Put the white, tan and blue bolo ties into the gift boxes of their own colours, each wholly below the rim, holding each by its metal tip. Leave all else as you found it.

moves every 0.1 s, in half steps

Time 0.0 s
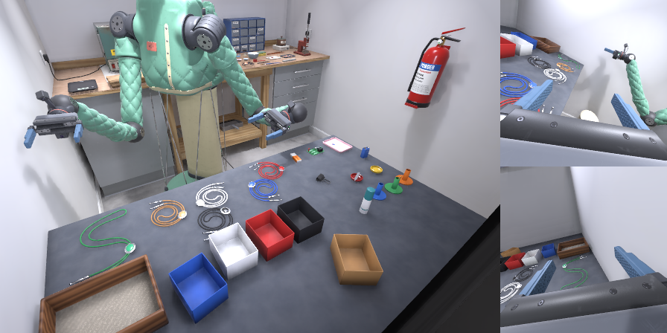C535 R355593412536512407407495463110e338662563 L506616479419507442442476578110e512661620

R498496504 L499496502500500500496
L497496501501500498500
L493498496501502494486
L488500488501506489500
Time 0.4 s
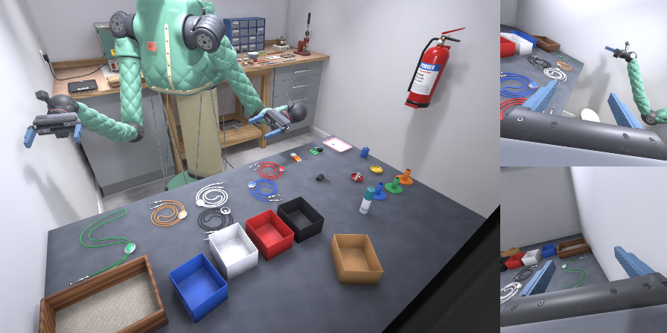C535 R354593412536512407407495463110e338662563 L505616478419510443442478579096e513660620

L482500478503508484484
L477502469505510476500
L472502462506512470485
L469504458507514468500
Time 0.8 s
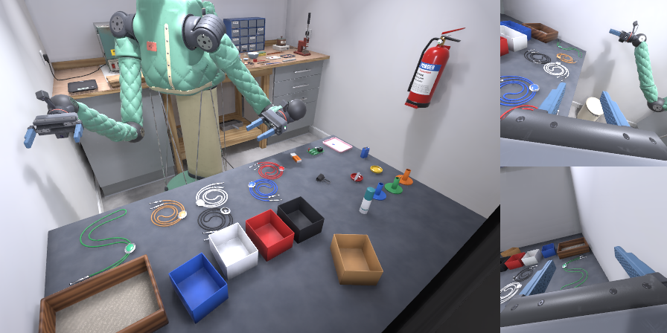C535 R355593412536512407407495463110e338662563 L501617471417524449445484582065e525655612

L469504458508514466484
L471502459508514466500
L471502459507514468484
L471504459508514466500e566446419
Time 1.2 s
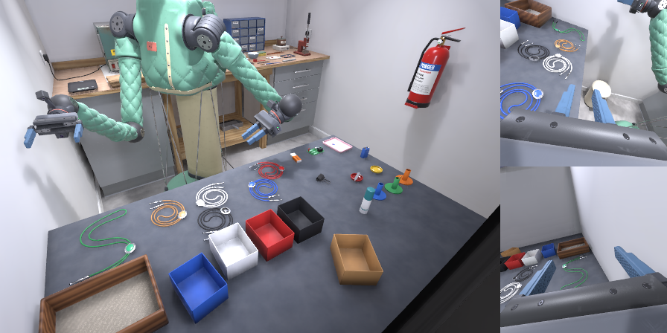C535 R355593412536512407407495463110e338662563 L493619460422549461452493587033e542644598

L476508464508514466484
L478508467508514466500
L480510472507512468500
L476522464507512472500
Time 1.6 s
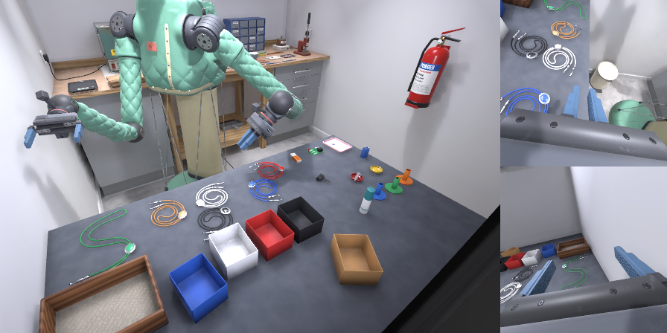C535 R355593412536512407407495463110e338662563 L489622453433569472460498592017e554631583

L467538446505508480500
L464550442503506486500
R499498502 L467552453501504489500
L477540469499502493500
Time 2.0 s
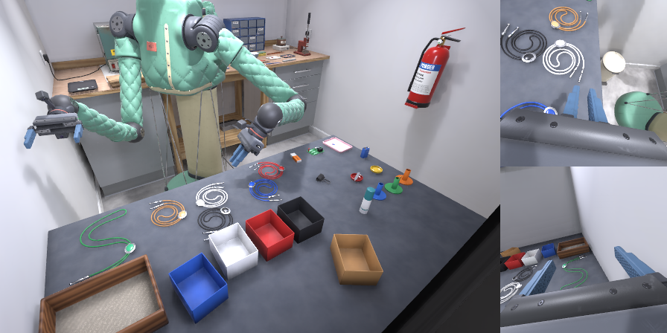C535 R355593411536512407407495463110e338662563 L482634441440576477464500593017e558625568

L486524482500500496500
L494512495
hold
L499498502
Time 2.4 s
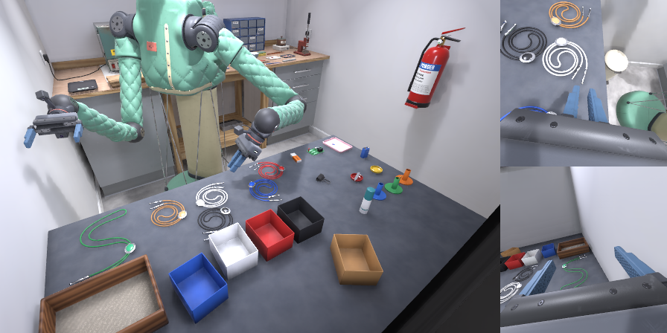C535 R354593412536512407407495463110e338662563 L481636439441577477464500593017e557625566

hold
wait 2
L498494504
L497492505
hold
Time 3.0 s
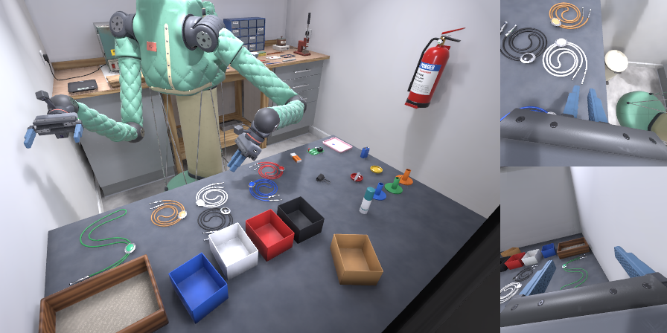C535 R355593412536512407407495463110e338662563 L481636439441577477464500593017e557625566

hold
hold
L493500501500502500500
L485504499
L470512494
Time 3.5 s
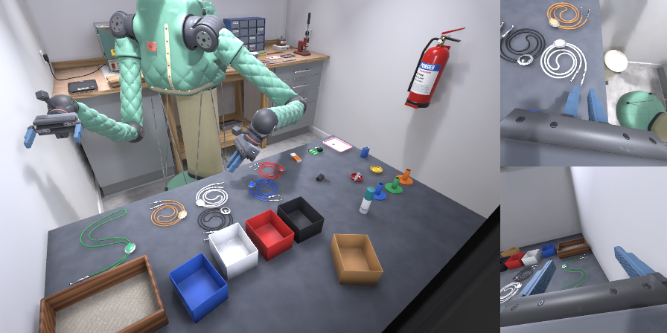C535 R355593412536512407407495463110e338662563 L478637439441577478465500594017e557625565

L459520489
L453530486
L453538488498502499500
L463536493
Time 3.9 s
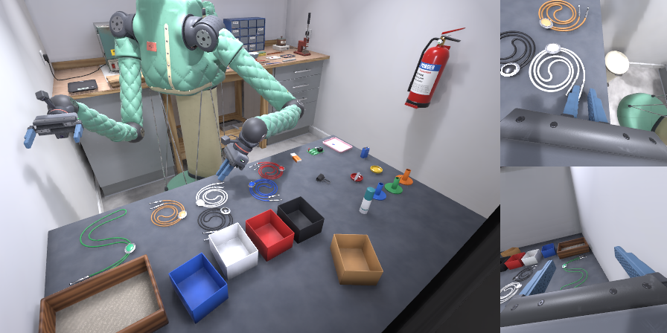C535 R355593412536512407407495463110e338662563 L469645436441577478466500594017e553628560

L478530496500500500500
L489522499
L495512502
L496504503
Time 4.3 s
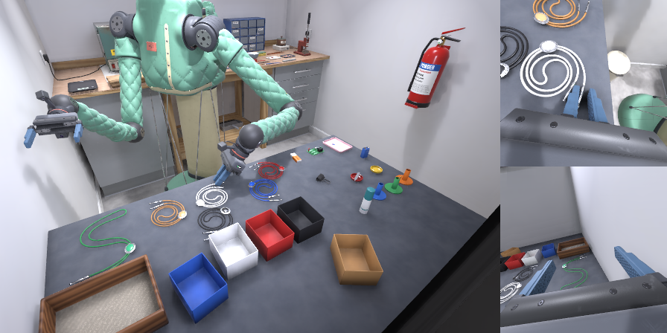C535 R355593412536512407407495463110e338662563 L467649435440577478466500594017e551630560

hold
R499498502 L499502502500500500483
hold
hold
hold
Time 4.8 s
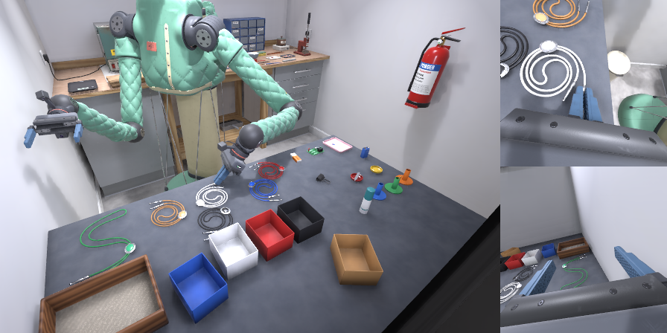C535 R354593412536512407407495463110e338662563 L467649435440577478466500594005e551630559

L497502501
hold
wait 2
L497492501
L497478496
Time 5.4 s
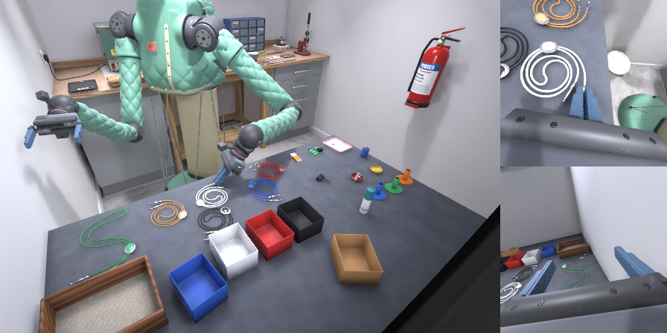C535 R355593412536512407407495463110e338662563 L467648435440577478466500594005e551630559

L497452492
L496430489499498502500
L495408484498498504500
R498496504 L494398479498498504500
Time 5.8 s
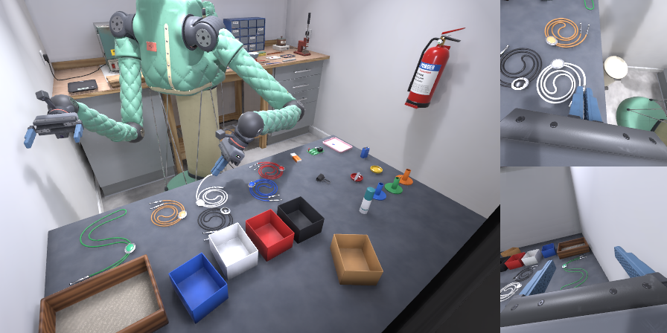C535 R355593412536512407407495463110e338662563 L466633431440576477465500594005e552627554

L495388478
L494390479499498502500
L497390479498496504500
L496390480498496504500
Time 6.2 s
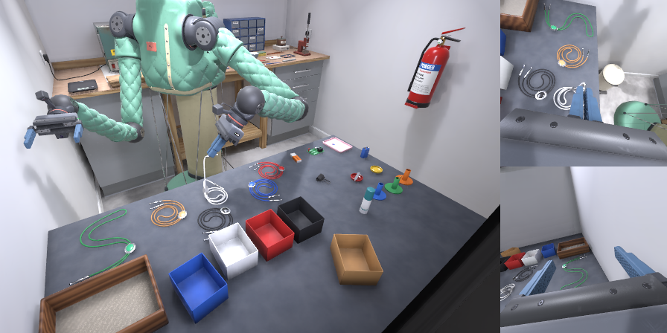C535 R355593412536512407407495463110e338662563 L465613426439575476463500593005e554618543

L498390481498496504500
L498386481498494504500
L500390482498494504500
L500390482496494503500
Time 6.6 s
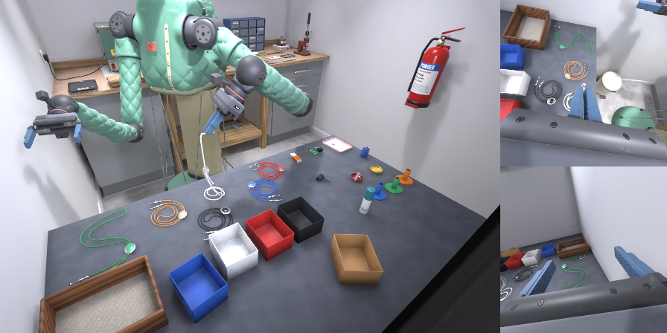C535 R355593412536512407407495463110e338662563 L465587421438574472459500591005e556608532

L500390482496494503500
L500390482498494504500
L500390482498494504500
L501392480498494504500
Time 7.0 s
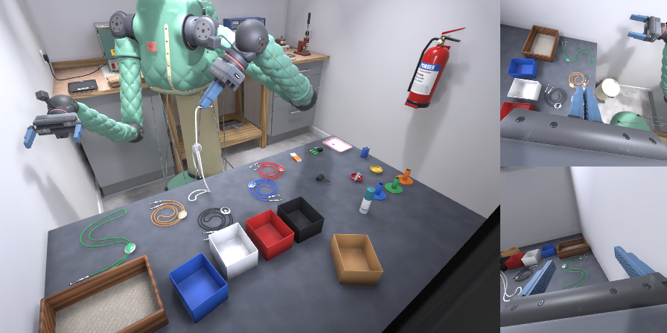C535 R355593412536512407407495463110e338662563 L465564416438572468455500589005e556596522

L504390473498494504500e485452444
L508396466498494504500e476458439
L514400453496492503500
L522408442496492503500
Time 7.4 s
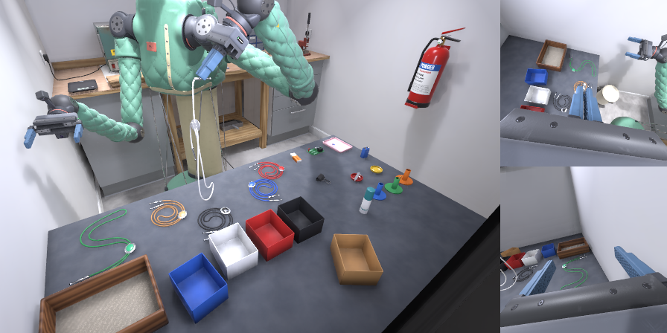C535 R355593412536512407407495463110e339662563 L468543407439570465450500587005e553585510

L527422431498492504500
L533436423499490502500
L537452416498490499500
L541464411499490497500
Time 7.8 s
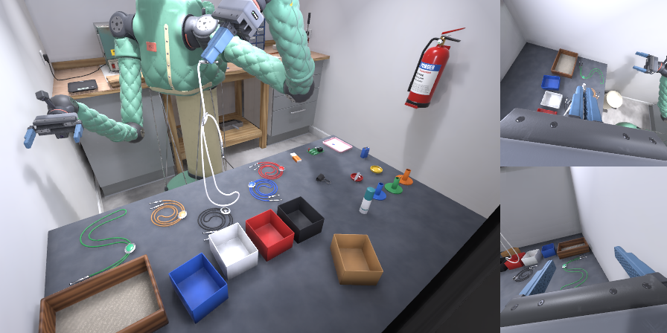C535 R355593412536512407407495463110e339662563 L476531389440570461445500584005e546577498

L540478413499490497500
L537488420498490499500
L534494430498492499500
L531498437498494499500
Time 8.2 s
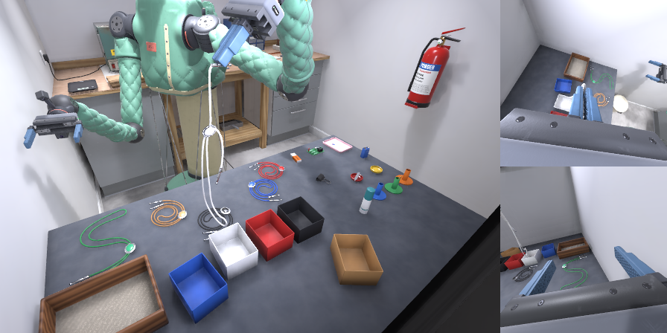C535 R354593412536512407407495463110e339662563 L484528372443570458441500580005e538572489

L526500446498494499500
L522502455498494499500
L519500465
L512498475501496498500
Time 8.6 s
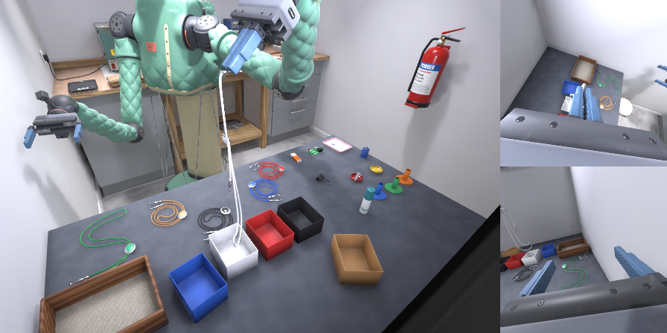C535 R355593412536512407407495463110e339662563 L489529362444570456438500579005e533569484

L506498483
L504496493
L503496499
hold
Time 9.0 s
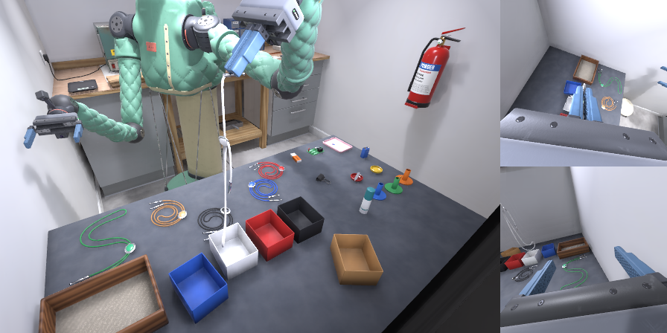C535 R355593412536512407407495463110e339662563 L490529359445571456437500578005e532568483

hold
hold
hold
hold
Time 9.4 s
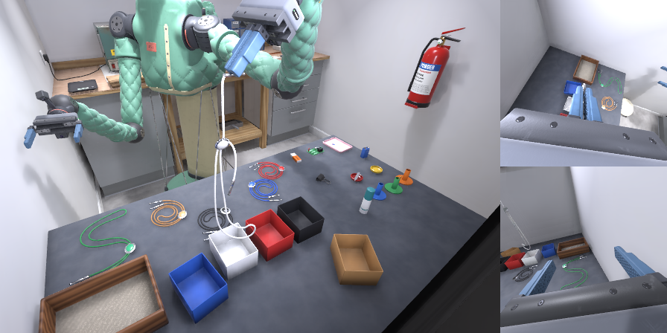C535 R355593412536512407407495463110e339662563 L490529359445571456437500578005e531568483

L497496505
hold
hold
hold
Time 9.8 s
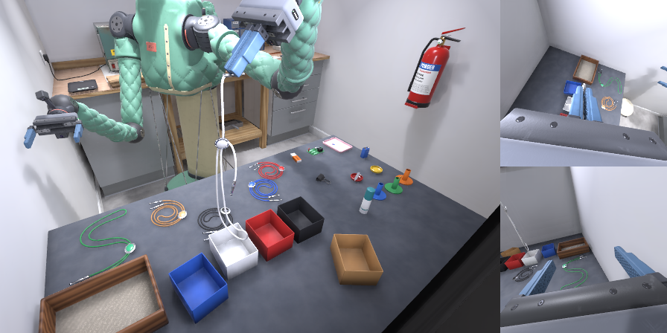C535 R355593412536512407407495463110e339662563 L490529360445571456437500578005e532568483

hold
hold
hold
hold
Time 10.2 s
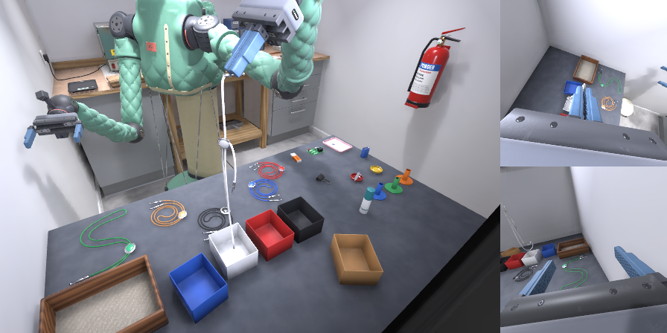C535 R355593412536512407407495463110e339662563 L490529360445571456437500578005e532568483

hold
hold
hold
hold
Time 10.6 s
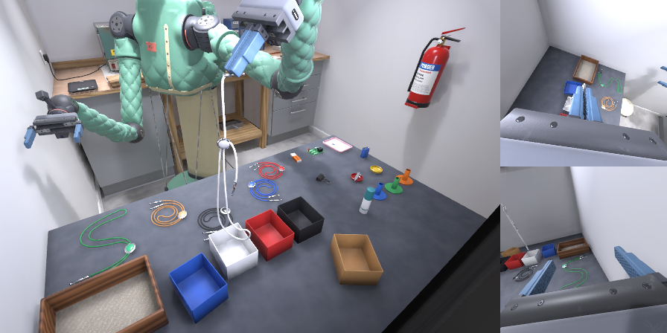C535 R355593412536512407407495463110e339662563 L490529360445571456437500578005e532568483

hold
hold
hold
hold
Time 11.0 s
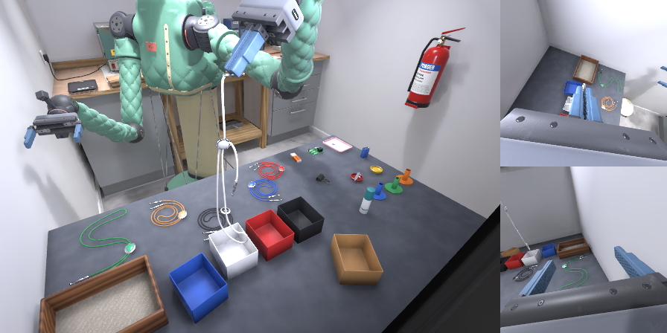C535 R355593412536512407407495463110e339662563 L490529360445571456437500578005e532568483

hold
hold
hold
hold
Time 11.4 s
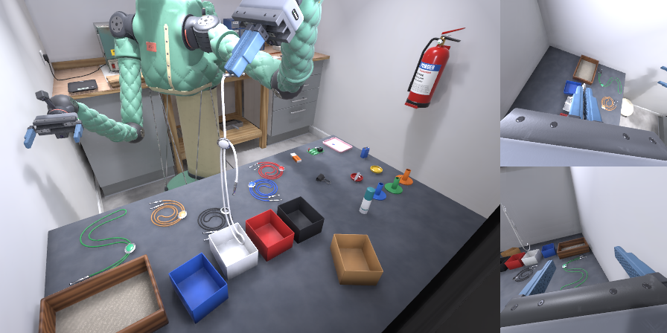C535 R355593412536512407407495463110e339662563 L490529360445571456437500578005e532568483

hold
hold
hold
hold
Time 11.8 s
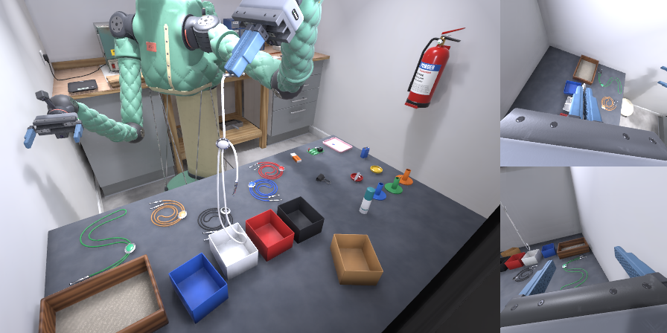C535 R355593412536512407407495463110e339662563 L490529360445571456437500578005e532568483

hold
hold
hold
hold
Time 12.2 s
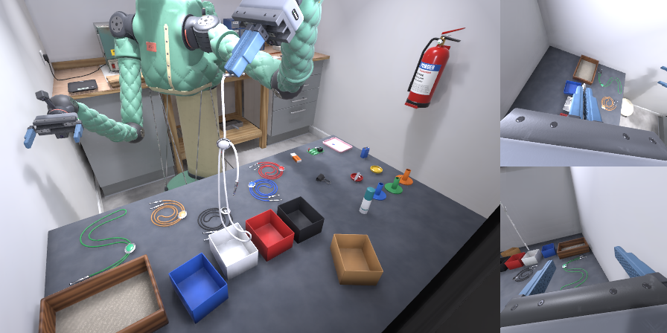C535 R355593412536512407407495463110e339662563 L490529360445571456437500578005e532568483

hold
hold
hold
hold
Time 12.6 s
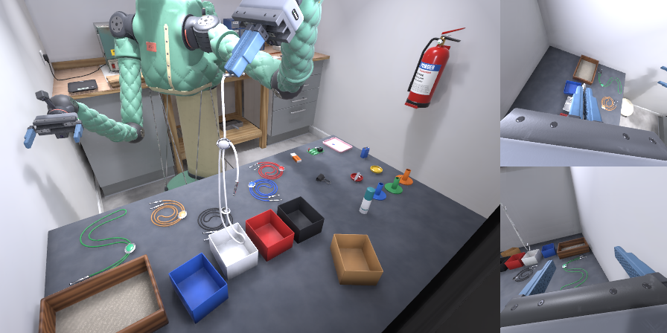C535 R355593412536512407407495463110e339662563 L490529360445571456437500578005e532568483

hold
hold
hold
hold
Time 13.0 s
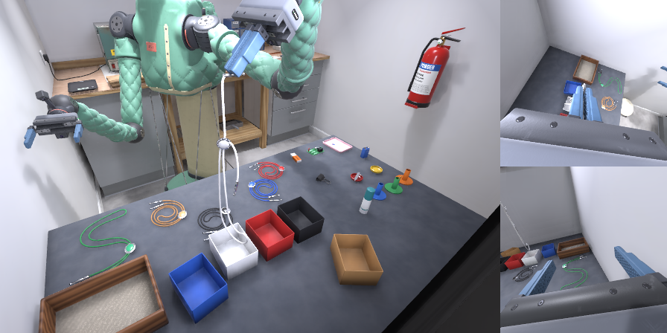C535 R355593412536512407407495463110e339662563 L490529360445571456437500578005e532568483

hold
hold
L497504505
L497514510
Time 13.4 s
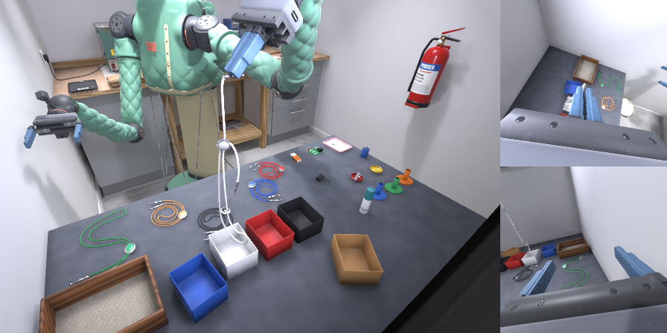C535 R355593412536512407407495463110e339662563 L490530360445571456437500578005e532568483

L497526521
L497536530501500498500
L495548529
L497554523502500496500
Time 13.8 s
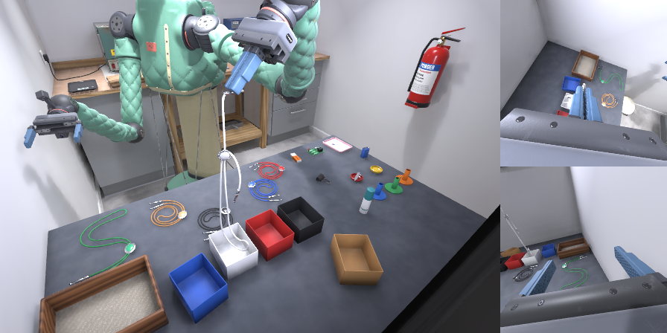C535 R355593412536512407407495463110e339662563 L489540365446572456437501578005e537574488

L498554513
L498550504503500499500
L499542502503500499500
L499536502
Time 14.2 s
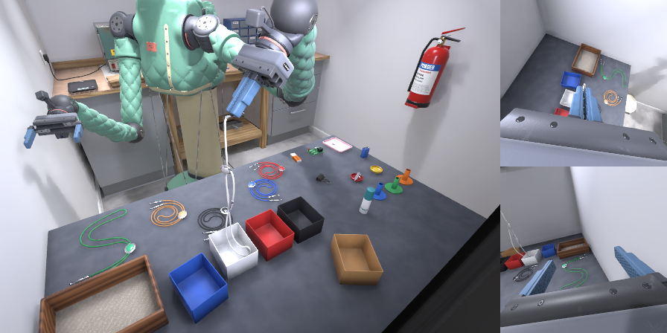C535 R355593412536512407407495463110e338662563 L489551365447573457437500578005e539579492

L498532499501500498500
L497532496
L493528492501500498500
L488530488
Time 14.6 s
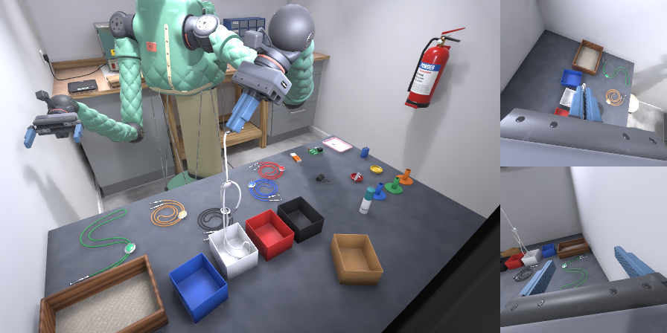C535 R355593412536512407407495463110e339662563 L489559363448574458437500578005e539582493

L486528484501500498500e479506483
L486526482501500498500
L488524483501500498500
L489526486
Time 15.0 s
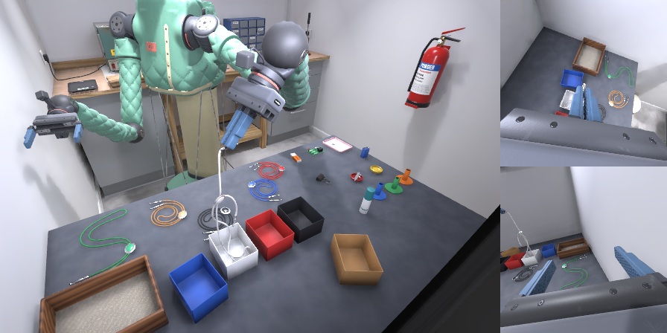C535 R354593412536512407407495463110e339662563 L486565358449575459437500578005e536583491

L490528488501500498500
L492530489
L495530493499500497500
L498532499
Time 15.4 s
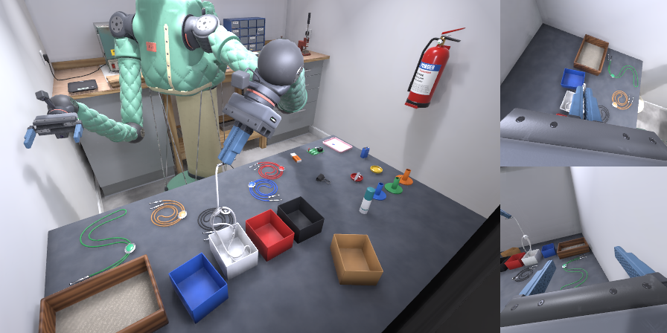C535 R355593412536512407407495463110e339662563 L485572356449576459437500578005e534585490

L501534503501498498500
L503534504
L502534501501500498500
L502532501
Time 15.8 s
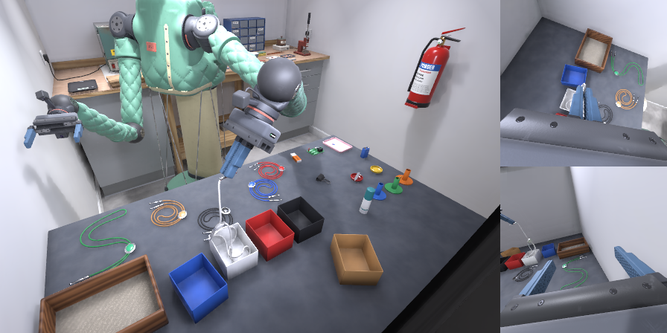C535 R355593412536512407407495463110e339662563 L485580356451577459437501578005e535589492

L502532501501500498500
L504532502504500497500
L505534504
L507532508501500498500
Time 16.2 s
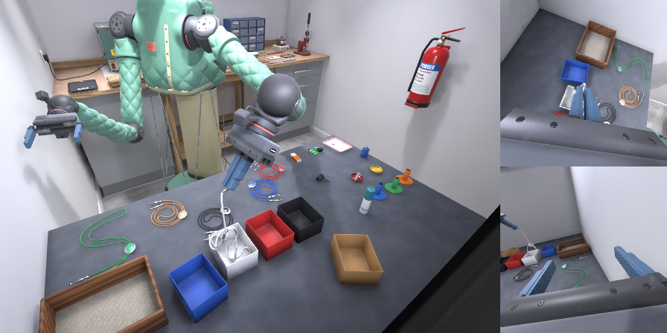C535 R355593412536512407407495463110e339662563 L486589355452578461437500578005e535591493

L510532512
L509532513501500498500
L509530513
L507530512501500498500
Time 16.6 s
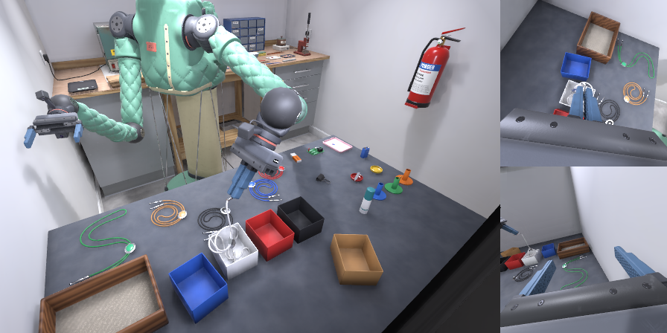C535 R355593412536512407407495463110e339662563 L489597358452579461437500578005e537594497

L508532515501500498500e502508505
L507532517
L509530518501500498500
L509530518
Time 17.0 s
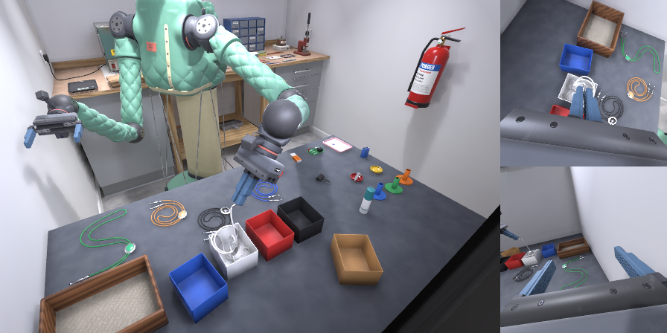C535 R355593412536512407407495463110e339662563 L490605360453580462437500578005e540595501

L511528519501500498500
L511530519
L510528516501500498500
L506530514
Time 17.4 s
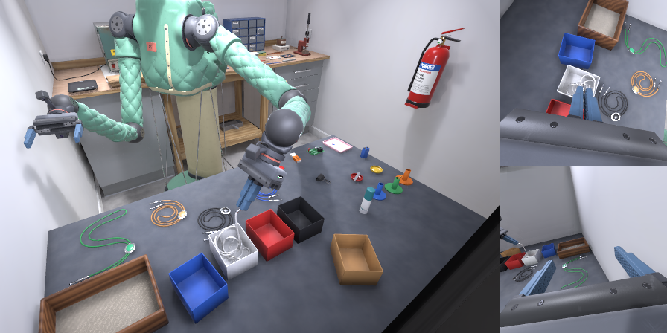C535 R355593412536512407407495463110e339662563 L493612363454581462437501578005e543597505

L502534510503500499500
L500538504
L497538501501500498500
L496538498
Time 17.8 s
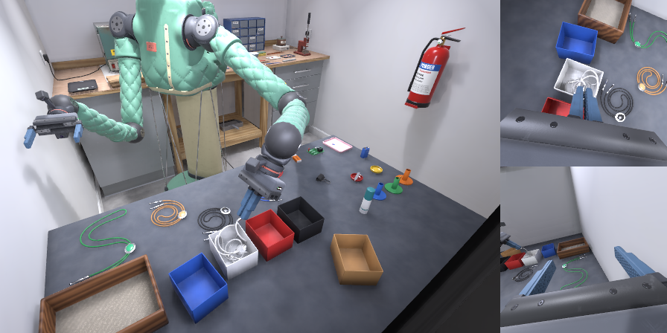C535 R355593412536512407407495463110e339662563 L493621364455581464437500578005e542600506

L490536493501500498500
L486534487502500496500
L480530481
L479526479
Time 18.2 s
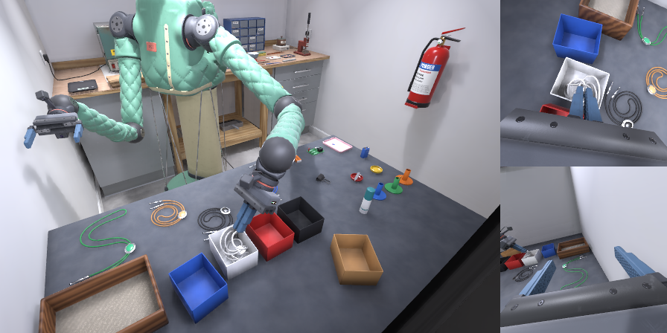C535 R355593412536512407407495463110e339662563 L490629360456582465437500578005e538603503

L479524479
L481528480501500498500
L482530482
L486534487501498498500
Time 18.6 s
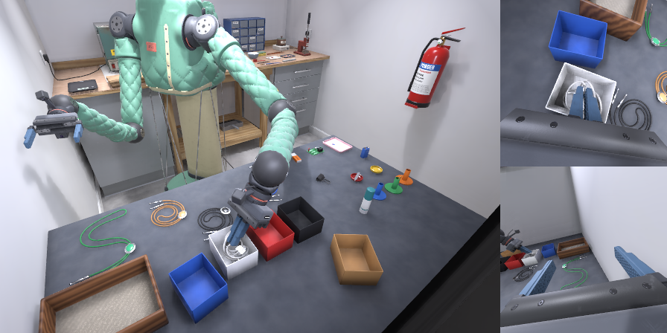C535 R355593412536512407407495463110e339662563 L486636355457583465437500578005e532606499

L492532494501498498500
L497526501
L498518504
L501512503501500498500
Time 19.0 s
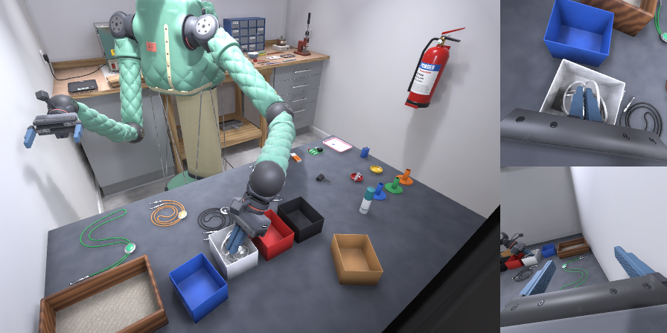C535 R355593412536512407407495463110e339662563 L485642354457584465437500578005e529608498

L501504503
hold
hold
hold
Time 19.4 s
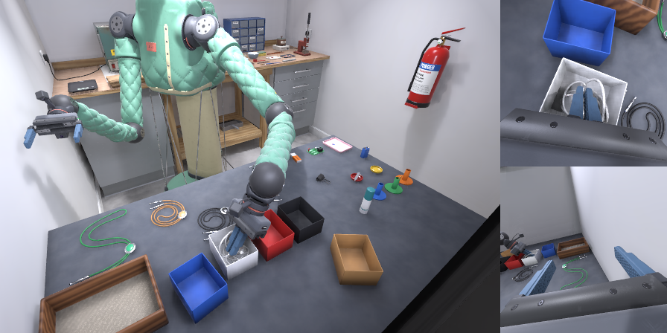C535 R354593412536512407407495463110e339662563 L485643354458584466437500578005e529608498

hold
hold
hold
L501496503
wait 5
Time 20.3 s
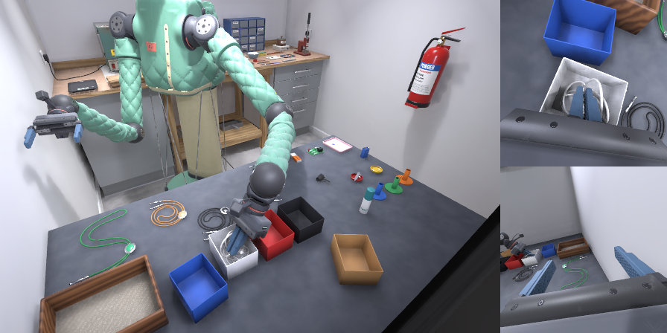C535 R355593412536512407407495463110e339662563 L486643354458584466437500578005e529608498

L499494502500500500511
hold
hold
hold
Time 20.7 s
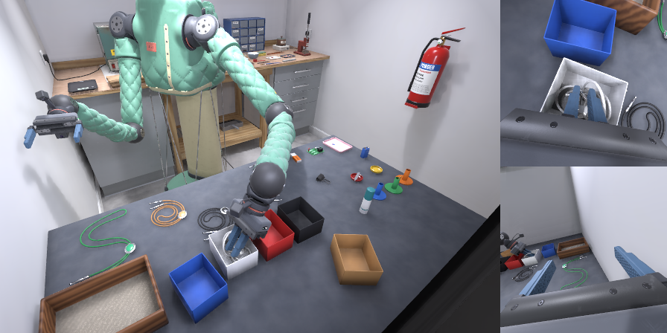C535 R355593412536512407407495463110e339662563 L486643354458584466437500578016e529608498

L500490504
L500480504e492492489
L498462504e494486486
L498442504e493482483
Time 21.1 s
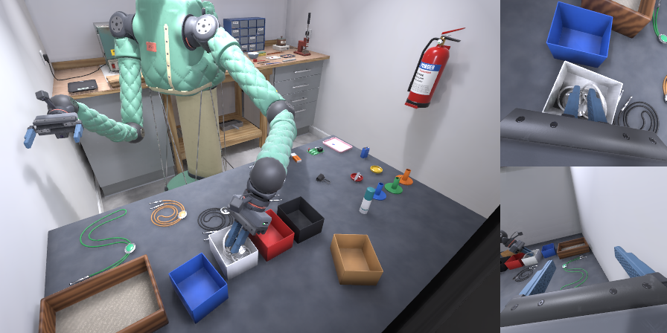C535 R355593412536512407407495463110e339662563 L486638354458584466437500578016e530606498

L498428504e492480480
L499422502e493476479
L499434502
L499454502
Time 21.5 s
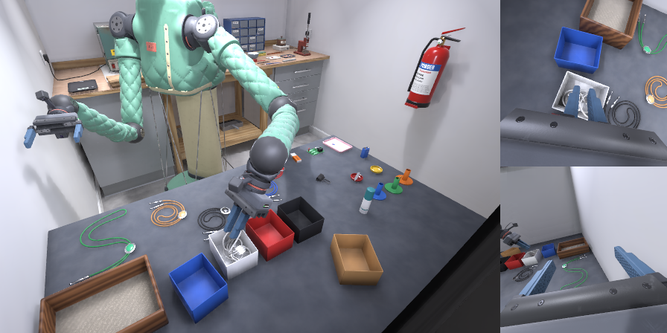C535 R354593412536512407407495463110e339662563 L486624354458584466437500578016e532601496

L498474504
hold
hold
hold
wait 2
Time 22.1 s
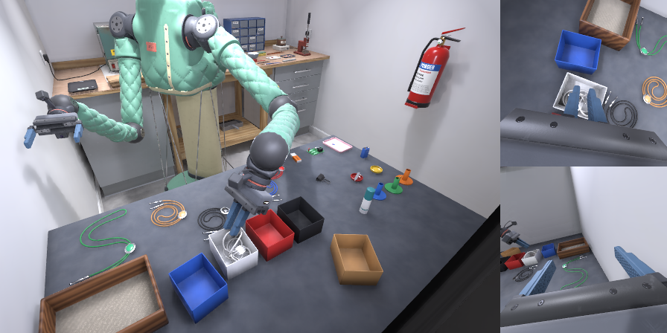C535 R355593412536512407407495463110e339662563 L486622354458584466437500578016e532600496

hold
L496496503
hold
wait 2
L502496505501502498485
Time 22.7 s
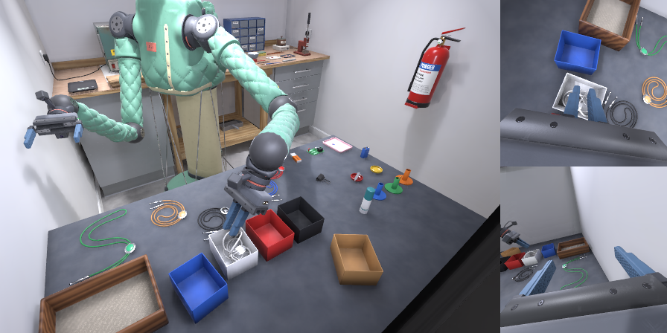C535 R355593412536512407407495463110e339662563 L485622354458584466437500578016e532600496

L504498506503502495500
L506502505507502490500
L510506507510504485500
L513510511515508478500
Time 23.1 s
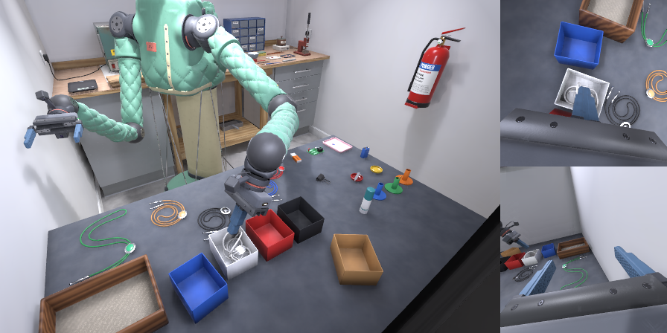C535 R355593412536512407407495463110e339662563 L487624355465589472440501580000e531598494

L516512512517508475500
L516512512517508475500
L516512512518508478500
L513512511513506482500
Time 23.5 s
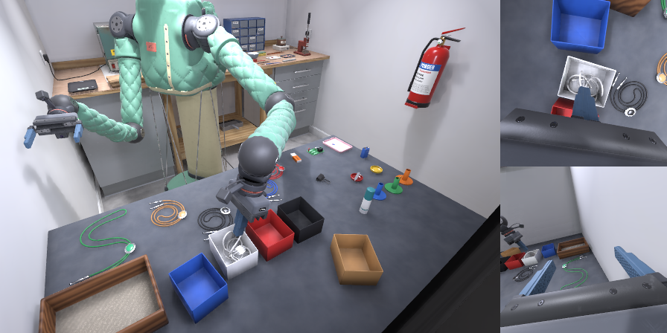C535 R355593412536512407407495463110e339662563 L490627357478596485444500583000e527594489

L510514507508502488500
L506518505
L504520502
L504522497
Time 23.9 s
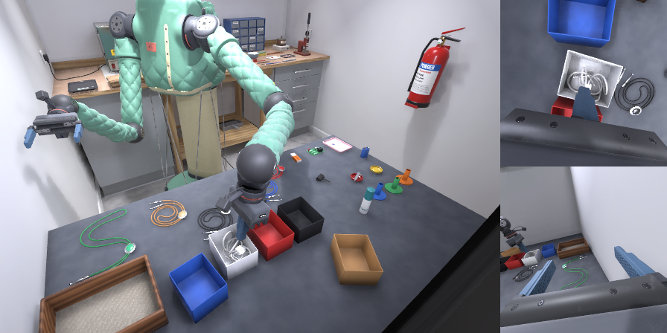C535 R355593412536512407407495463110e339662563 L492633357483598488445500584000e526594488

L504520495
L504520495
L504520495
L504520497
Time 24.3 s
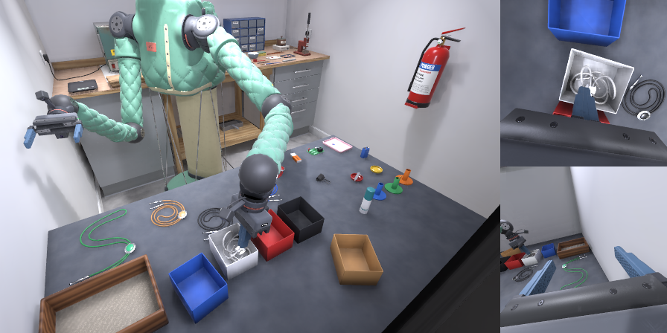C535 R354593412536512407407495463110e339662563 L493638355482598489445500584000e524595487

L504520497
L504520497
L503520499
L502518501
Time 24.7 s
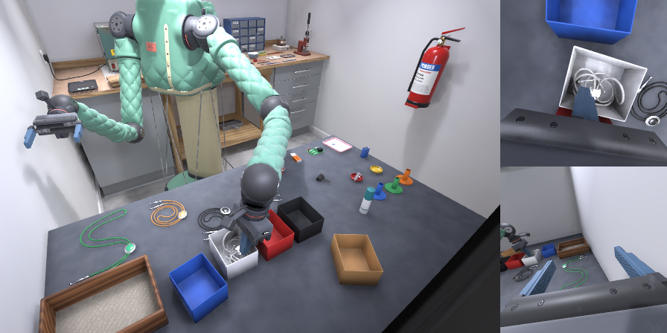C535 R355593412536512407407495463110e339662563 L494643354483598489445500584000e522597487

L502512501
L499496502
L498478504
L498454504e489480481
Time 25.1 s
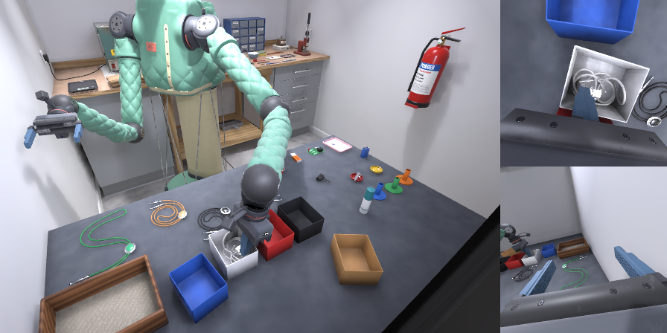C535 R355593412536512407407495463110e339662563 L494642354483598489445500584000e522597487

L501434503500502500510
L503422504495500506507
L503424508491500513510
L507432508488500521500
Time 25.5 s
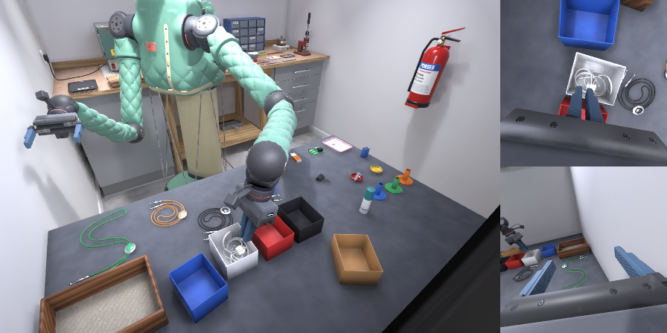C535 R355593412536512407407495463110e339662563 L495627355476596484446500584010e526593487

L505442507483500525507
L505454507483500525500
L505462507485500522500
L504472506490500515500
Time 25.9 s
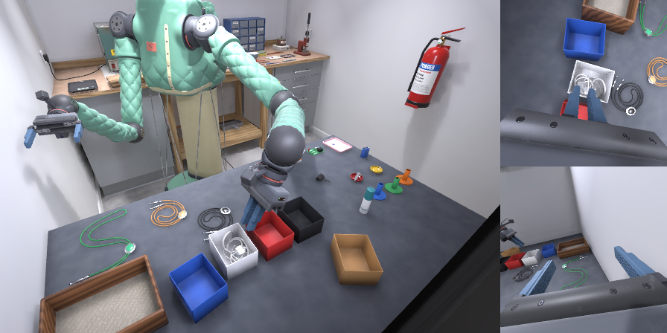C535 R355593412536512407407495463110e339662563 L497619355461588474445501584015e533594493

L502484505496500509500
L498490504497500505500
hold
R498496504
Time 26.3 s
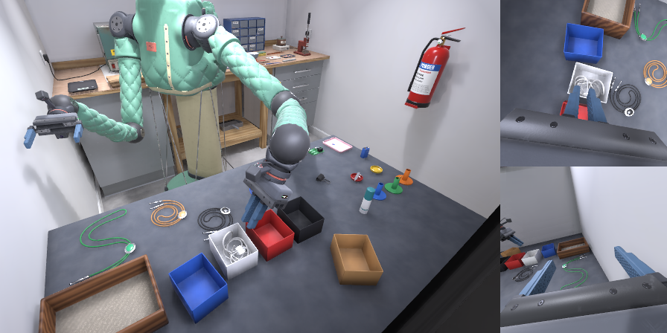C535 R355593412536512407407495463110e339662563 L497617356458587473445500584015e534595495

hold
hold
L491496509
L482496518498502499500
L470498530497504501500e503510508
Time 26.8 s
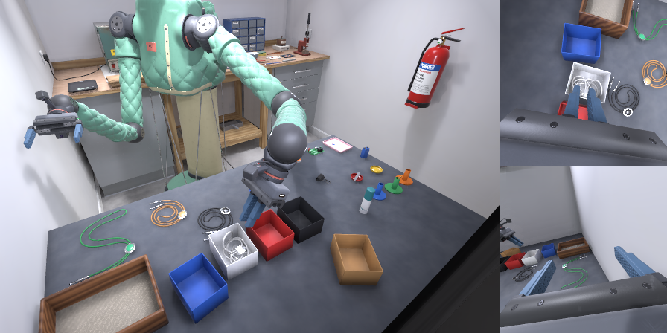C535 R354593412536512407407495463110e339662563 L495618357458587473446500584015e535596496

L456498541498504504500e506514514
L442502554497506505500e508522520
L432500562497506505500e508526524
L424502568497506505500e509528527
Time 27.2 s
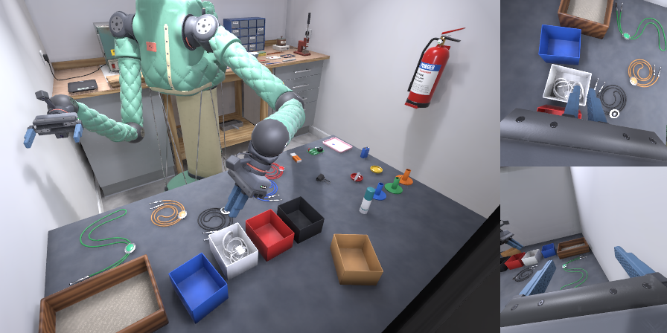C535 R354593412536512407407495463110e339662563 L483619367455585473449500586015e540599502

L422502569496508507500e506526523
L419504569498508508500
L422502569499508506500
L421502570497508505500
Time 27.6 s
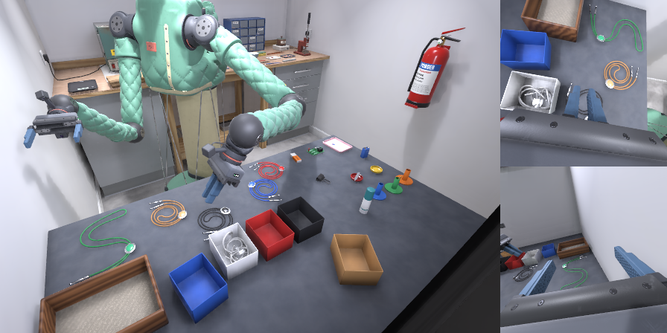C535 R354593412536512407407495463110e339662563 L466620382450582474454500589015e543603509

L424502569496508507500
L424502569496508507500
L423504567496508507500
L422512569496508507500
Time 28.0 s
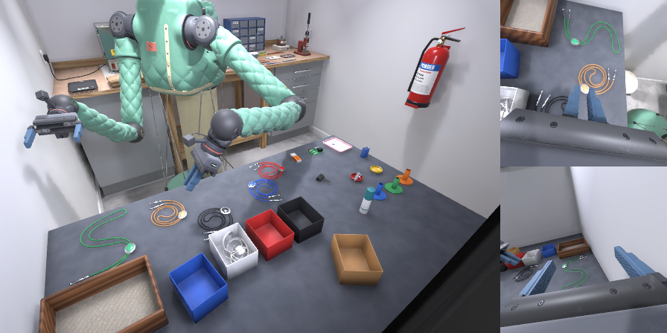C535 R354593412536512407407495463110e339662563 L450621396444579474459501591015e545608515

L425522566499508506500
L430536561500508504500
L438548554498504504500
L451550545498502504500
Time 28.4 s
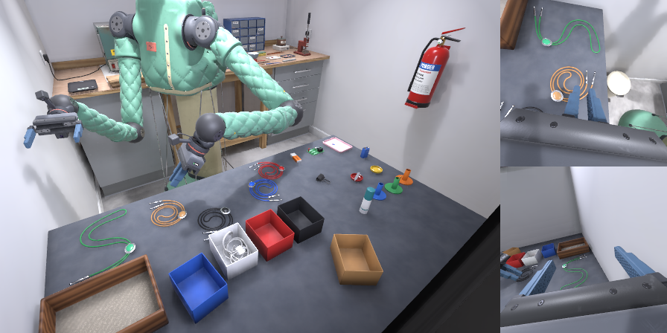C535 R354593412536512407407495463110e339662563 L435629409441577476463500593015e543615519

L463544535499502502500
L478532523
L487518514500502500500
L494506508
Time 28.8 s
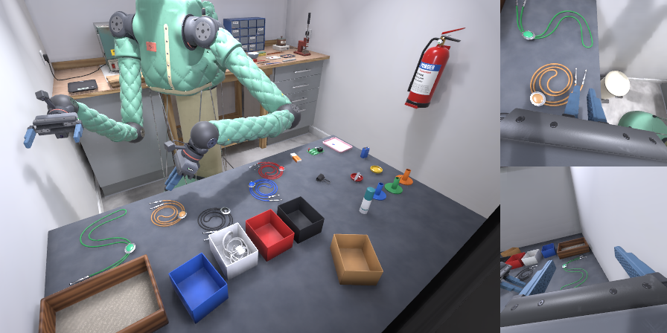C535 R354593412536512407407495463110e339662563 L430637414440576477464500593015e542619522

hold
hold
L493500501
L484504497
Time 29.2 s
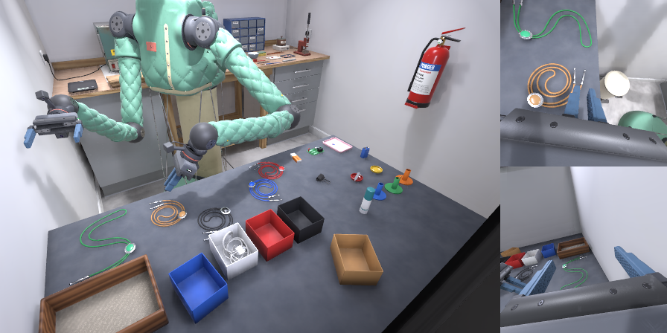C535 R354593412536512407407495463110e339662563 L429638414440576477464500593015e541620522

L470508492500498500500
L460514487
L453526486500498500500
L455534487e457528479
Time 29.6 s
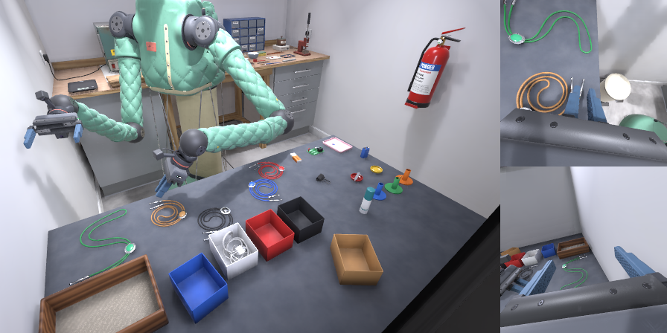C535 R354593412536512407407495463110e339662563 L420643411440576476463500593015e534624519

L467532490e467522486
L482526496
L489520499
L495512502
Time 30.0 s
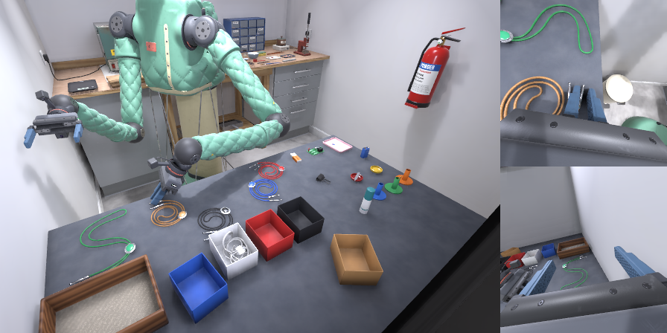C535 R355593412536512407407495463110e339662563 L416649409440576476463500593015e530628517

L497504501
R499498502 L499502502500498500500
hold
L496502503500500500485
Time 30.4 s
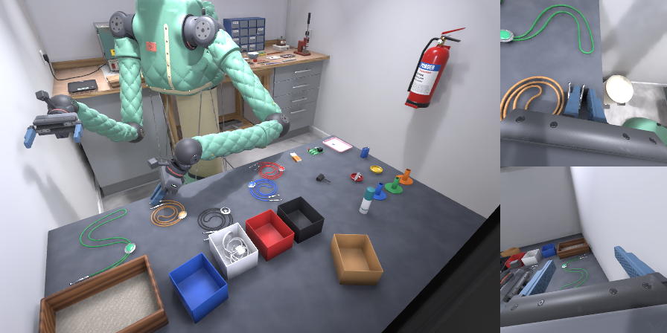C535 R355593412536512407407495463110e339662563 L416649409440576476463500593015e530628518

hold
hold
hold
L499500502
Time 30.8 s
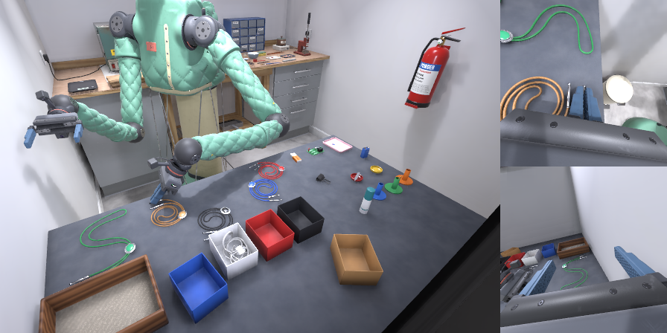C535 R355593412536512407407495463110e339662563 L416649409440576476463500593005e530628517

L500492500
L504480497498498499500
L507454495497496501500
L512430493499496502500
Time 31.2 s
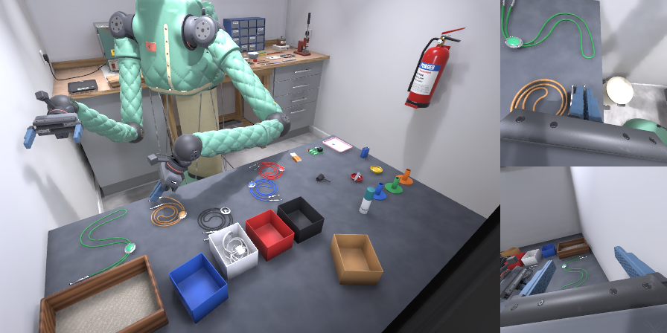C535 R355593411536512407407495463110e339662563 L417643408440576474461500592005e530627517

L514412489499496502500
L516398486499494502500
L519394485499494502500
L518394486499496502500e502464468
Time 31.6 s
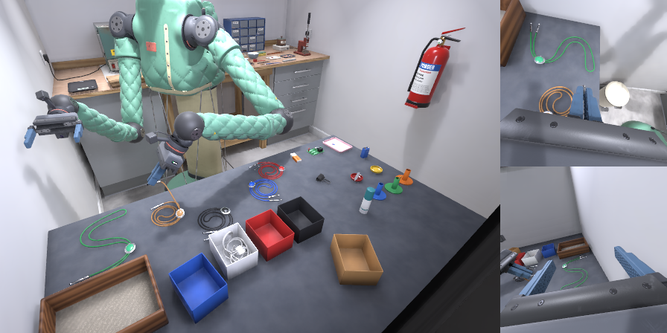C535 R355593412536512407407495463110e339662563 L421622405440575471457500590005e532621512

L518390486499496502500e502462465
L517390488499496502500e499464466
L517390488499496502500
L516390490498496504500
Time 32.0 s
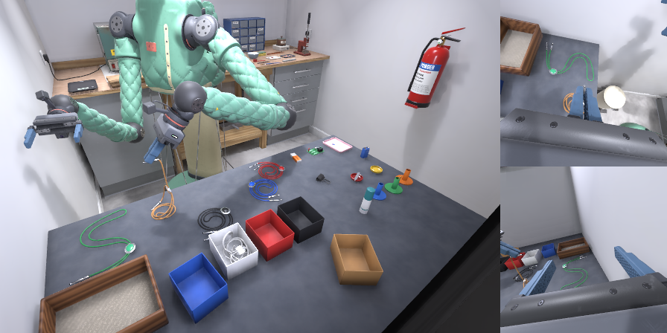C535 R355593412536512407407495463110e339662563 L425602402440574470455500589005e534612505

L518392491
L518390491499498502500
L518390491499498502500
L516390490
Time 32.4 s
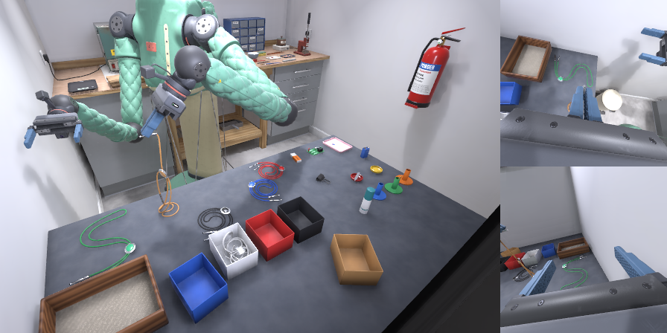C535 R355593412536512407407495463110e339662563 L429577399439572468453500588005e533603499

L516390490497498501500
L518392491496496503500
L525394490
L534394485498498504500
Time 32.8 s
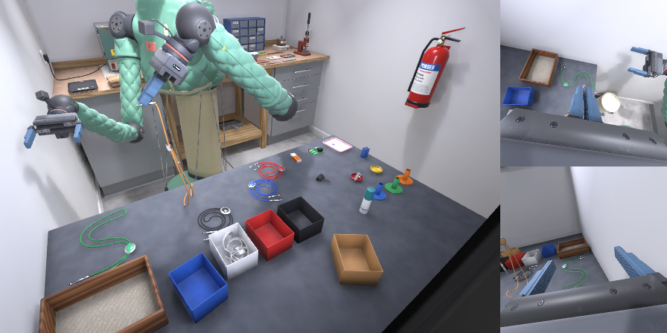C535 R355593412536512407407495463110e339662563 L434554396439571466452501588005e531594491

L542402483
L553406477499496502500
L564420474499492502500
L575430470499488502500
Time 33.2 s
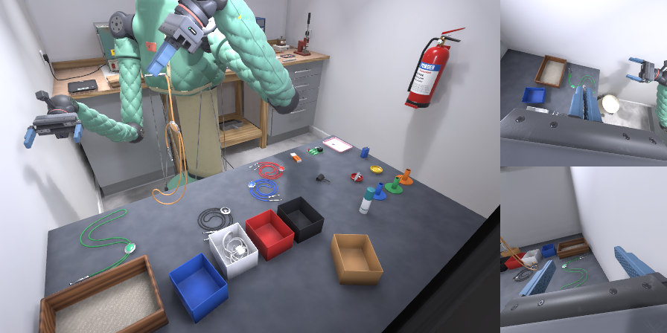C535 R355593412536512407407495463110e339662563 L445538391438570464449500586005e530584487

L587444467498482499500
L594456464498476499500
L596472463500476500500
L599482462500478500500e524478514
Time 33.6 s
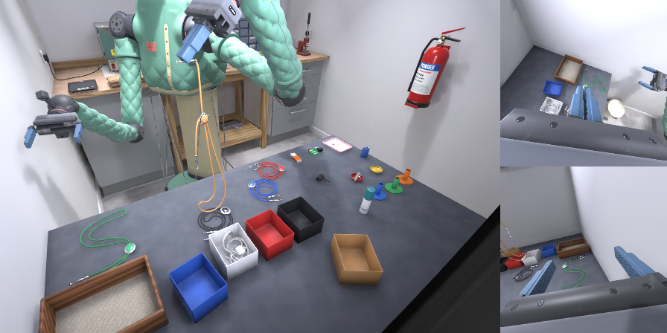C535 R355593412536512407407495463110e339662563 L465529382444570455437500577005e535577488

L602490461498478499500
L601494463498478499500
L600498464501480498500
L601498463501482498500
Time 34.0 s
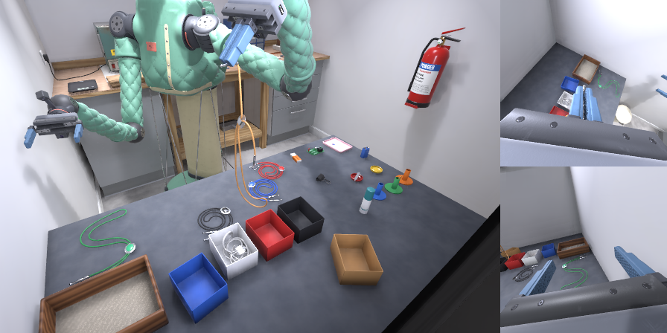C535 R355593412536512407407495463110e339662563 L490528372453570446425500566005e541573492

L601496463500482500500
L601496463498480499500
L600496464498480499500
L602496465499480497500e502478496
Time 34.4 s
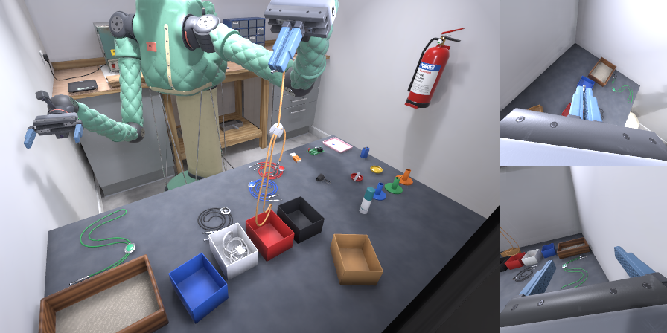C535 R355593412536512407407495463110e339662563 L512529363461570440416500555004e544570494

L602496465501480498500e496474489
L603494463500480500500e489478486
L598496463498480499500e485476477
L595496464499480497500e482474478
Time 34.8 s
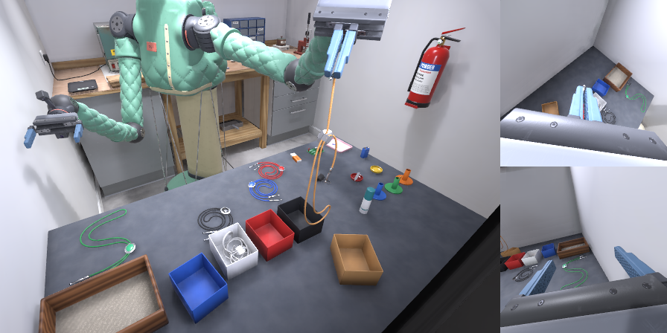C535 R355593412536512407407495463110e339662563 L534529354470570436409500542004e544564493

L594496468499482497500e480468472
L585494473498484499500
L572494475498484499500
L564494478498486499500
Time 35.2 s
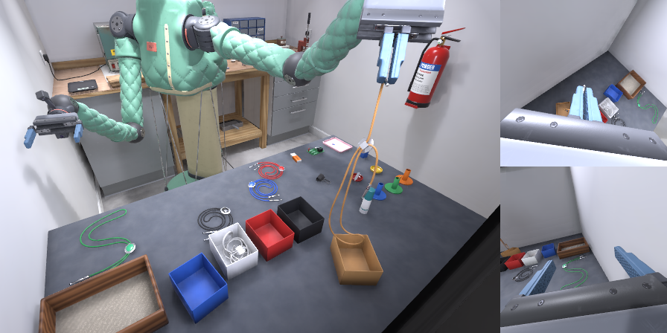C535 R355593412536512407407495463110e339662563 L552529347477570433405500532004e542558490

L556494481501488498500
L546496484501490498500
L532494489498492499500
L522494495
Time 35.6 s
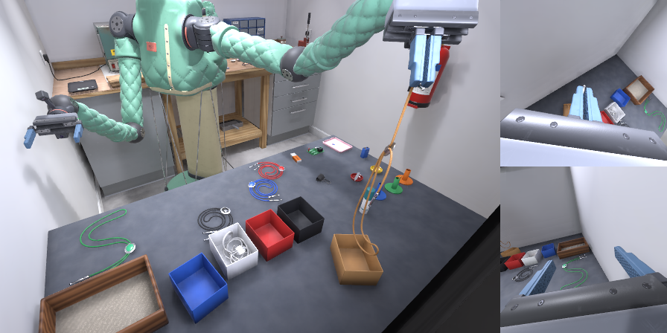C535 R355593412536512407407495463110e339662563 L562529343482570431403500526004e539553487

L519494498498496499500
L516494499500496500500
L506494501
L499496502
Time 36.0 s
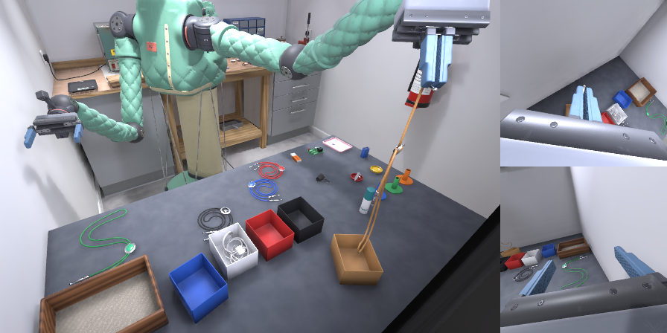C535 R355593412536512407407495463110e339662564 L565529343483571431403500524004e538551486

hold
hold
hold
hold
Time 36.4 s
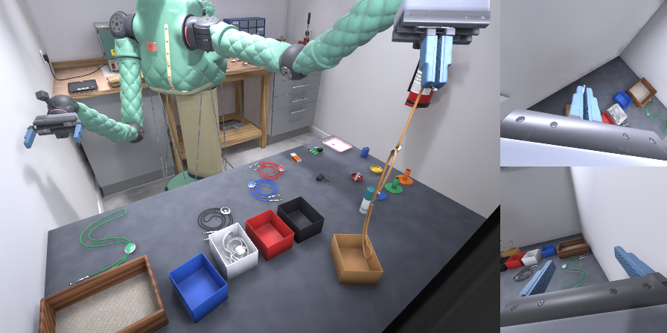C535 R355593412536512407407495463110e339662564 L565529342483571431403500524004e538551485

hold
hold
hold
hold
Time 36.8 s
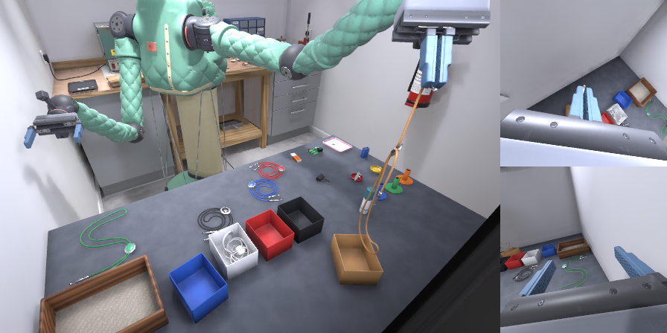C535 R355593412536512407407495463110e339662563 L565529342483571431403500524004e538551485

hold
hold
hold
hold
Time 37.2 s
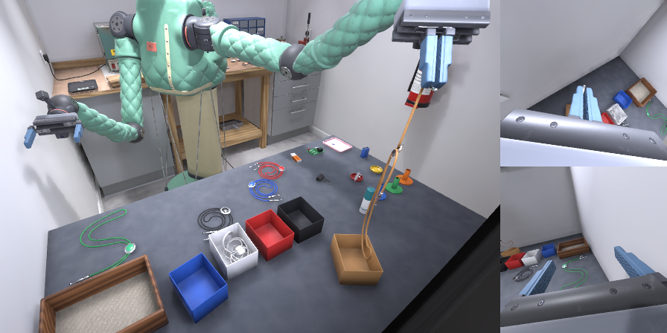C535 R355593412536512407407495463110e339662563 L565529342483571431403500524004e538551485

hold
hold
hold
hold
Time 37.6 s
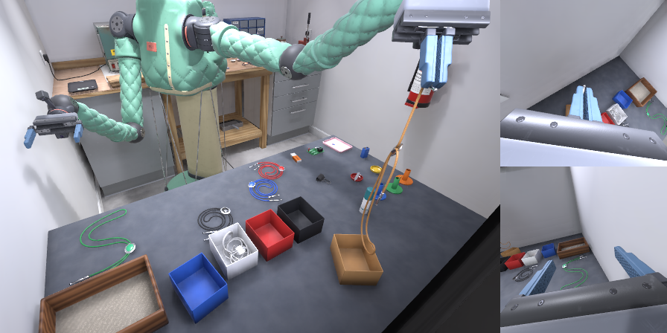C535 R355593412536512407407495463110e339662563 L565529342483571431403500524004e538551485

hold
hold
hold
hold
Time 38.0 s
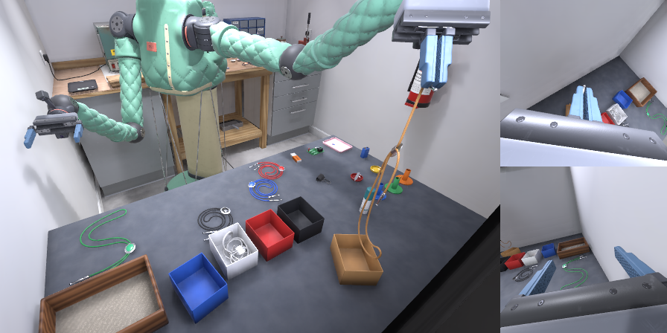C535 R355593412536512407407495463110e339662564 L565529342483571431403500524004e538551485

hold
hold
hold
hold
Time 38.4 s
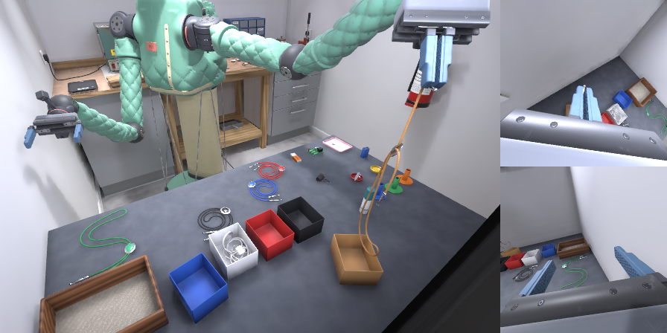C535 R355593412536512407407495463110e339662563 L565529342483571431403500524004e538551485

hold
hold
hold
hold
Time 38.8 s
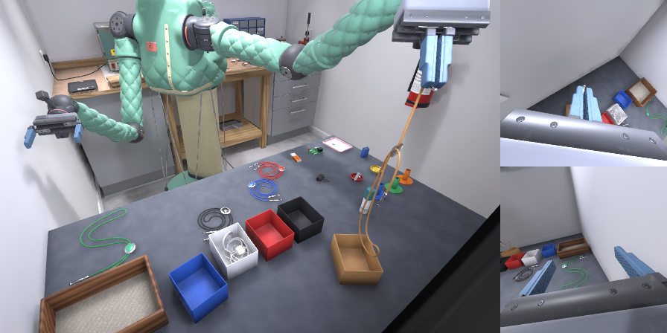C535 R355593412536512407407495463110e339662564 L565529342483571431403500524004e538551485

hold
hold
hold
hold
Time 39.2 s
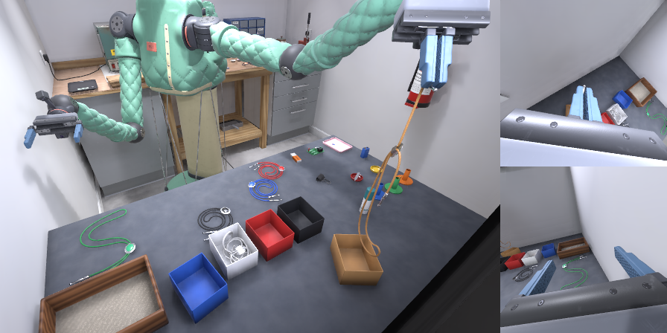C535 R355593412536512407407495463110e339662563 L565529342483571431403500524004e538551485

hold
hold
hold
hold
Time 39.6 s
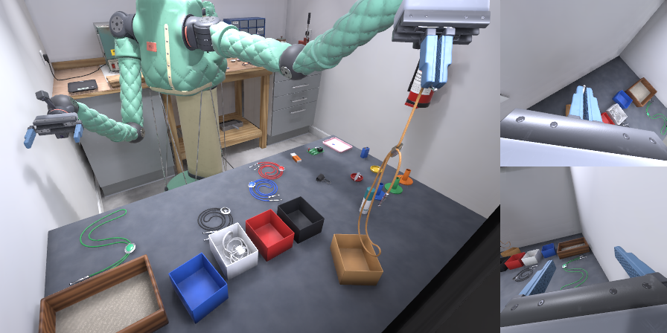C535 R355593412536512407407495463110e339662563 L565529342483571431403500524004e538551485

hold
hold
hold
hold
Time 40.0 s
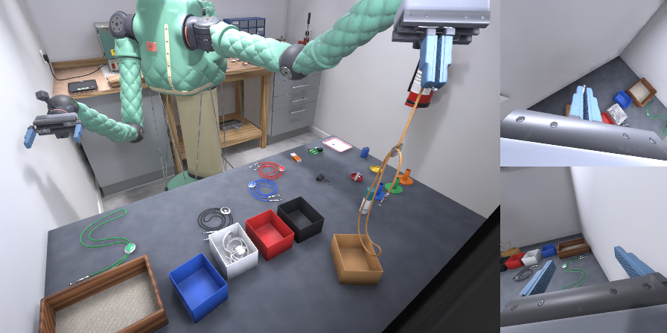C535 R355593412536512407407495463110e339662563 L565529342483571431403500524004e538551485

hold
hold
hold
hold
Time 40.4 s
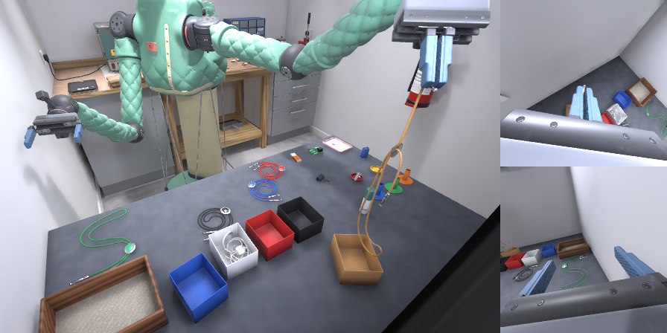C535 R355593412536512407407495463110e339662563 L565529342483571431403500524004e538551485

hold
hold
hold
hold
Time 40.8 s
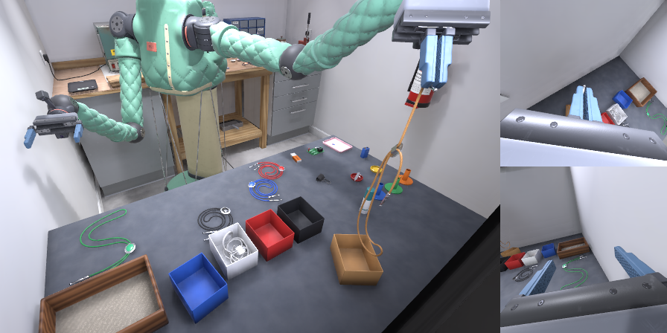C535 R355593412536512407407495463110e339662563 L565529342483571431403500524004e538551485

hold
hold
L496504507
L492514507501500498500
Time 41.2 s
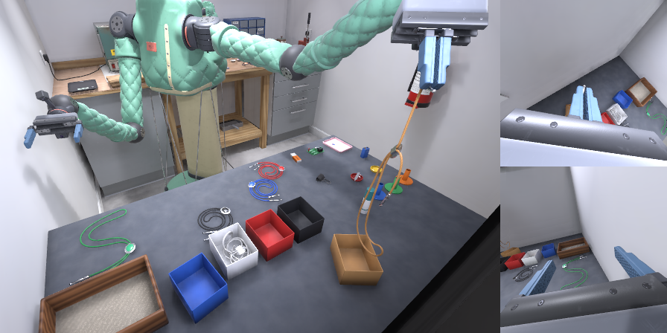C535 R355593412536512407407495463110e339662563 L564530343483571431403500524004e538552486

L483530512
L474540516502500501500
L477550515504500502500e507532512
L483556512504500500500
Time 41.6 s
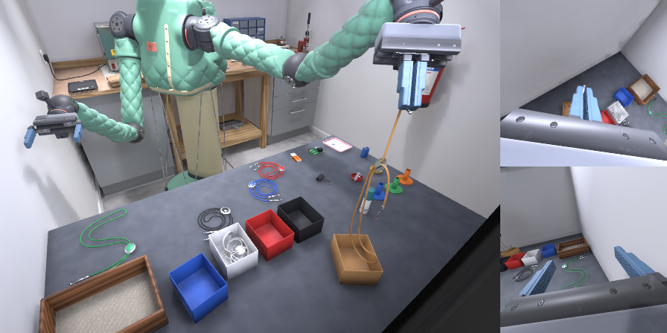C535 R355593412536512407407495463110e339662563 L560538344483572432403500524004e542559490

L492554507
L496548505503500499500
L500542504
L501538503503500499500
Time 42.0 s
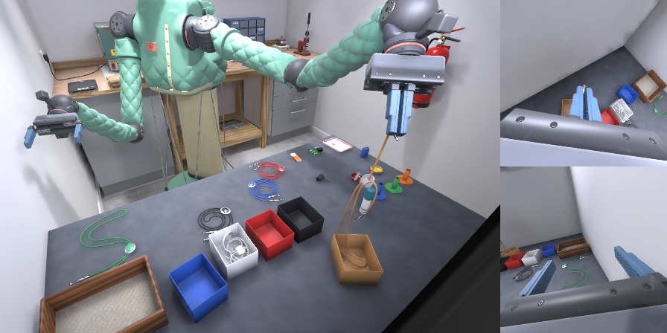C535 R355593412536512407407495463110e339662563 L559550344484573434403500524004e544564493

L505532504
R498496504 L508532506
L516530508
L520528510503500499500
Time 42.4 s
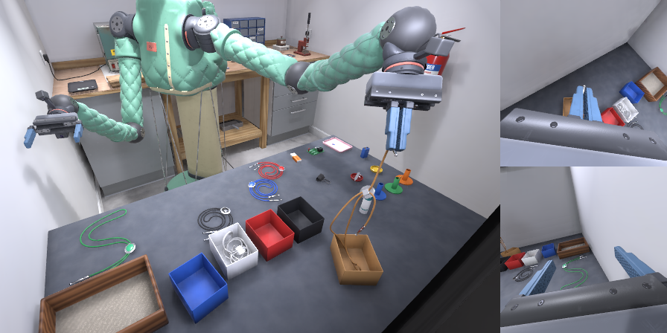C535 R355593412536512407407495463110e339662563 L562558345484574435403500524004e546567495

L522528511
L520526510
L522528511
L520528510503500499500
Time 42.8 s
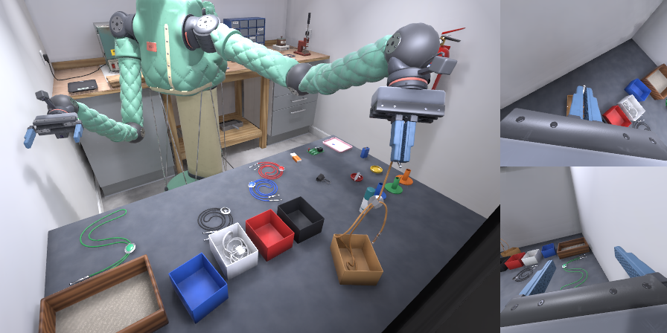C535 R355593412536512407407495463110e339662563 L567566346484575436403500524004e547569497

L515530510
L510532507
L506534505502500501500e487506489
L503536504503500499500
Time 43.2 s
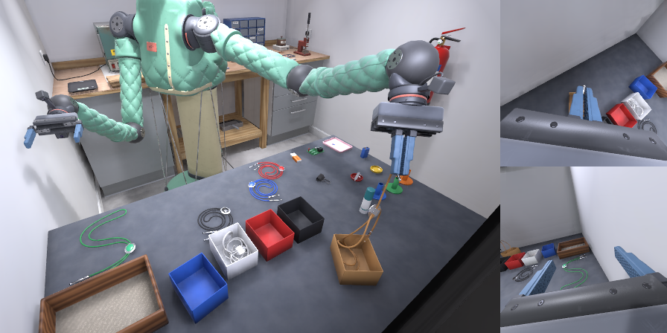C535 R355593412536512407407495463110e339662563 L569574346484576437403500524004e548571498

L501534503
L499534502
L502534501502500501500
L500536500
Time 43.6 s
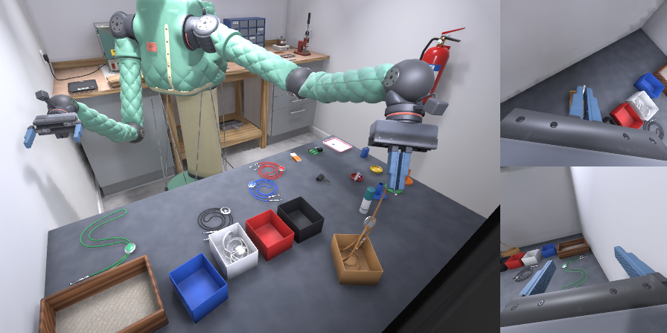C535 R355593412536512407407495463110e339662563 L570582345484577438403500524004e547574498

L498534499503500499500
L496534500
L494532499
L491532500501498498500
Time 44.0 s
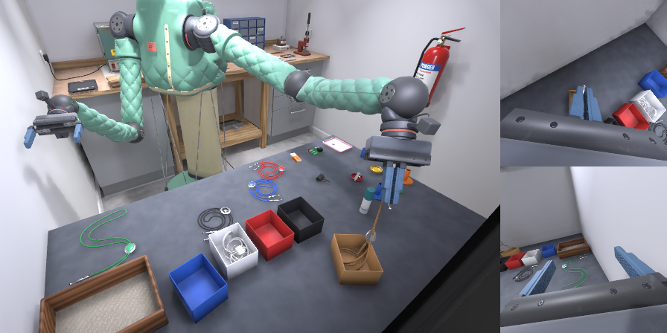C535 R355593412536512407407495463110e339662563 L569591344485578439403500524004e546576498

L489532499
L487530498503500499500
L486532497
L483532498
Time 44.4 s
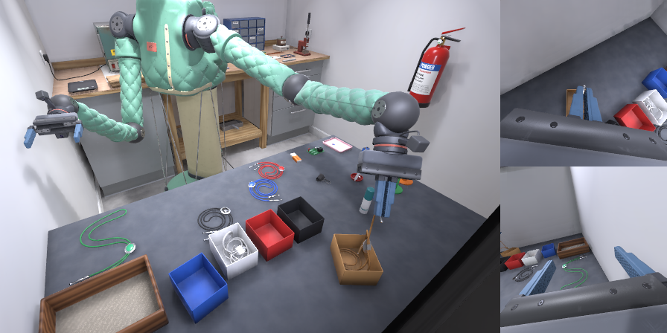C535 R355593412536512407407495463110e339662563 L567598343485579441403500524004e544579497

L485532499
L485530499503500499500
L483530498
L479528497e473506478
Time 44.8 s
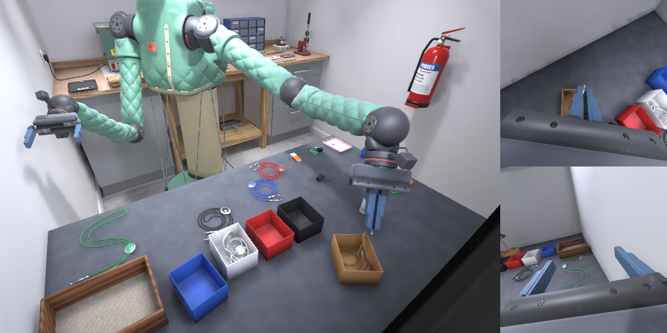C535 R355593412536512407407495463110e339662563 L563606341486580442403500524004e542582496

L479528498
L482528500502500501500
L488532501503500499500
L493534501
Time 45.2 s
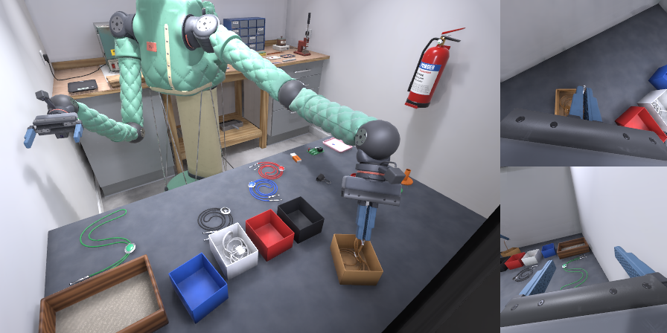C535 R354593412536512407407495463110e339662563 L560613340486581443403500524004e540585496

L496538503
L499540506503500499500
L505540509
L510536512503498499500
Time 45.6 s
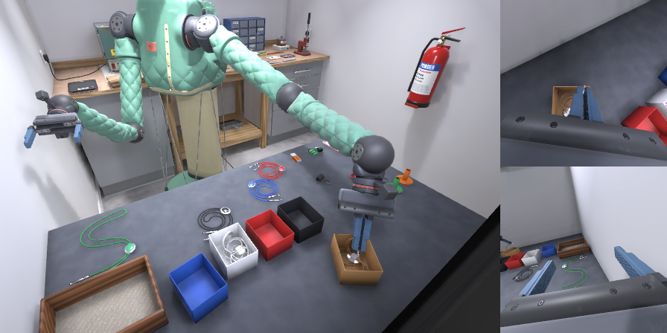C535 R355593412536512407407495463110e339662563 L560623341486582444403500524004e539588495

L516534517
L522532520
L527532522502500501500
L526530519
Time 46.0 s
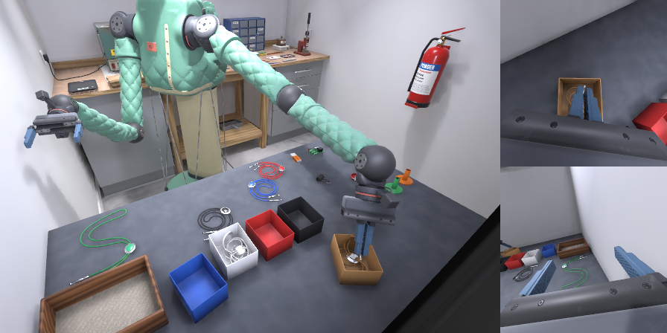C535 R355593412536512407407495463110e339662563 L564630343486582445403500524004e539590497

L520532519501500498500
L514534516502500496500
L508532511503500499500
L503530508
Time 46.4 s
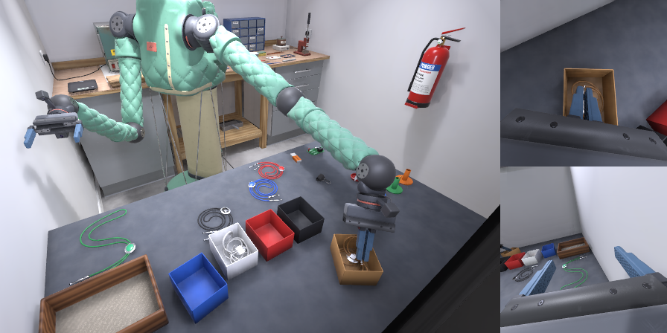C535 R355593412536512407407495463110e339662563 L568640346487584447403500524004e539592498

L499520506
L497512505
L498504504
hold
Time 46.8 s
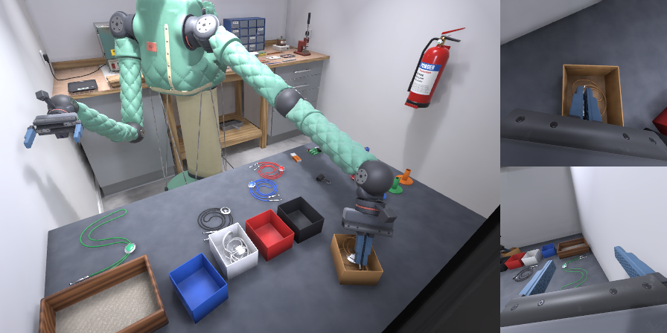C535 R355593412536512407407495463110e339662563 L568643346487584447403500524004e538593497

hold
L499494506
hold
L499494506500500500512
hold
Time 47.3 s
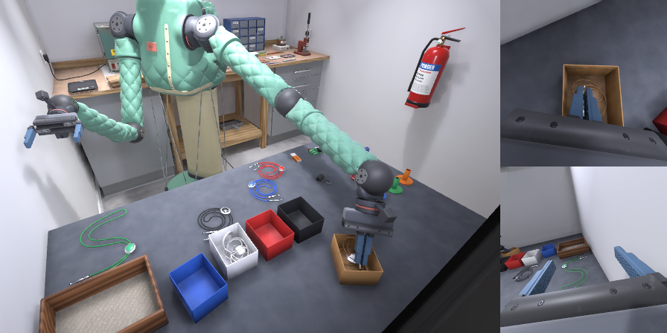C535 R355593412536512407407495463110e339662563 L568643346487584447403500524004e538593497

hold
hold
hold
L500486504
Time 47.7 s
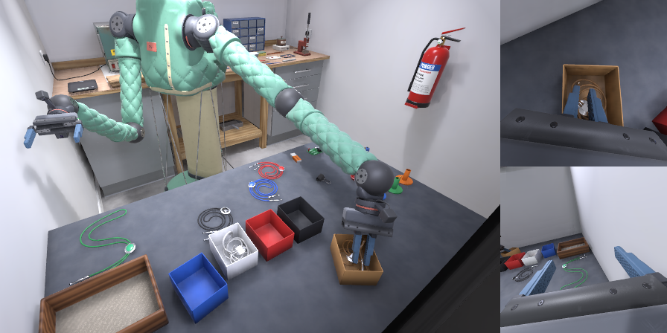C535 R354593412536512407407495463110e339662563 L568643346487584447403500524016e538593497

L500476504e486482478
L499458506
L499438506
L496420509
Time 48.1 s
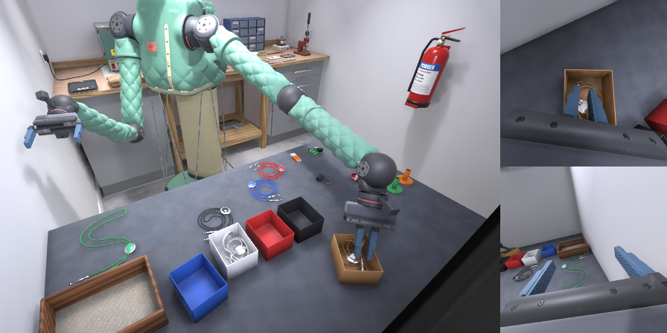C535 R355593412536512407407495463110e339662563 L568637346487584447403500524016e540590498

L490408515
L478418536500506500500
L466434552500512500500
L461458557500512500500
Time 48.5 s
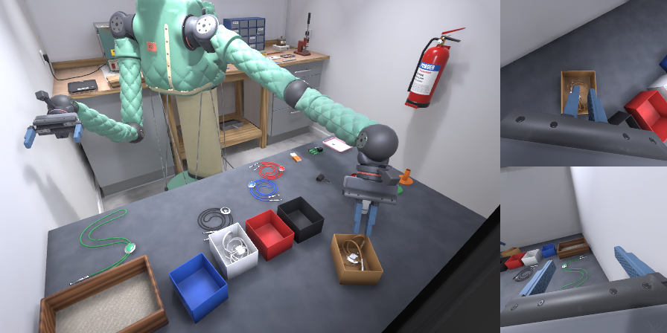C535 R355593412536512407407495463110e339662563 L564619352485584447404501528016e549587506

L463474553500510500500
L472488540502508501500e514498520
L483492525501506503500e503500504
L491496513
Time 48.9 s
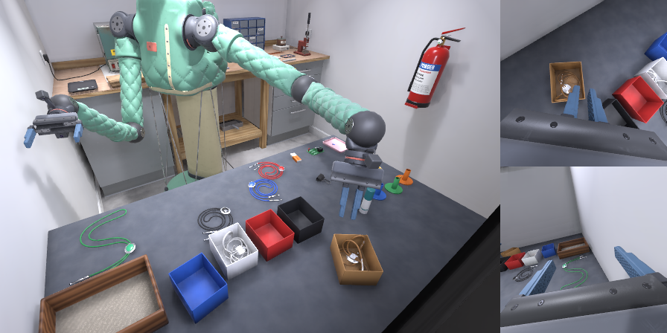C535 R354593412536512407407495463110e339662563 L557616359482584449406501534016e556585514

hold
hold
hold
hold
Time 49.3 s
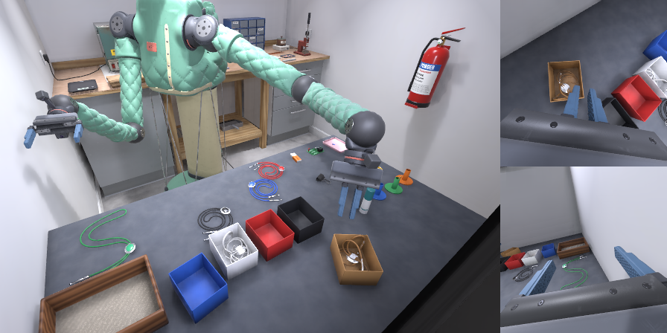C535 R355593412536512407407495463110e339662563 L557616360481584449406500534016e556586514

hold
L503498504501498498484
L507502504504496495500
L512506503511492496500
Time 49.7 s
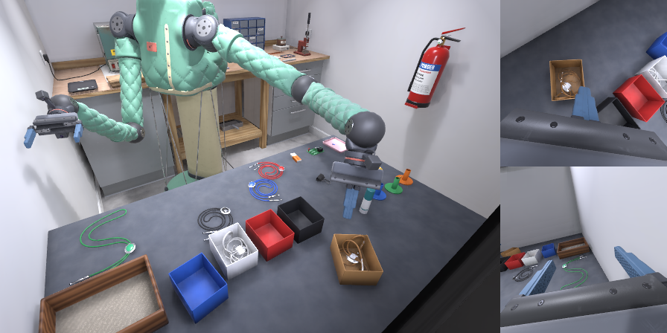C535 R355593412536512407407495463110e339662563 L558617360484586451405501532000e556585513

L516512503514490494500
L520520501520486492500
L524524501525482490500
L528526502529480487500
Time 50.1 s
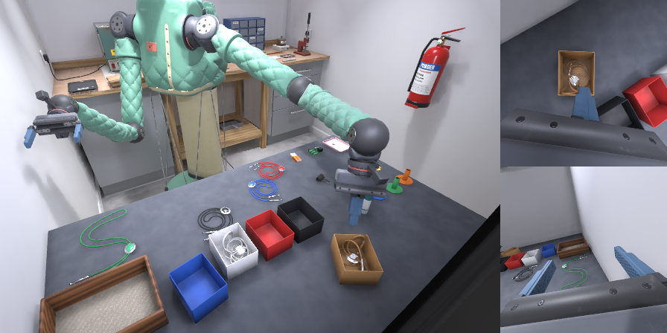C535 R355593412536512407407495463110e339662563 L563622359494593464402502522000e550584506

L530526503529480485500
L530526503529478485500
L529522505529480487500
L522520506525482490500
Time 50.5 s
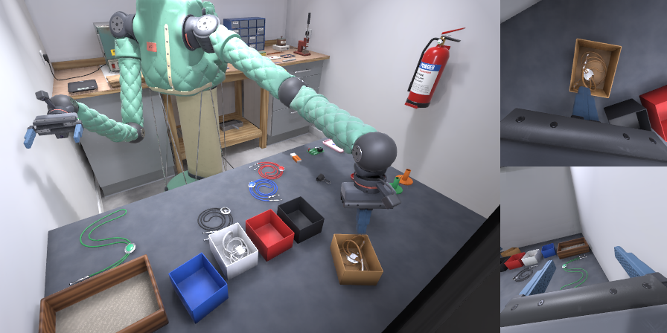C535 R355593412536512407407495463110e339662563 L570629359506599484401507508000e540581494

L514518507518486491500
L512522508510492494500
L509528509
L505526509501500498500
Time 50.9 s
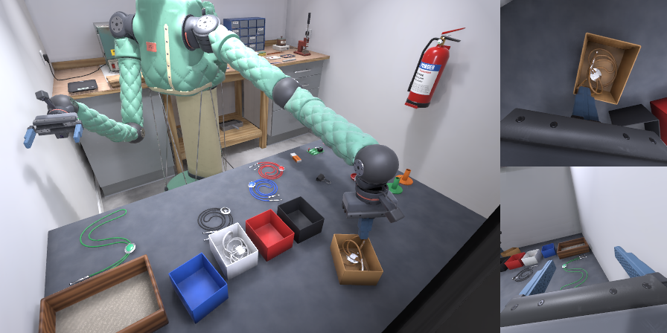C535 R354593412536512407407495463110e339662563 L573635359510599491401510504000e534580488

L499522506
L495518506500500500500
L490514506499500502500
L484508505499500506500
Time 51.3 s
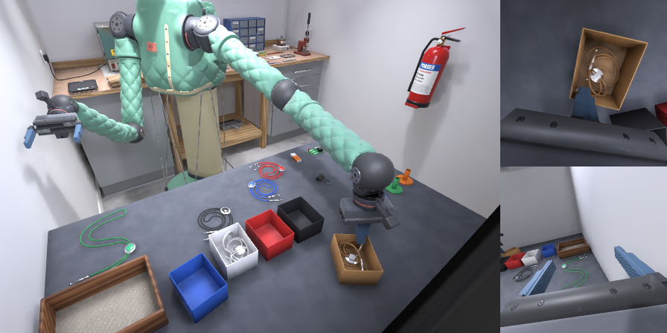C535 R354593412536512407407495463110e339662563 L571639359509599492401509504000e533582488

L477504506500500509500
L474504507500500509500
L475506506500500509500
L478508505500498509500
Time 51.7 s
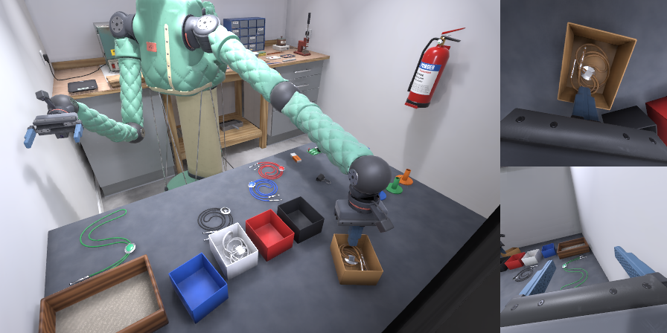C535 R355593412536512407407495463110e339662563 L566641359502600492400503504000e532583487

L478508505499498506500
L479510506500500504500
L481510506
L484512505
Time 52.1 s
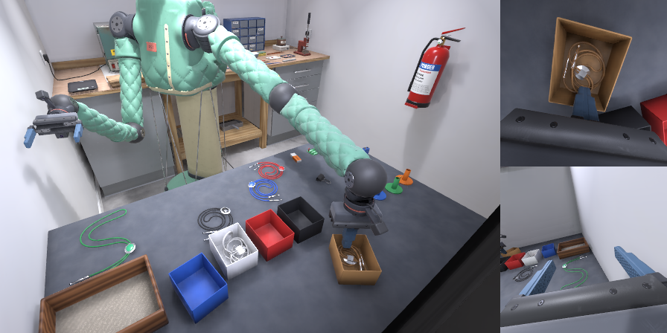C535 R355593412536512407407495463110e339662563 L563643360500600492400500504000e531585487

L487514505
L490506502498500499500
R500498500 L493494501
L494472499496500500500
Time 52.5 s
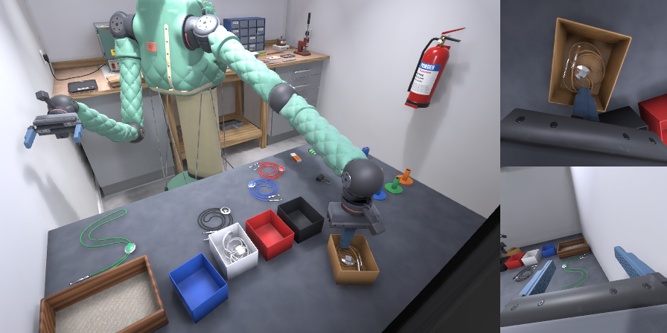C535 R355593411536512407407495463110e339662563 L562642359500600492400500504000e531586487

L496446500493500501500e501480494
L496426507490502502500
L494420513486506502510
R497496505 L491440513478512505508
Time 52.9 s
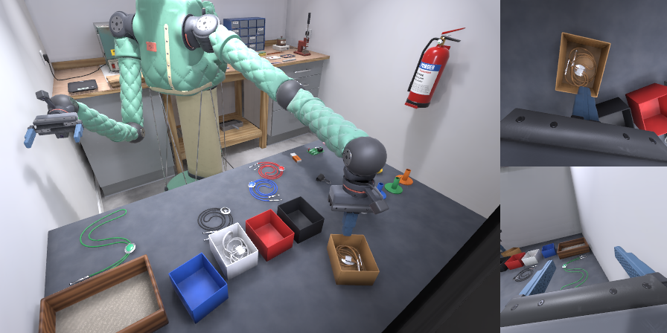C535 R355593412536512407407495463110e339662564 L560629359499599483400500507000e538584493

L489456513472516506510
L489466513472518506500
R499498502 L487468514472520506503
L485466517471520506500
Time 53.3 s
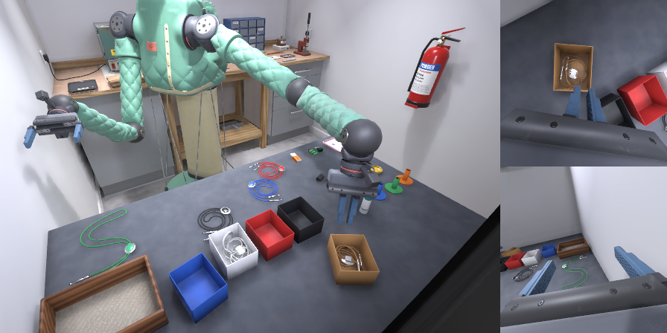C535 R355593412536512407407495463110e339662563 L558622362491593464402499521013e549586506

L486466520471518506500e536504544
L489468519475516506500
L492474516481514506503
L493482510487510505500
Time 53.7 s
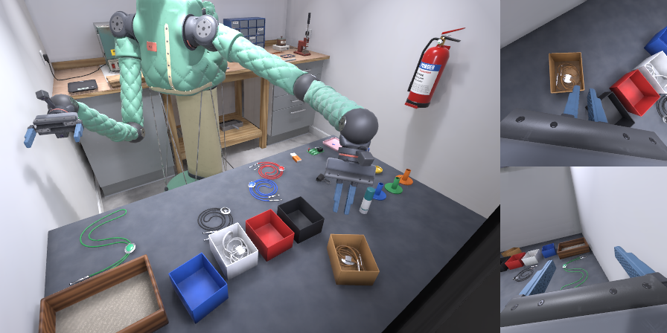C535 R355593412536512407407495463110e339662563 L556617364484586452405500532016e558585517

R497498501 L495490506492506503500
L497494505496502500500
hold
hold
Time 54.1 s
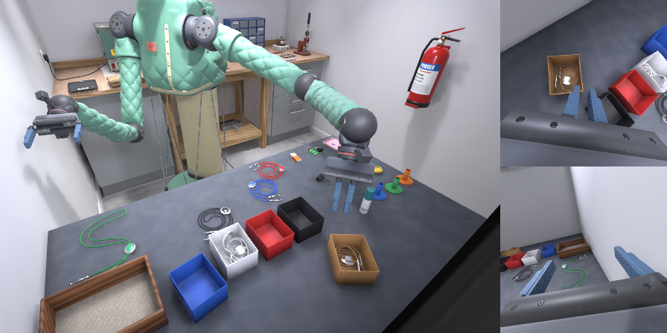C535 R354593412536512407407495463110e339662563 L555616365482584449406500534016e560585519

hold
L500496504
L502496505
R499498502
L502496505
hold
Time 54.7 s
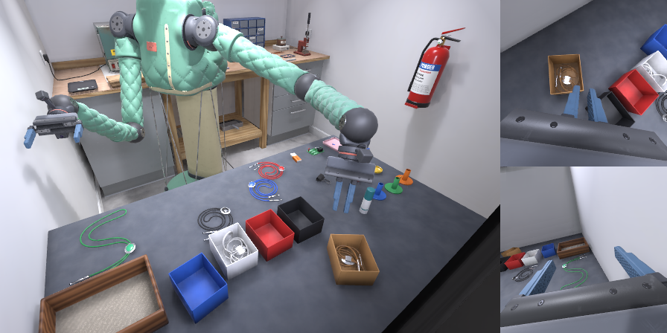C535 R355593412536512407407495463110e339662563 L555616365482584449406500534016e560585520

hold
R498496504
L496496507500502500500
L495496511500504500500
L493498519500510500500
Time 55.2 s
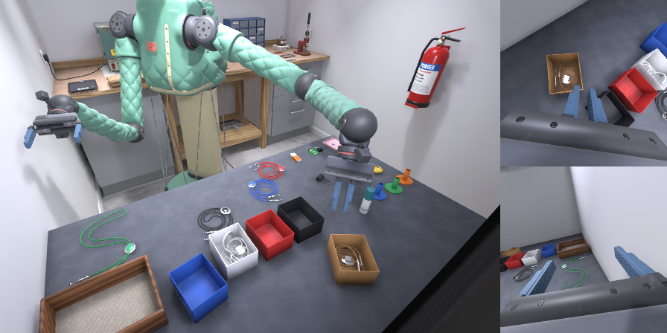C535 R355593412536512407407495463110e339662563 L555616366481584449406500535016e560585520

L488500530501516498500
L483502539501522498500
L479502548501528498500
L476504553503534499500
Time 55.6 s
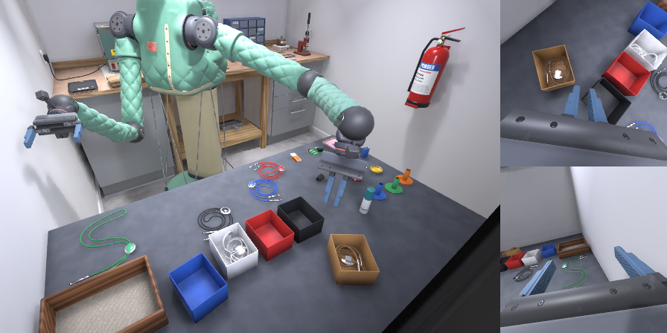C535 R355593412536512407407495463110e339662563 L551618374473585454415502552016e564584525

L476504557503536499500
L476506557504534497500
L476506557504534497500
L476506557503536499500
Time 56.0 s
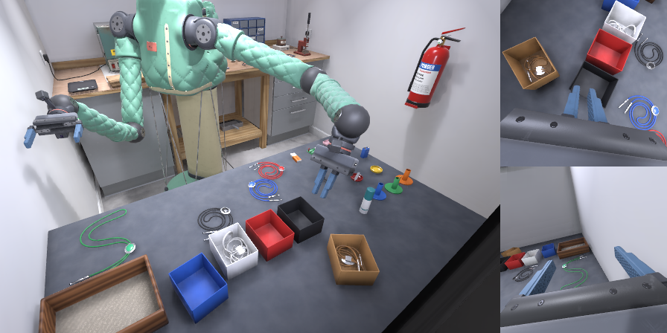C535 R355593412536512407407495463110e339662563 L546620385464586464431502573016e567582531

L476506557503534499500
L478508554504534497500e503500508
L480508550504534497500
L482510549503534499500
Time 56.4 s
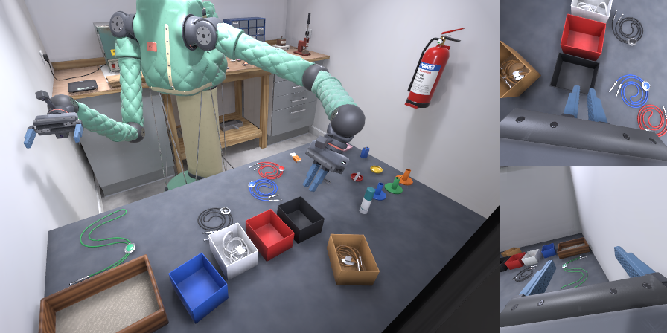C535 R355593412536512407407495463110e339662563 L541622395458587476452501588016e570580535

L482514549503532499500
L478526554501528498500e491540509
L473540565501520498500e488568525
L471552568503514499500
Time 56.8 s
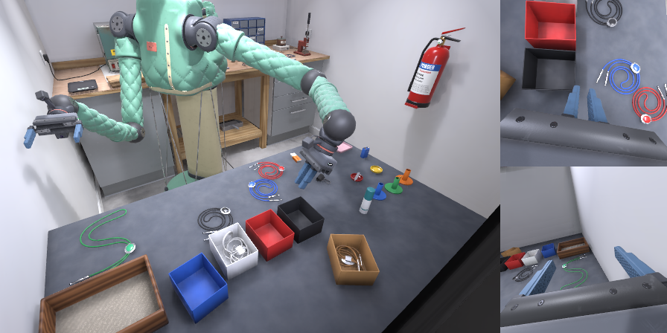C535 R355593412536512407407495463110e339662563 L536630407455588485469501595016e570587541

L476550557503510499500
L483536539500508500500
L489524526500504500500
L492512516
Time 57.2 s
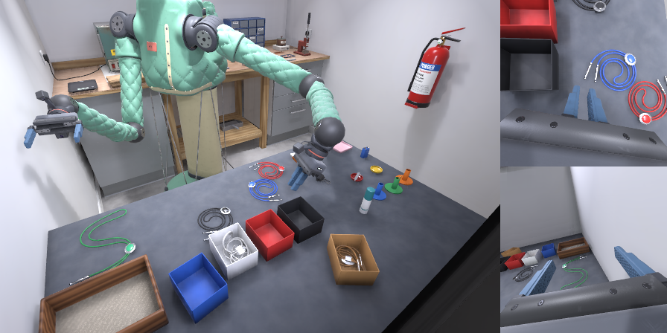C535 R355593412536512407407495463110e339662563 L533638414455588487473501596016e570594548

hold
L500496504
hold
hold
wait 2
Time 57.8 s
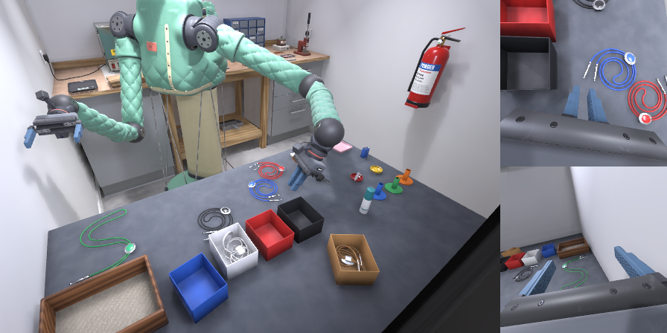C535 R355593412536512407407495463110e339662563 L533638415455588487473500596016e570594548

L497494501
hold
L496496503
hold
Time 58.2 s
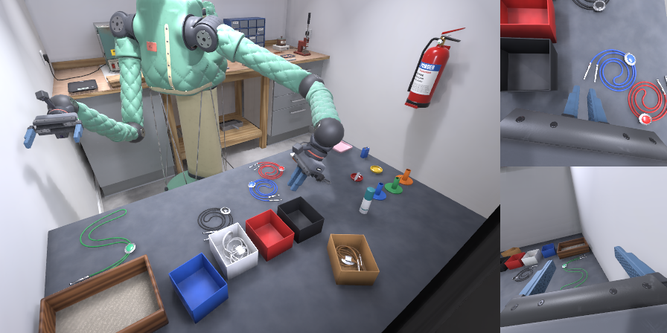C535 R355593412536512407407495463110e339662563 L533638414455588487473500596016e570594548

hold
hold
Le482530487
Le468560484
Le460572482
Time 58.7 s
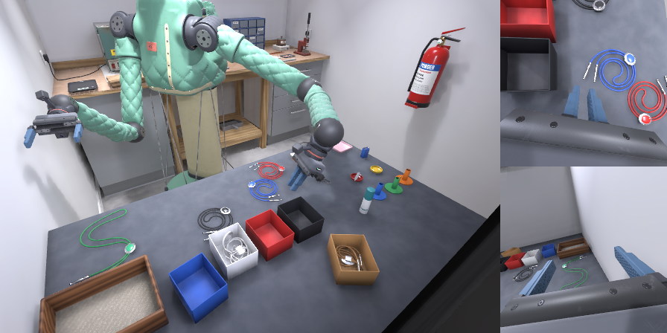C535 R355593412536512407407495463110e339662563 L533638414455588487473500596016e567600548

Le456570481
L498496504e451570478
Le450566475
Le447564472
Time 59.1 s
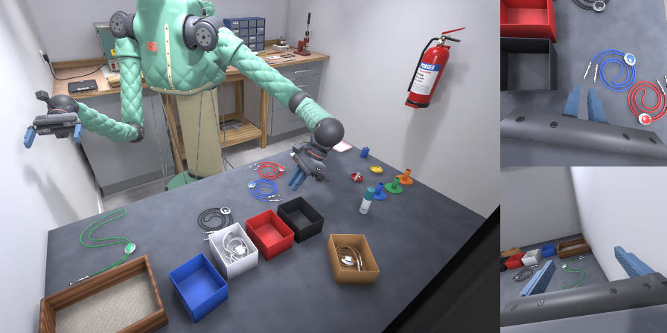C535 R355593412536512407407495463110e339662563 L533638414455588487473500596016e558615546

Le445558471
Le442556469
Le441552466
Le442548465
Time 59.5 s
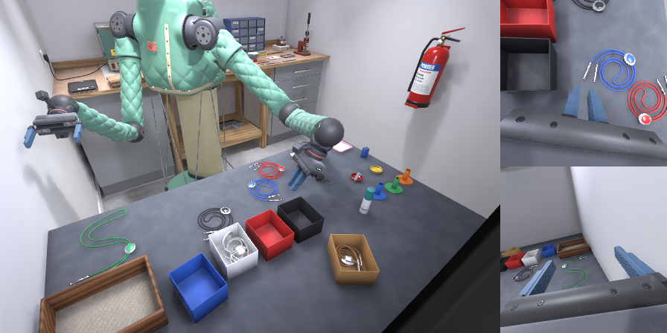C535 R354593412536512407407495463110e339662563 L533638414455588487473500596016e546628542

Le452534470
hold
hold
hold
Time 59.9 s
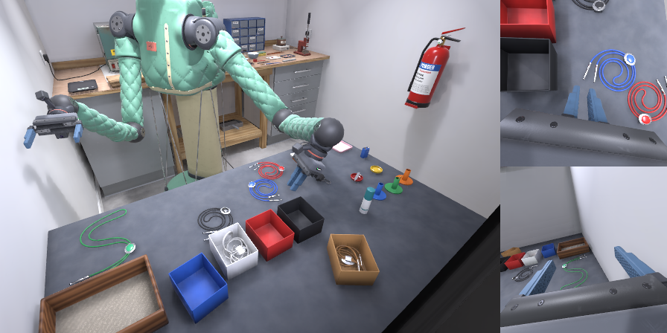C535 R355593412536512407407495463110e339662563 L533638414455588487473500596016e540633539

L493498501
L483502498e510490494
L467508495e519482498
L457514492e522476500
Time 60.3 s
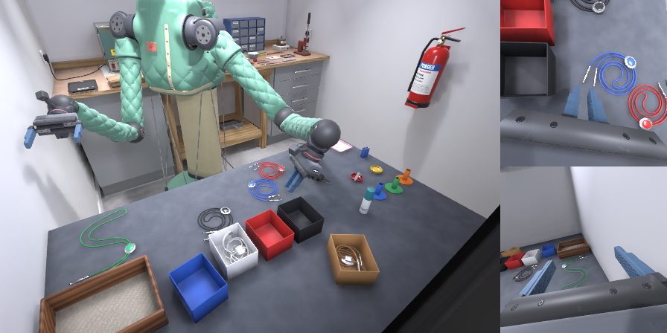C535 R355593412536512407407495463110e339662563 L529639413455588487473500596016e543631540

L452524490500498500500e514482498
L451532491e497498492
L462534495e485512490
L478528496
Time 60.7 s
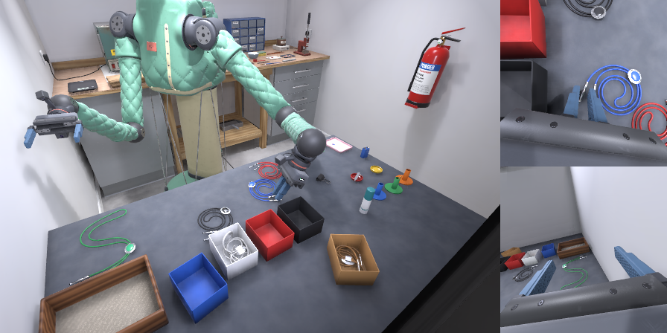C535 R355593412536512407407495463110e339662563 L521645411455589487472500596016e544630541

L487520498
L493510501
hold
L498500504
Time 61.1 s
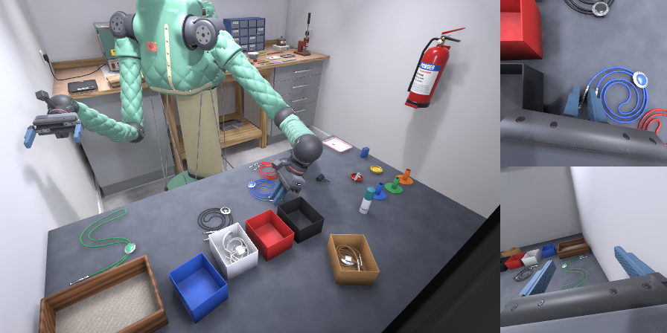C535 R355593412536512407407495463110e339662563 L518649411455588487472500596016e543632541

L498500504500500500484
hold
hold
hold
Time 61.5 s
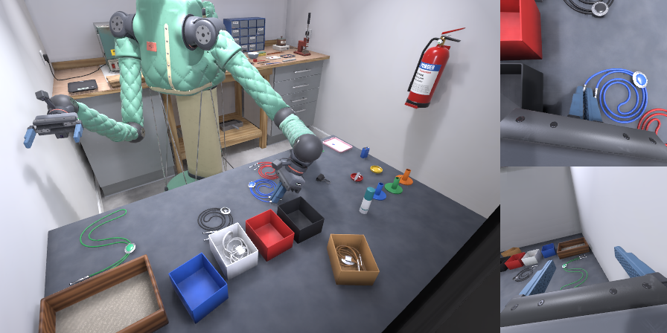C535 R354593412536512407407495463110e339662563 L518649411455588487472500596005e543632541

L499498502
L498490504
L496476507499500502500
L493452514498498504500
L490430520497498505500
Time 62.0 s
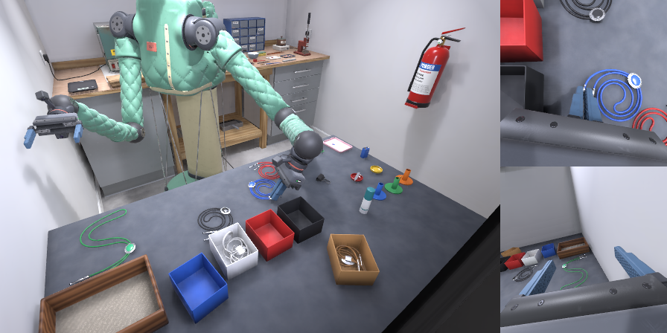C535 R355593411536512407407495463110e339662563 L518645412454588486472500596005e543631541

L489410523497498505500e526470497
L486398524499498506500e541450498
L486392524498500508500e537452493
L487388522498500508500e543442494
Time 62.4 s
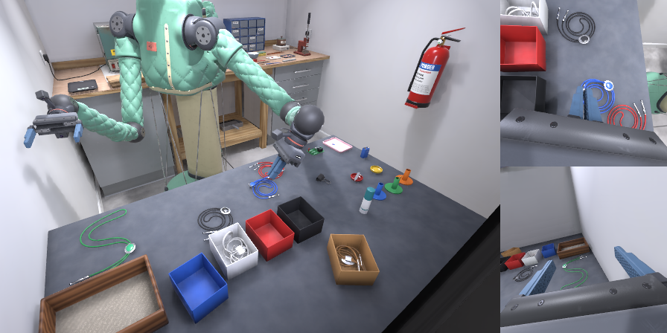C535 R355593412536512407407495463110e339662563 L515625416450585484470501596005e550624543

L487390518498498508500e538446492
L486388515497496510500e520462483
L487386514496496509500e524452483
L486386511496494509500e533436487
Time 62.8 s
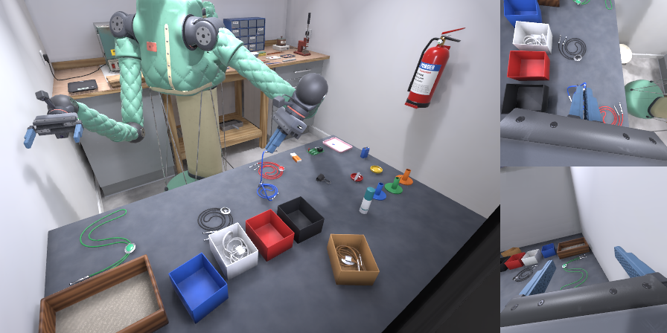C535 R355593412536512407407495463110e339662563 L512602419446582481468501595005e557613541

L488386510497494510500e525442481
L489384508497496510500
L488386507496496507500
L486388506496494507500
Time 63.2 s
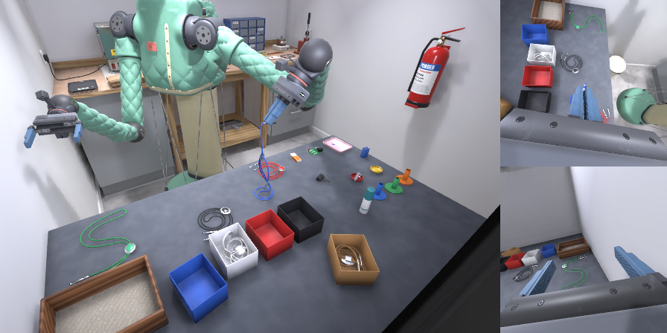C535 R355593412536512407407495463110e339662563 L510578420442578477464501593005e562603537

L486394506496494507500
L489400504496496507500e502462465
L487402498496496507500e496464458
L481396489496494509500e501450458
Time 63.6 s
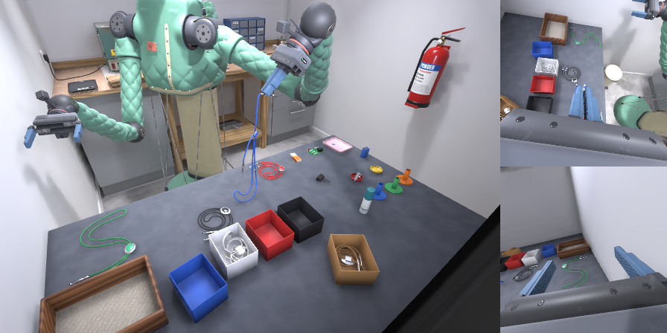C535 R355593412536512407407495463110e339662563 L508557420439575473461501592005e562594531

L475394474496494509500e507430459
L472404462496494509500
L472422457496494507500
L475446456497494505500
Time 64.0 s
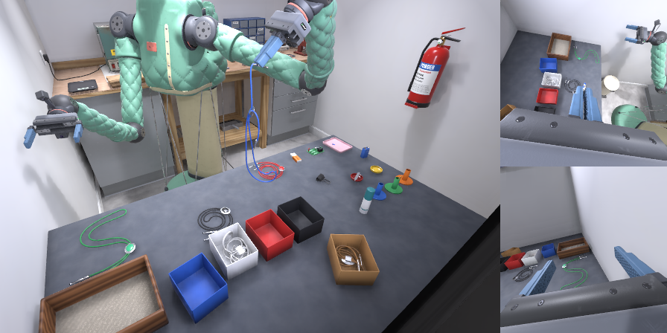C535 R354593412536512407407495463110e339662563 L502537412436571469457500590005e564577523

L478464458
L478470458499496502500e488460465
L477476455498496499500e480472459
L477482451498496499500
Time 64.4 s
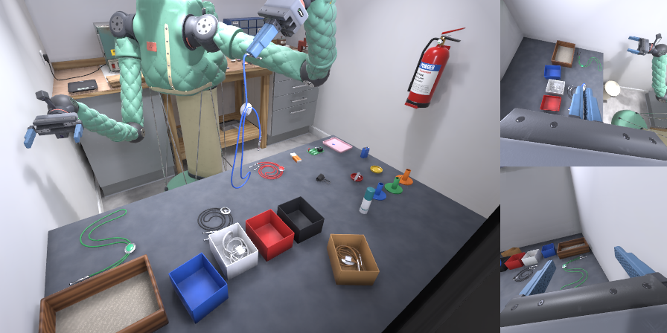C535 R355593412536512407407495463110e339662563 L498530402436570467454500589005e563567516

L475486450500496500500
L472488444500496500500
L466490428498496499500
L461494412498496499500
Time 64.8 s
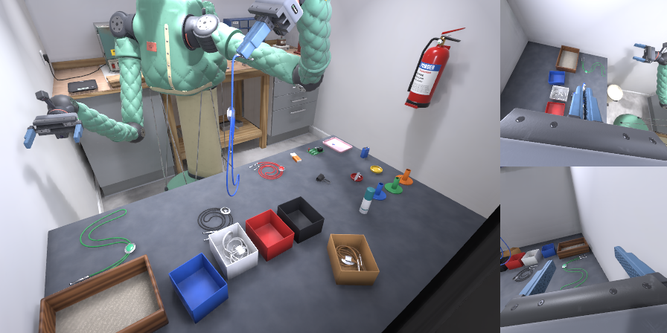C535 R355593412536512407407495463110e339662563 L493529391437570466452500588005e552569502

L456496403498494499500
L457496401498494499500
L460496405498494499500
L460498405498494499500
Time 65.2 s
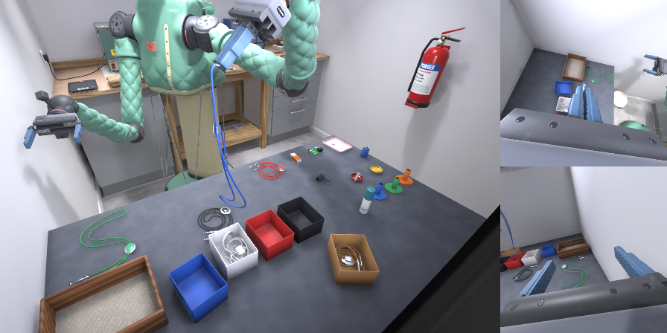C535 R354593412536512407407495463110e339662563 L484529367438570464449500586005e535567485

R500496504 L462498410498494499500
L465498421
L469498427498496499500
Re493496492 L474498436499494497500
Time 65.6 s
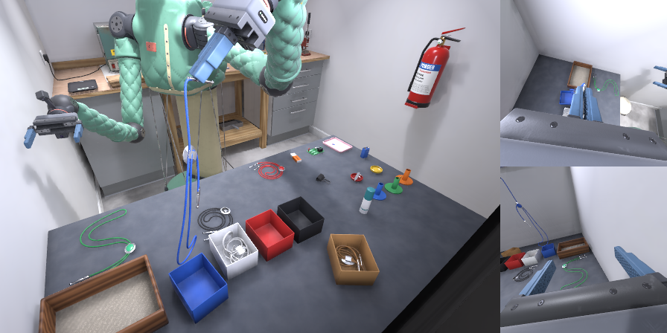C535 R355593412536512407407495463110e340662564 L476529348440570463447500585005e519561473

L475498446
L479498456
L485498468
L489498477500496500500
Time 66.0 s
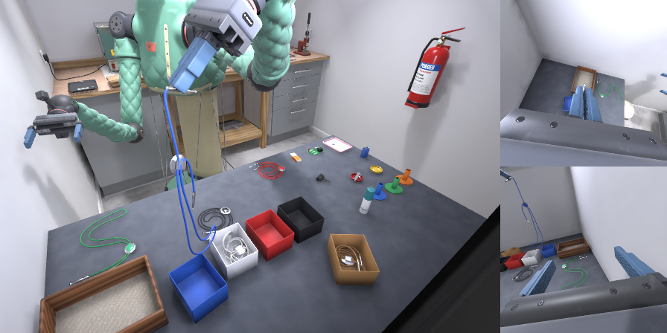C535 R354593412536512407407495463110e339662564 L472529337441571462446500584005e509555467

L494498486
L494496490
L495496496
hold
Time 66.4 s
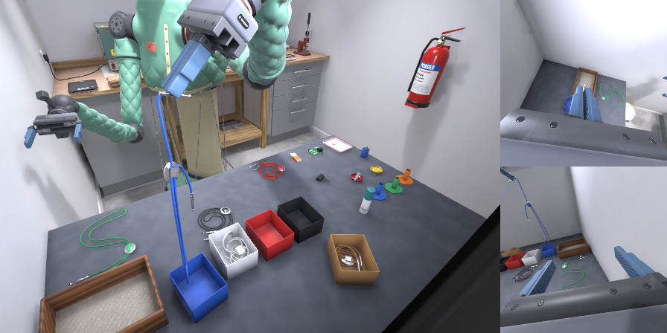C535 R355593412536512407407495463110e339662564 L471529334441571461445500583005e506553466

hold
hold
hold
hold
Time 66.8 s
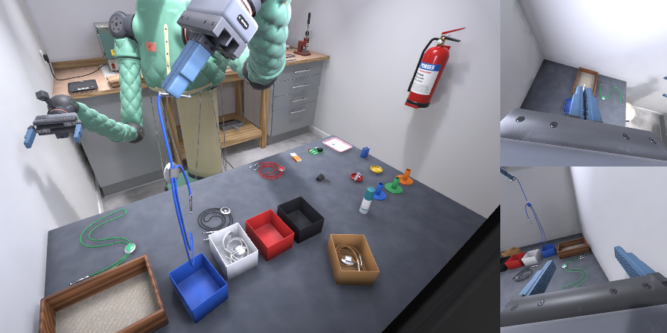C535 R355593412536512407407495463110e339662564 L471529334442571461444500583005e506553466

L499496506
hold
L500496504
hold
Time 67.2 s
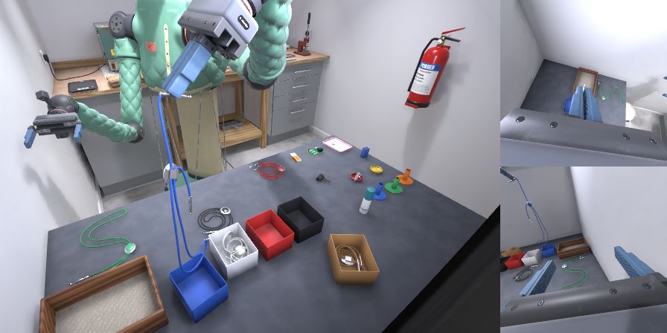C535 R355593412536512407407495463110e339662564 L471529334442571461444500583005e507553466

hold
hold
hold
hold
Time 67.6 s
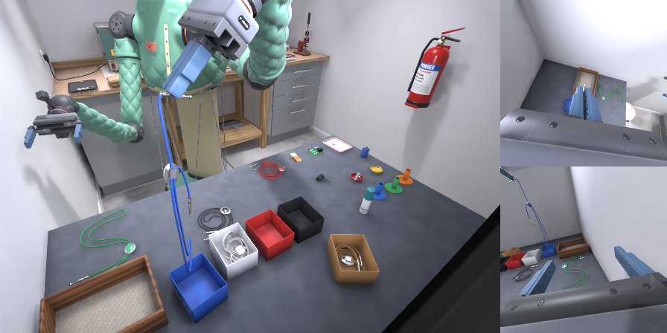C535 R355593412536512407407495463110e339662564 L471529334442571461444500583005e507553466

hold
hold
hold
hold
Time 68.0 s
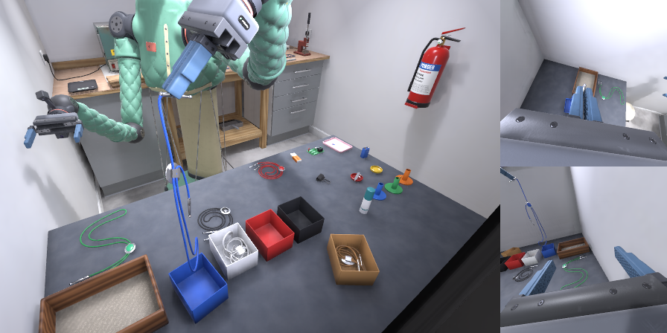C535 R355593412536512407407495463110e339662564 L471529334442571461444500583005e507553466

hold
hold
hold
hold
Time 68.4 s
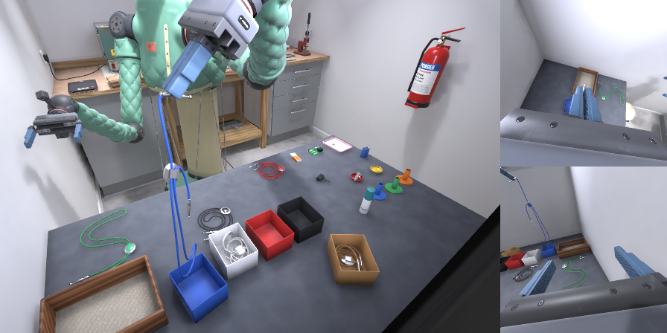C535 R355593412536512407407495463110e339662564 L471529334442571461444500583005e507553466

hold
hold
hold
hold
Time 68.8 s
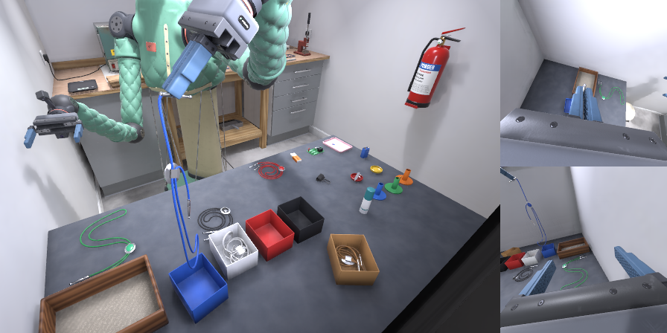C535 R355593412536512407407495463110e339662564 L471529334442571461444500583005e507553466

hold
hold
hold
hold
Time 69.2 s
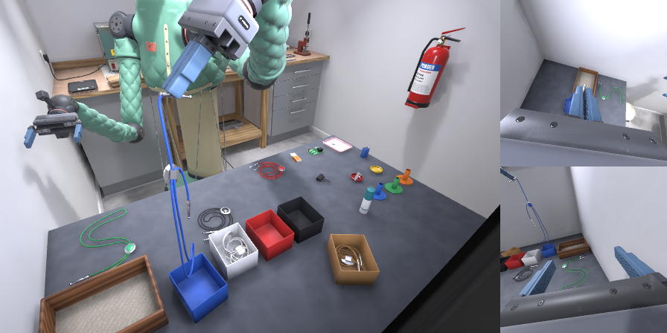C535 R355593412536512407407495463110e339662564 L471529334442571461444500583005e507553466

hold
hold
hold
hold
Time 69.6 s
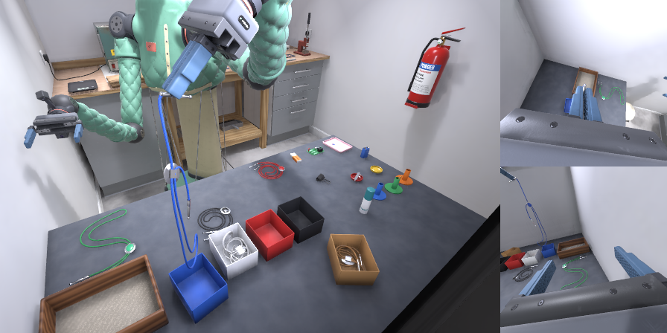C535 R355593412536512407407495463110e339662564 L471529334442571461444500583005e507553466

hold
hold
hold
hold
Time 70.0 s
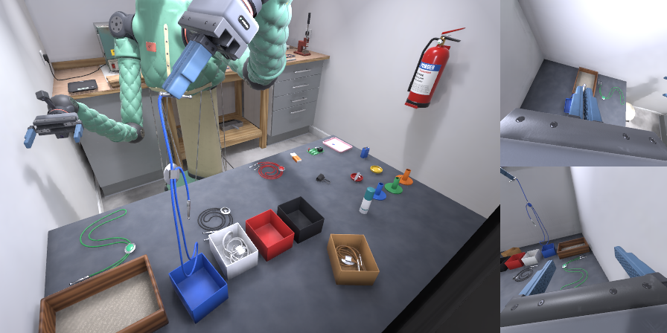C535 R355593412536512407407495463110e339662564 L471529334442571461444500583005e507553466

hold
hold
hold
hold
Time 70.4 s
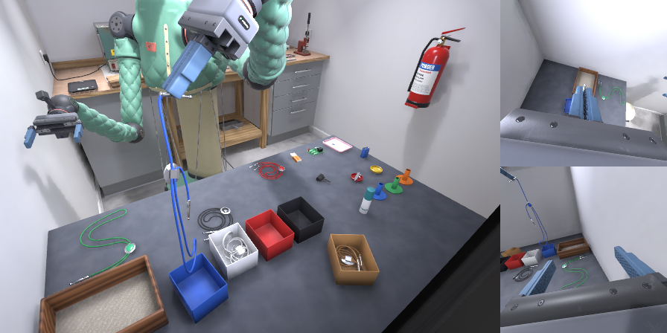C535 R355593412536512407407495463110e339662564 L471529334442571461444500583005e507553466

hold
L500504504
L504512502
L512526495
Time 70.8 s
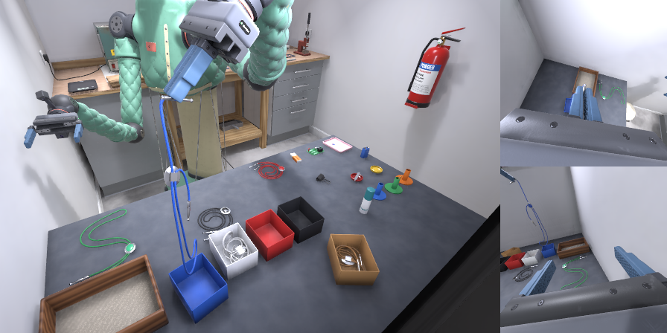C535 R355593412536512407407495463110e339662564 L471531334442571461444500583005e507554466

L520538487501500498500e487490491
L518548486
L512550493501500498500
L504552500502500496500
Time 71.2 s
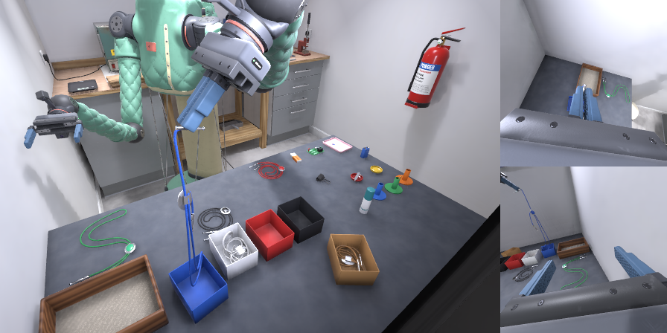C535 R355593412536512407407495463110e339662564 L475542331442572462445500583005e508557467

L500548504
L499540506501500498500
L499538506501500498500
L495534506501500498500
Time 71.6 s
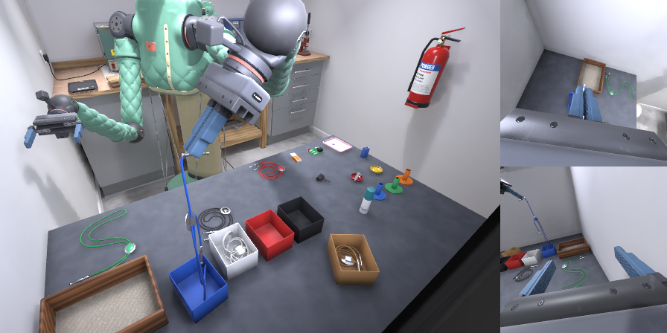C535 R355593412536512407407495463110e339662564 L476552331444574462444500583005e509562468

L488532505501500498500
L484528505
L479528506501500498500
L478528505
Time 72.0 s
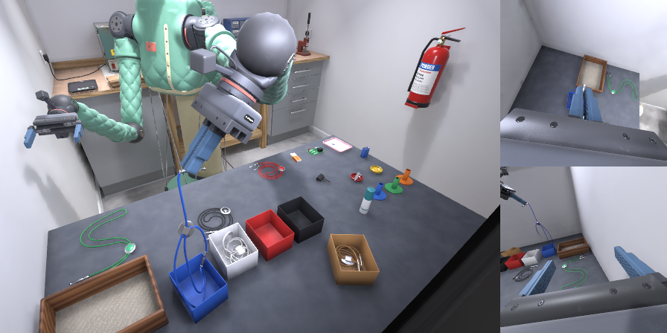C535 R355593412536512407407495463110e339662564 L473560331445575463444500583005e510567469

L476524504
L475526506501500498500
L475526506
L480526504
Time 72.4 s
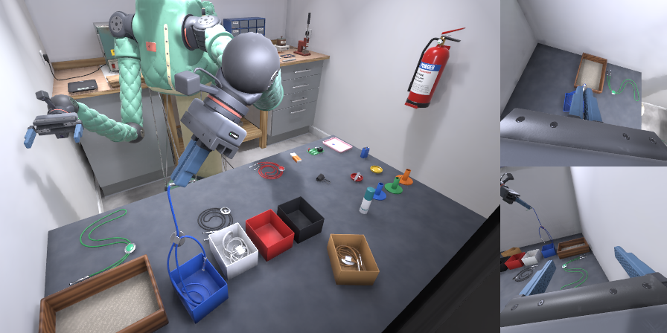C535 R355593412536512407407495463110e339662564 L468566331446575463445500583005e509571469

L484530505501500498500
L490532506e487506494
L495530506501500498500
L499532506
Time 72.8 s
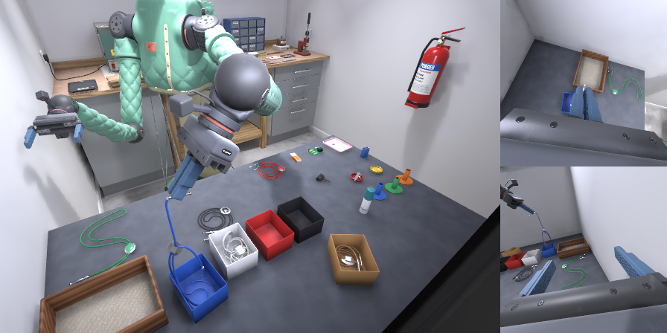C535 R355593412536512407407495463110e339662564 L466574332447576464444500583005e509574470

L496534507501500498500
L498534508
L498532508501500498500
L499534506
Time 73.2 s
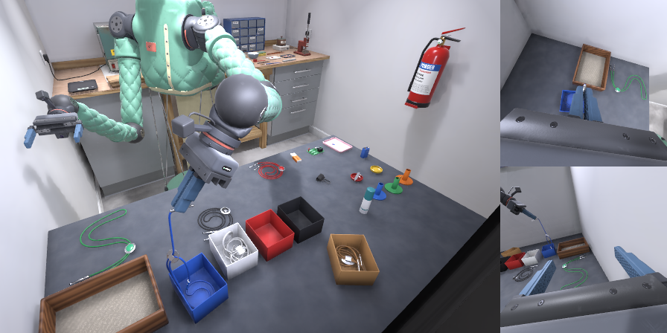C535 R355593412536512407407495463110e339662564 L465582332447577465445500583005e510579472

L501532507501500498500
L503534508
L507534508501500498500
L510532507501500498500
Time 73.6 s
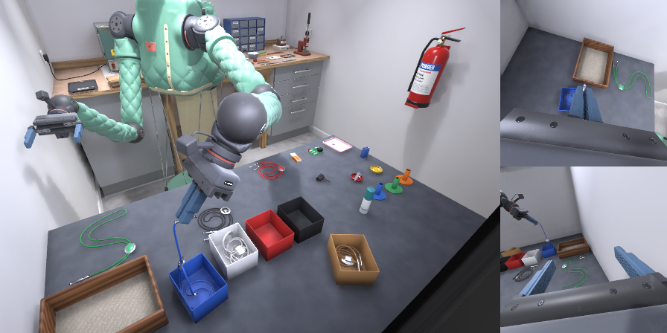C535 R355593412536512407407495463110e339662564 L466590333448578465445500583005e511582474

L512532508501500498500
L513530506501500498500
L513530504
L513530504501500498500
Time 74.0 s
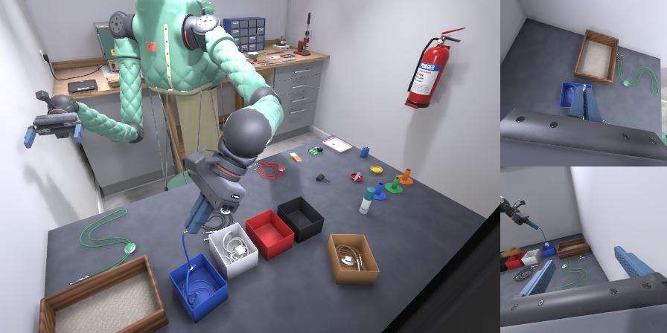C535 R355593412536512407407495463110e339662564 L469598334449579466445500583005e512585475

L515530505
L515528505501500498500
L517528506
L518528504501498498500e489500495
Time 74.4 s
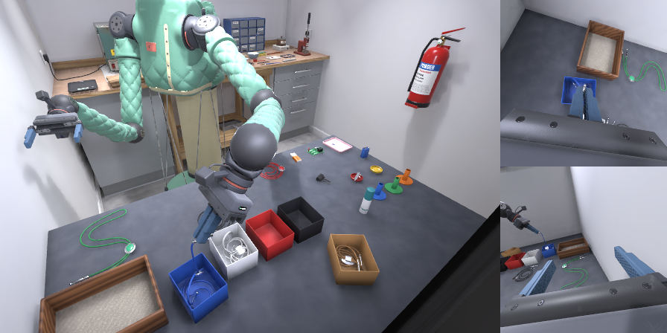C535 R355593412536512407407495463110e339662564 L473606334450580467445500583005e513588477

L520528505
L518528504501500498500
L513532506
L505534504501500498500
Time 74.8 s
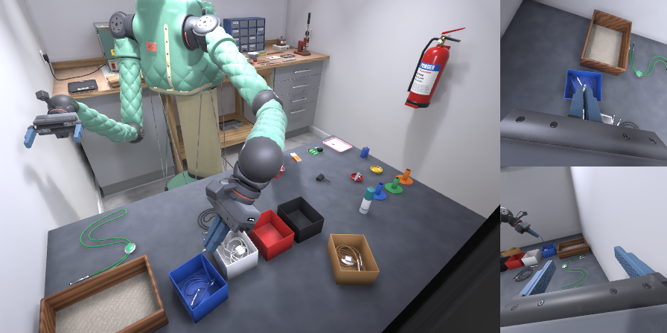C535 R355593412536512407407495463110e339662563 L476613334451581467445500583005e514589478

L501536503
L496536503501500498500
L495538502502500496500
L487536500
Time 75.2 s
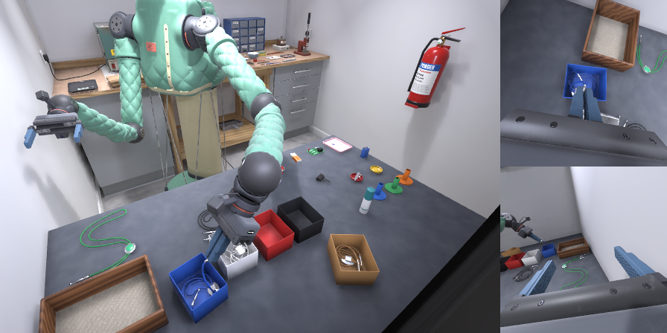C535 R355593412536512407407495463110e339662563 L476622334452582468445500583005e513592478

L478532500
L471530499501500498500
L470526498
L467526499499500497500
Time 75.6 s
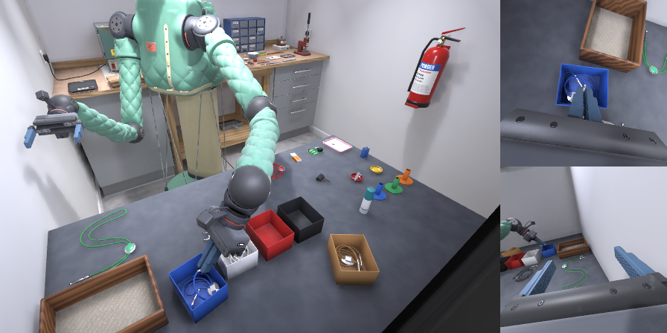C535 R355593412536512407407495463110e339662563 L471630333453583469445500583005e509594477

L467528499
L474530498501500498500
L482532500
L488532501501498498500
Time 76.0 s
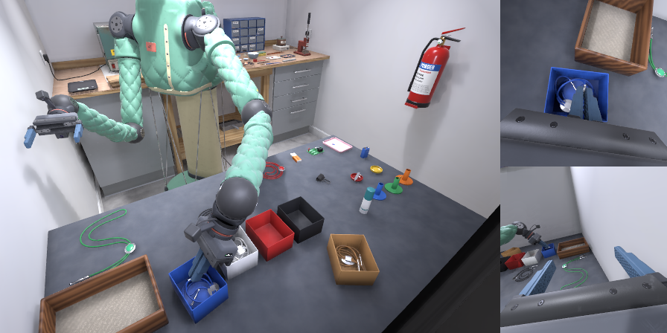C535 R355593412536512407407495463110e339662563 L465637332454583469445500583005e504597476

L495530502
L498518504501500498500e472492484
L500512504
hold
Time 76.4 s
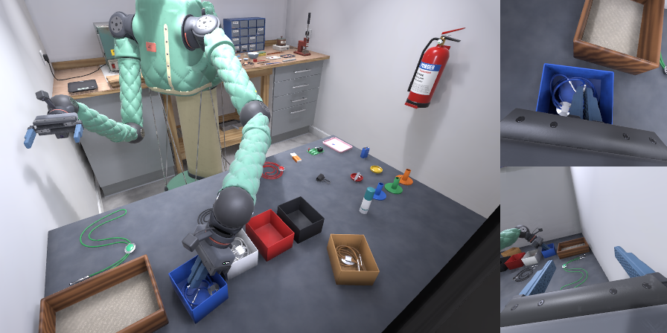C535 R355593412536512407407495463110e339662563 L465643332455584470444500583005e503598476

L500498504
hold
hold
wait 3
L499494502
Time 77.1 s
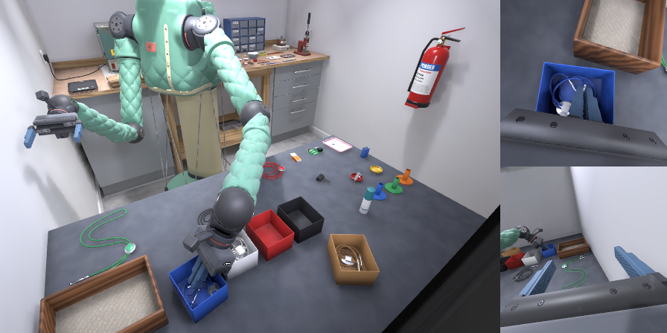C535 R355593412536512407407495463110e339662563 L465643332455584470444500583005e503598476

hold
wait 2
L500494504500500500511
hold
hold
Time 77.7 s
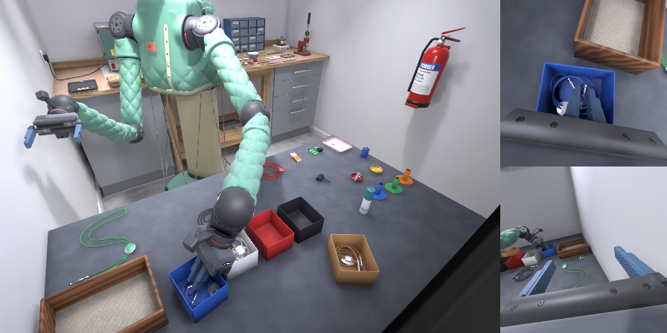C535 R355593412536512407407495463110e339662563 L465643332455584470444500583016e503598476

hold
L498490504
L498482504
L500464504
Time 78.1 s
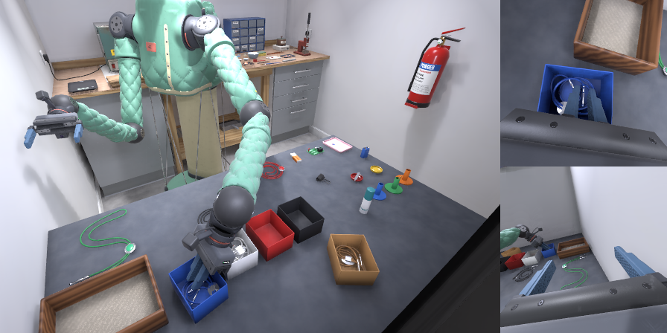C535 R355593412536512407407495463110e339662563 L465641332455584470444500583016e503597476

L500444504
L502424505
L504406506
L515400514499500502500
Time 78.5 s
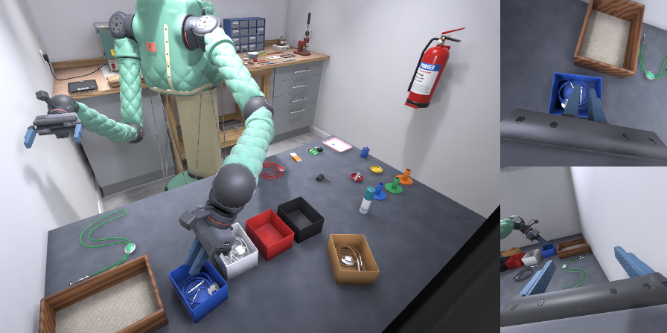C535 R355593412536512407407495463110e339662563 L466625333455584470444500583016e506593475

L531402524497500505500e526470502
L546412534495500506500
L556420541495500506500
L553434542496500507500
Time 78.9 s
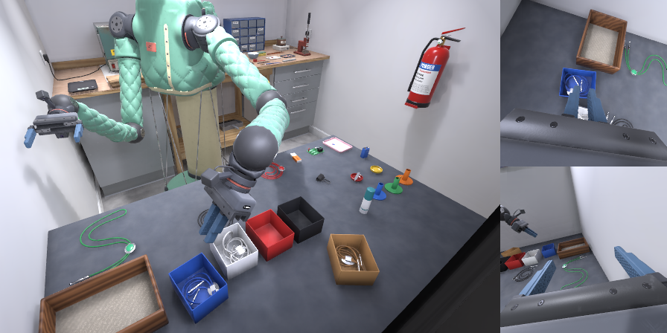C535 R355593412536512407407495463110e339662563 L474609339452581467444501583016e518589480

L545442535497500505500
L532458525498502504500
L521470517498502504500
L510482512
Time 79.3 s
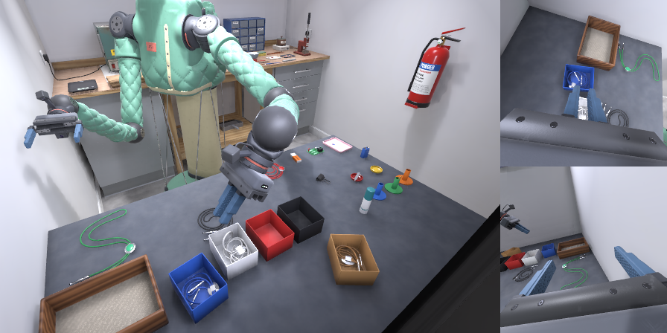C535 R355593412536512407407495463110e339662563 L482600344449579466445500583016e526588485

R498496504
R498496504
L500496504
hold
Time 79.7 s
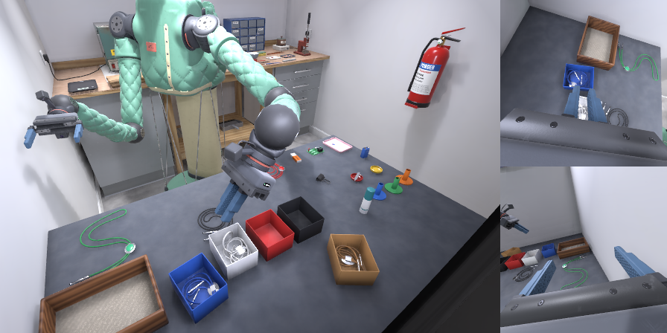C535 R355593412536512407407495463110e339662563 L483599344449579466445500583016e526588485

hold
hold
hold
hold
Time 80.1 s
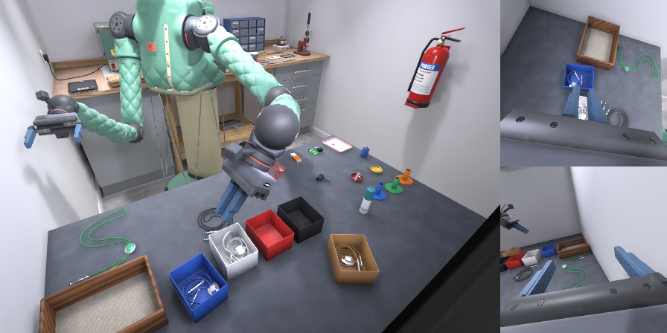C535 R355593412536512407407495463110e339662563 L483599344449579466445500583016e527588485

hold
hold
hold
hold
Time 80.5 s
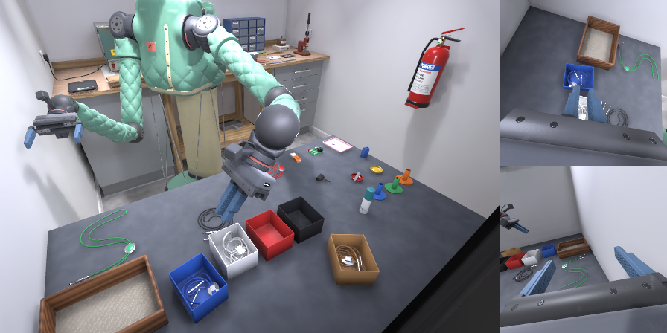C535 R355593412536512407407495463110e339662563 L483599344449579466445500583016e527588485

done
